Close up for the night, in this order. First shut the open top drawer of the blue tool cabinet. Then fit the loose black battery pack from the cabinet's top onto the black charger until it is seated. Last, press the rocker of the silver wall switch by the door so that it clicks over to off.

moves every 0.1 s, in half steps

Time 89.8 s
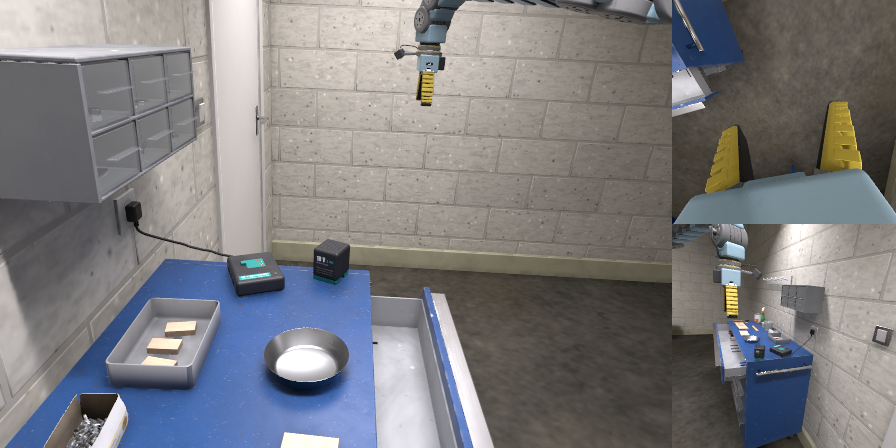C523 R565546597500600500504500600092e587469546

hold
R498500499
R492500497501500498500
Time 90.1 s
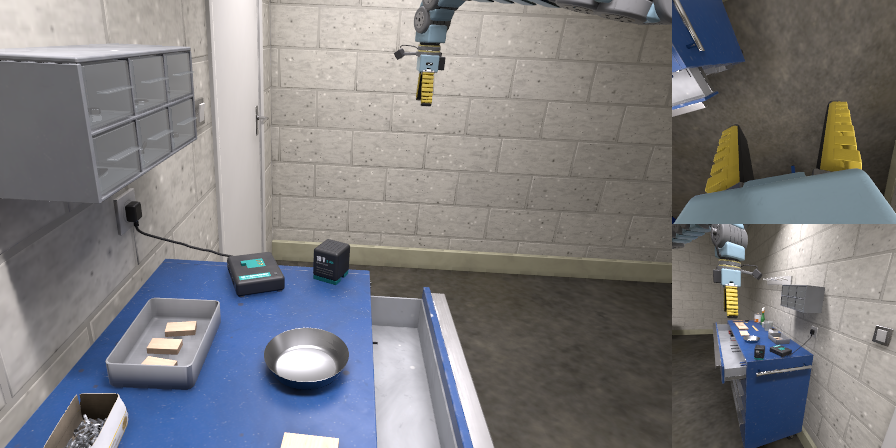C523 R565546597500600500504500600092e587469546

R481498497504500498500
R467496492506500499500
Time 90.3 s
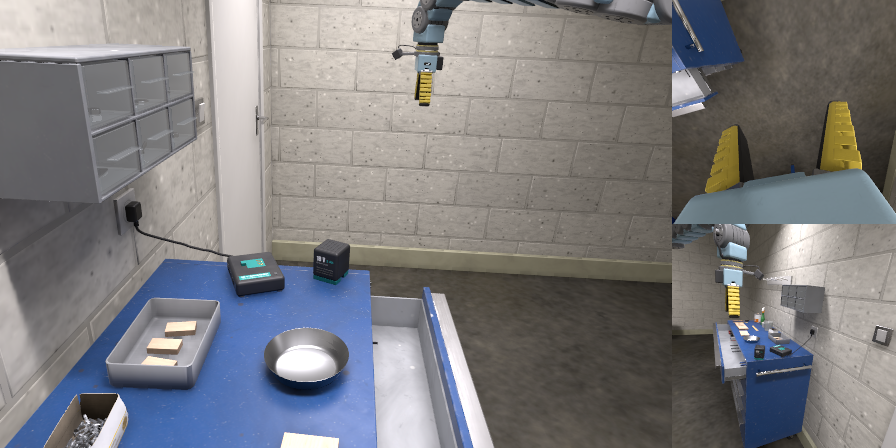C523 R563546597501600501504499600092e585469545

R454496486507500497500
R442498479509500497500
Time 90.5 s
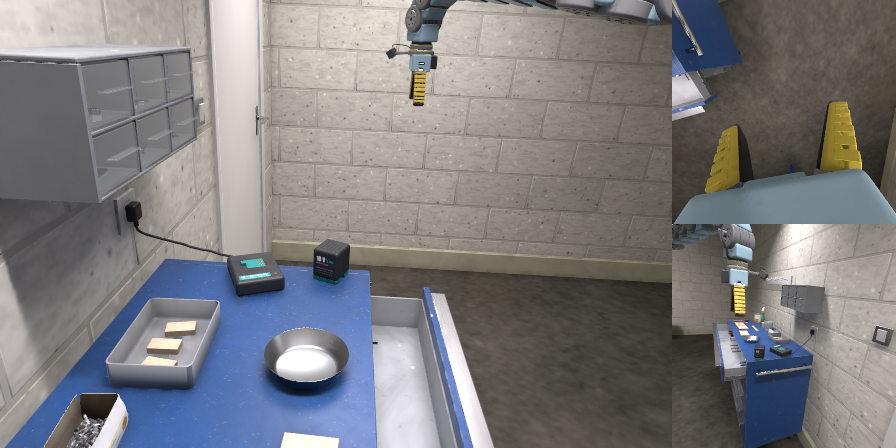C523 R558545595502600504504496600092e582470543

R430500471511500498500
R418502461511500498500
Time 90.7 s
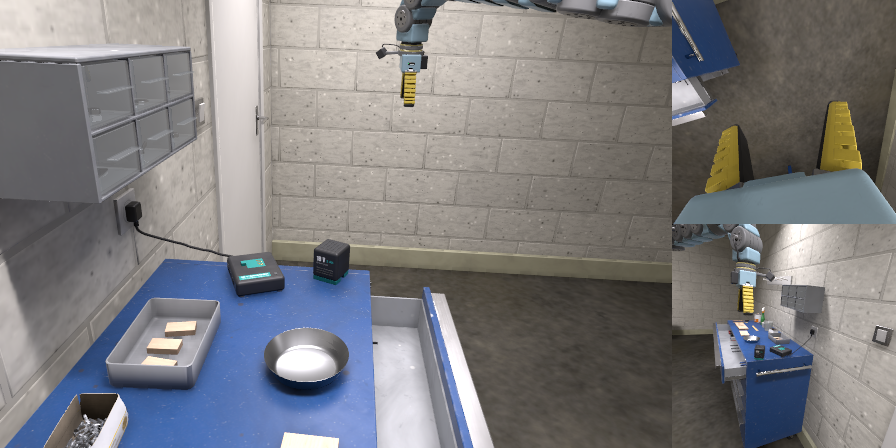C523 R550545592503600508504492600092e577471539

R408508447512498496500
R402518431511498498500
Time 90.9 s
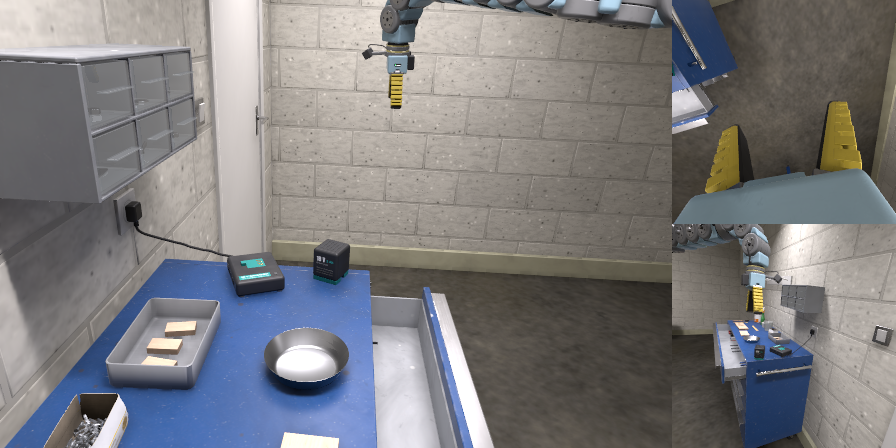C523 R540546587505599512503488599092e571473533

R398526411510498499500
R397534394509496501500
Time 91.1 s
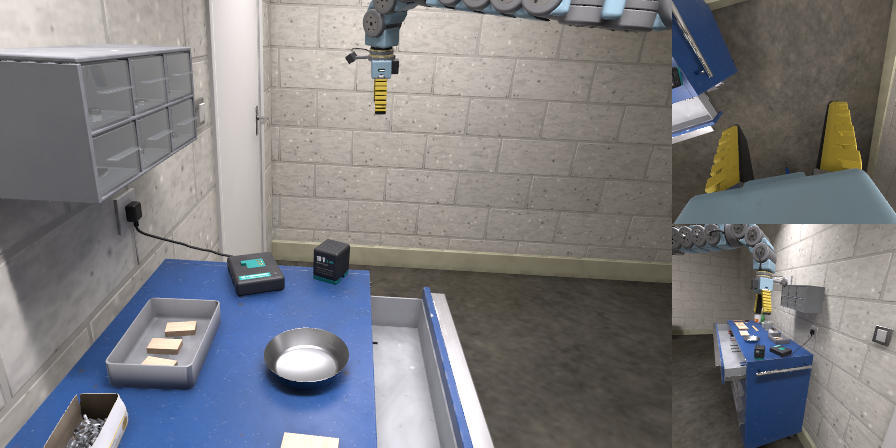C523 R529549577506599516503484599092e564477526

R399548376509496501500e454578413
R409558361506496502500e464592409
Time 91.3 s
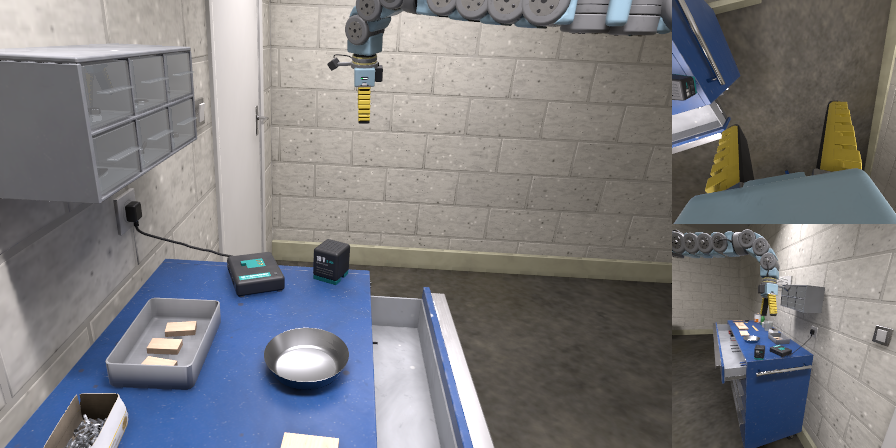C523 R518553565506598519501481598092e559483517

R412574335502494504500e469586398
R429578320499494502500e475574395
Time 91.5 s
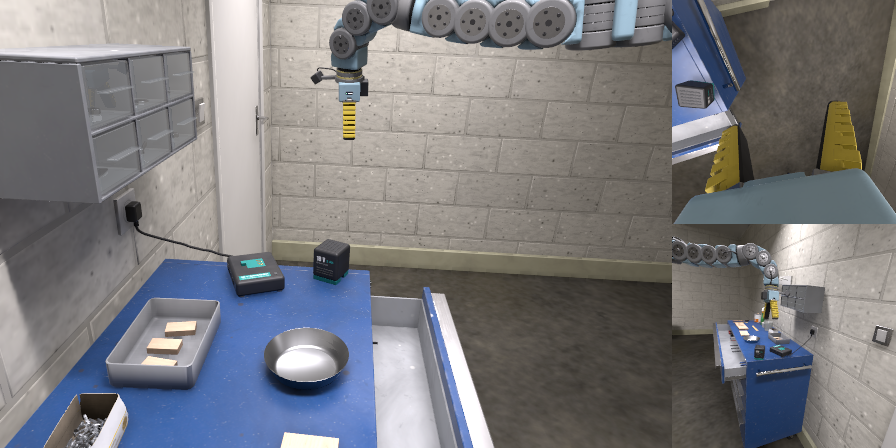C523 R508561546504598520499480598092e555492505

R449576326496496502500e487572403
R465580317493494503500e499574403
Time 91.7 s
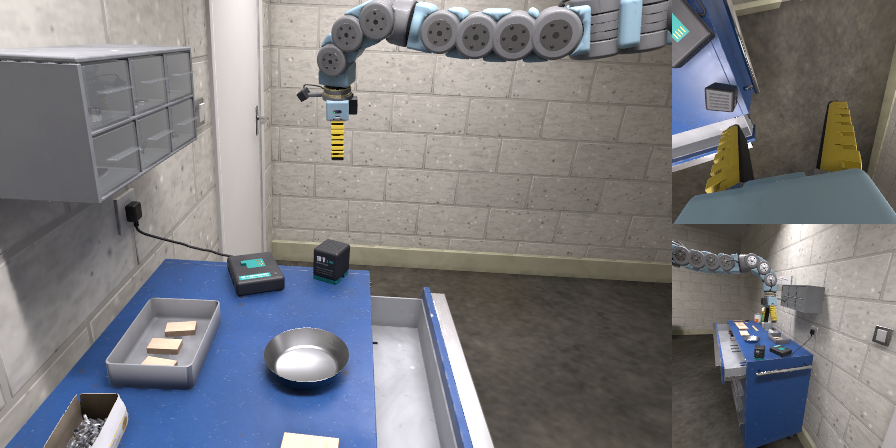C523 R502570526504598519498481598092e553499494

R482578316492496502500e507574406
R498576321490498501500e515568412
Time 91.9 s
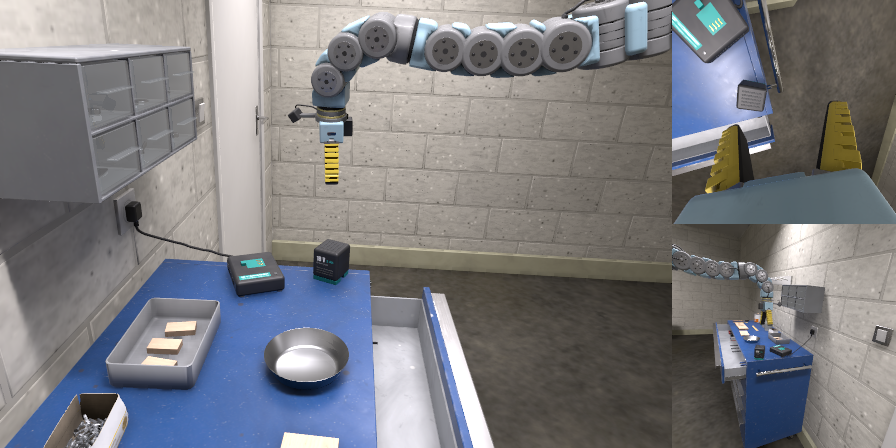C523 R500578505504599517496483599092e553507483

R513570331490498501500e522568419
R523564341488498500500e527562427
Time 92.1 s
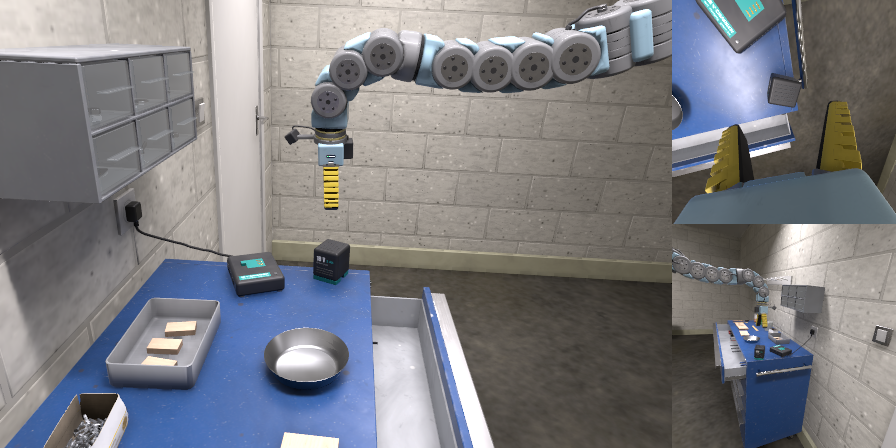C523 R501586486504599514495486599092e555514474

R528554356487498498500e525550437
R533546373488498497500
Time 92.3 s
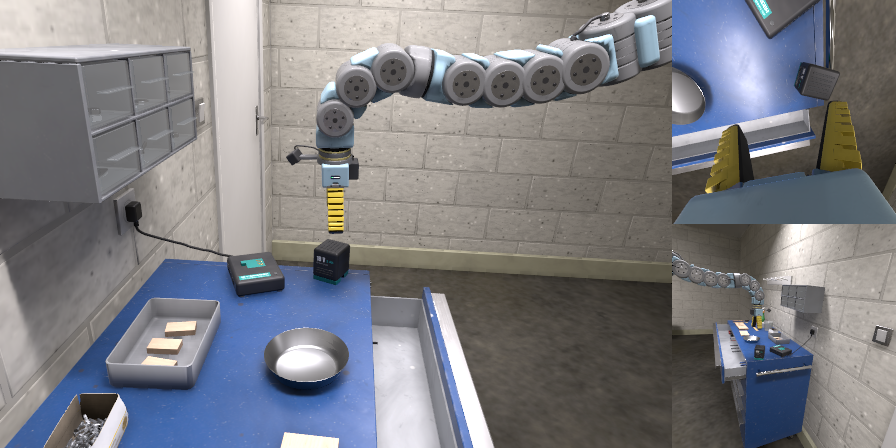C523 R504592470504599509494491599092e557519466

R536538394491500496500
R530528414492500497500
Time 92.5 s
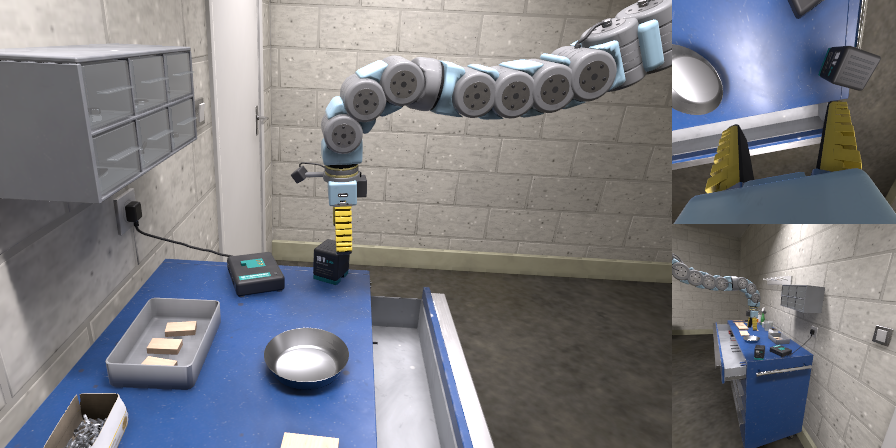C523 R508597457506600506494494600092e560523460

R522520440492500497500
R516512461
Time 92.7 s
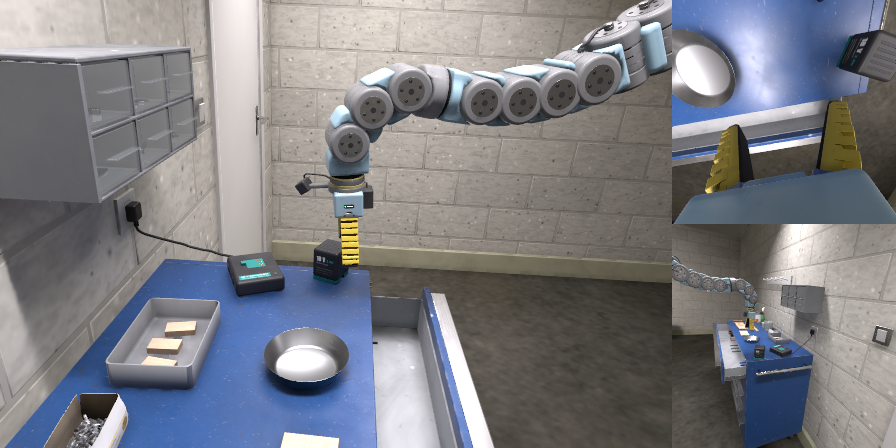C523 R511599450507600503494497600092e562525457

R509506482
R503502495
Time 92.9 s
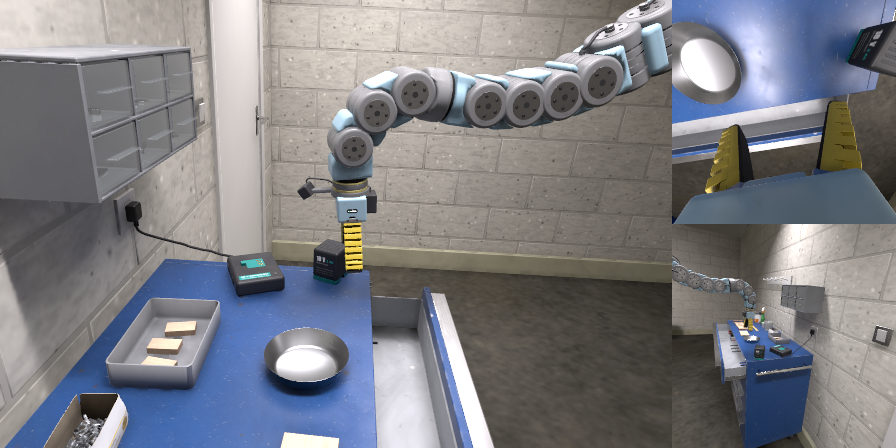C523 R512600447507600503494498600092e563526456

hold
hold
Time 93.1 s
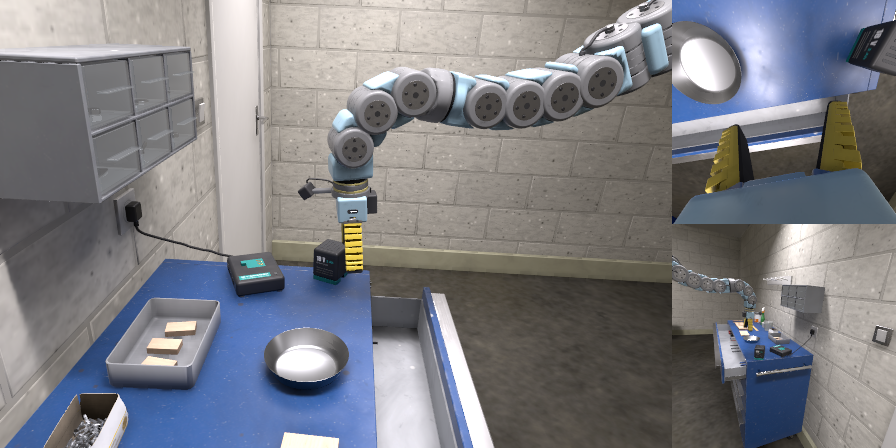C523 R512600447507600503494498600092e563526456

hold
R513512492496502507486
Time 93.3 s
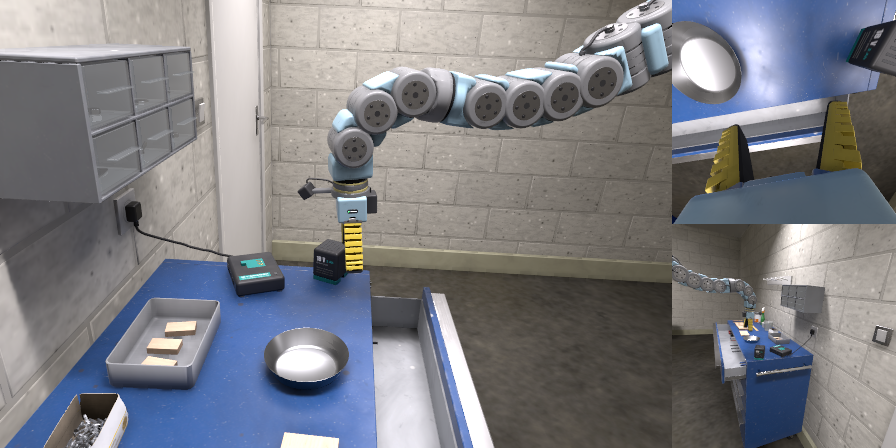C523 R511600447506600502494498600092e563526456

R527524482494502513460
R543536475497502515460
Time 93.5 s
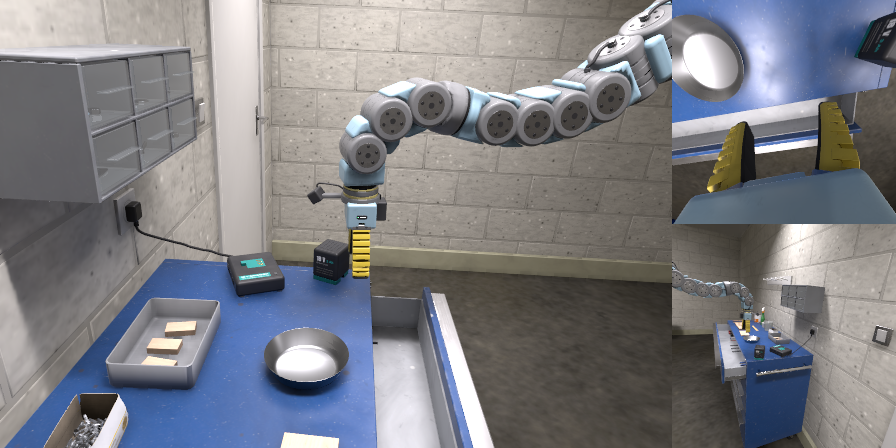C523 R516603445501600500495500600071e569533456

R544536469498502518463
R556540465498502518460
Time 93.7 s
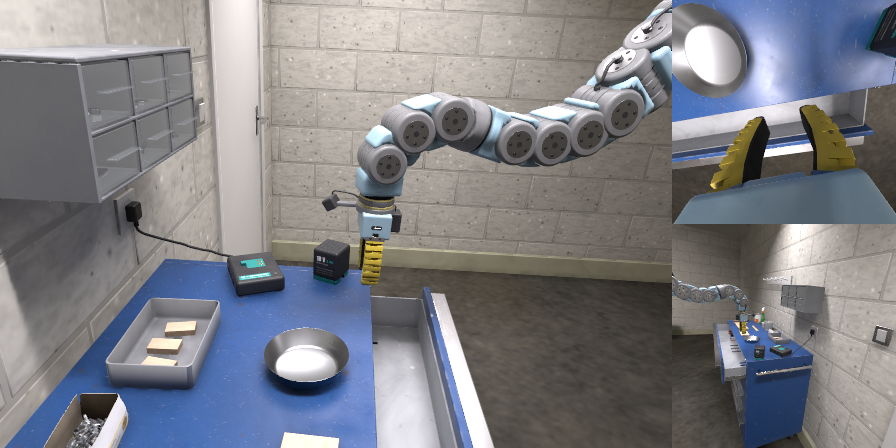C523 R521607441494600499496500600039e578541455

R567544463499504516474
R576548461500504514476
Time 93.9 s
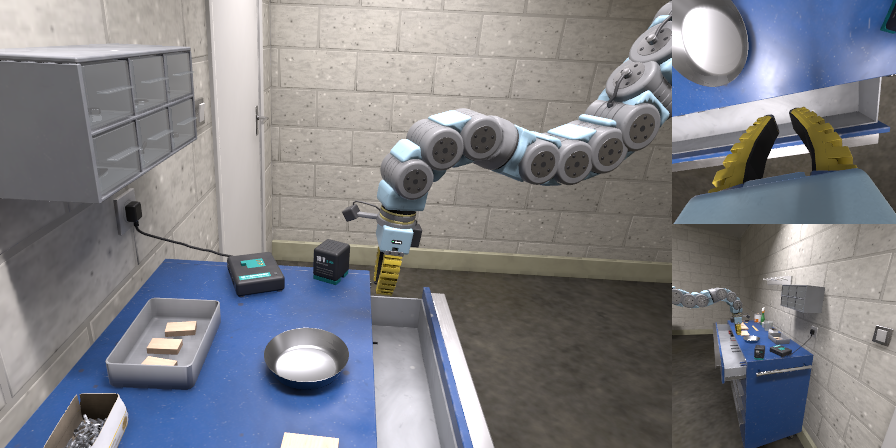C523 R529612437488599499498501600016e588549453

R582548463500502514500
R585546465500502514491
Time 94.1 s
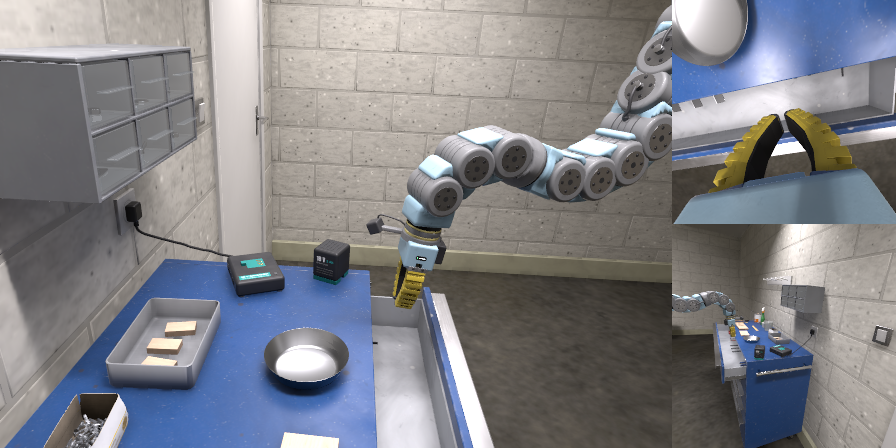C523 R538617433483599499498500600004e600557451

R589546467500504512500
R589546470501504510500
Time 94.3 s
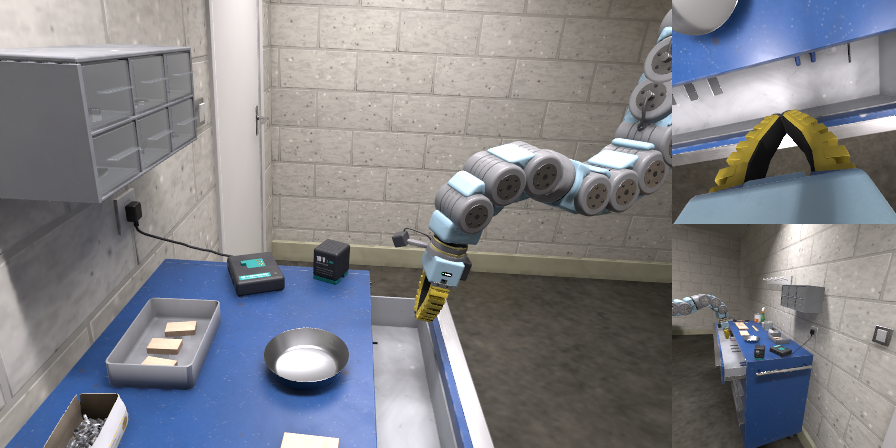C523 R548621430479598499500501600000e612562450

R590546473501504510500
R591546474501502510500
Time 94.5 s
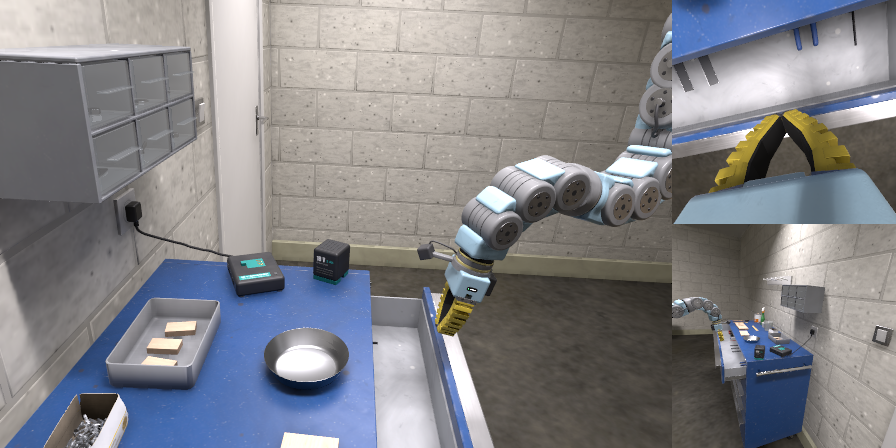C523 R558627427476597500501500600000e624567448

R592546477501502510500
R591544478501504510500
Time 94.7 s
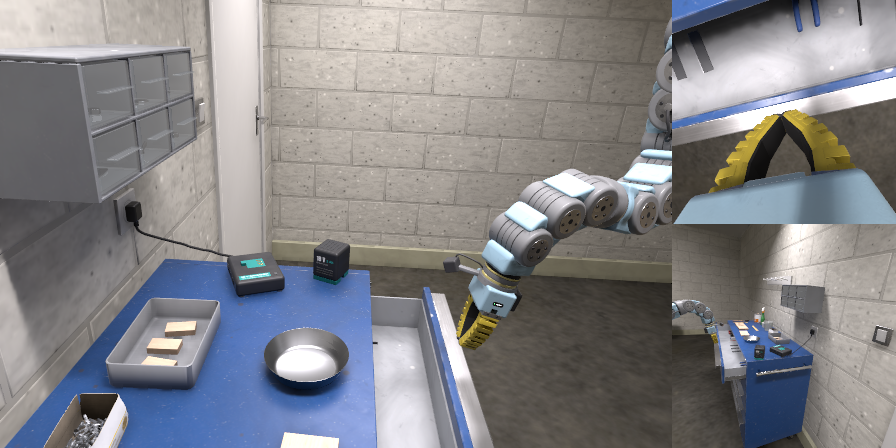C523 R568631424472596501502500600000e635571448

R591546478499504509500
R584548478499502509500
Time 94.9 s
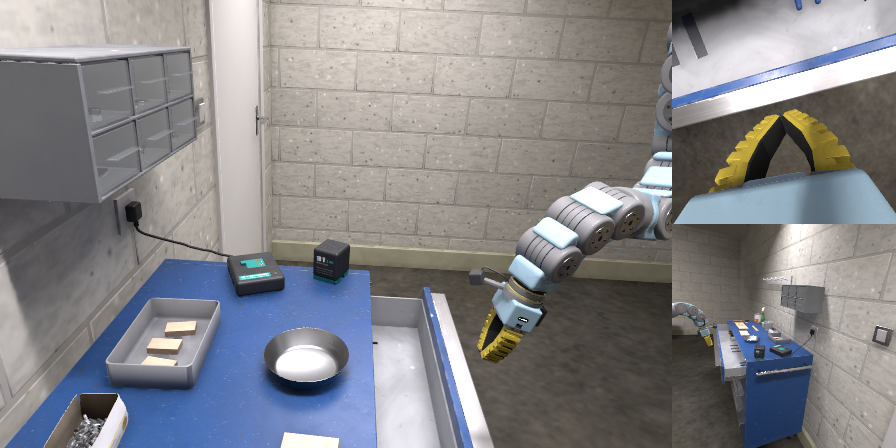C523 R578637422469595501504501600000e646573448

R554558476500502507500
R518562473
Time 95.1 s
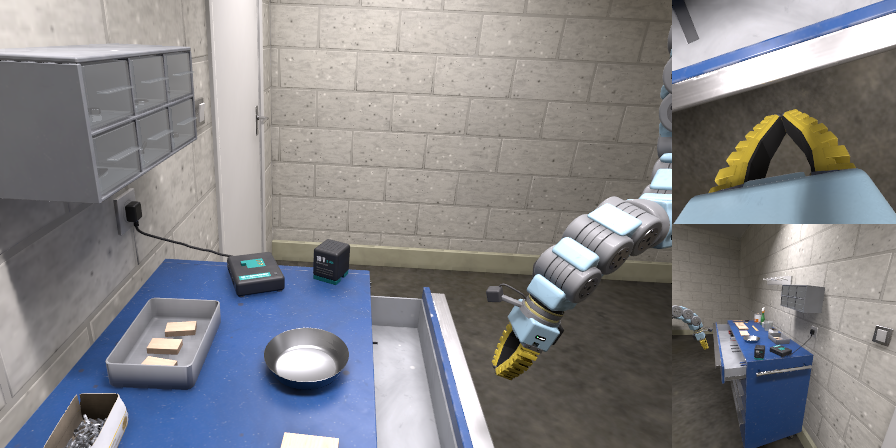C523 R583644419467594501505500600000e653575448

R480552475499500504500
R463542483
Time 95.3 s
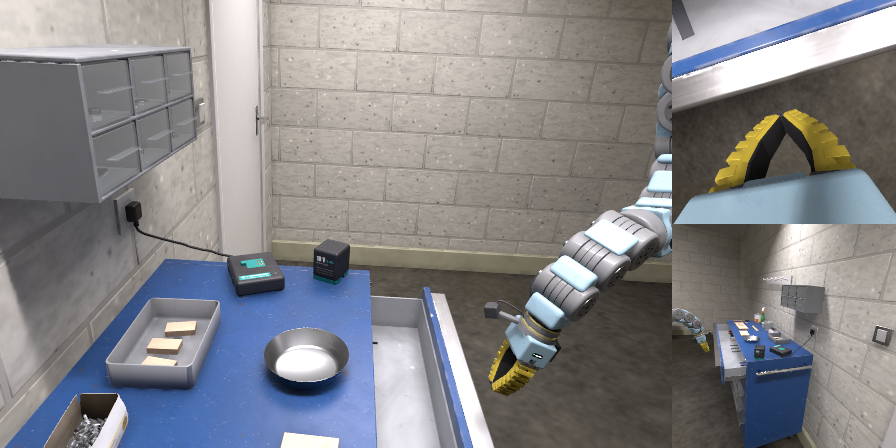C523 R580650416466594502505500600000e651577445

R454522489
R455508499
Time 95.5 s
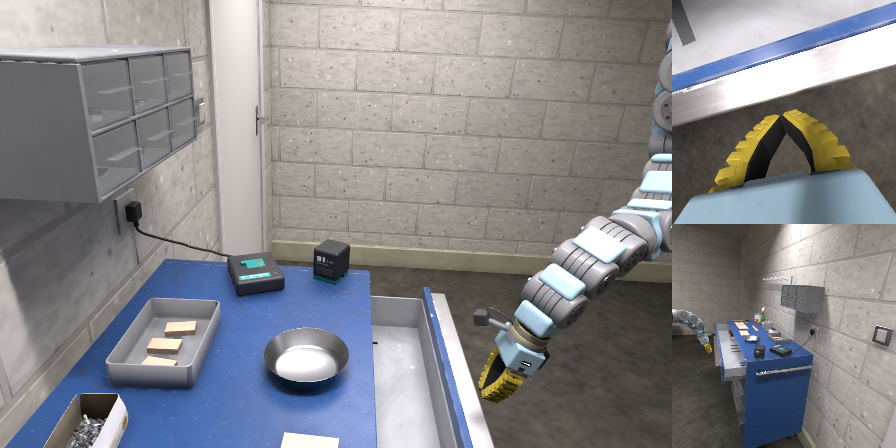C523 R575652416466594502505500600000e646577444

R451500501
R447498504
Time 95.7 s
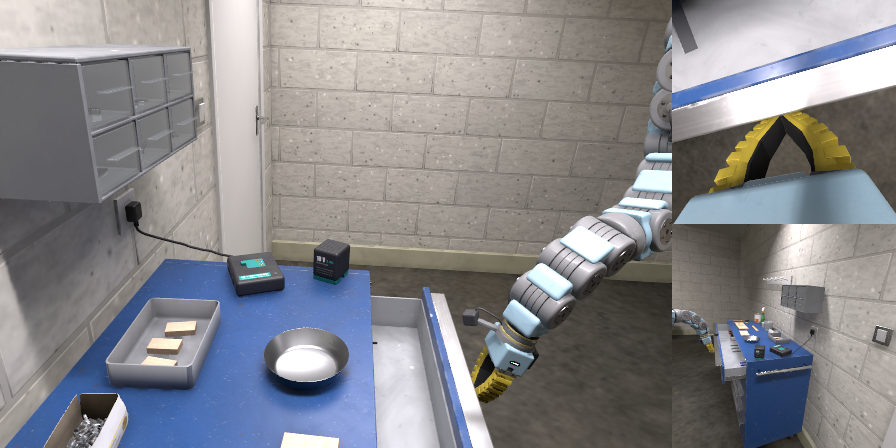C523 R572652416466594501505500600000e642577443

R433496504
R416494504
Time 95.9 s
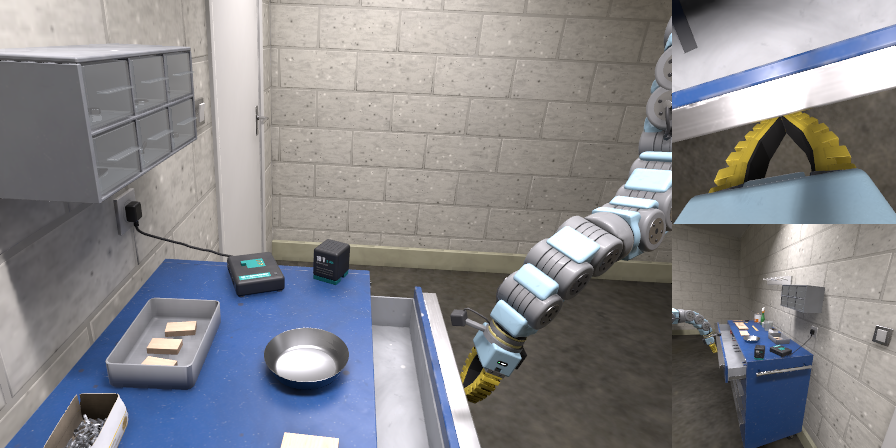C523 R565653416466594501504500600000e636576443

R411492504
R417492506
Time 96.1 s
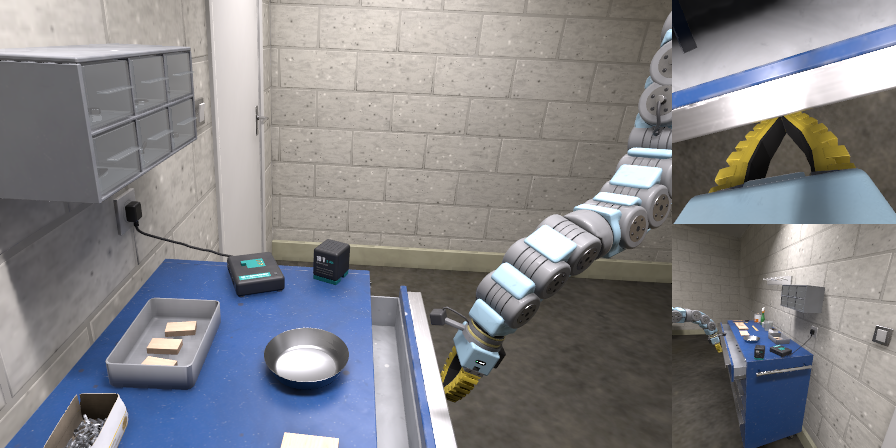C523 R556653416466594501504500600000e628575442

R419492507
R422490506
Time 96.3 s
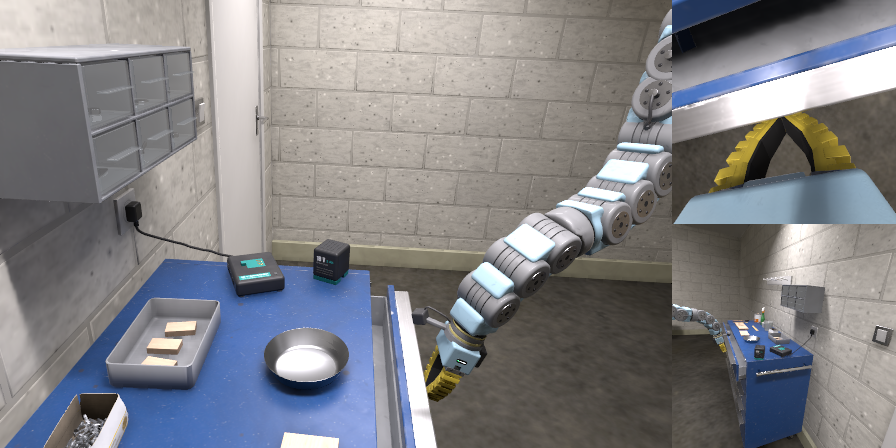C523 R548653417467594501504500600000e619573441

R435488505
R449490505
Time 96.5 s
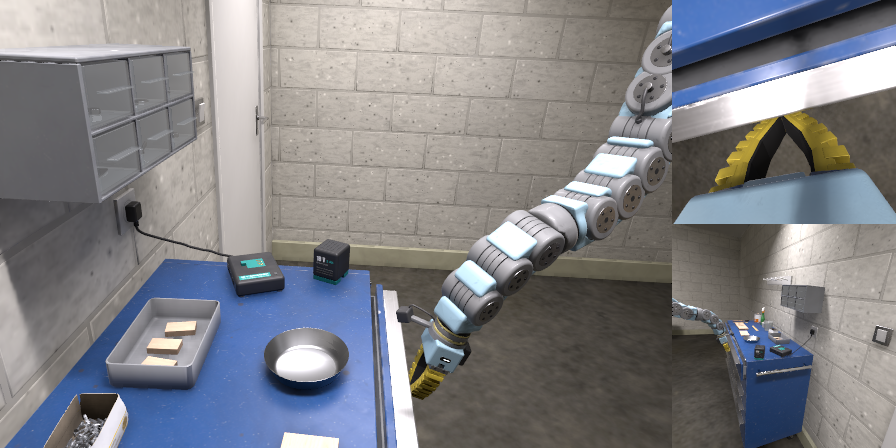C523 R542653417466594501504500600000e612570440

R472492503
hold
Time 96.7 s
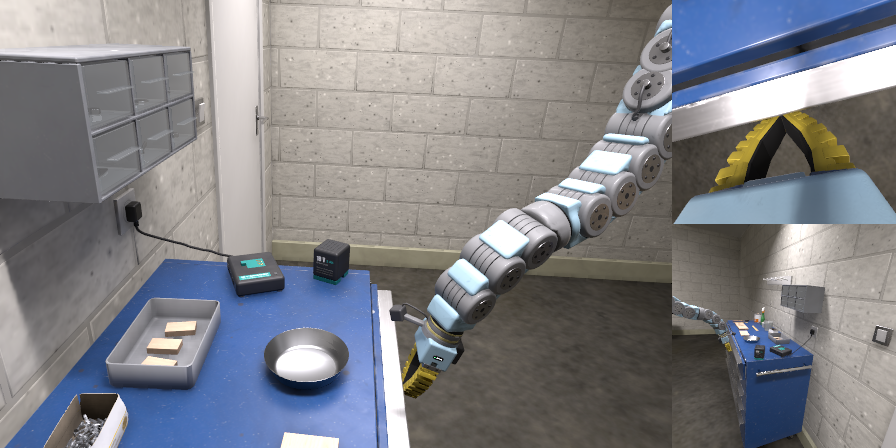C523 R540652417466594501504500600000e609569440

hold
hold
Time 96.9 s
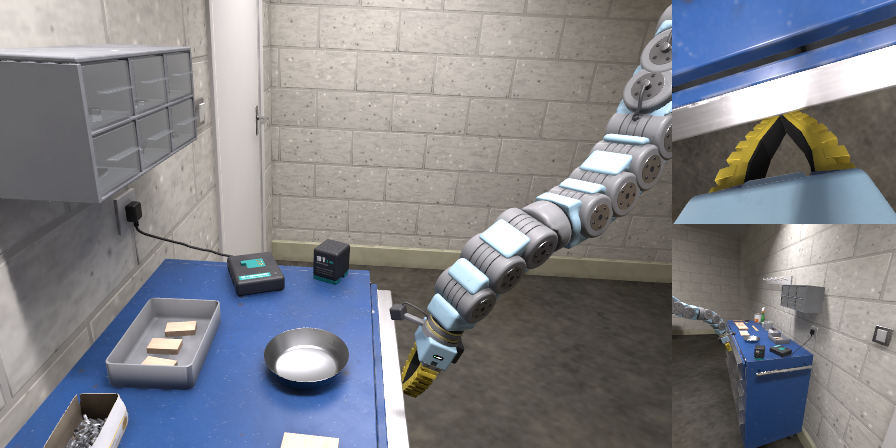C523 R540652417466594501504501600000e609569440

hold
R492500502
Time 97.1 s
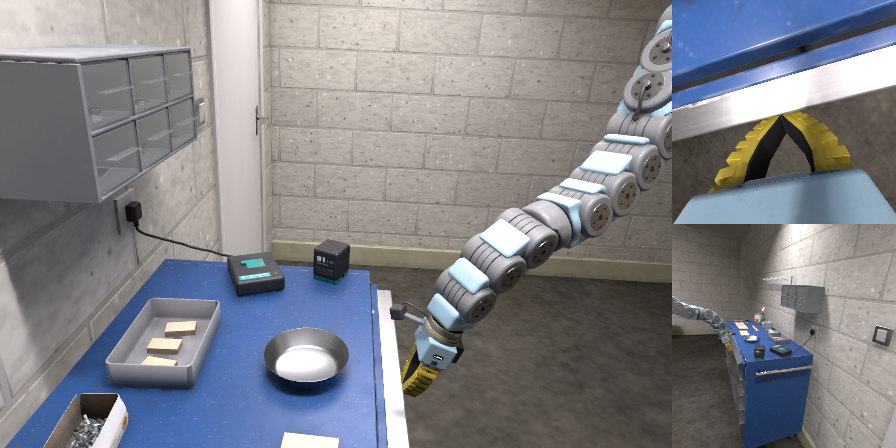C523 R540652417466594501504501600000e610569440

R489500502
R484498502
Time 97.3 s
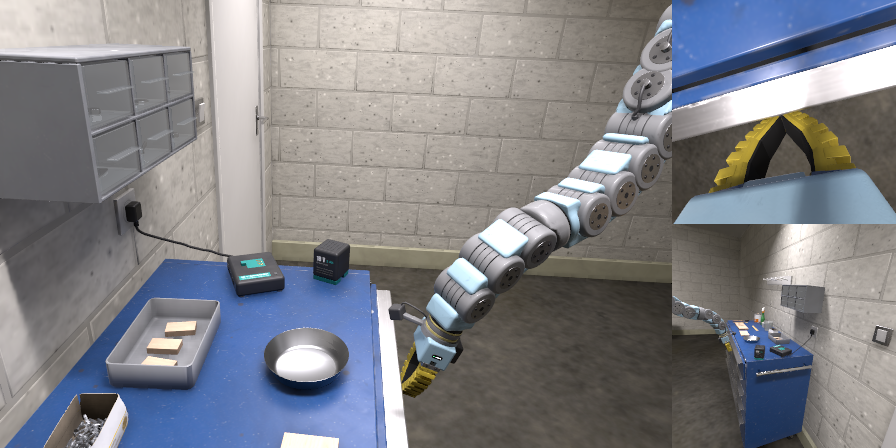C523 R539652417466594501504501600000e609569440

R482498502
R483498503
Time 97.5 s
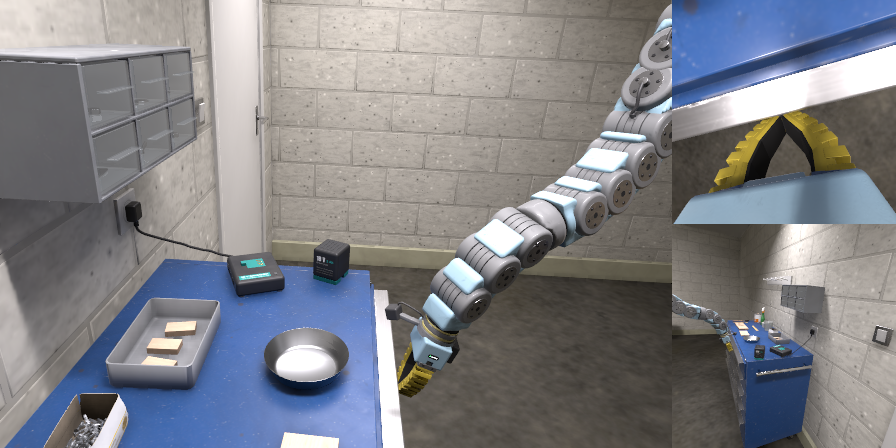C523 R537652417466594501504501600000e607568440

R486498503
R489498502
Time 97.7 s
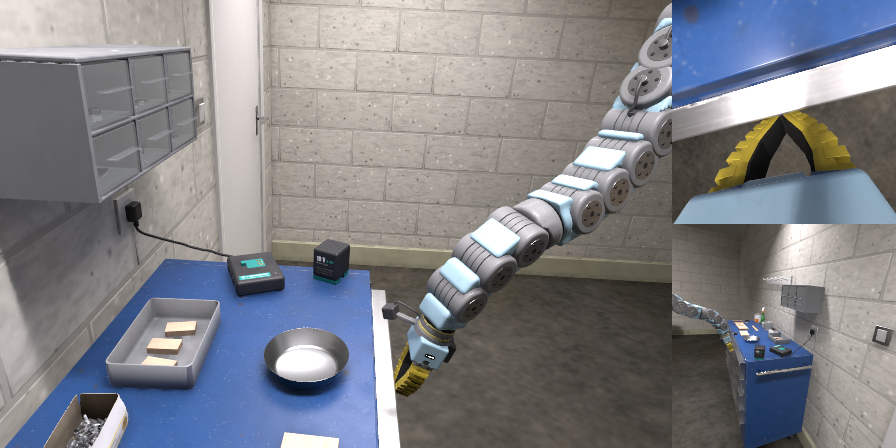C523 R536652418466594501504500600000e606567440

R488498500
R488500500
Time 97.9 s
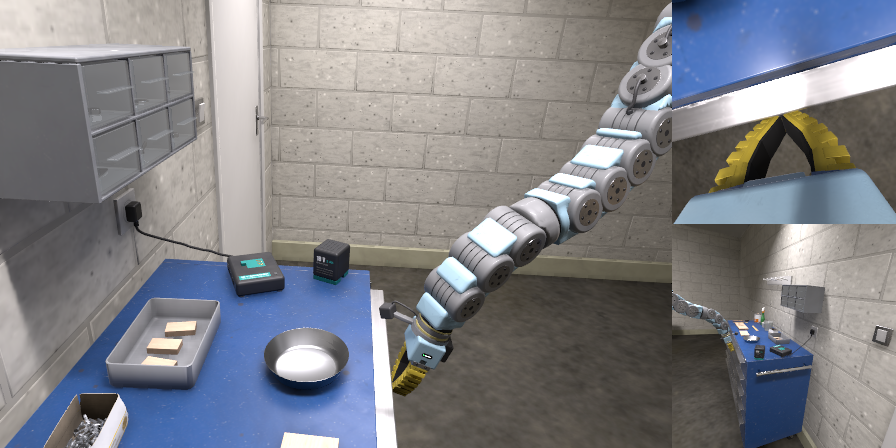C523 R535652418466594501505500600000e604567440

R490500501
R487498501
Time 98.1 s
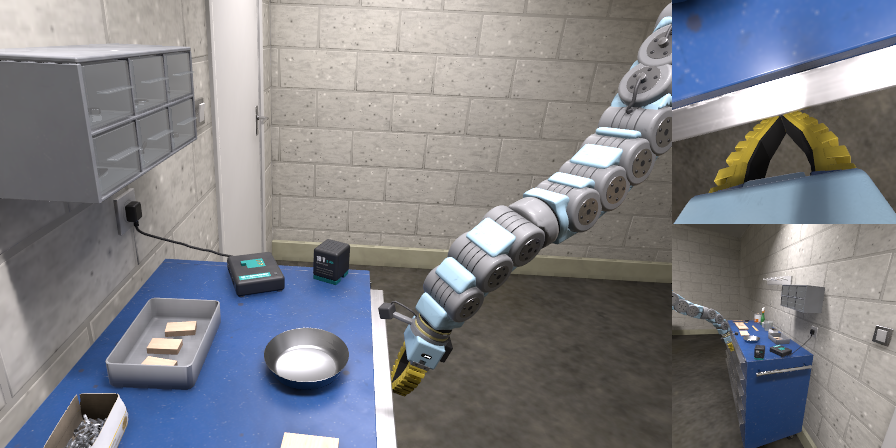C523 R535652418466594501505500600000e603566439

R482498502500500500500
R477498502
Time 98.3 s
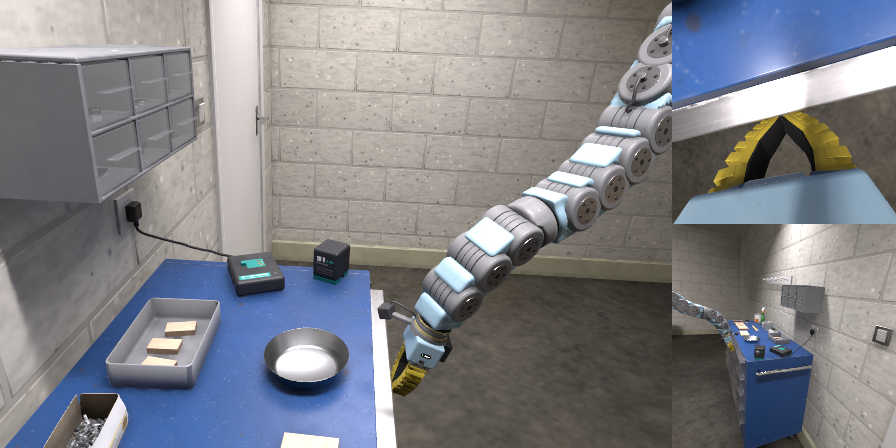C523 R535652418467594501505500600000e603566439

R496498499
hold
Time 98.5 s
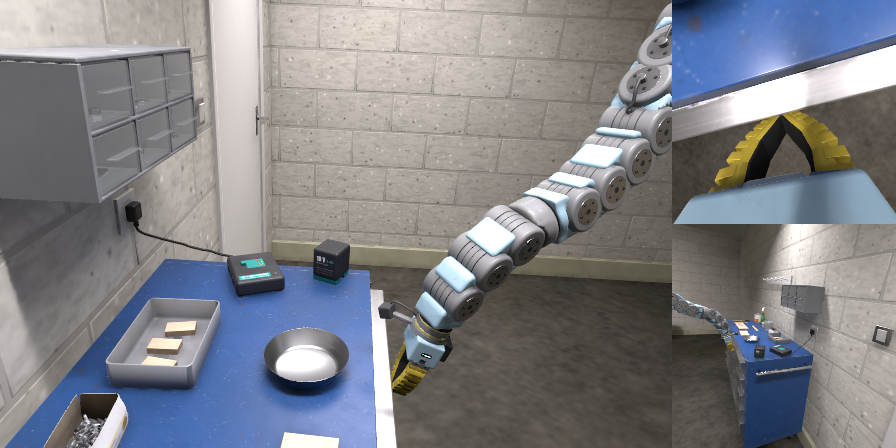C523 R535652418466594501505501600000e603566439

hold
hold
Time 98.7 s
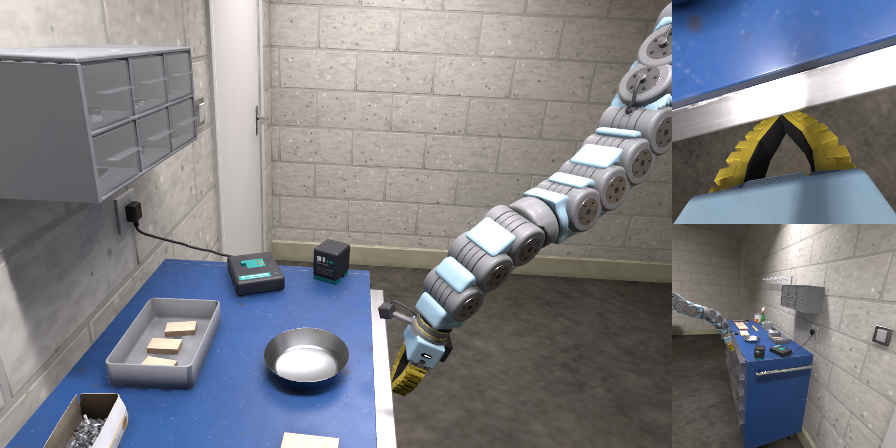C523 R535652418466594501505500600000e603566439

hold
hold
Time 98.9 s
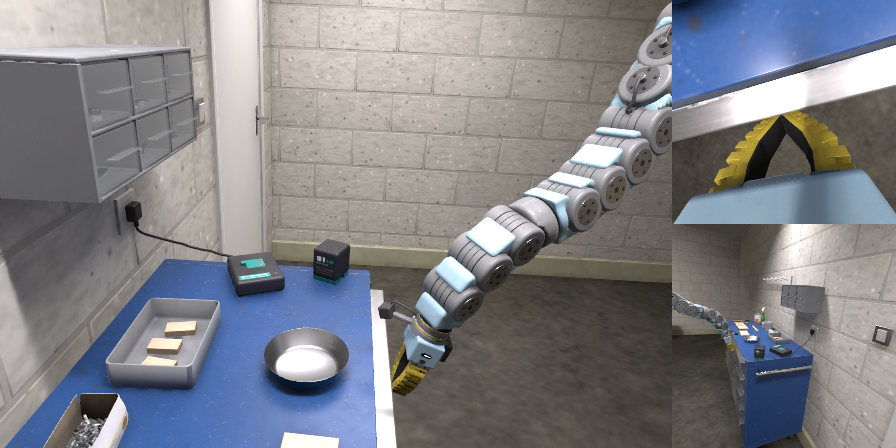C523 R535652418466594501505500600000e603566439

R509484501
R523466501502498501505
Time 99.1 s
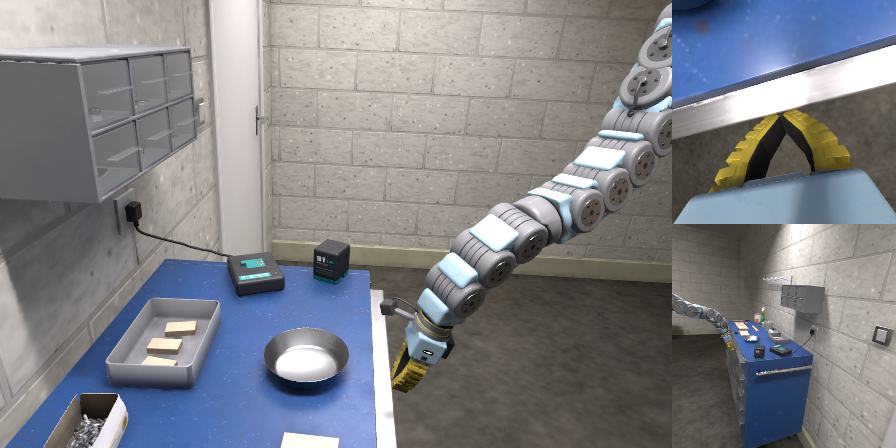C523 R536649418466594501504501600000e606567440

R539460506502496501500
R543456511501494503511e570512503
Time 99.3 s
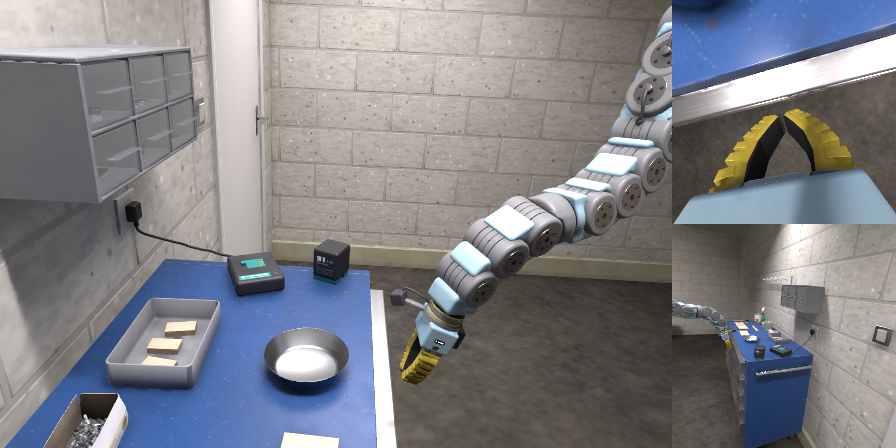C523 R541643419465594500502500600008e612569441

R540456534501488506500e575510506
R535458556500480507500e575510521
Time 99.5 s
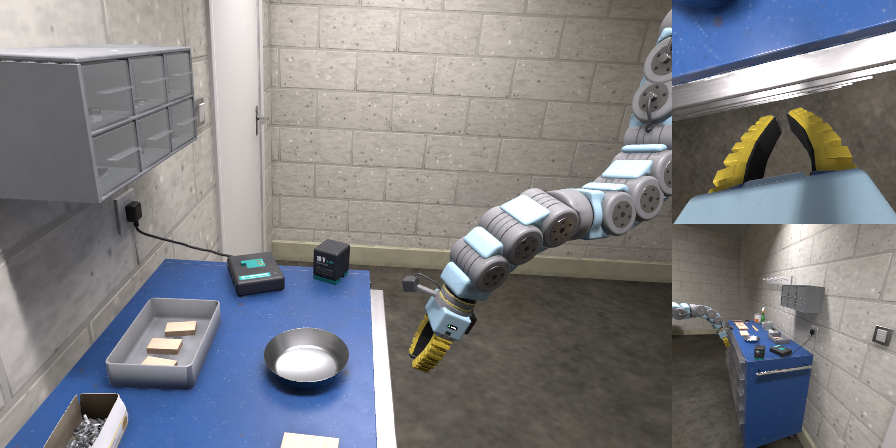C523 R545638423463593498496501600012e621570442

R529462576501474510512e569514545
R525462586501470513500
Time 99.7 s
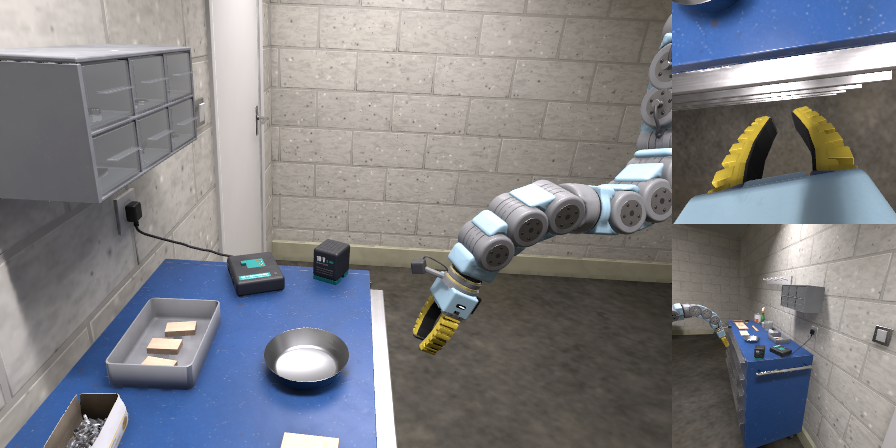C523 R548633432459591493486501599025e629571447

R524464590500466512520
R526466589498466511500
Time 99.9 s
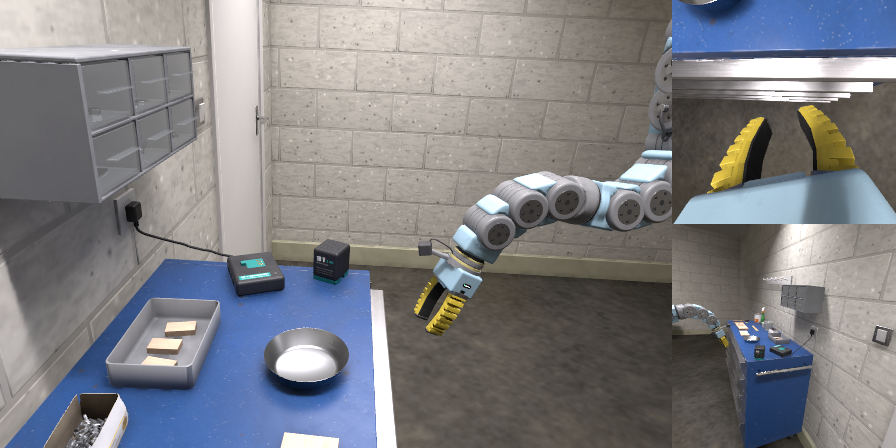C523 R551629442457589487473500596045e635573457

R521462585497466512527
R523464582496464509500
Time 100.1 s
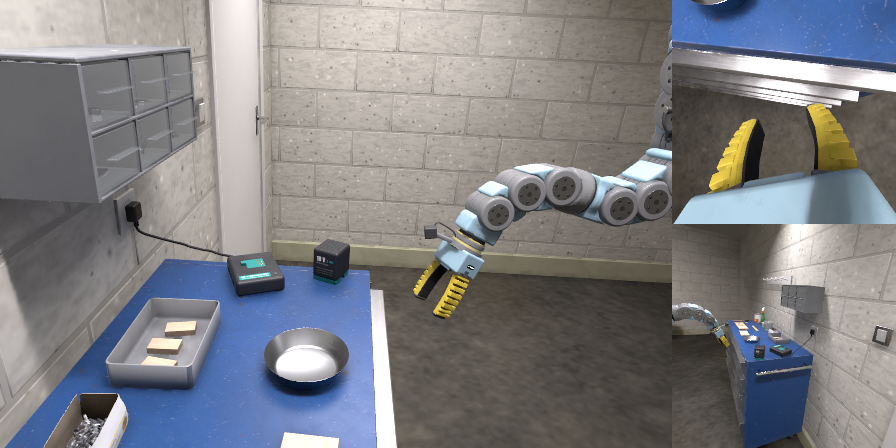C523 R553625452455587481461500592065e639574467

R520462583497464508525
R520466583497462505500
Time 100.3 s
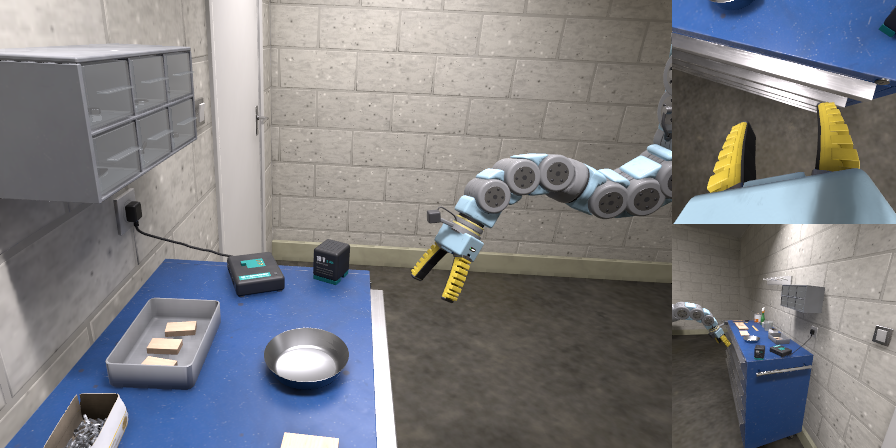C523 R556621461456586474448500586083e641573478

R514466584498462503514
R508464586499462502500
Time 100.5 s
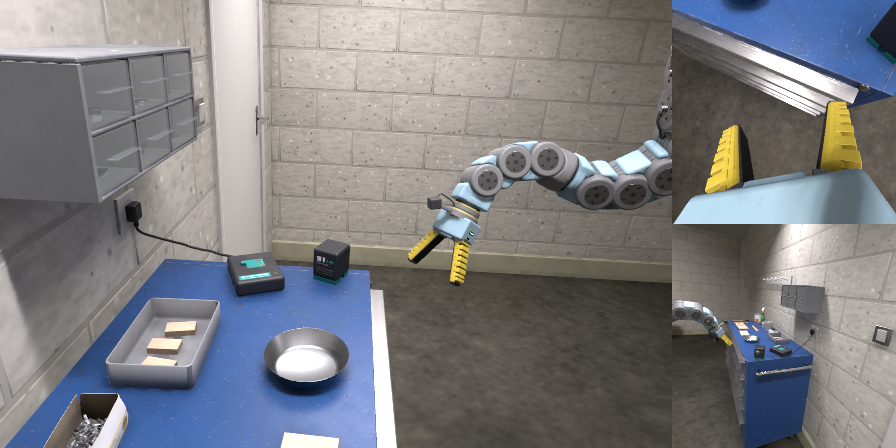C523 R557617470459585467437499577091e641571489

R505466587500462500500
R500466591501464498500
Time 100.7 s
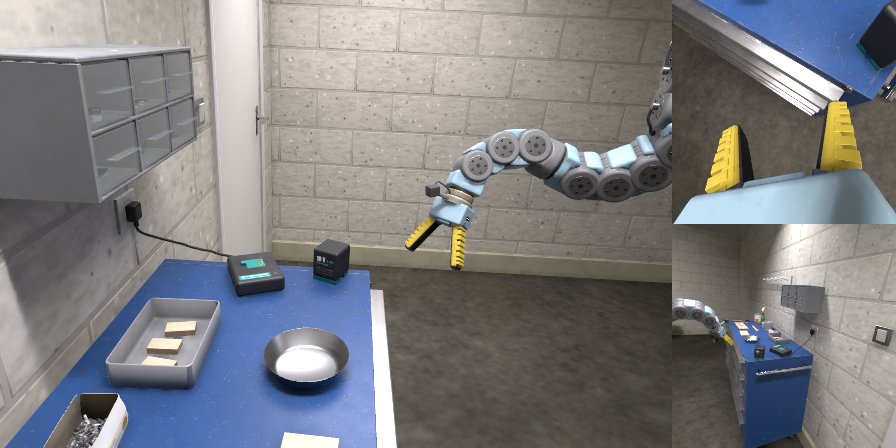C523 R557613480463585462426499568091e638569498

R496466590502464497500
R497470589503464495500e451458590
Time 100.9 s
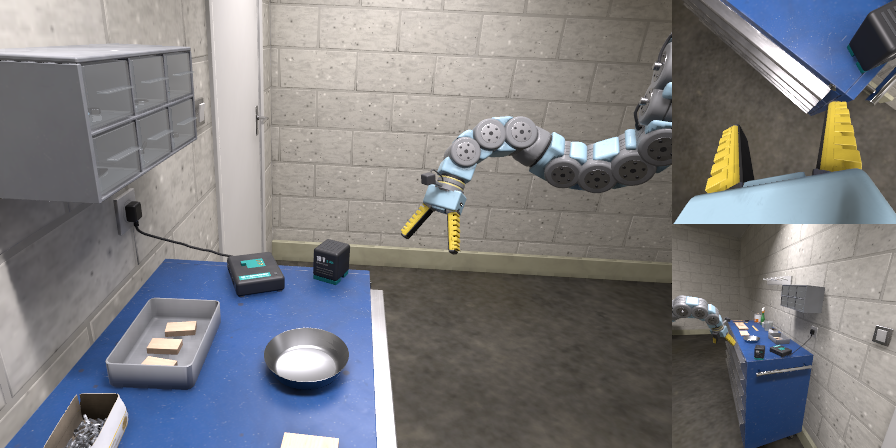C523 R556610490469585458418499557091e634565508

R493474577502470497500e459454588
R496480557502478497500e470458571
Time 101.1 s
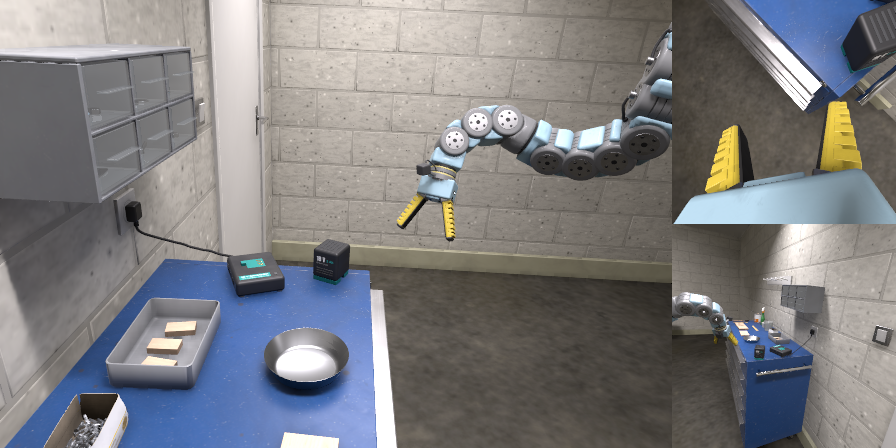C523 R556607498475586456412499548091e629560518

R500488533502486497500e483472541
R498494513e492486516
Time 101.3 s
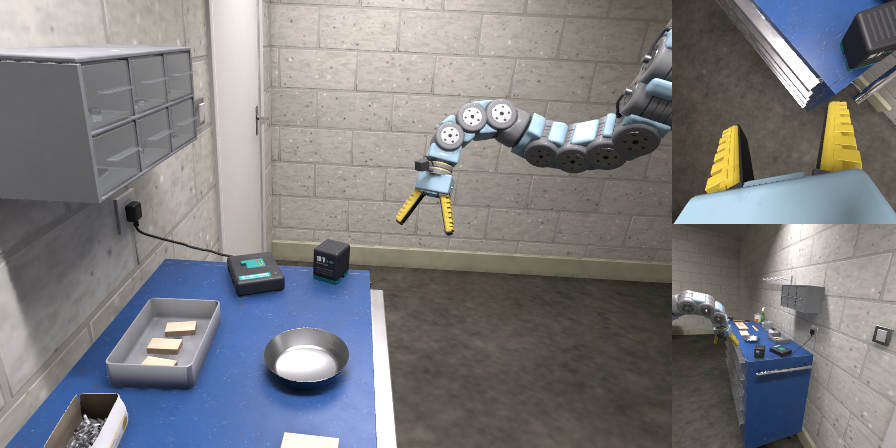C523 R556606501477587455411500545091e627557523

hold
hold
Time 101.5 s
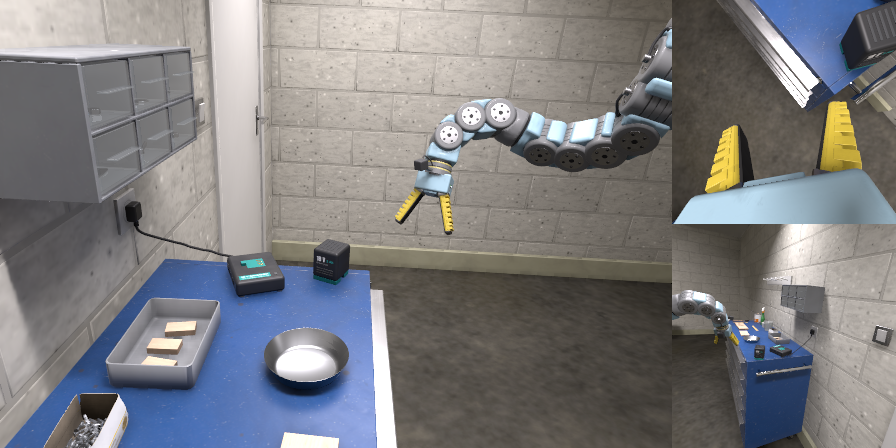C523 R556606501477587455410500545091e626556523

hold
B503500500
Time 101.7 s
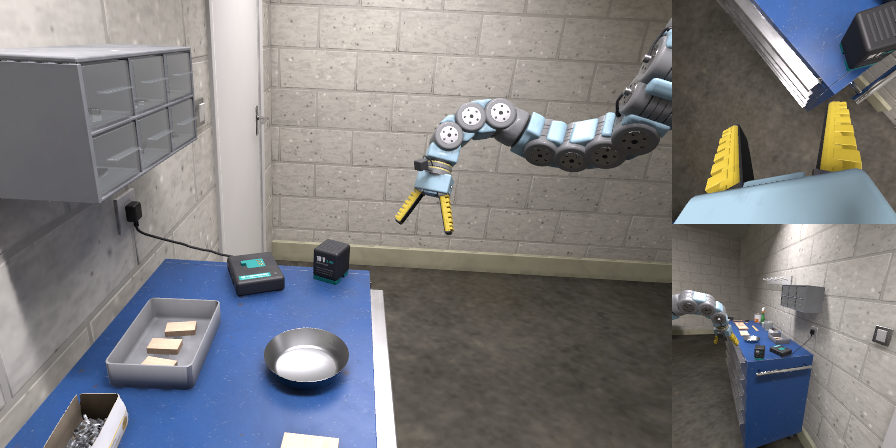C523 R556606501478587456410500545091e626556523

B513500500
B528500500
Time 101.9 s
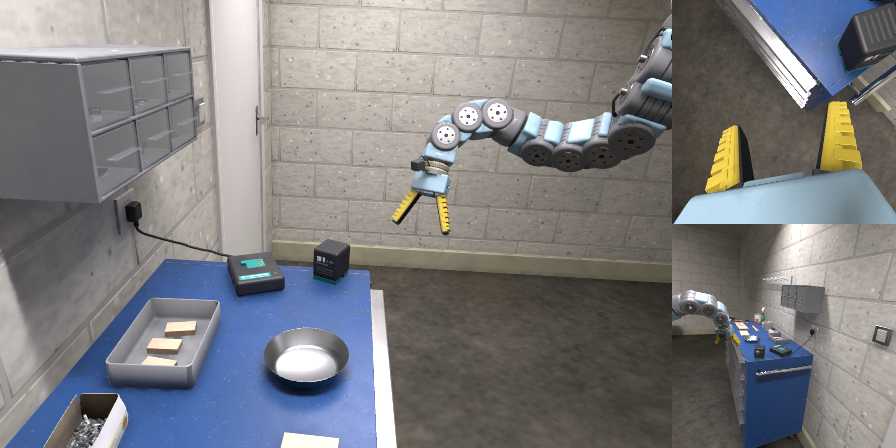C523 R552606501477587456411500545091e624556523

B541500501
B551500501
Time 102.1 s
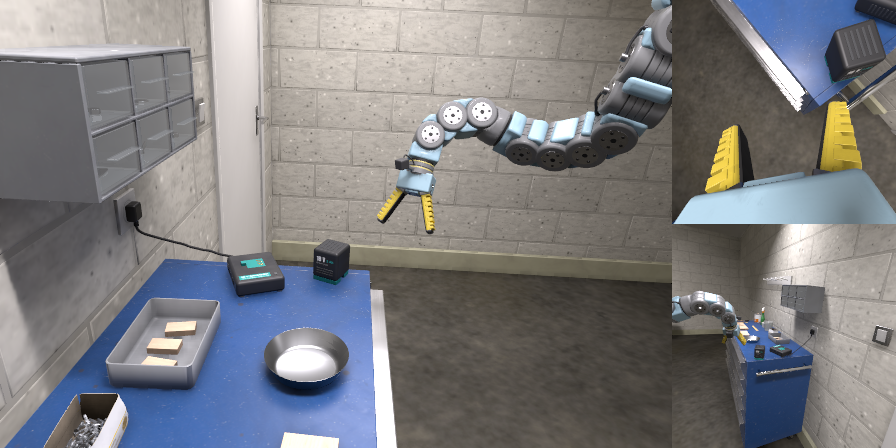C523 R542606501477587456410500545091e616556524

B557500501
B558500500
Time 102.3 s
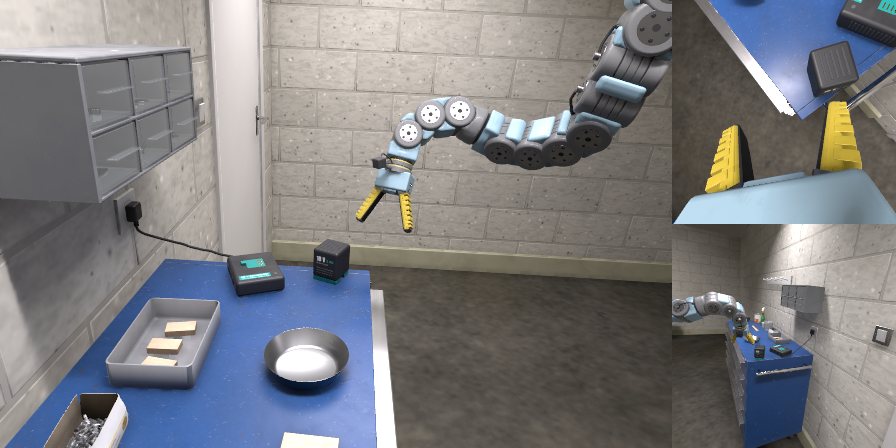C523 R528606502477587456410499544091e603556524

B556500500
B551501500
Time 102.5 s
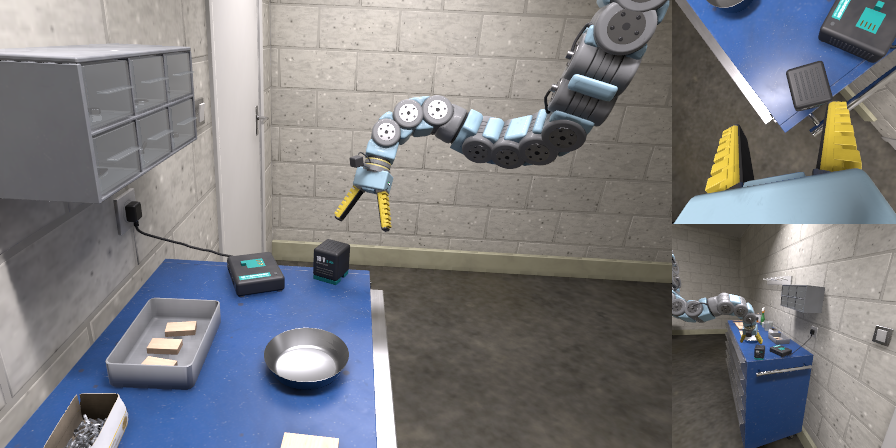C523 R516606502477587456410500544091e590556525

B542500501
B529499501
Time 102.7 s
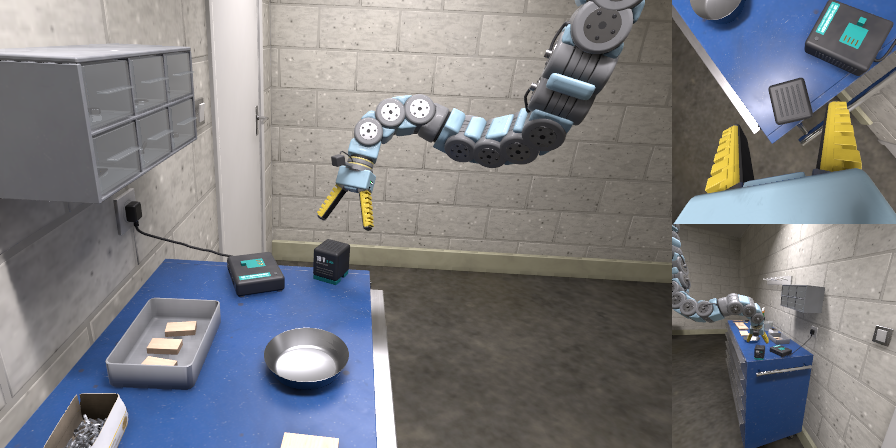C523 R507606503478587456410500544091e580556525

B515500500
R504502498
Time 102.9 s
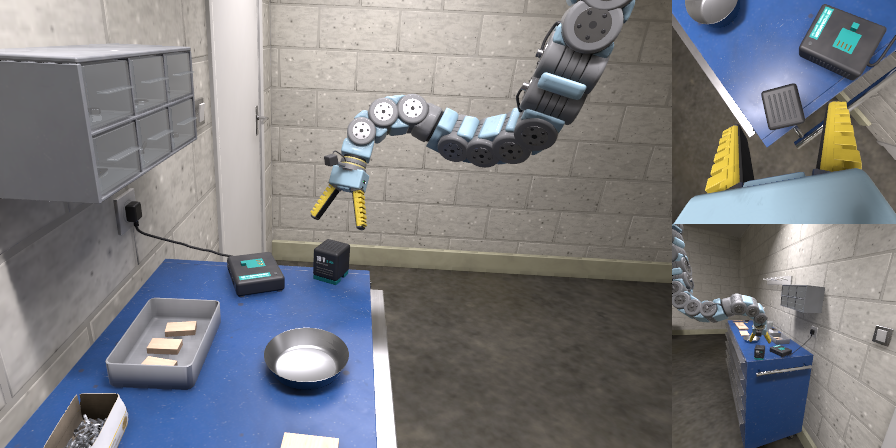C523 R505606503478587455410500544091e576556525

hold
hold
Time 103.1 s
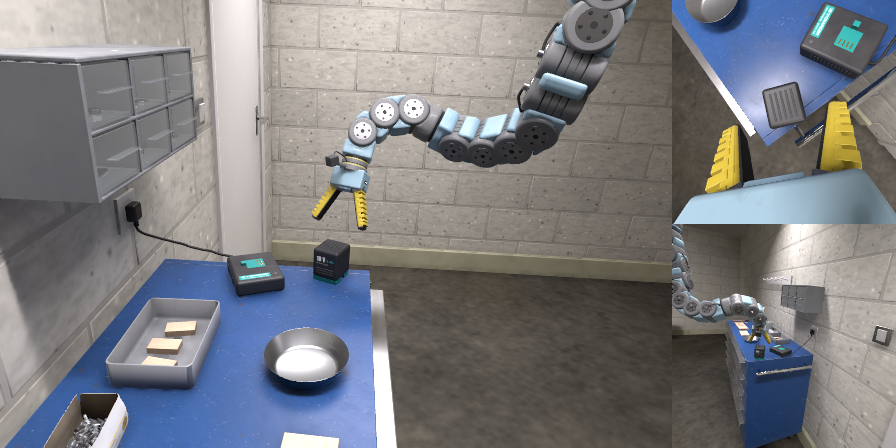C523 R505606503478587455410500544091e576556525

hold
hold
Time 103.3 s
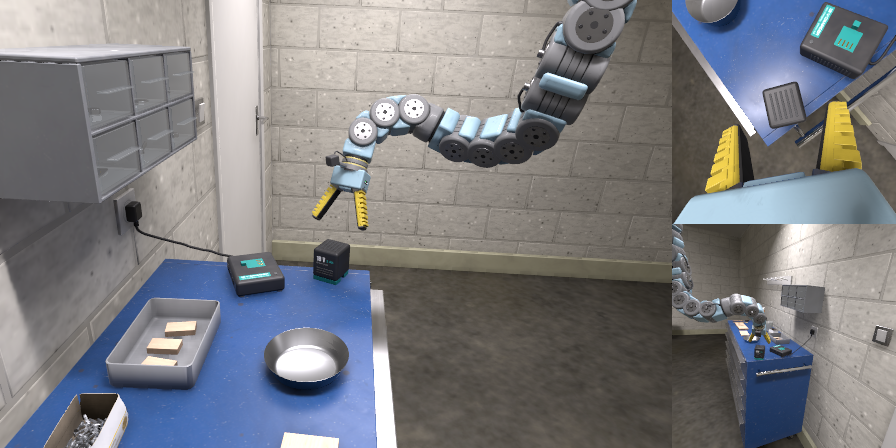C523 R505606503478587455410500544091e576556525

R499518497
R500536493
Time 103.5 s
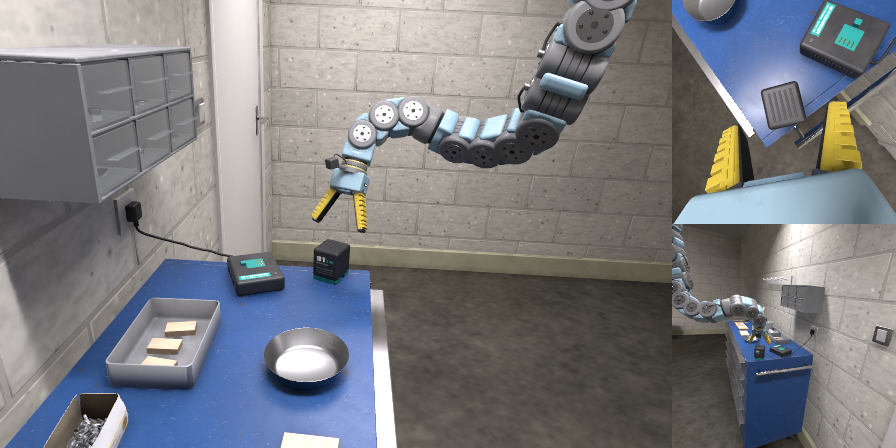C523 R505609502478587455410500544091e576557525

R498546484
R493550481
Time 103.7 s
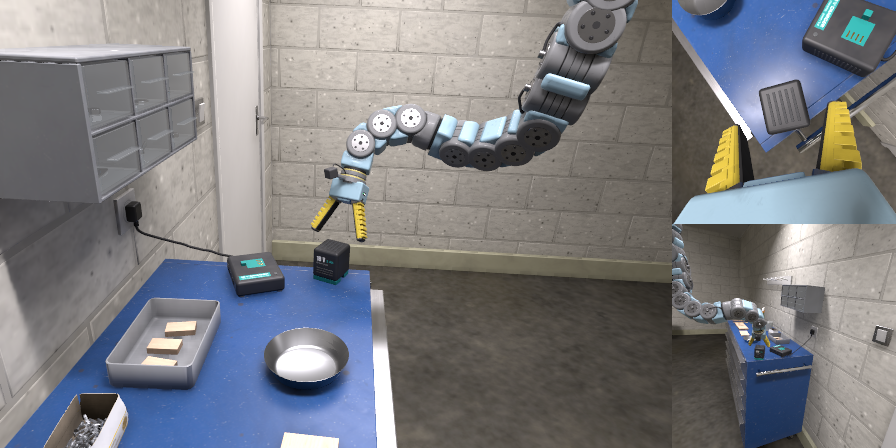C523 R505614500478587455410500544091e576559523

R492548480
R492544480
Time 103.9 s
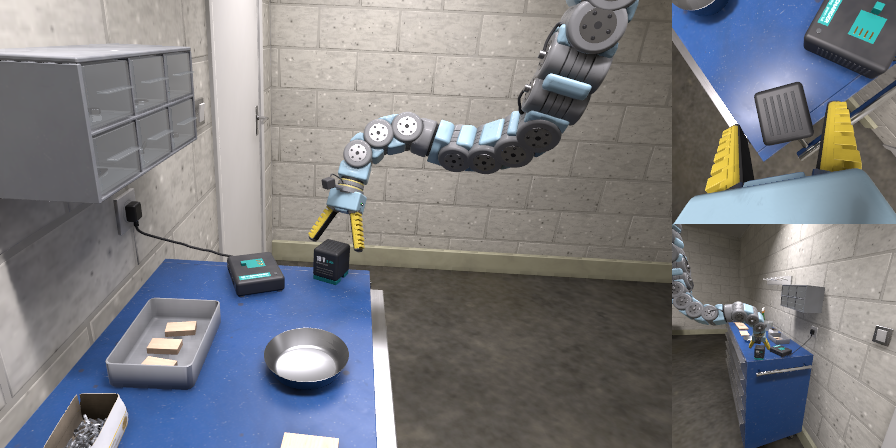C523 R504620498478586455410500544091e575561521

R493536481
R493526486
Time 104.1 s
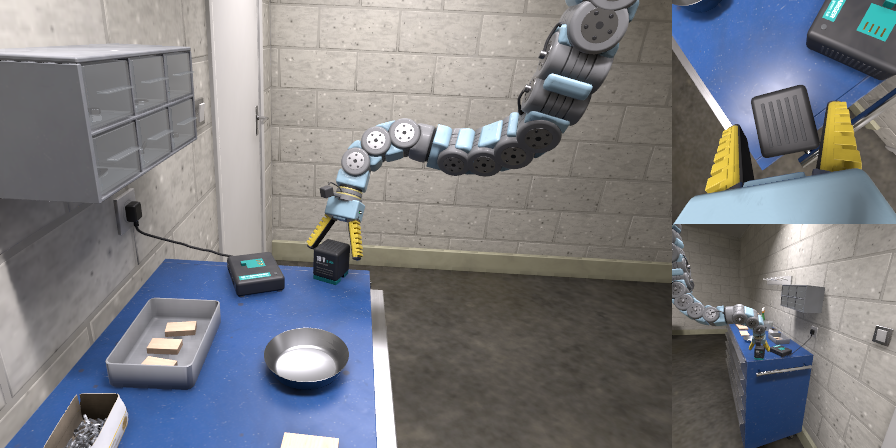C523 R503623496478586455410500544091e574563518

R496514492
hold
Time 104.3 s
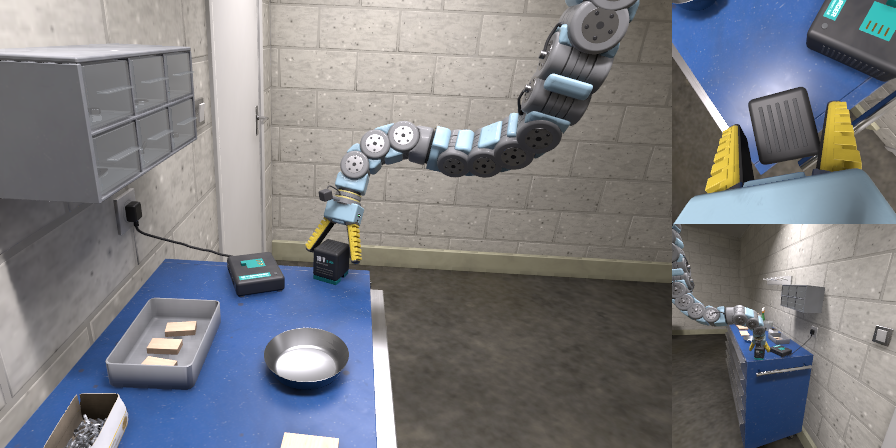C523 R502624495478587455410500544091e573564517

R500502500
R502502501500500500460
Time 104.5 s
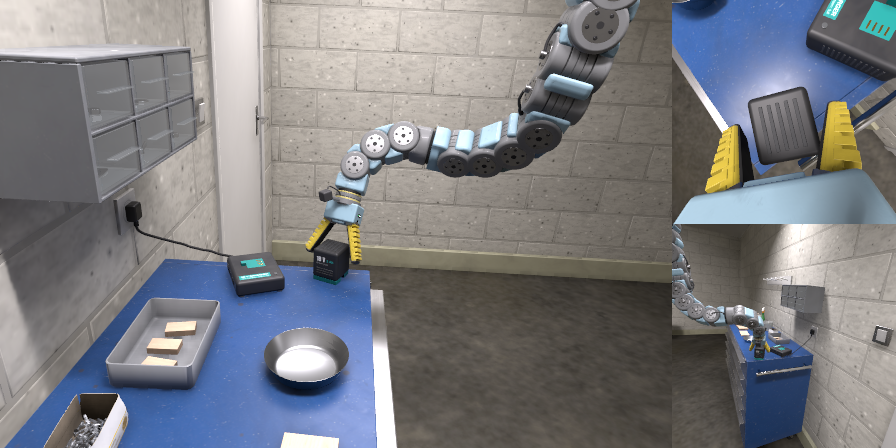C523 R502625495478587455410500544091e573564517

R500500500500500500460
R500500500500500500460
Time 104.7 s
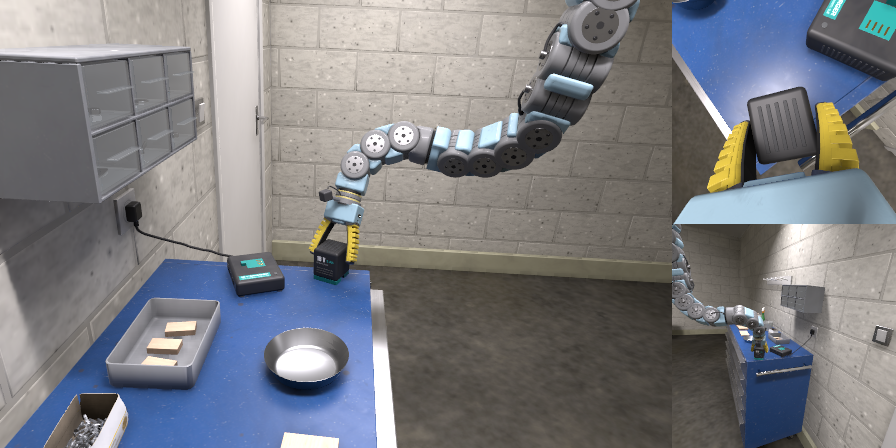C523 R502625495478587455410500544068e574564517

R501500498500500500460
R500498500500500500490
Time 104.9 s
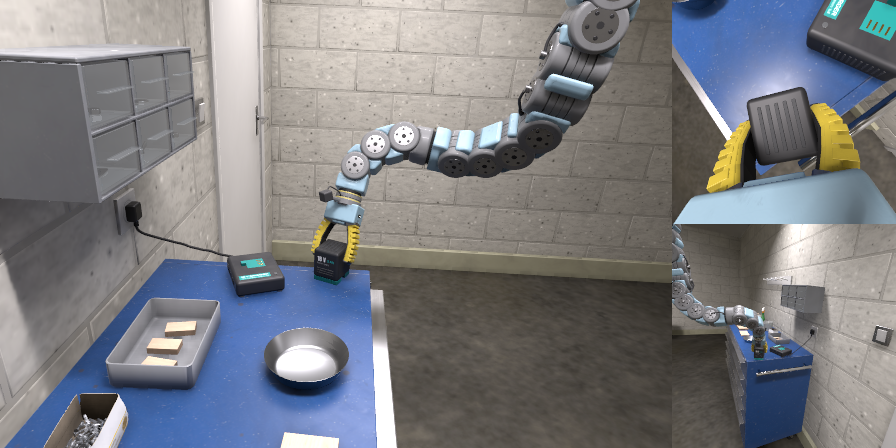C523 R503625495477587455410499544064e574564517

R500498500500500500490
R500498500500500500490
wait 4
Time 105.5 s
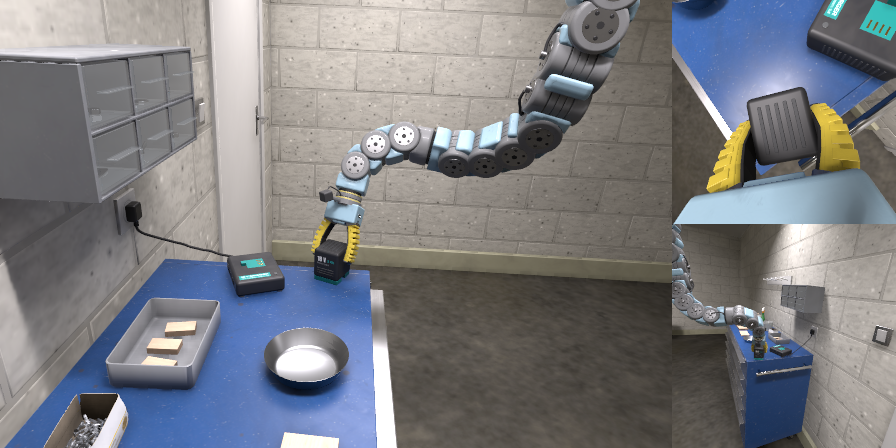C523 R503625495477587455410499544064e574564517

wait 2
R499496502
hold
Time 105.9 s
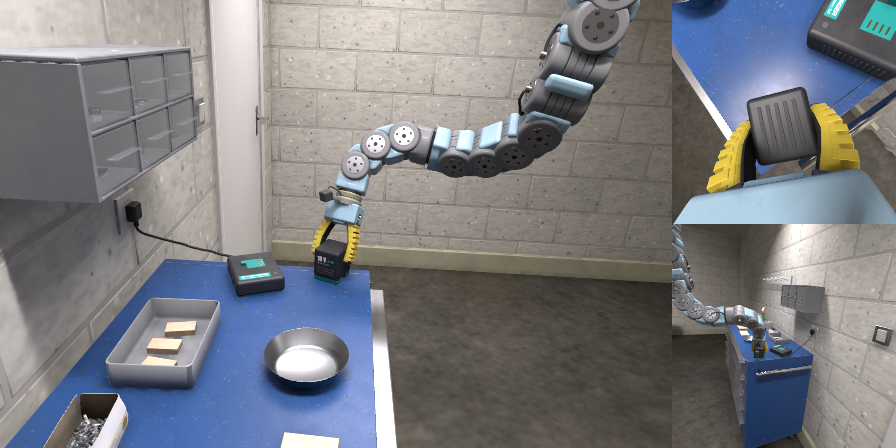C523 R503625495478587455410500544064e574564517

hold
hold
R500476500500502500500
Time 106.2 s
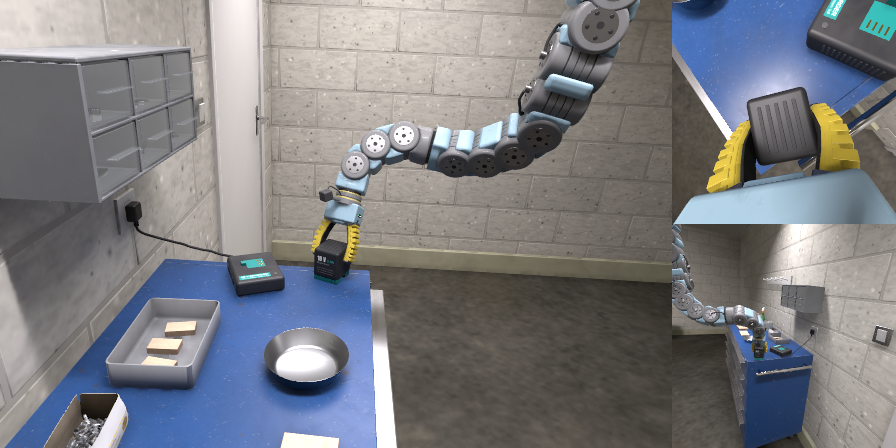C523 R503625495478587455410500544064e574564517

R500454500500504500500
R497436501500510500500
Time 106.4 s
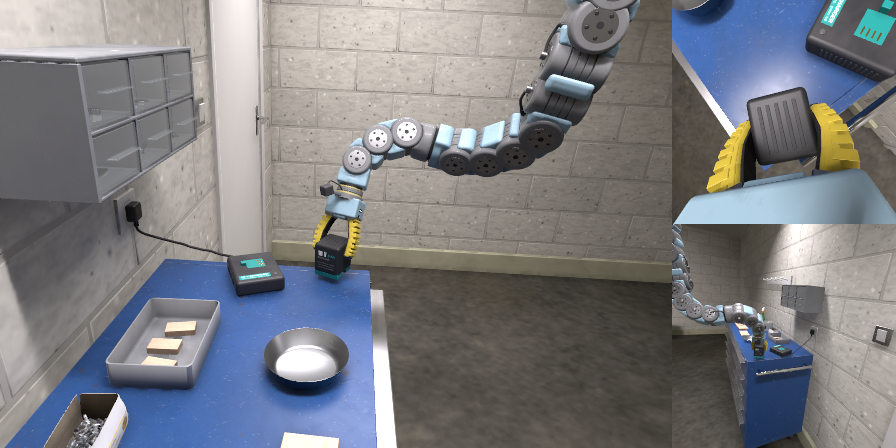C523 R503620495477587456411499546064e575562518

R494426501498522499500
R488434500498536499500
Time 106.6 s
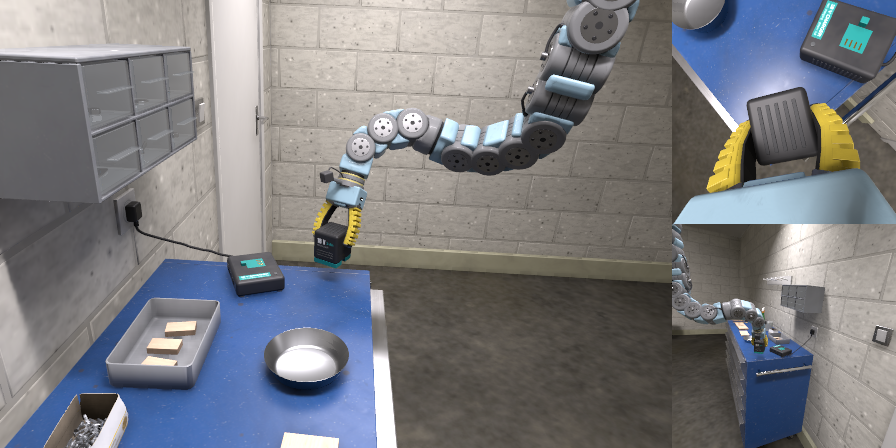C523 R502611496473587459415499553064e576560518

R478450497497546501500
R464472496497554501500
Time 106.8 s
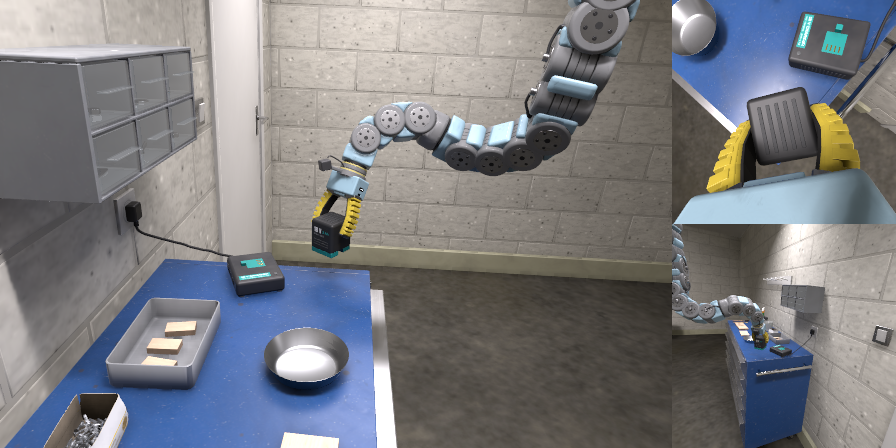C523 R500606495467587464426500567064e578560517

R457490496500558500500
R454496494502558501500
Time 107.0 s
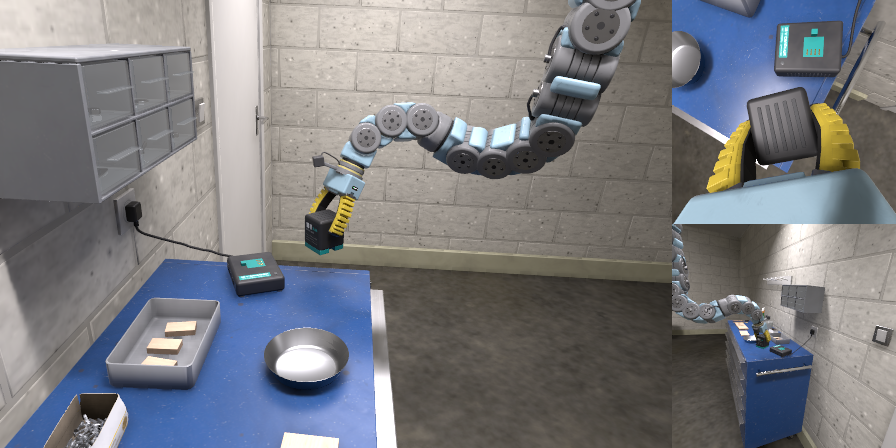C523 R496605495460587472442500582064e577561512

R453496495501558503500
R456496495499558502500
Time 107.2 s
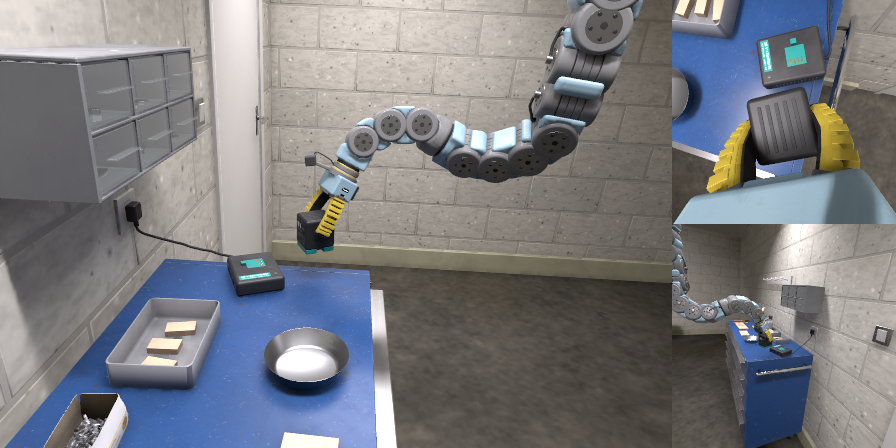C523 R490605494454587481462500592064e576562507

R457498496500558500500
R456498495502558501500
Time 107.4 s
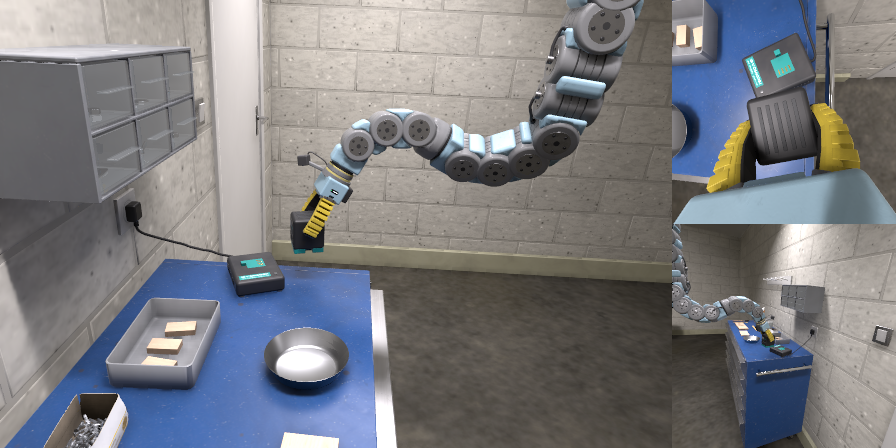C523 R486605493452587491483501599064e572562501

R456496495502560501500
R456494495502560501500
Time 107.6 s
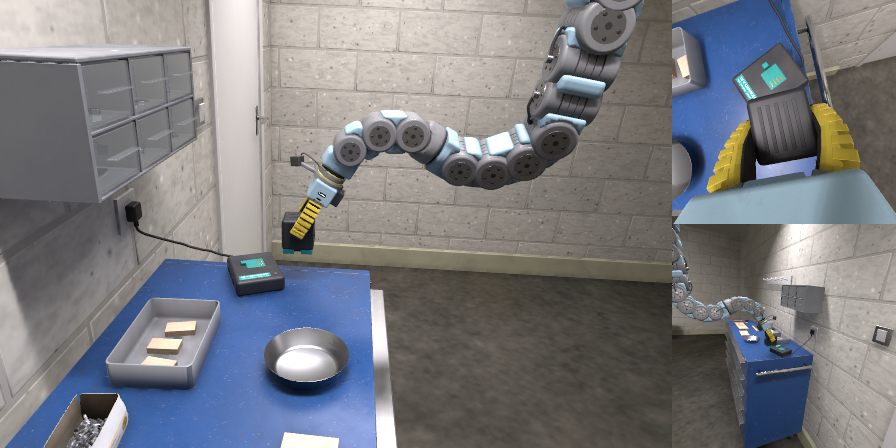C523 R481606493451587503506501600064e568563494

R454494496502558501500
R457494493502558501500
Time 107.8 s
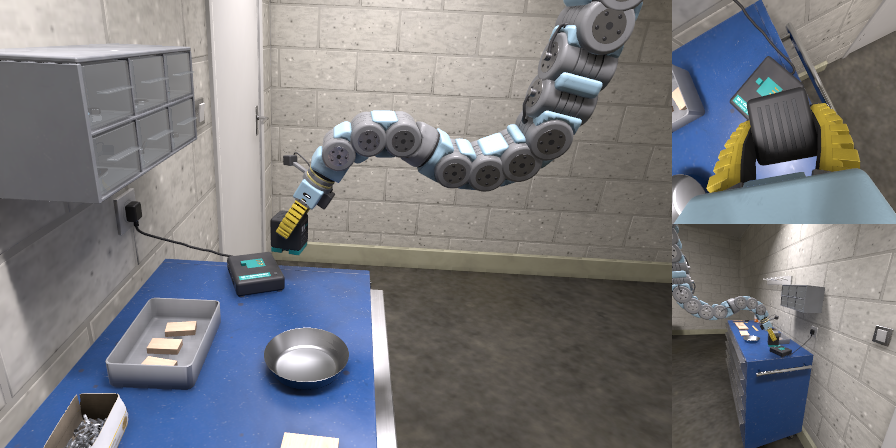C523 R475605492453587514529501596064e562562486

R460496495503558499500
R457492493503558499500
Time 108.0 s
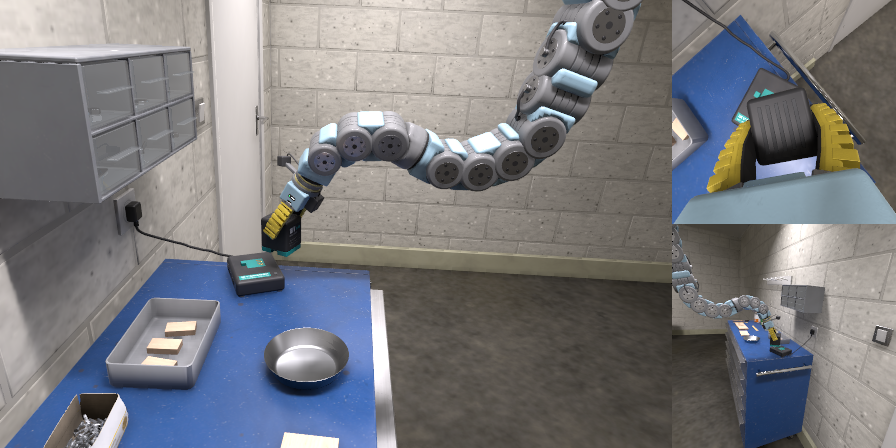C523 R471605492457587524549500587064e555560479

R458494494503558499500
R457492493502558501500
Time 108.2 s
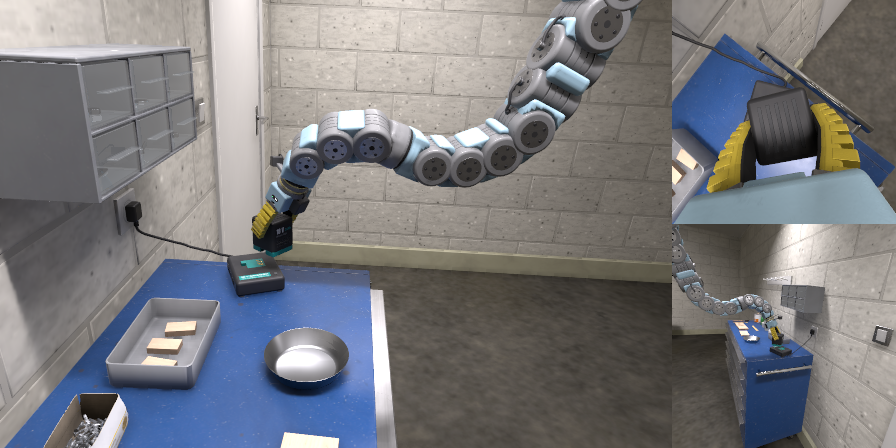C523 R466606491464587534567499574064e546557472

R459492493499556502500
R466496494499548502500
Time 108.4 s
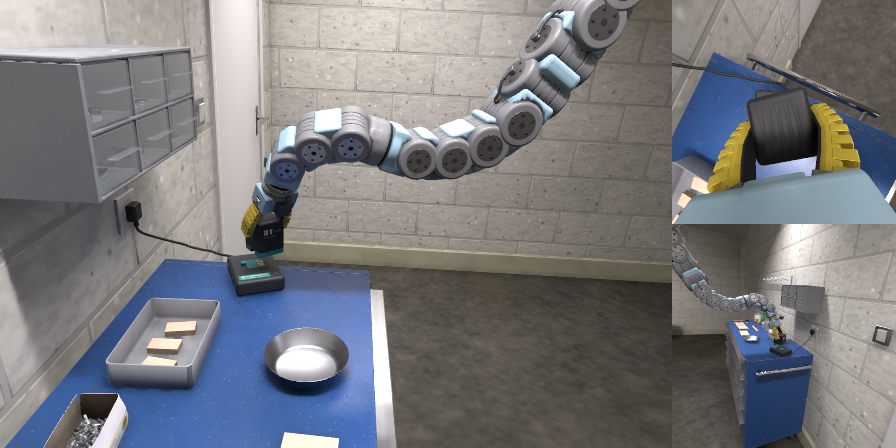C523 R462606491472587541582499557064e537552467

R470500495500542500500
R477506495500532500500
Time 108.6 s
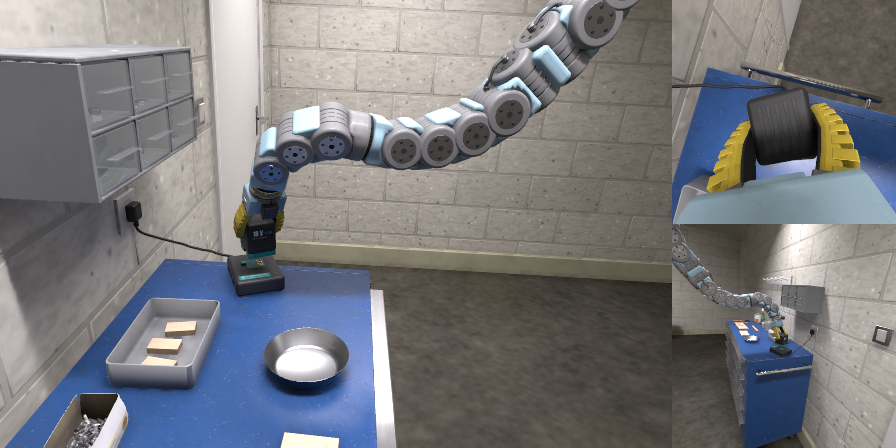C523 R458607490480587545590499543064e529547463

R488516497500516500500
R500524500500506500500
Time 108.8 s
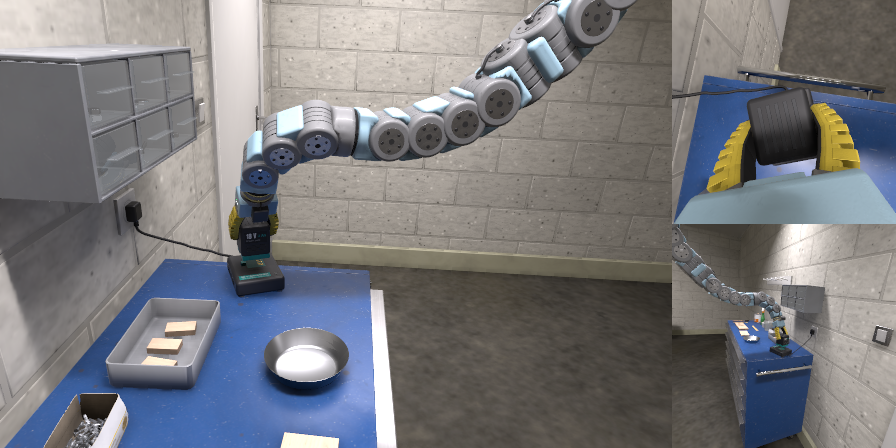C523 R457609490483587547593499536064e524544462

R500512500
hold
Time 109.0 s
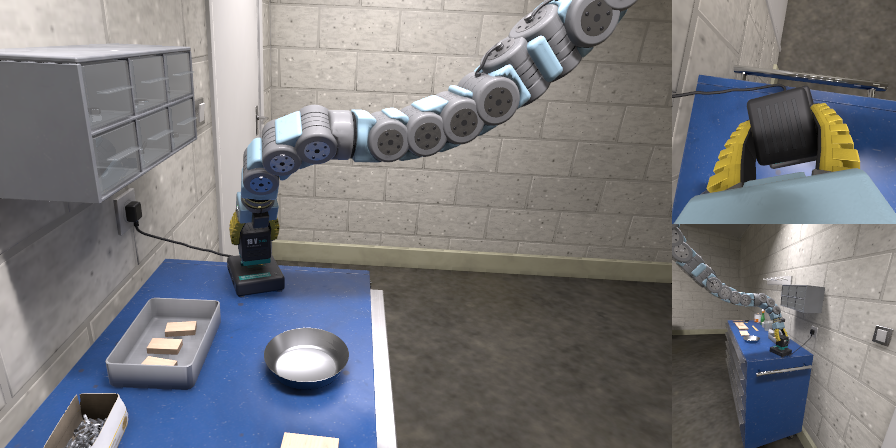C523 R457611490483587547594499535064e524544462

hold
hold
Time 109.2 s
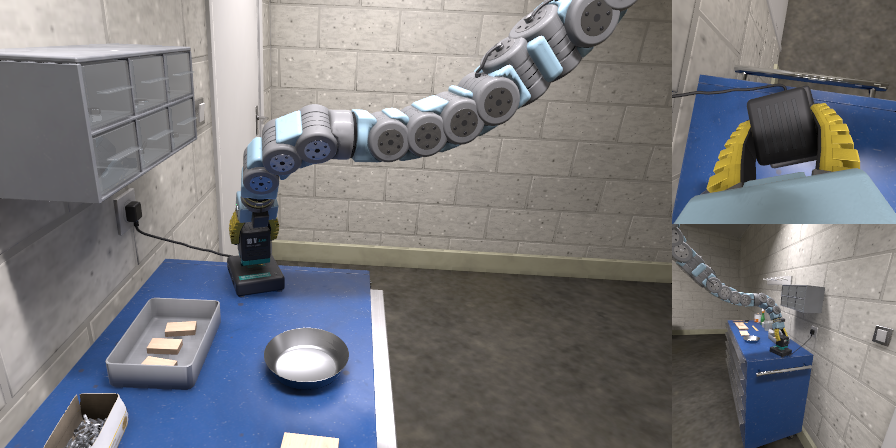C523 R457611490483587547593499535064e524544462

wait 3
R499498502
R497502505500498500500
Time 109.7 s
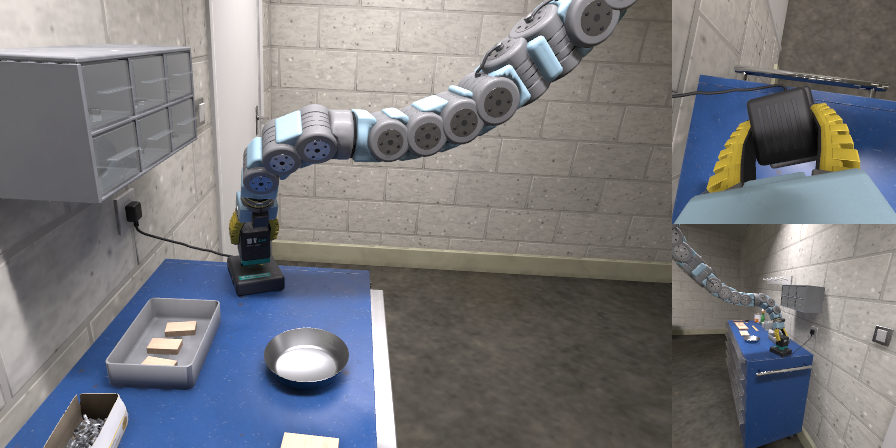C523 R457611490483587547593499536064e524544462

R497504505
R498504503
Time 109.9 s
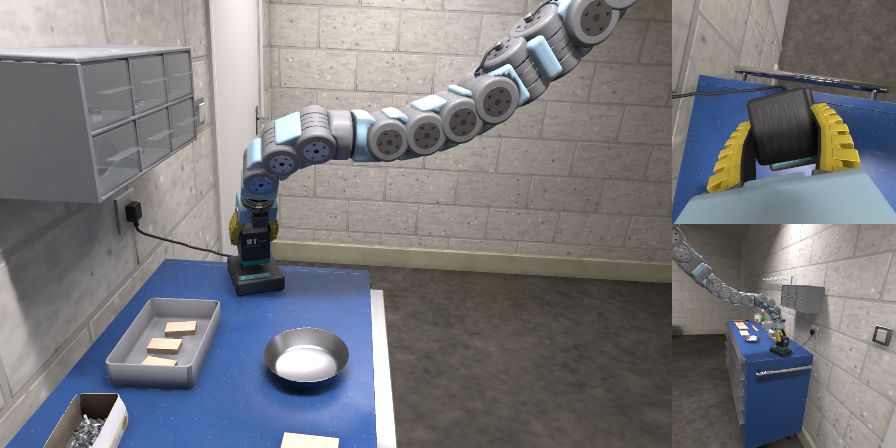C523 R456612491483587547593499536064e524544463

R499504502
R499504502
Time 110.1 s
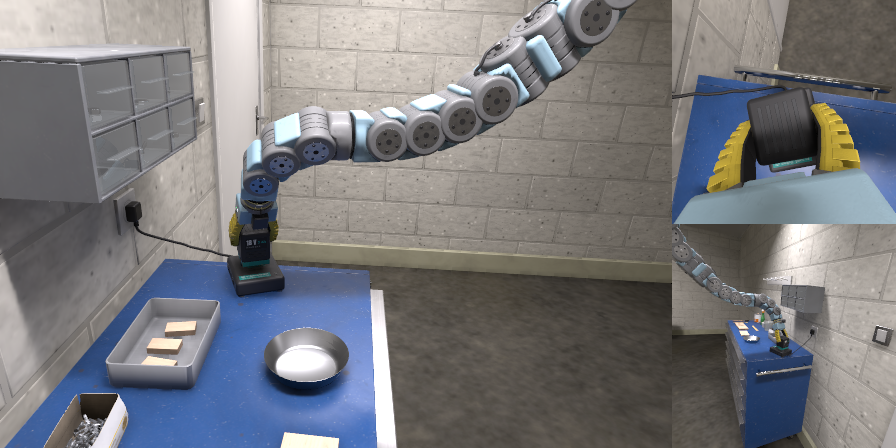C523 R456612491483587547593499536064e523544463

R500506500
R501506498500498500500
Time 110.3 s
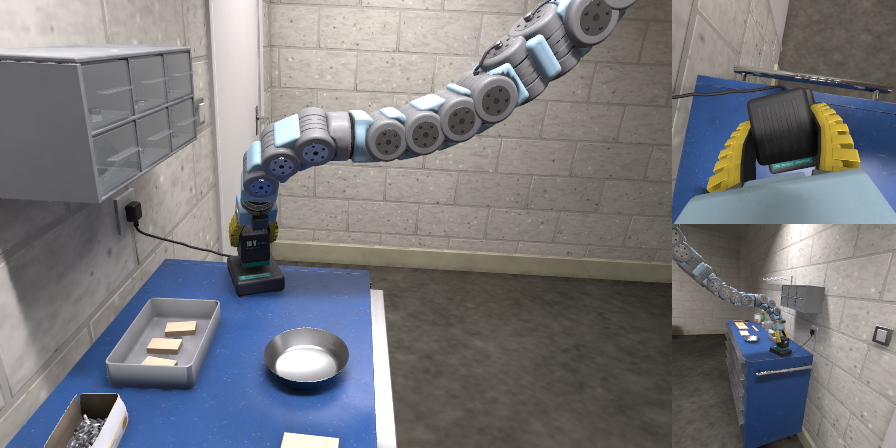C523 R456613491483587547593499536064e523544463

R501508498
R501510498
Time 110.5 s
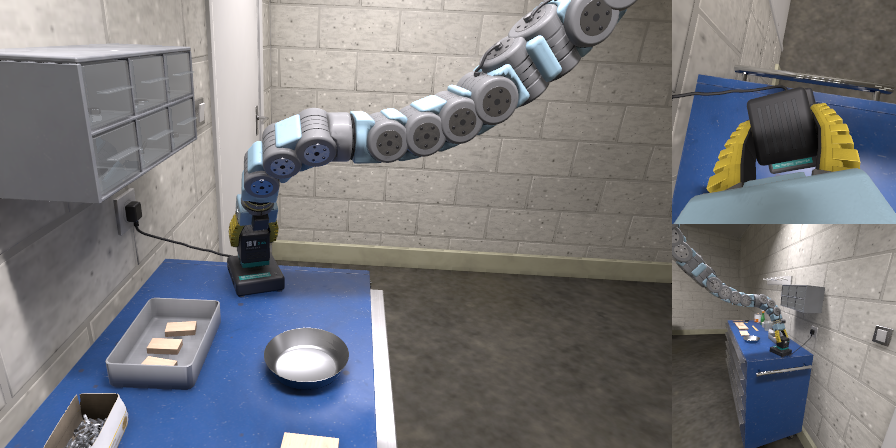C523 R456613491482587546593500537064e524545463

R501498498500500500500
hold
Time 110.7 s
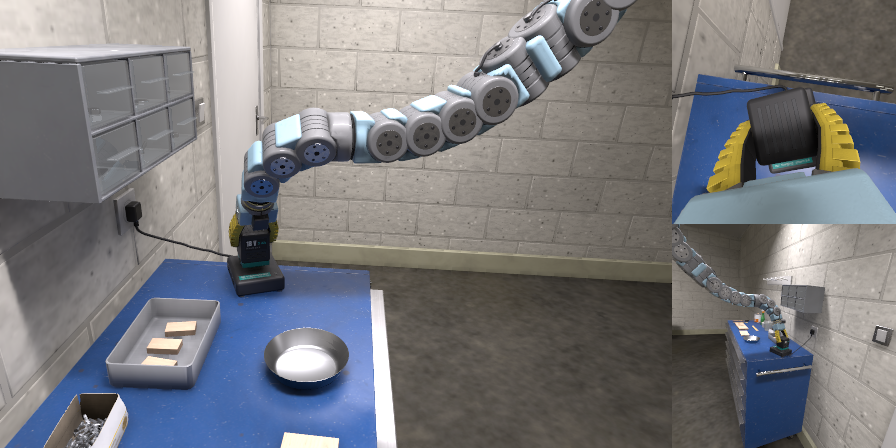C523 R456613491482587546593500537064e524545463

hold
hold
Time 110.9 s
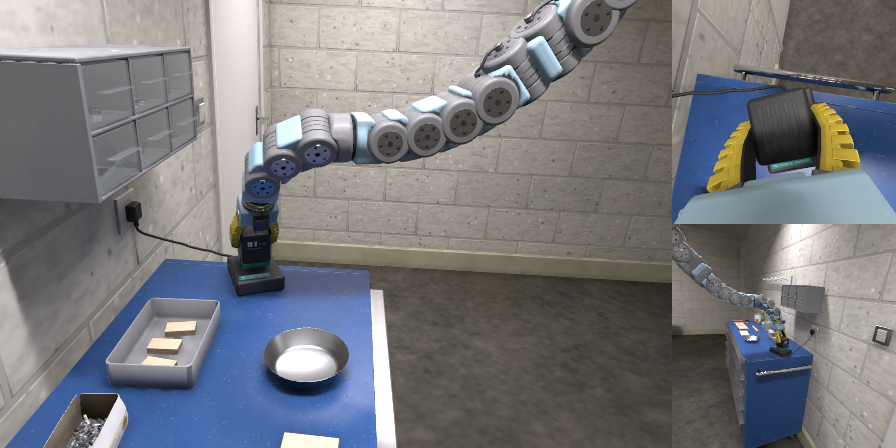C523 R456613491482587546593500537064e524545463

hold
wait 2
R500498500
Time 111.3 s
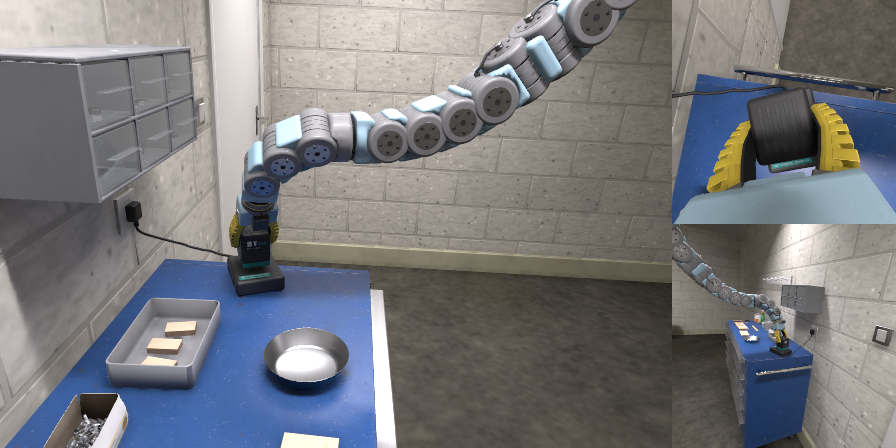C523 R456613491482587546593500537064e524545463

R500502500
R500504500
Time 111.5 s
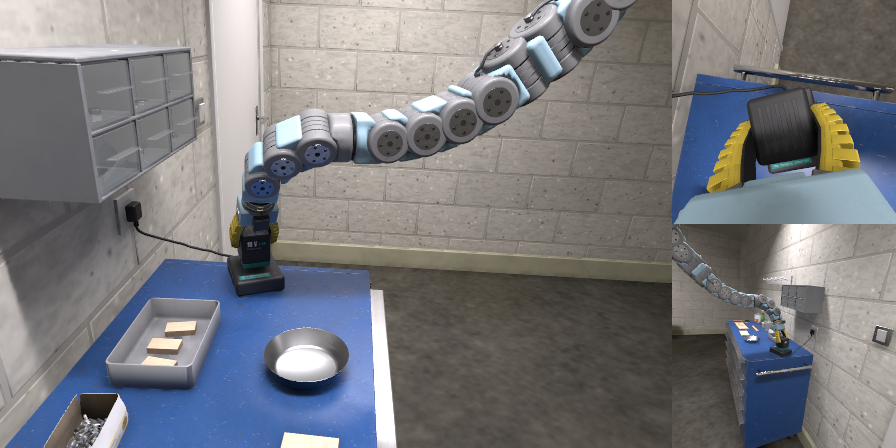C523 R457614491482587546593500537064e524545463

R498504499
R499504497
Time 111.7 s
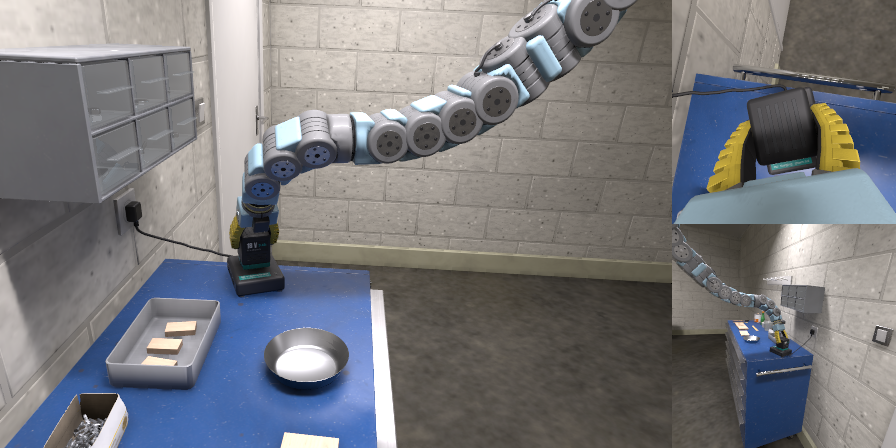C523 R456614491482587546593500537064e524545463

R499504497
R500504500
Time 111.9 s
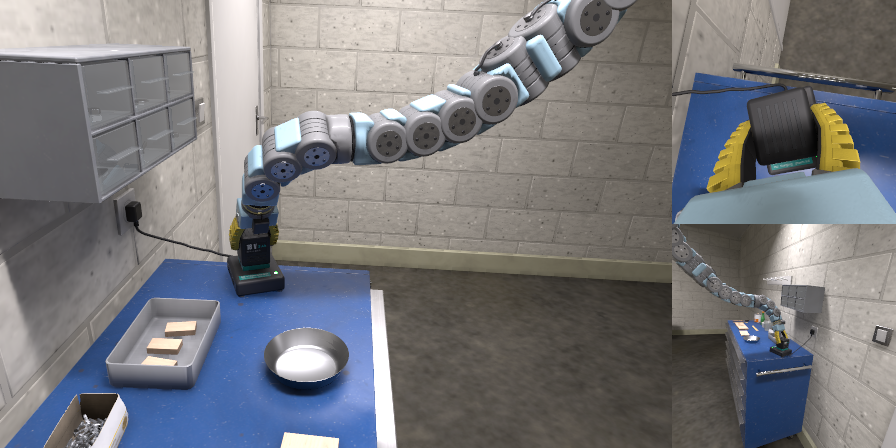C523 R456615491482587547593500537064e524545463

R501506503
R501506503
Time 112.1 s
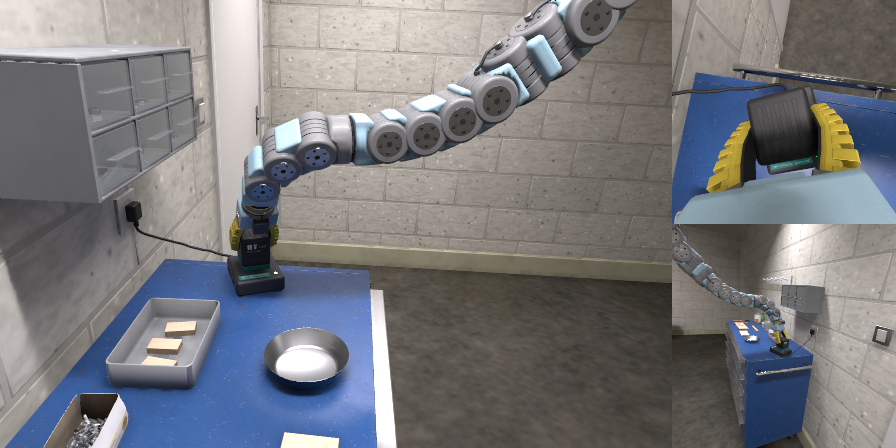C523 R456615490482586547593500537064e524545463

R501508503501500498500
R502510501
R503510502
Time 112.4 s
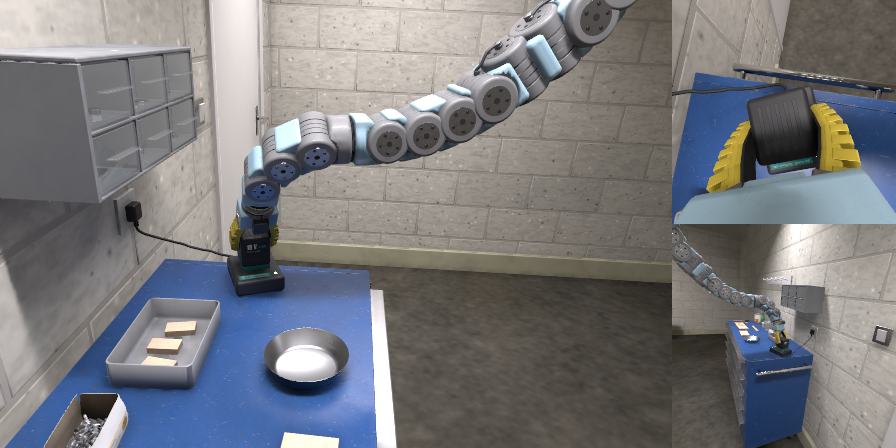C523 R456615490482586547593500537064e524545462

hold
R504510501500502500500
R500498500500500500500
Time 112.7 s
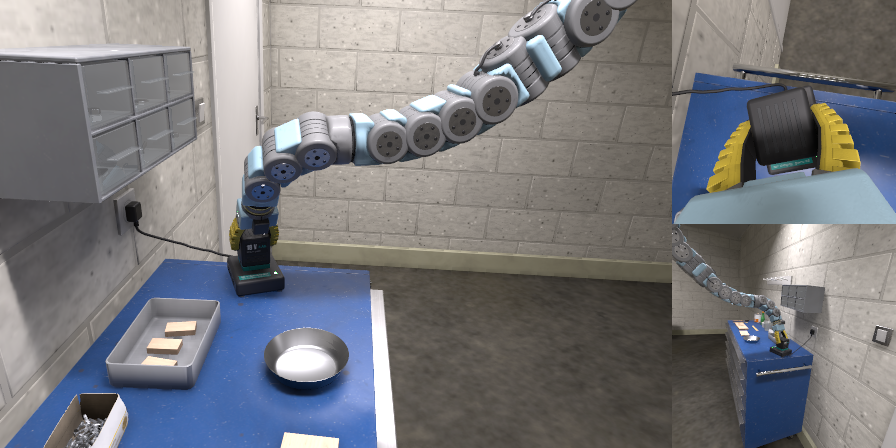C523 R456615490482586547593500537064e524545462

hold
hold
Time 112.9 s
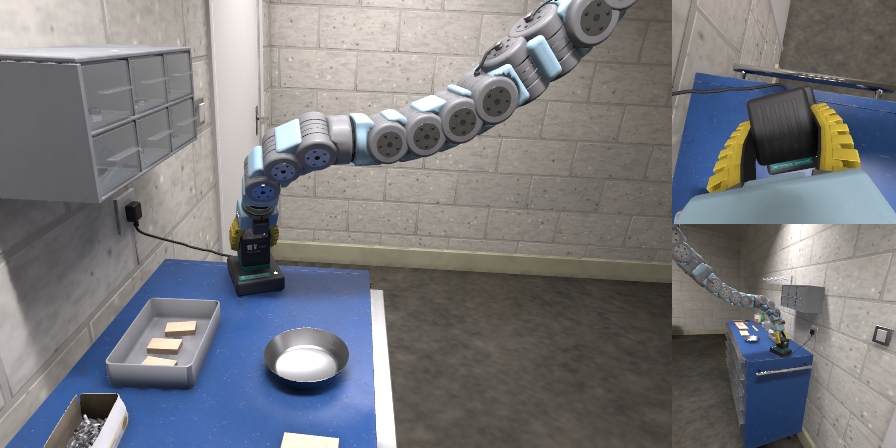C523 R456615490482586547593500537064e524545462

hold
hold
R502500501500500500525
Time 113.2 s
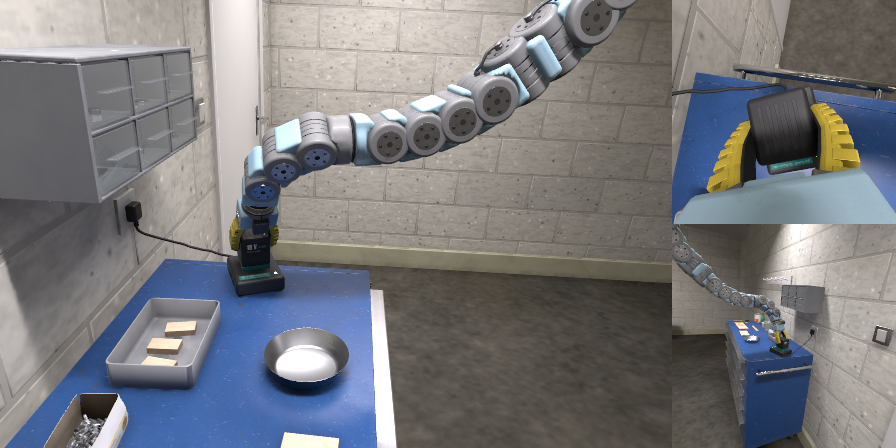C523 R456615490482586547593500537064e524545462

hold
hold
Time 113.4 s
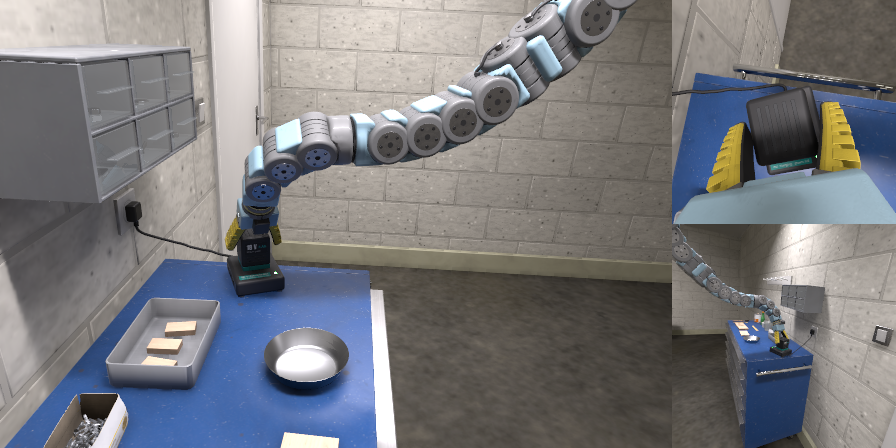C523 R457615491482586547593500537090e524545462

hold
hold
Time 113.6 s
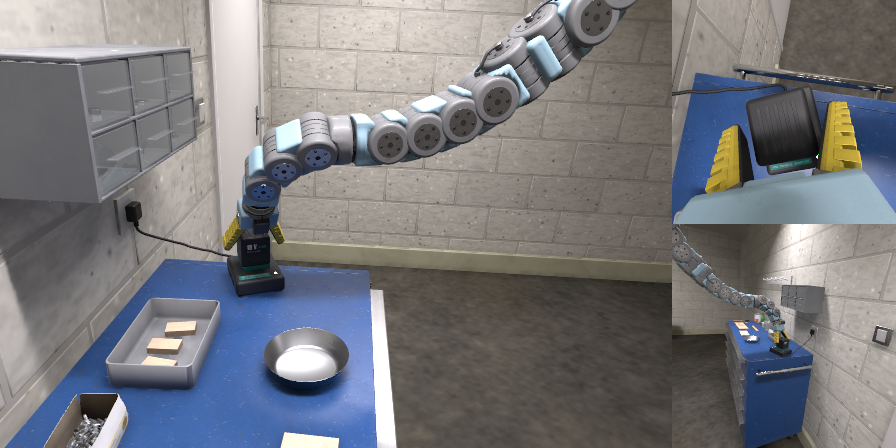C523 R457615490482586547593500537092e524545463

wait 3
R498502499
hold
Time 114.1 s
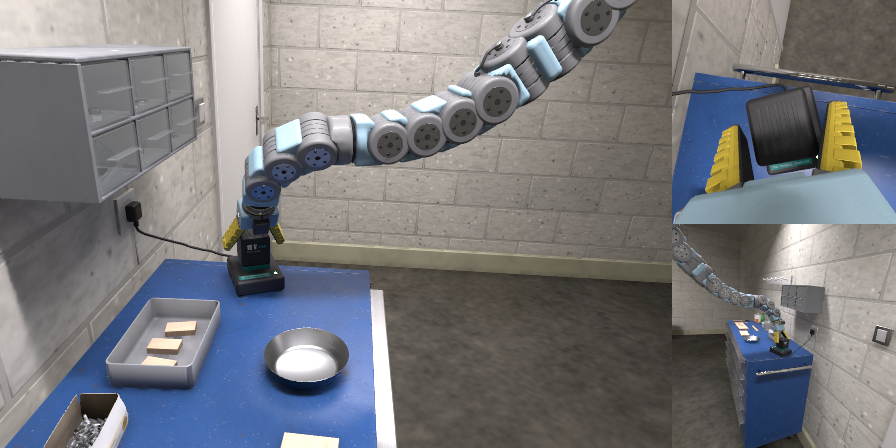C523 R457615490482586547593500537092e524545462

hold
hold
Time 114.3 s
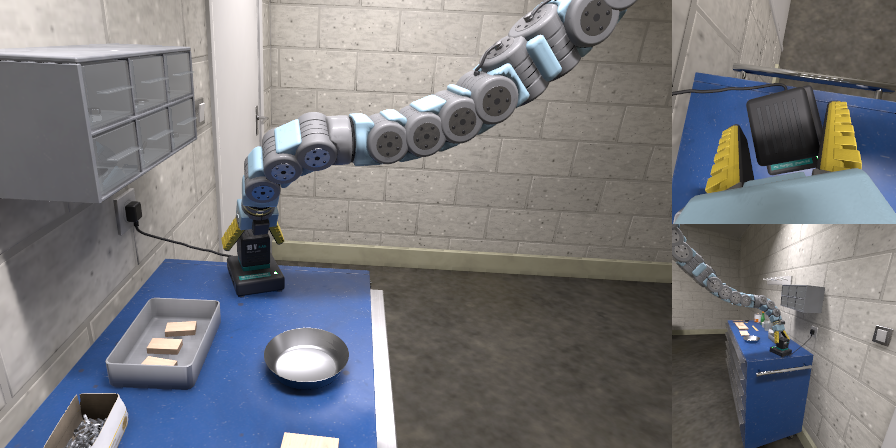C523 R456615490482586547593500537092e524545462

R509484489
R518464480
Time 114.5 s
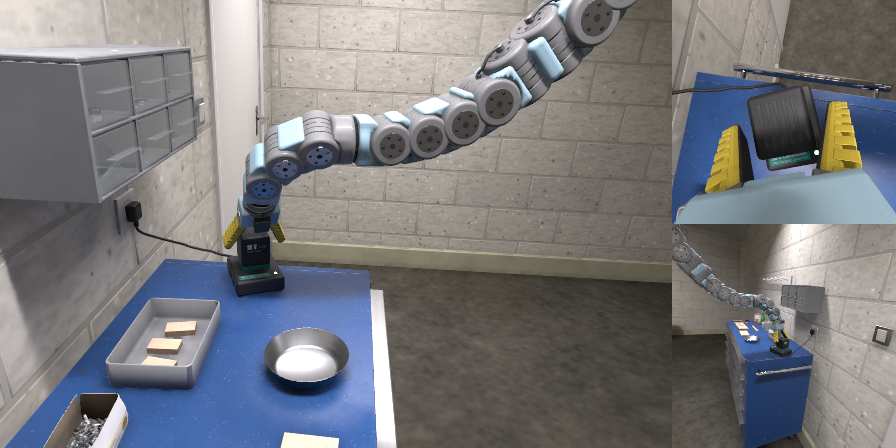C523 R458612489481587547593500537092e525546462

R523450477500498500500
R523440484502494501493
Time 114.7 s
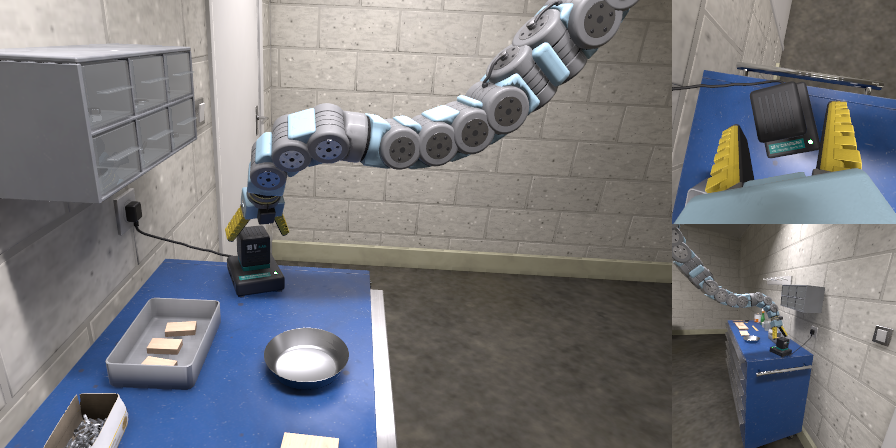C523 R461606486480587546592500539092e529547461

R516430501504486501500
R503422524506476502482
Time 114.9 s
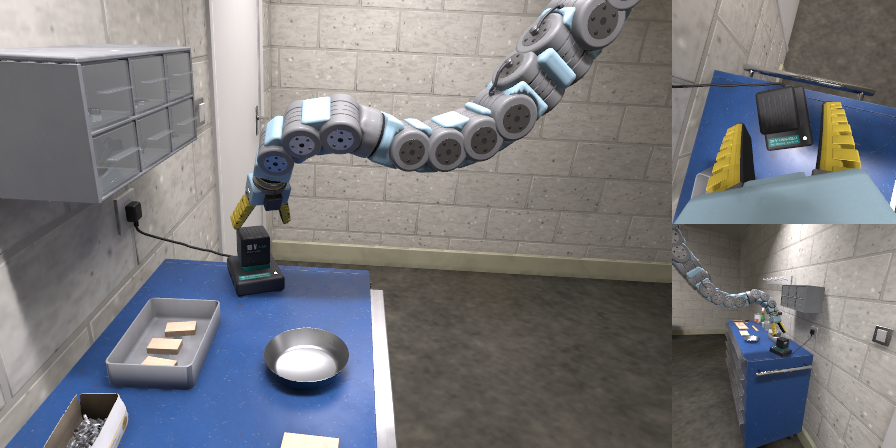C523 R462597487476586545589501545082e533548461

R493426543508470503500
R485430552508468503483
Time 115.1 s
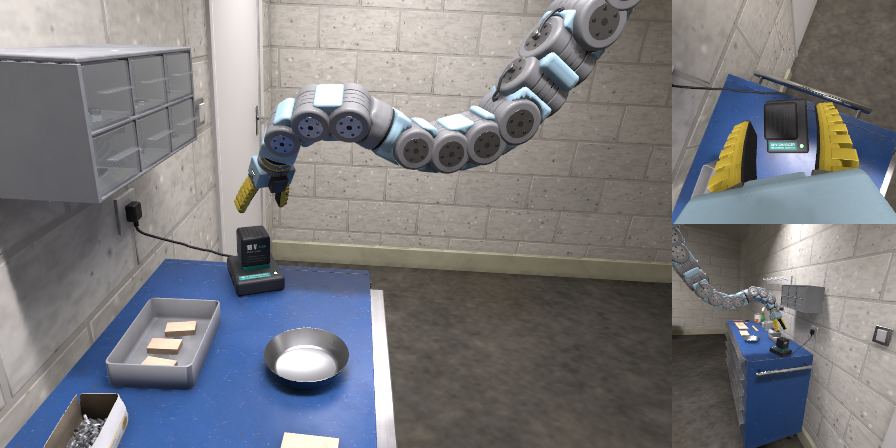C523 R461589492469584544583502556071e536548465

R484434557508466503500
R486438558509466504477
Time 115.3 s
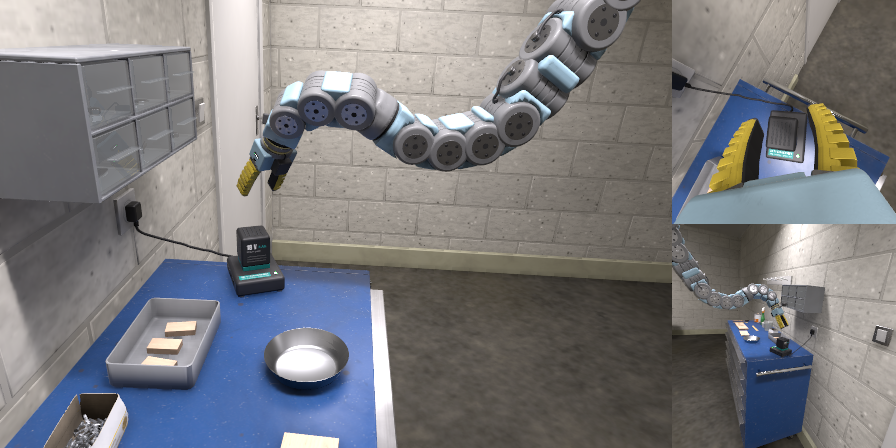C523 R459582498462582542575501567056e537547471

R485440555508466505500
R483440556507466507475
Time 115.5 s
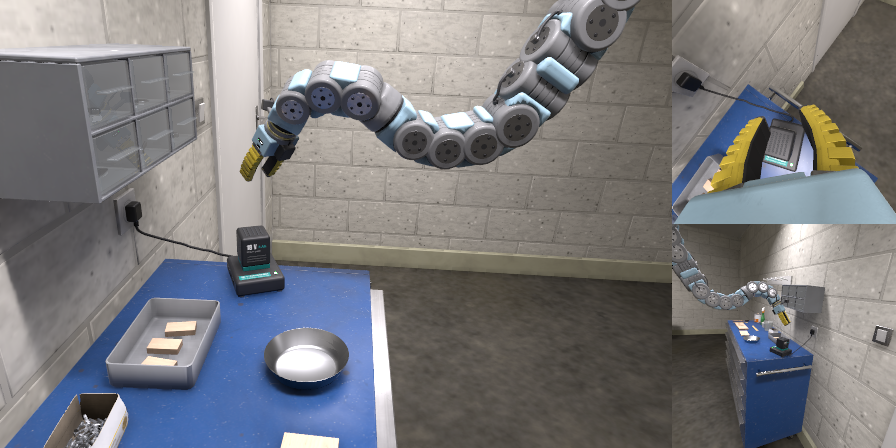C523 R457575504454580539565501576039e539546478

R483448558508466510500
R483454558510464511478
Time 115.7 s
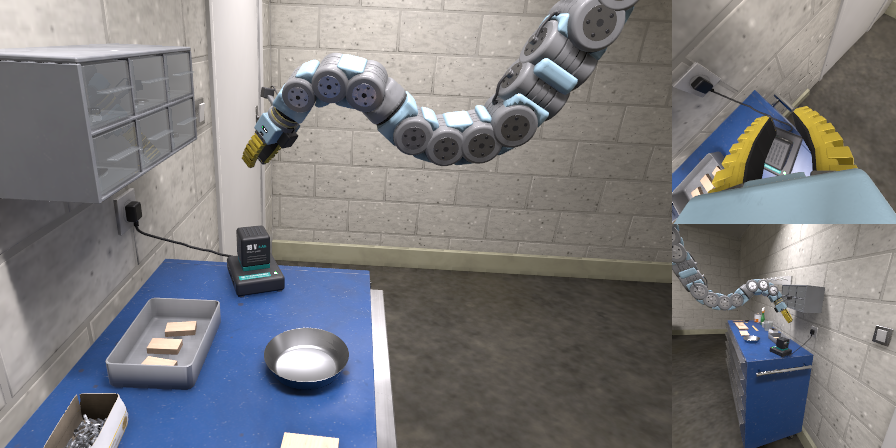C523 R455570510447577534555500584022e540545485

R483458558508466513500
R483464556507466514490
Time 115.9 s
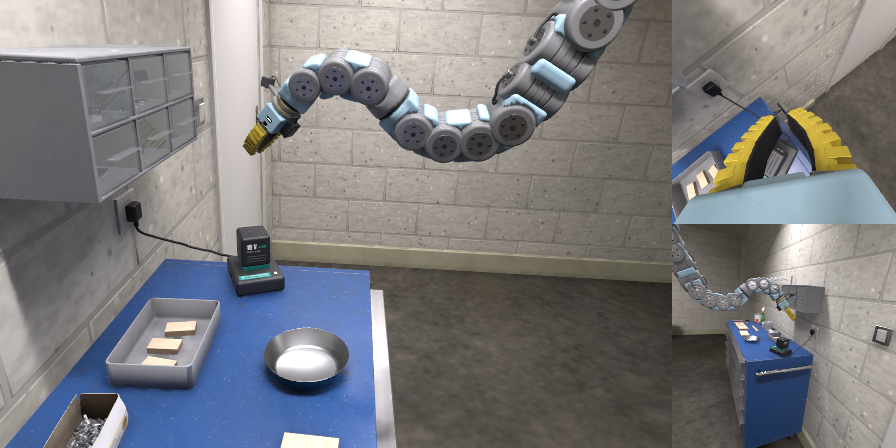C523 R453565517439574530544500590009e542544493

R485474555506466516500
R484480557505468518495
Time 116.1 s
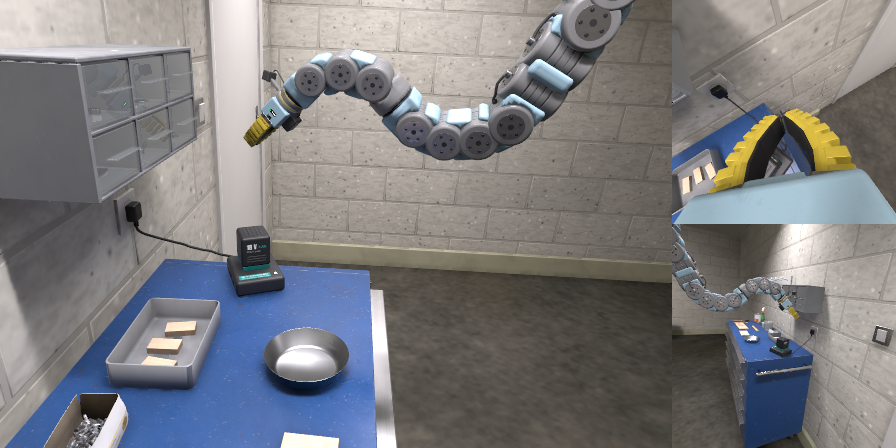C523 R451562523432569523532500595000e545544500

R484490557504470519500
R484494554505470522500
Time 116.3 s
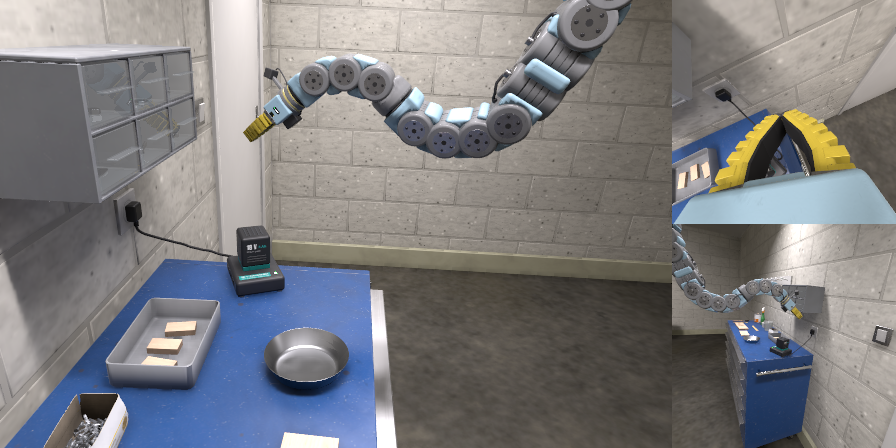C523 R449561529425564516521500598000e547545508

R484498554503470524500
R484500554502470526500
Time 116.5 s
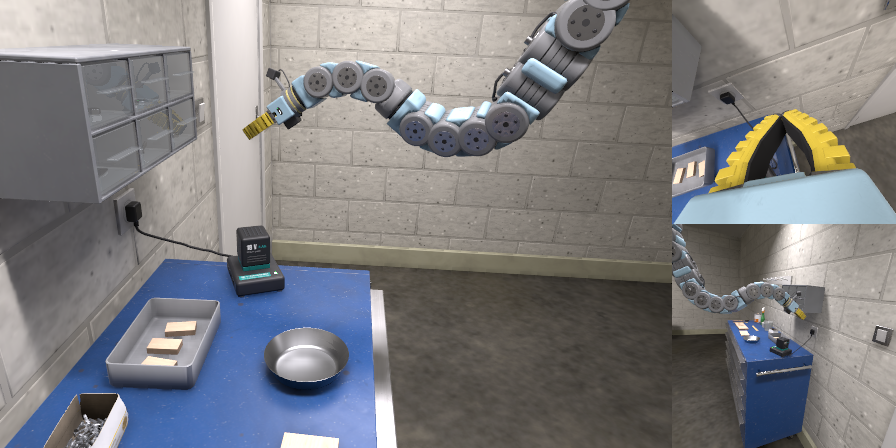C523 R447560534418557508510500600000e550547515

R485506552501472524500
R488508547499474523500
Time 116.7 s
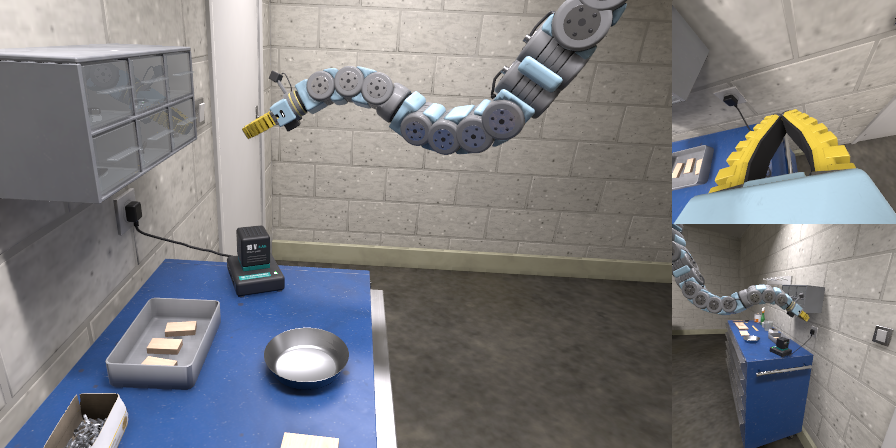C523 R445561540413550499499501600000e552548521

R489506538500482519500
R494502527501488513500
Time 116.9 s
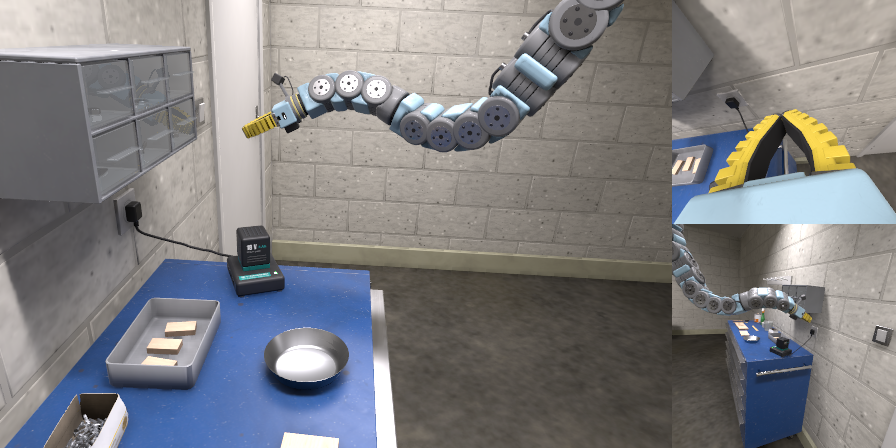C523 R444562544411544493493501600000e553549526

R497502512500494507500
hold
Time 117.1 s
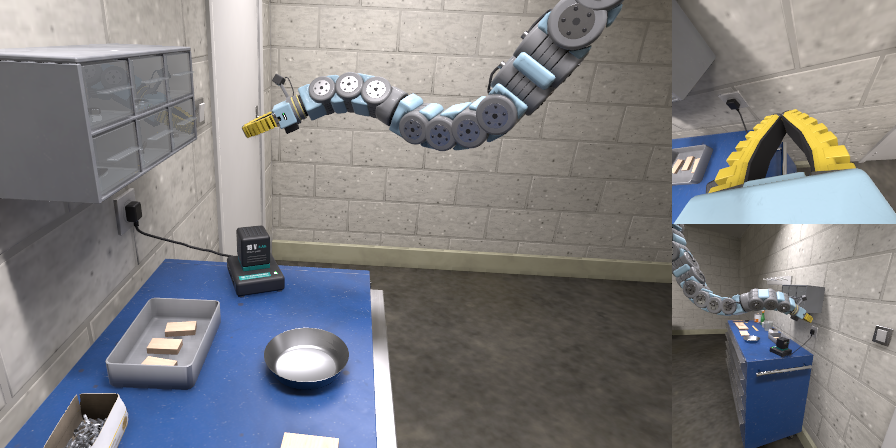C523 R444562545410542492491501600000e553549528

hold
hold
hold
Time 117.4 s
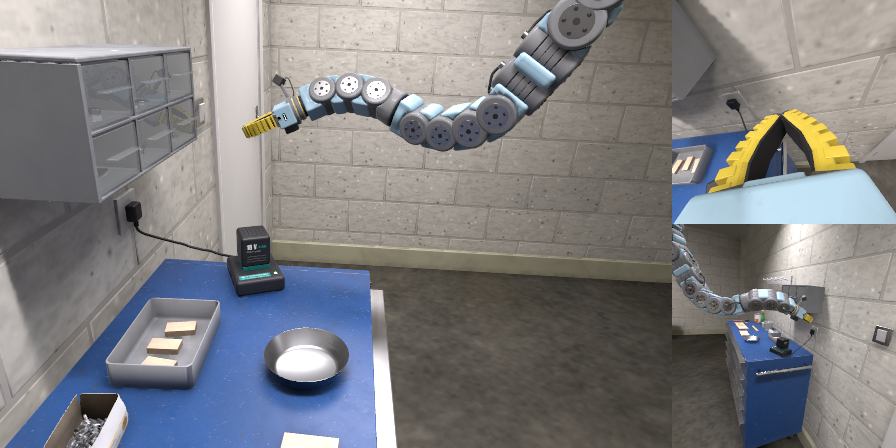C523 R444562545410543492491500600000e553549527

B506500495
B517500486
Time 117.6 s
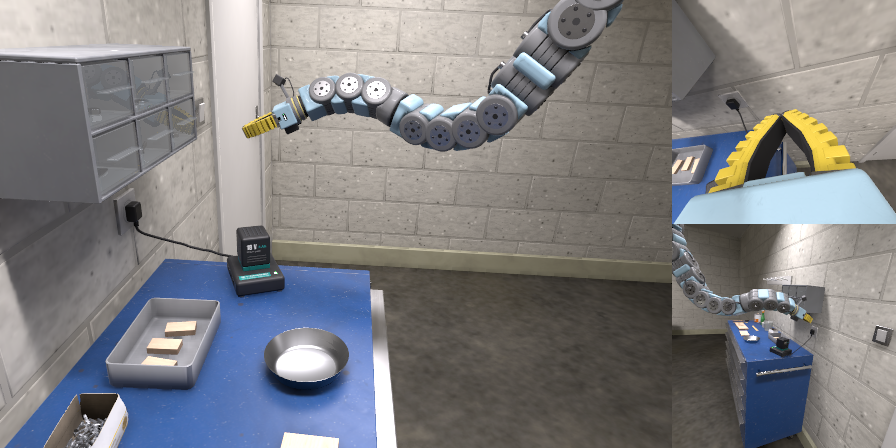C523 R444562546410543492492501600000e552549528

B530501476
B541501468
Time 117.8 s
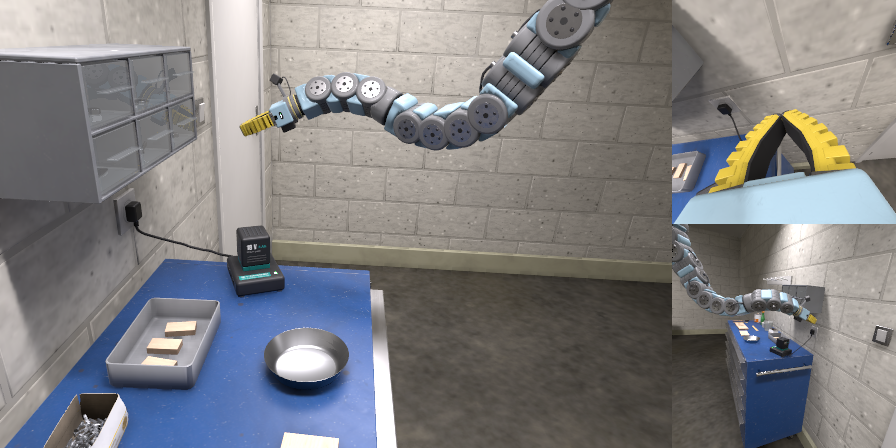C523 R440562553410543496495500600000e548549531

B550502461
B556504455
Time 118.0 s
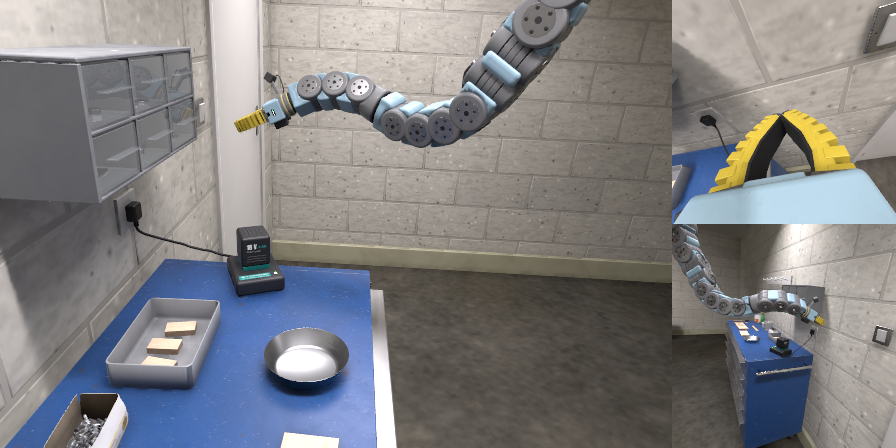C523 R434562566410543501501500600000e541549537

B560506452
B562509451
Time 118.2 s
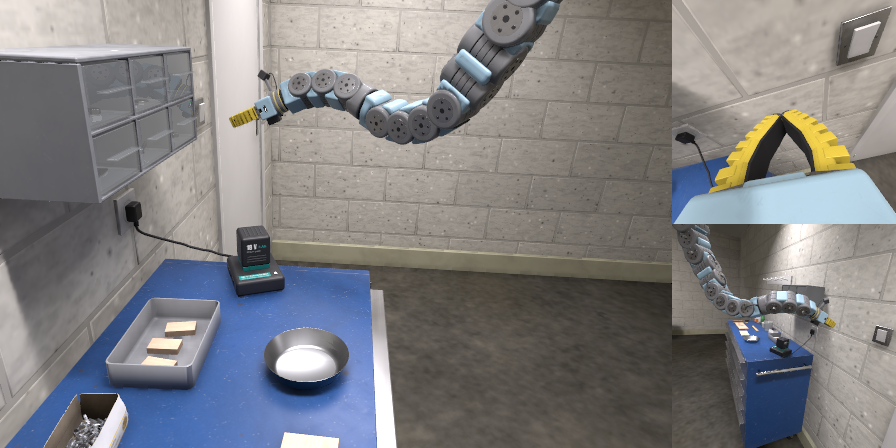C523 R428562581410543508509500600000e532549544

B561511451
B557512453
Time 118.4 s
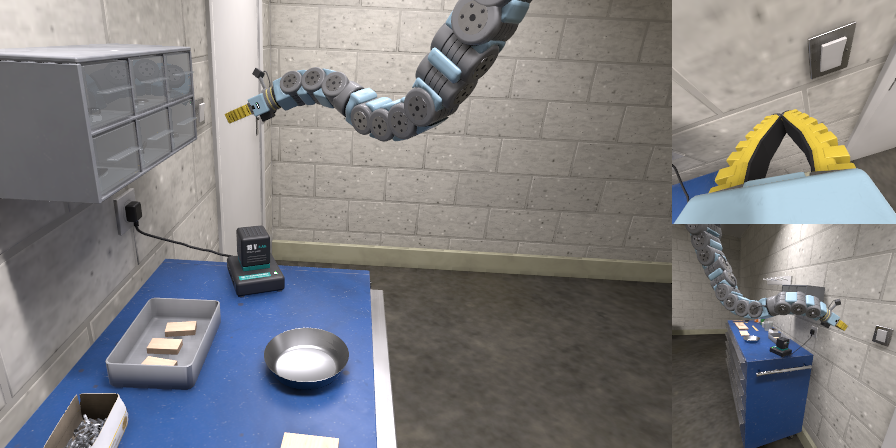C523 R422562595411542515516501599000e523549551

B550513458
B541512465
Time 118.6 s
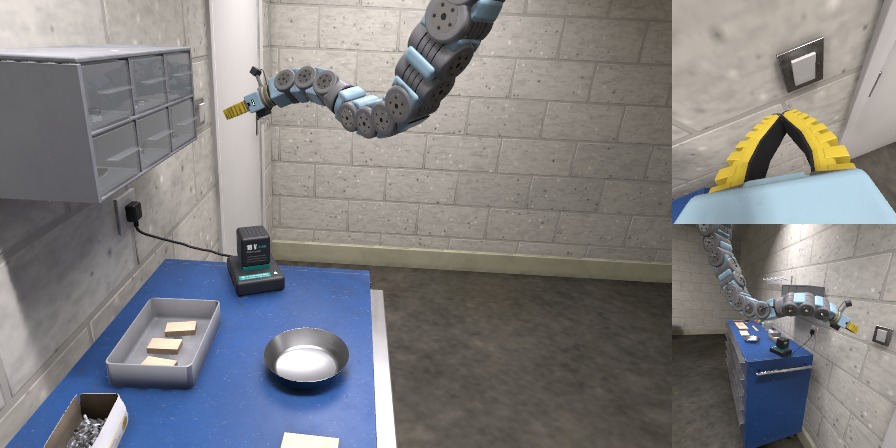C523 R418562608412542521523501597000e516549557

B532510473
B521508482
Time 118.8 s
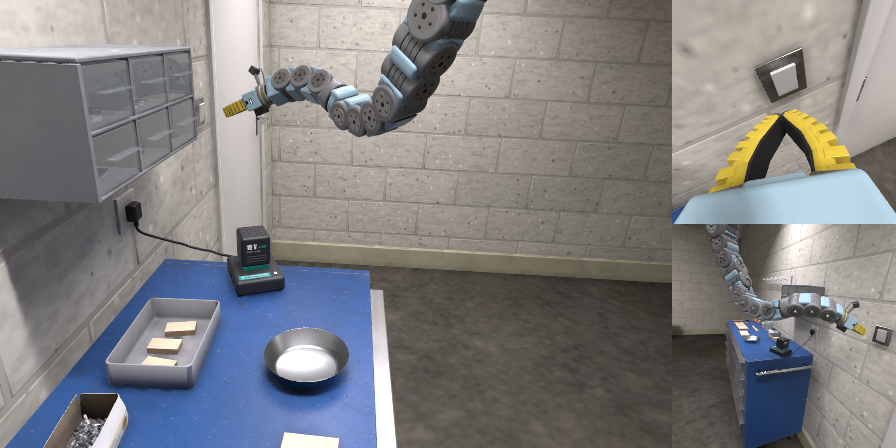C523 R416562616413543525527501596000e512549560

B510504491
hold
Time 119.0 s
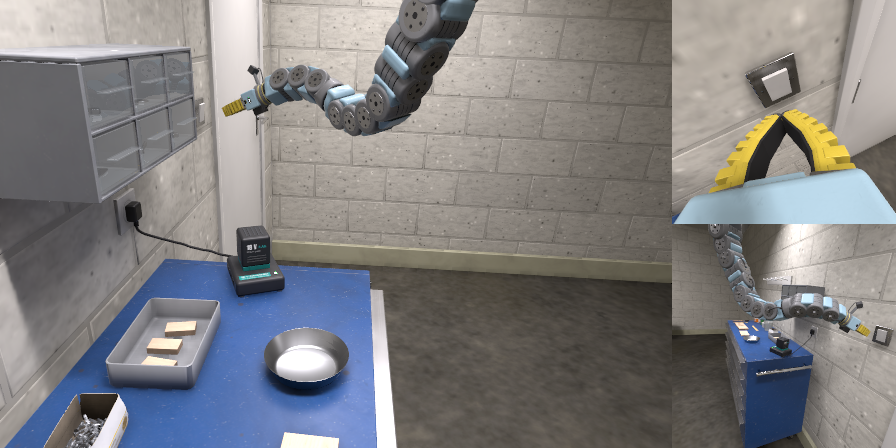C523 R415562618413543526529501596000e510549561

hold
hold
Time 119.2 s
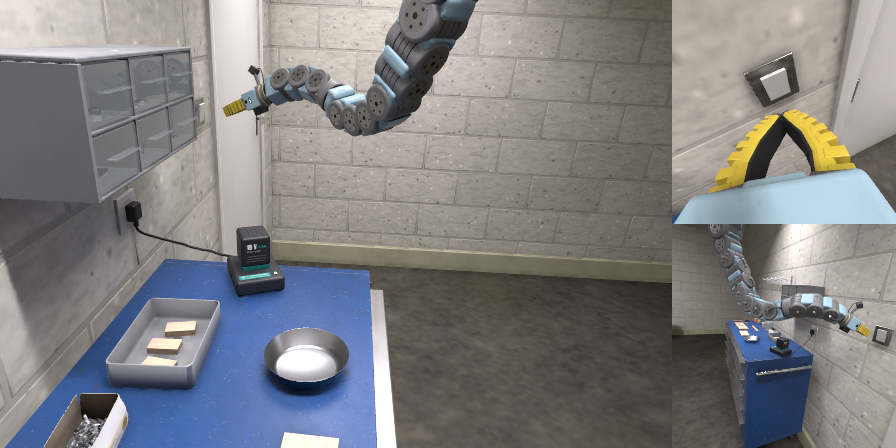C523 R416562618413543526529501596000e510549561

hold
hold
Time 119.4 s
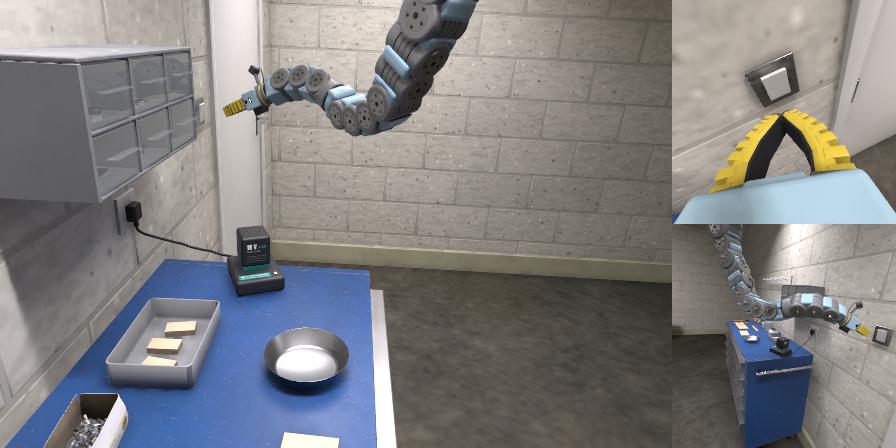C523 R416562618413543526529501596000e510549561

R485504505
R470510514
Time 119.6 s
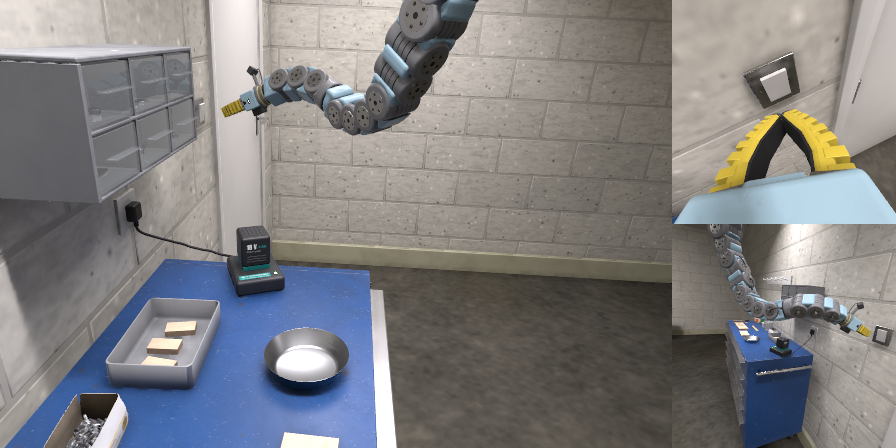C523 R413563619413542526529501596000e509549562

R457512517
R456514519502502501500
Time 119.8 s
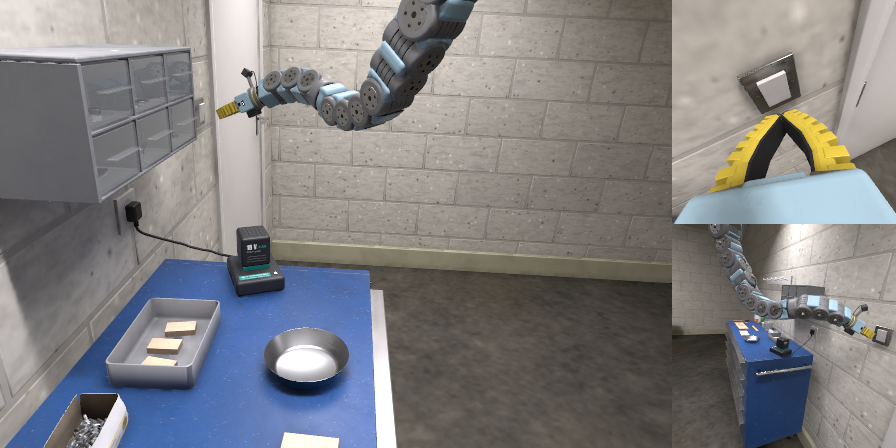C523 R408565621413542526529501596000e505547563

R459510519
R471510512501502498500
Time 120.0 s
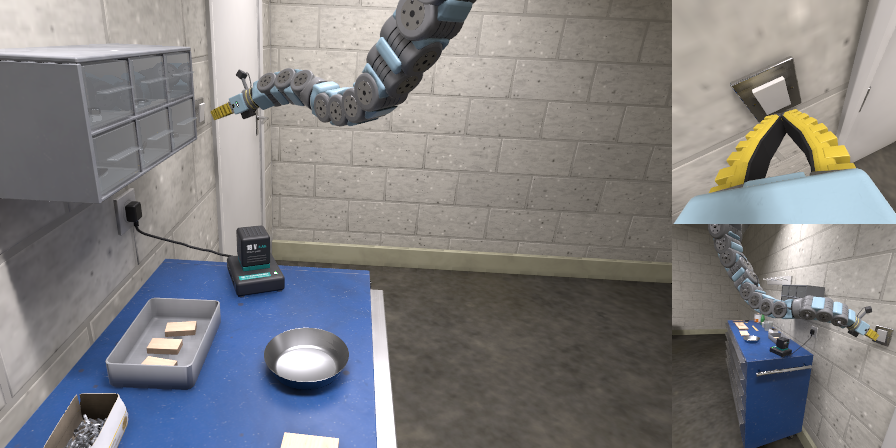C523 R404566623413542526529501596000e500546564

R484504506
hold
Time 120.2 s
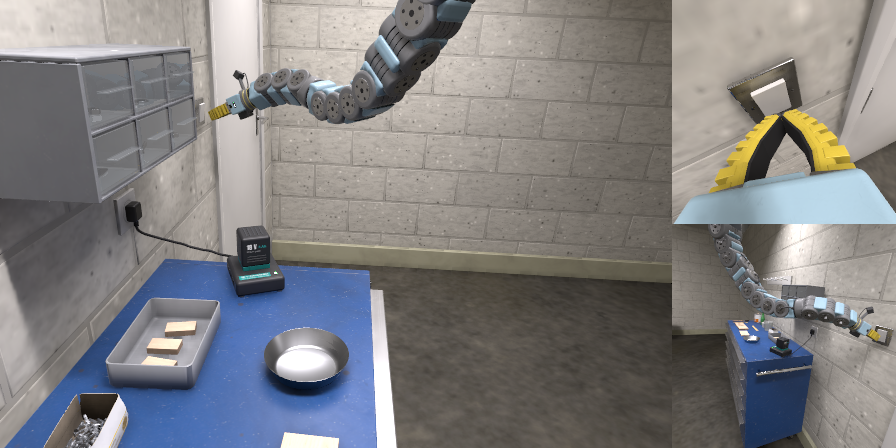C523 R403567623413542526529500596000e498545565

hold
hold
hold
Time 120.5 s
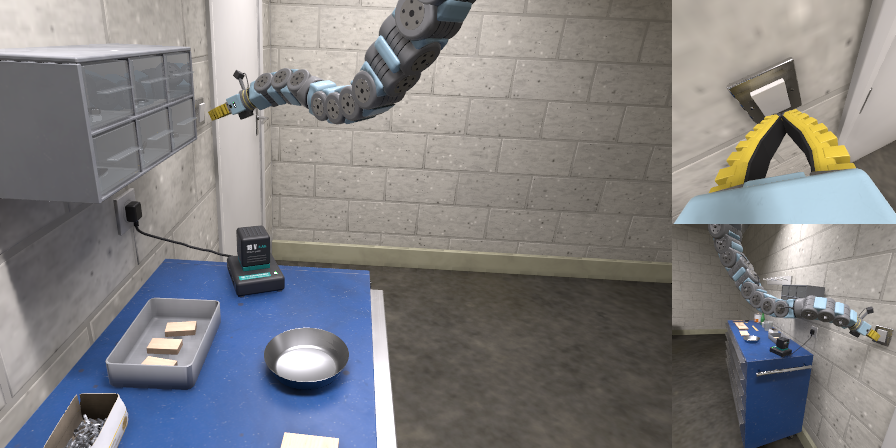C523 R403566623413542527530500596000e498545565

hold
R497496501
R496494499
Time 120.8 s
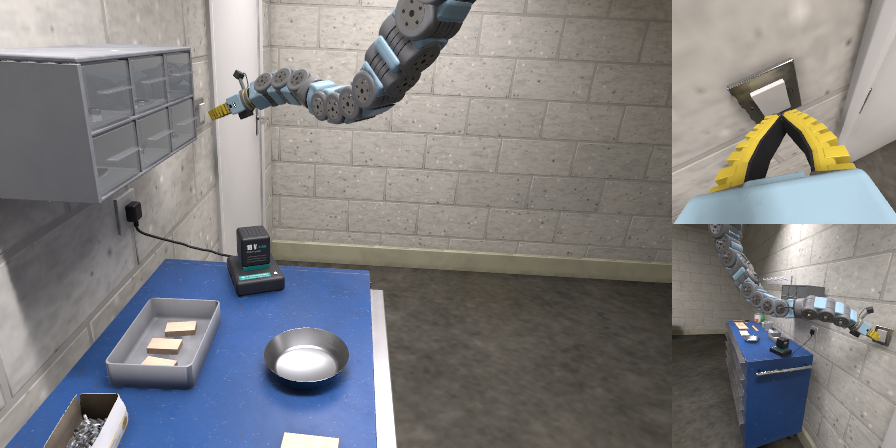C523 R403566623413542527530500596000e498545565

R494492498
R492492497500502500500
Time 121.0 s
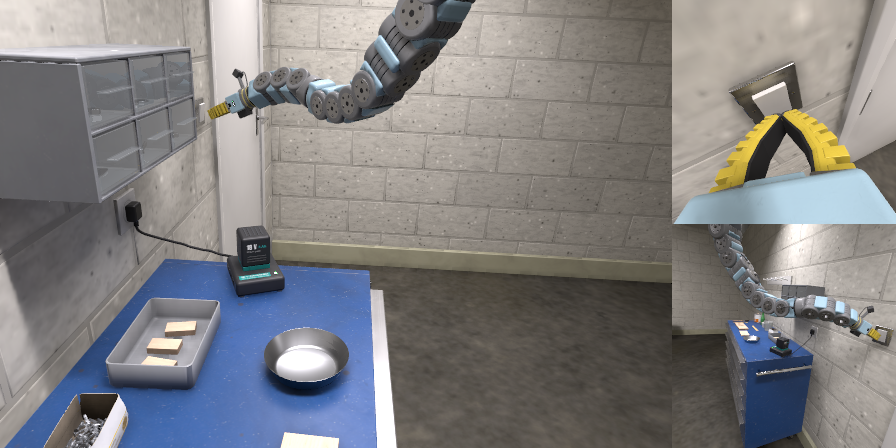C523 R402565623413542527530500596000e498544565

R492490497
R492492497
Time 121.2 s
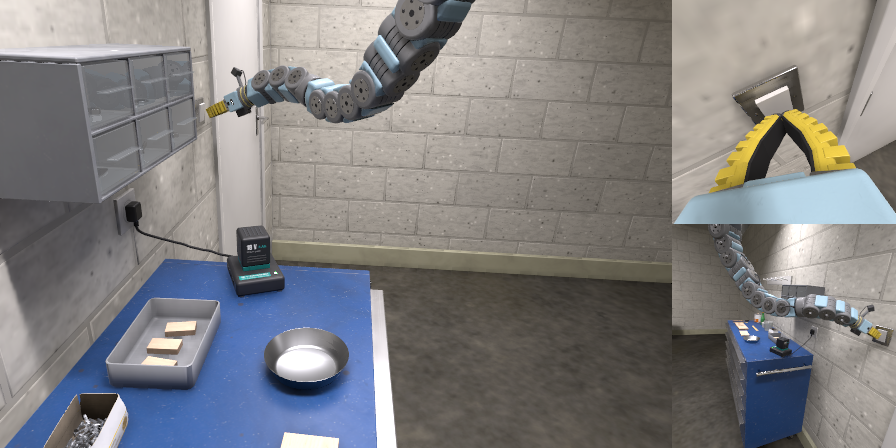C523 R401564623414542528530500595000e497544564

R491494499
R489496498
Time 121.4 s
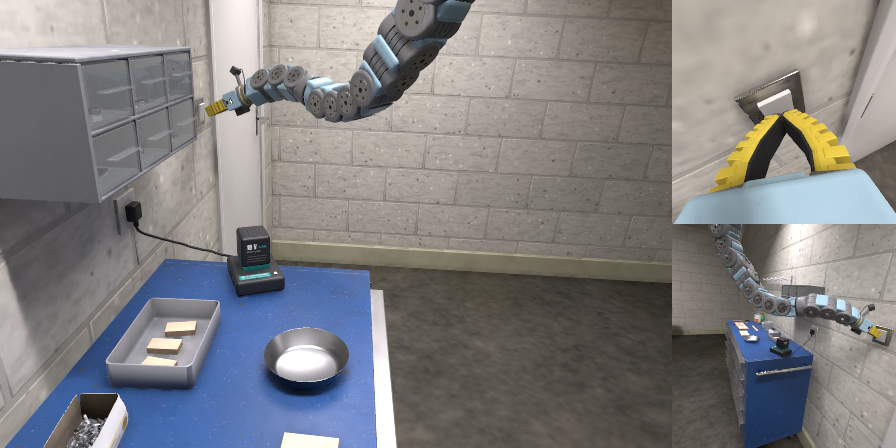C523 R400563623414542528530500595000e496543564

R491498499
R491500499
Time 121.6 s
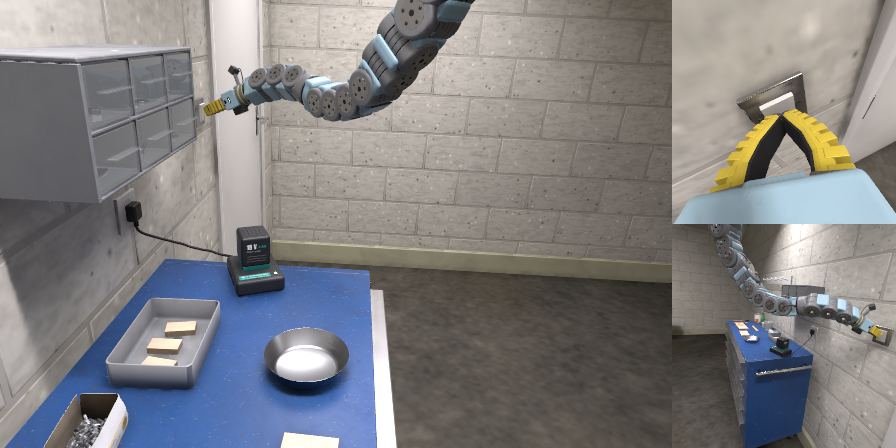C523 R399563623414542528530500595000e495543564

R488500500
R488500500
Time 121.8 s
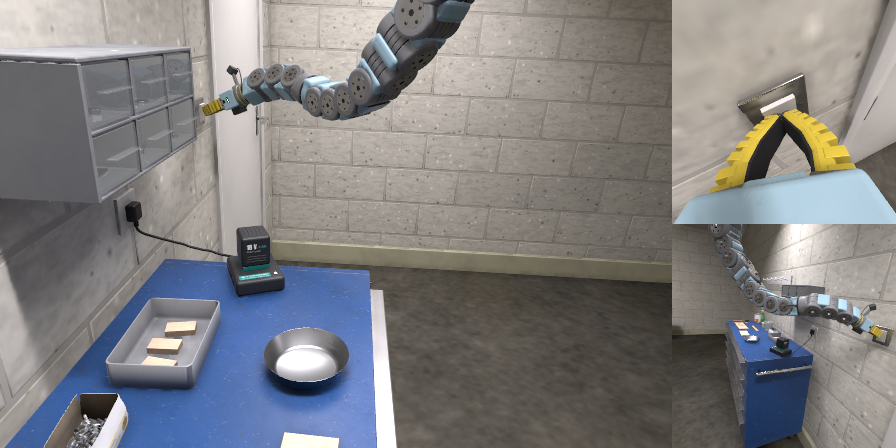C523 R398563623414542528530500595000e494542564

R490500501
R490500501
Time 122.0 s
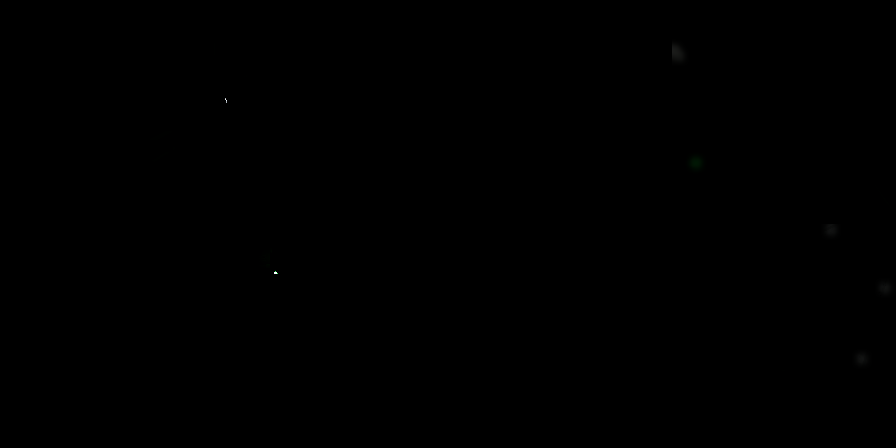C523 R397563623414542528530500595000e493542565

R488500500
R500498500
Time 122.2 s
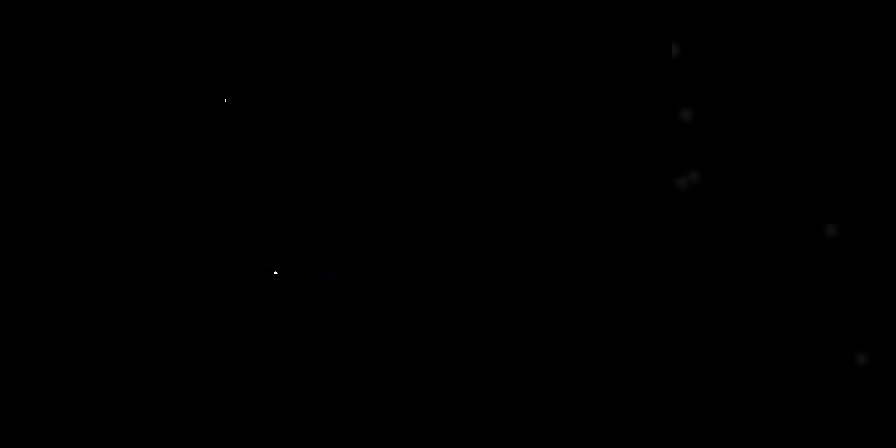C523 R397563623414542528530500595000e493541565

R500500500
hold
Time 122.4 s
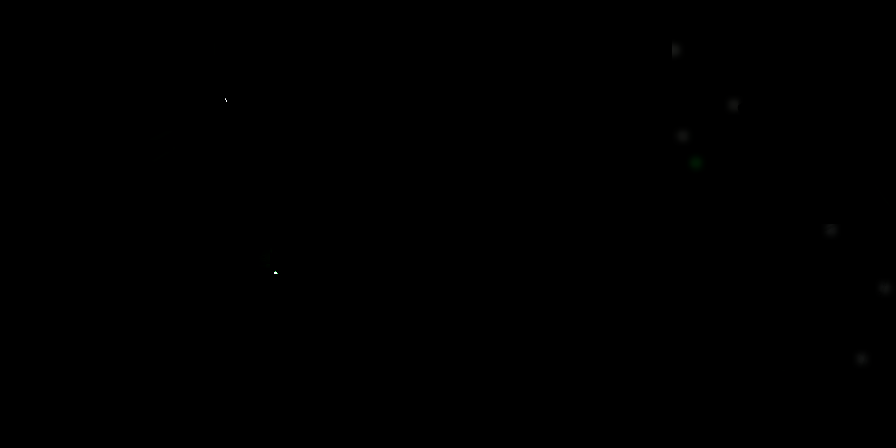C523 R397563623414542528530500595000e493542565

hold
hold
hold
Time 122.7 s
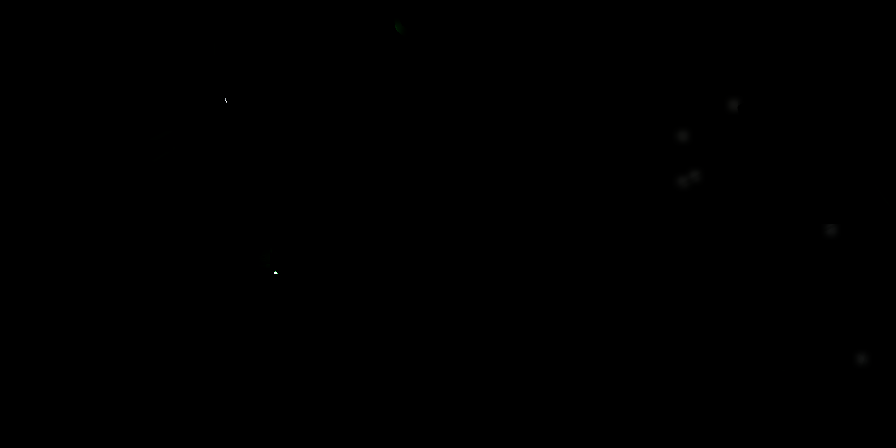C523 R397563623414542528530500595000e493542565

R513496494
R532490492500500500530
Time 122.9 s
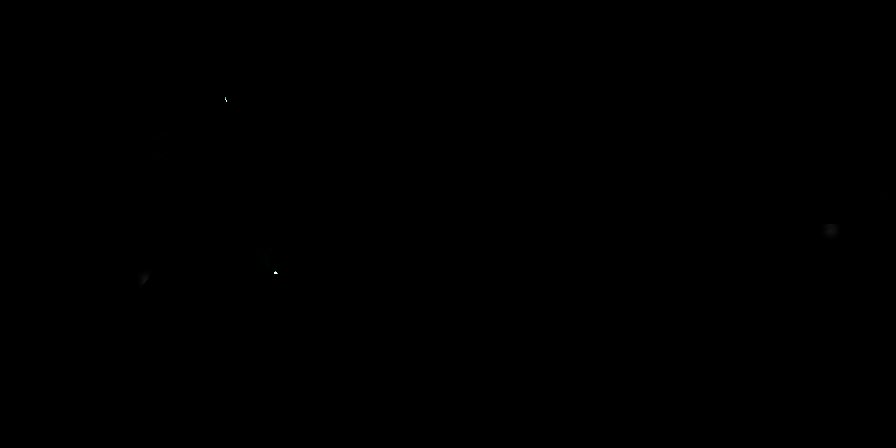C523 R398562622414542528530500595000e494542564

R548486489
R558482488500500500540
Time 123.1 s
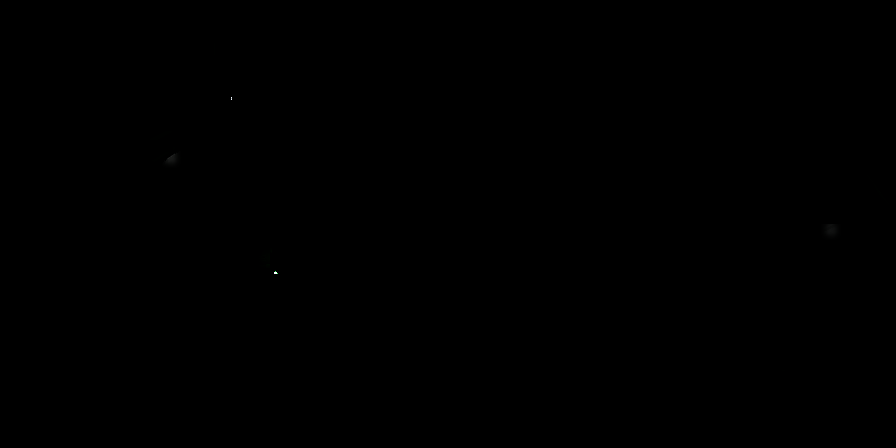C523 R403561621414542528531500595015e499544563

R564480487500498500540
R564482487500498500540
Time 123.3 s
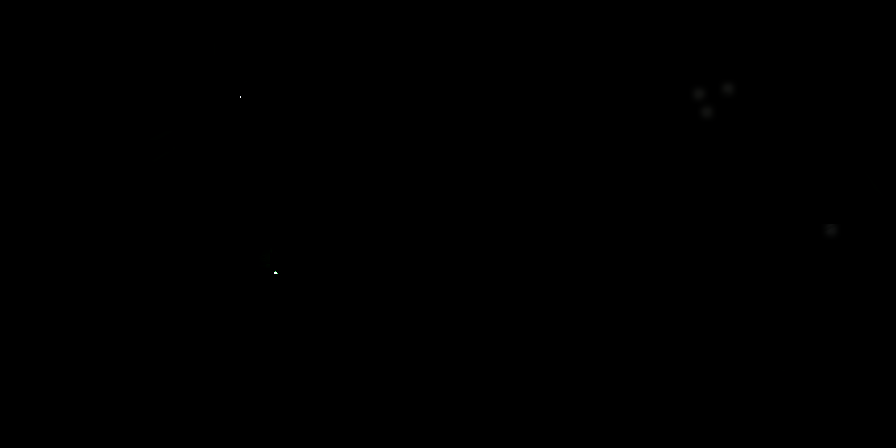C523 R410559619414543528531499595054e505546562

R553482489499498502538
R537488491
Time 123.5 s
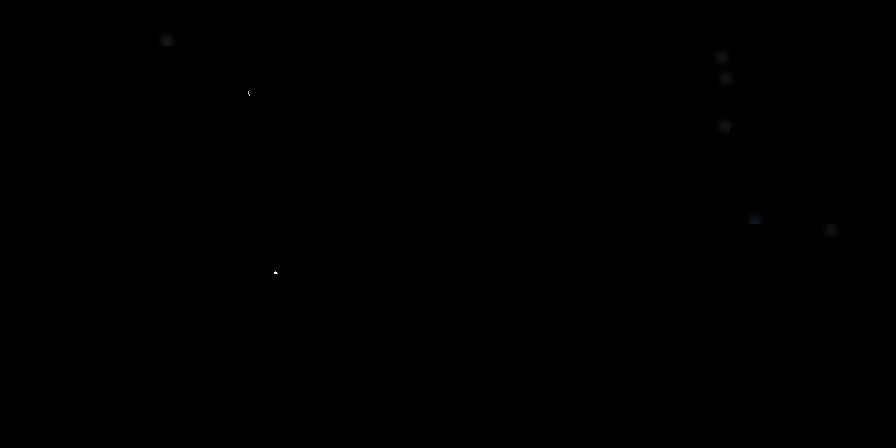C523 R417556618414542528531499595090e511547561

R519496496
hold
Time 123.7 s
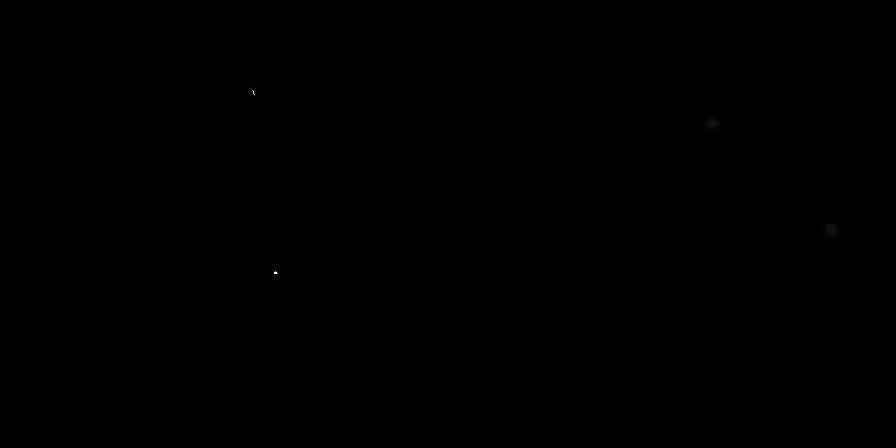C523 R419556617414542528530500595092e513548561

hold
R502498501500500500500
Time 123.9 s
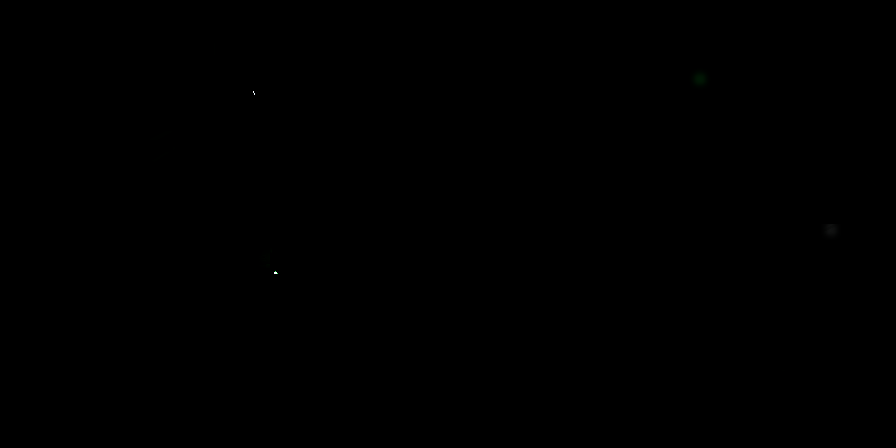C523 R419556617414542527530500595092e513548561

hold
R500500500
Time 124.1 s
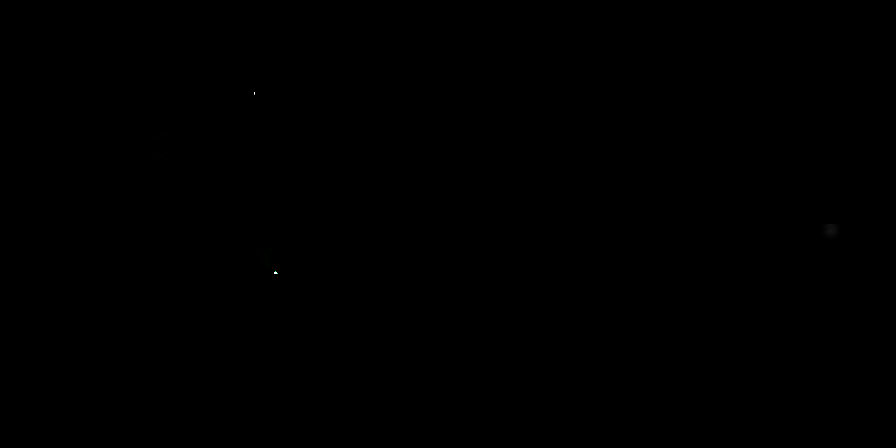C523 R419556617414542527530500595092e513548561

hold
hold
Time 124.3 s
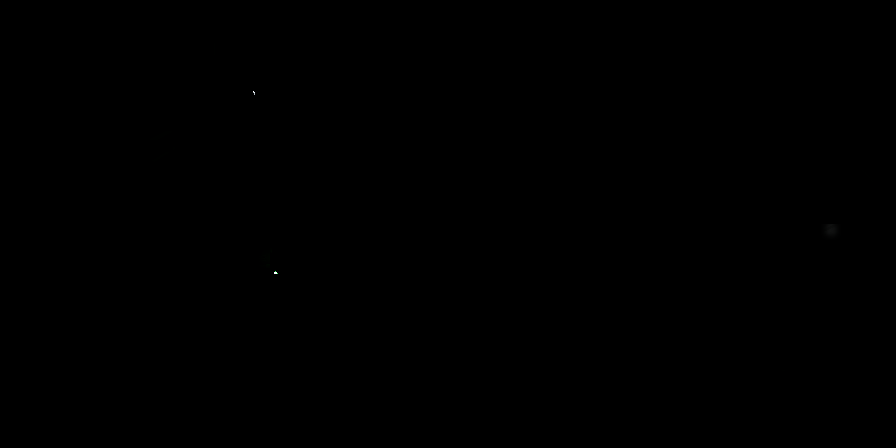C523 R419556617414542527530500595092e513548561

hold
hold
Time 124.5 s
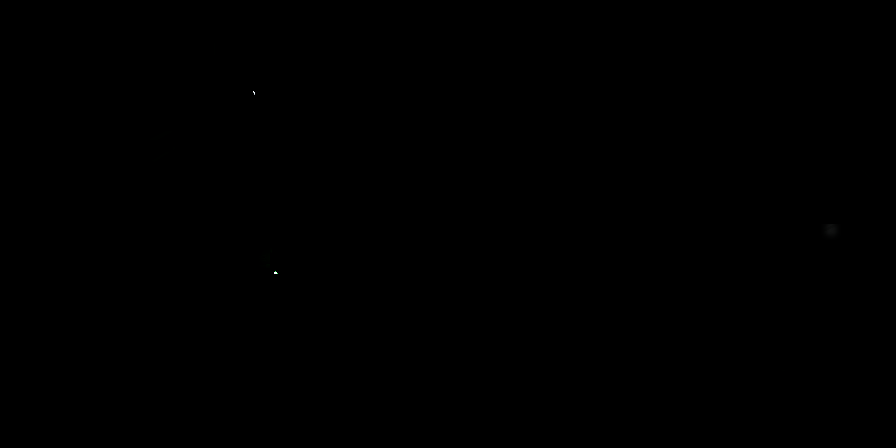C523 R419556617414542527530500595092e513548561

hold
hold
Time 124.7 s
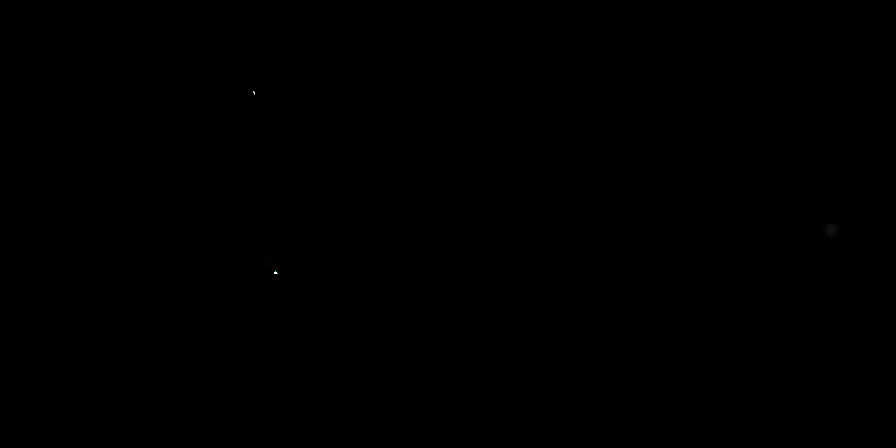C523 R419556617414542527530500595092e513548561

done
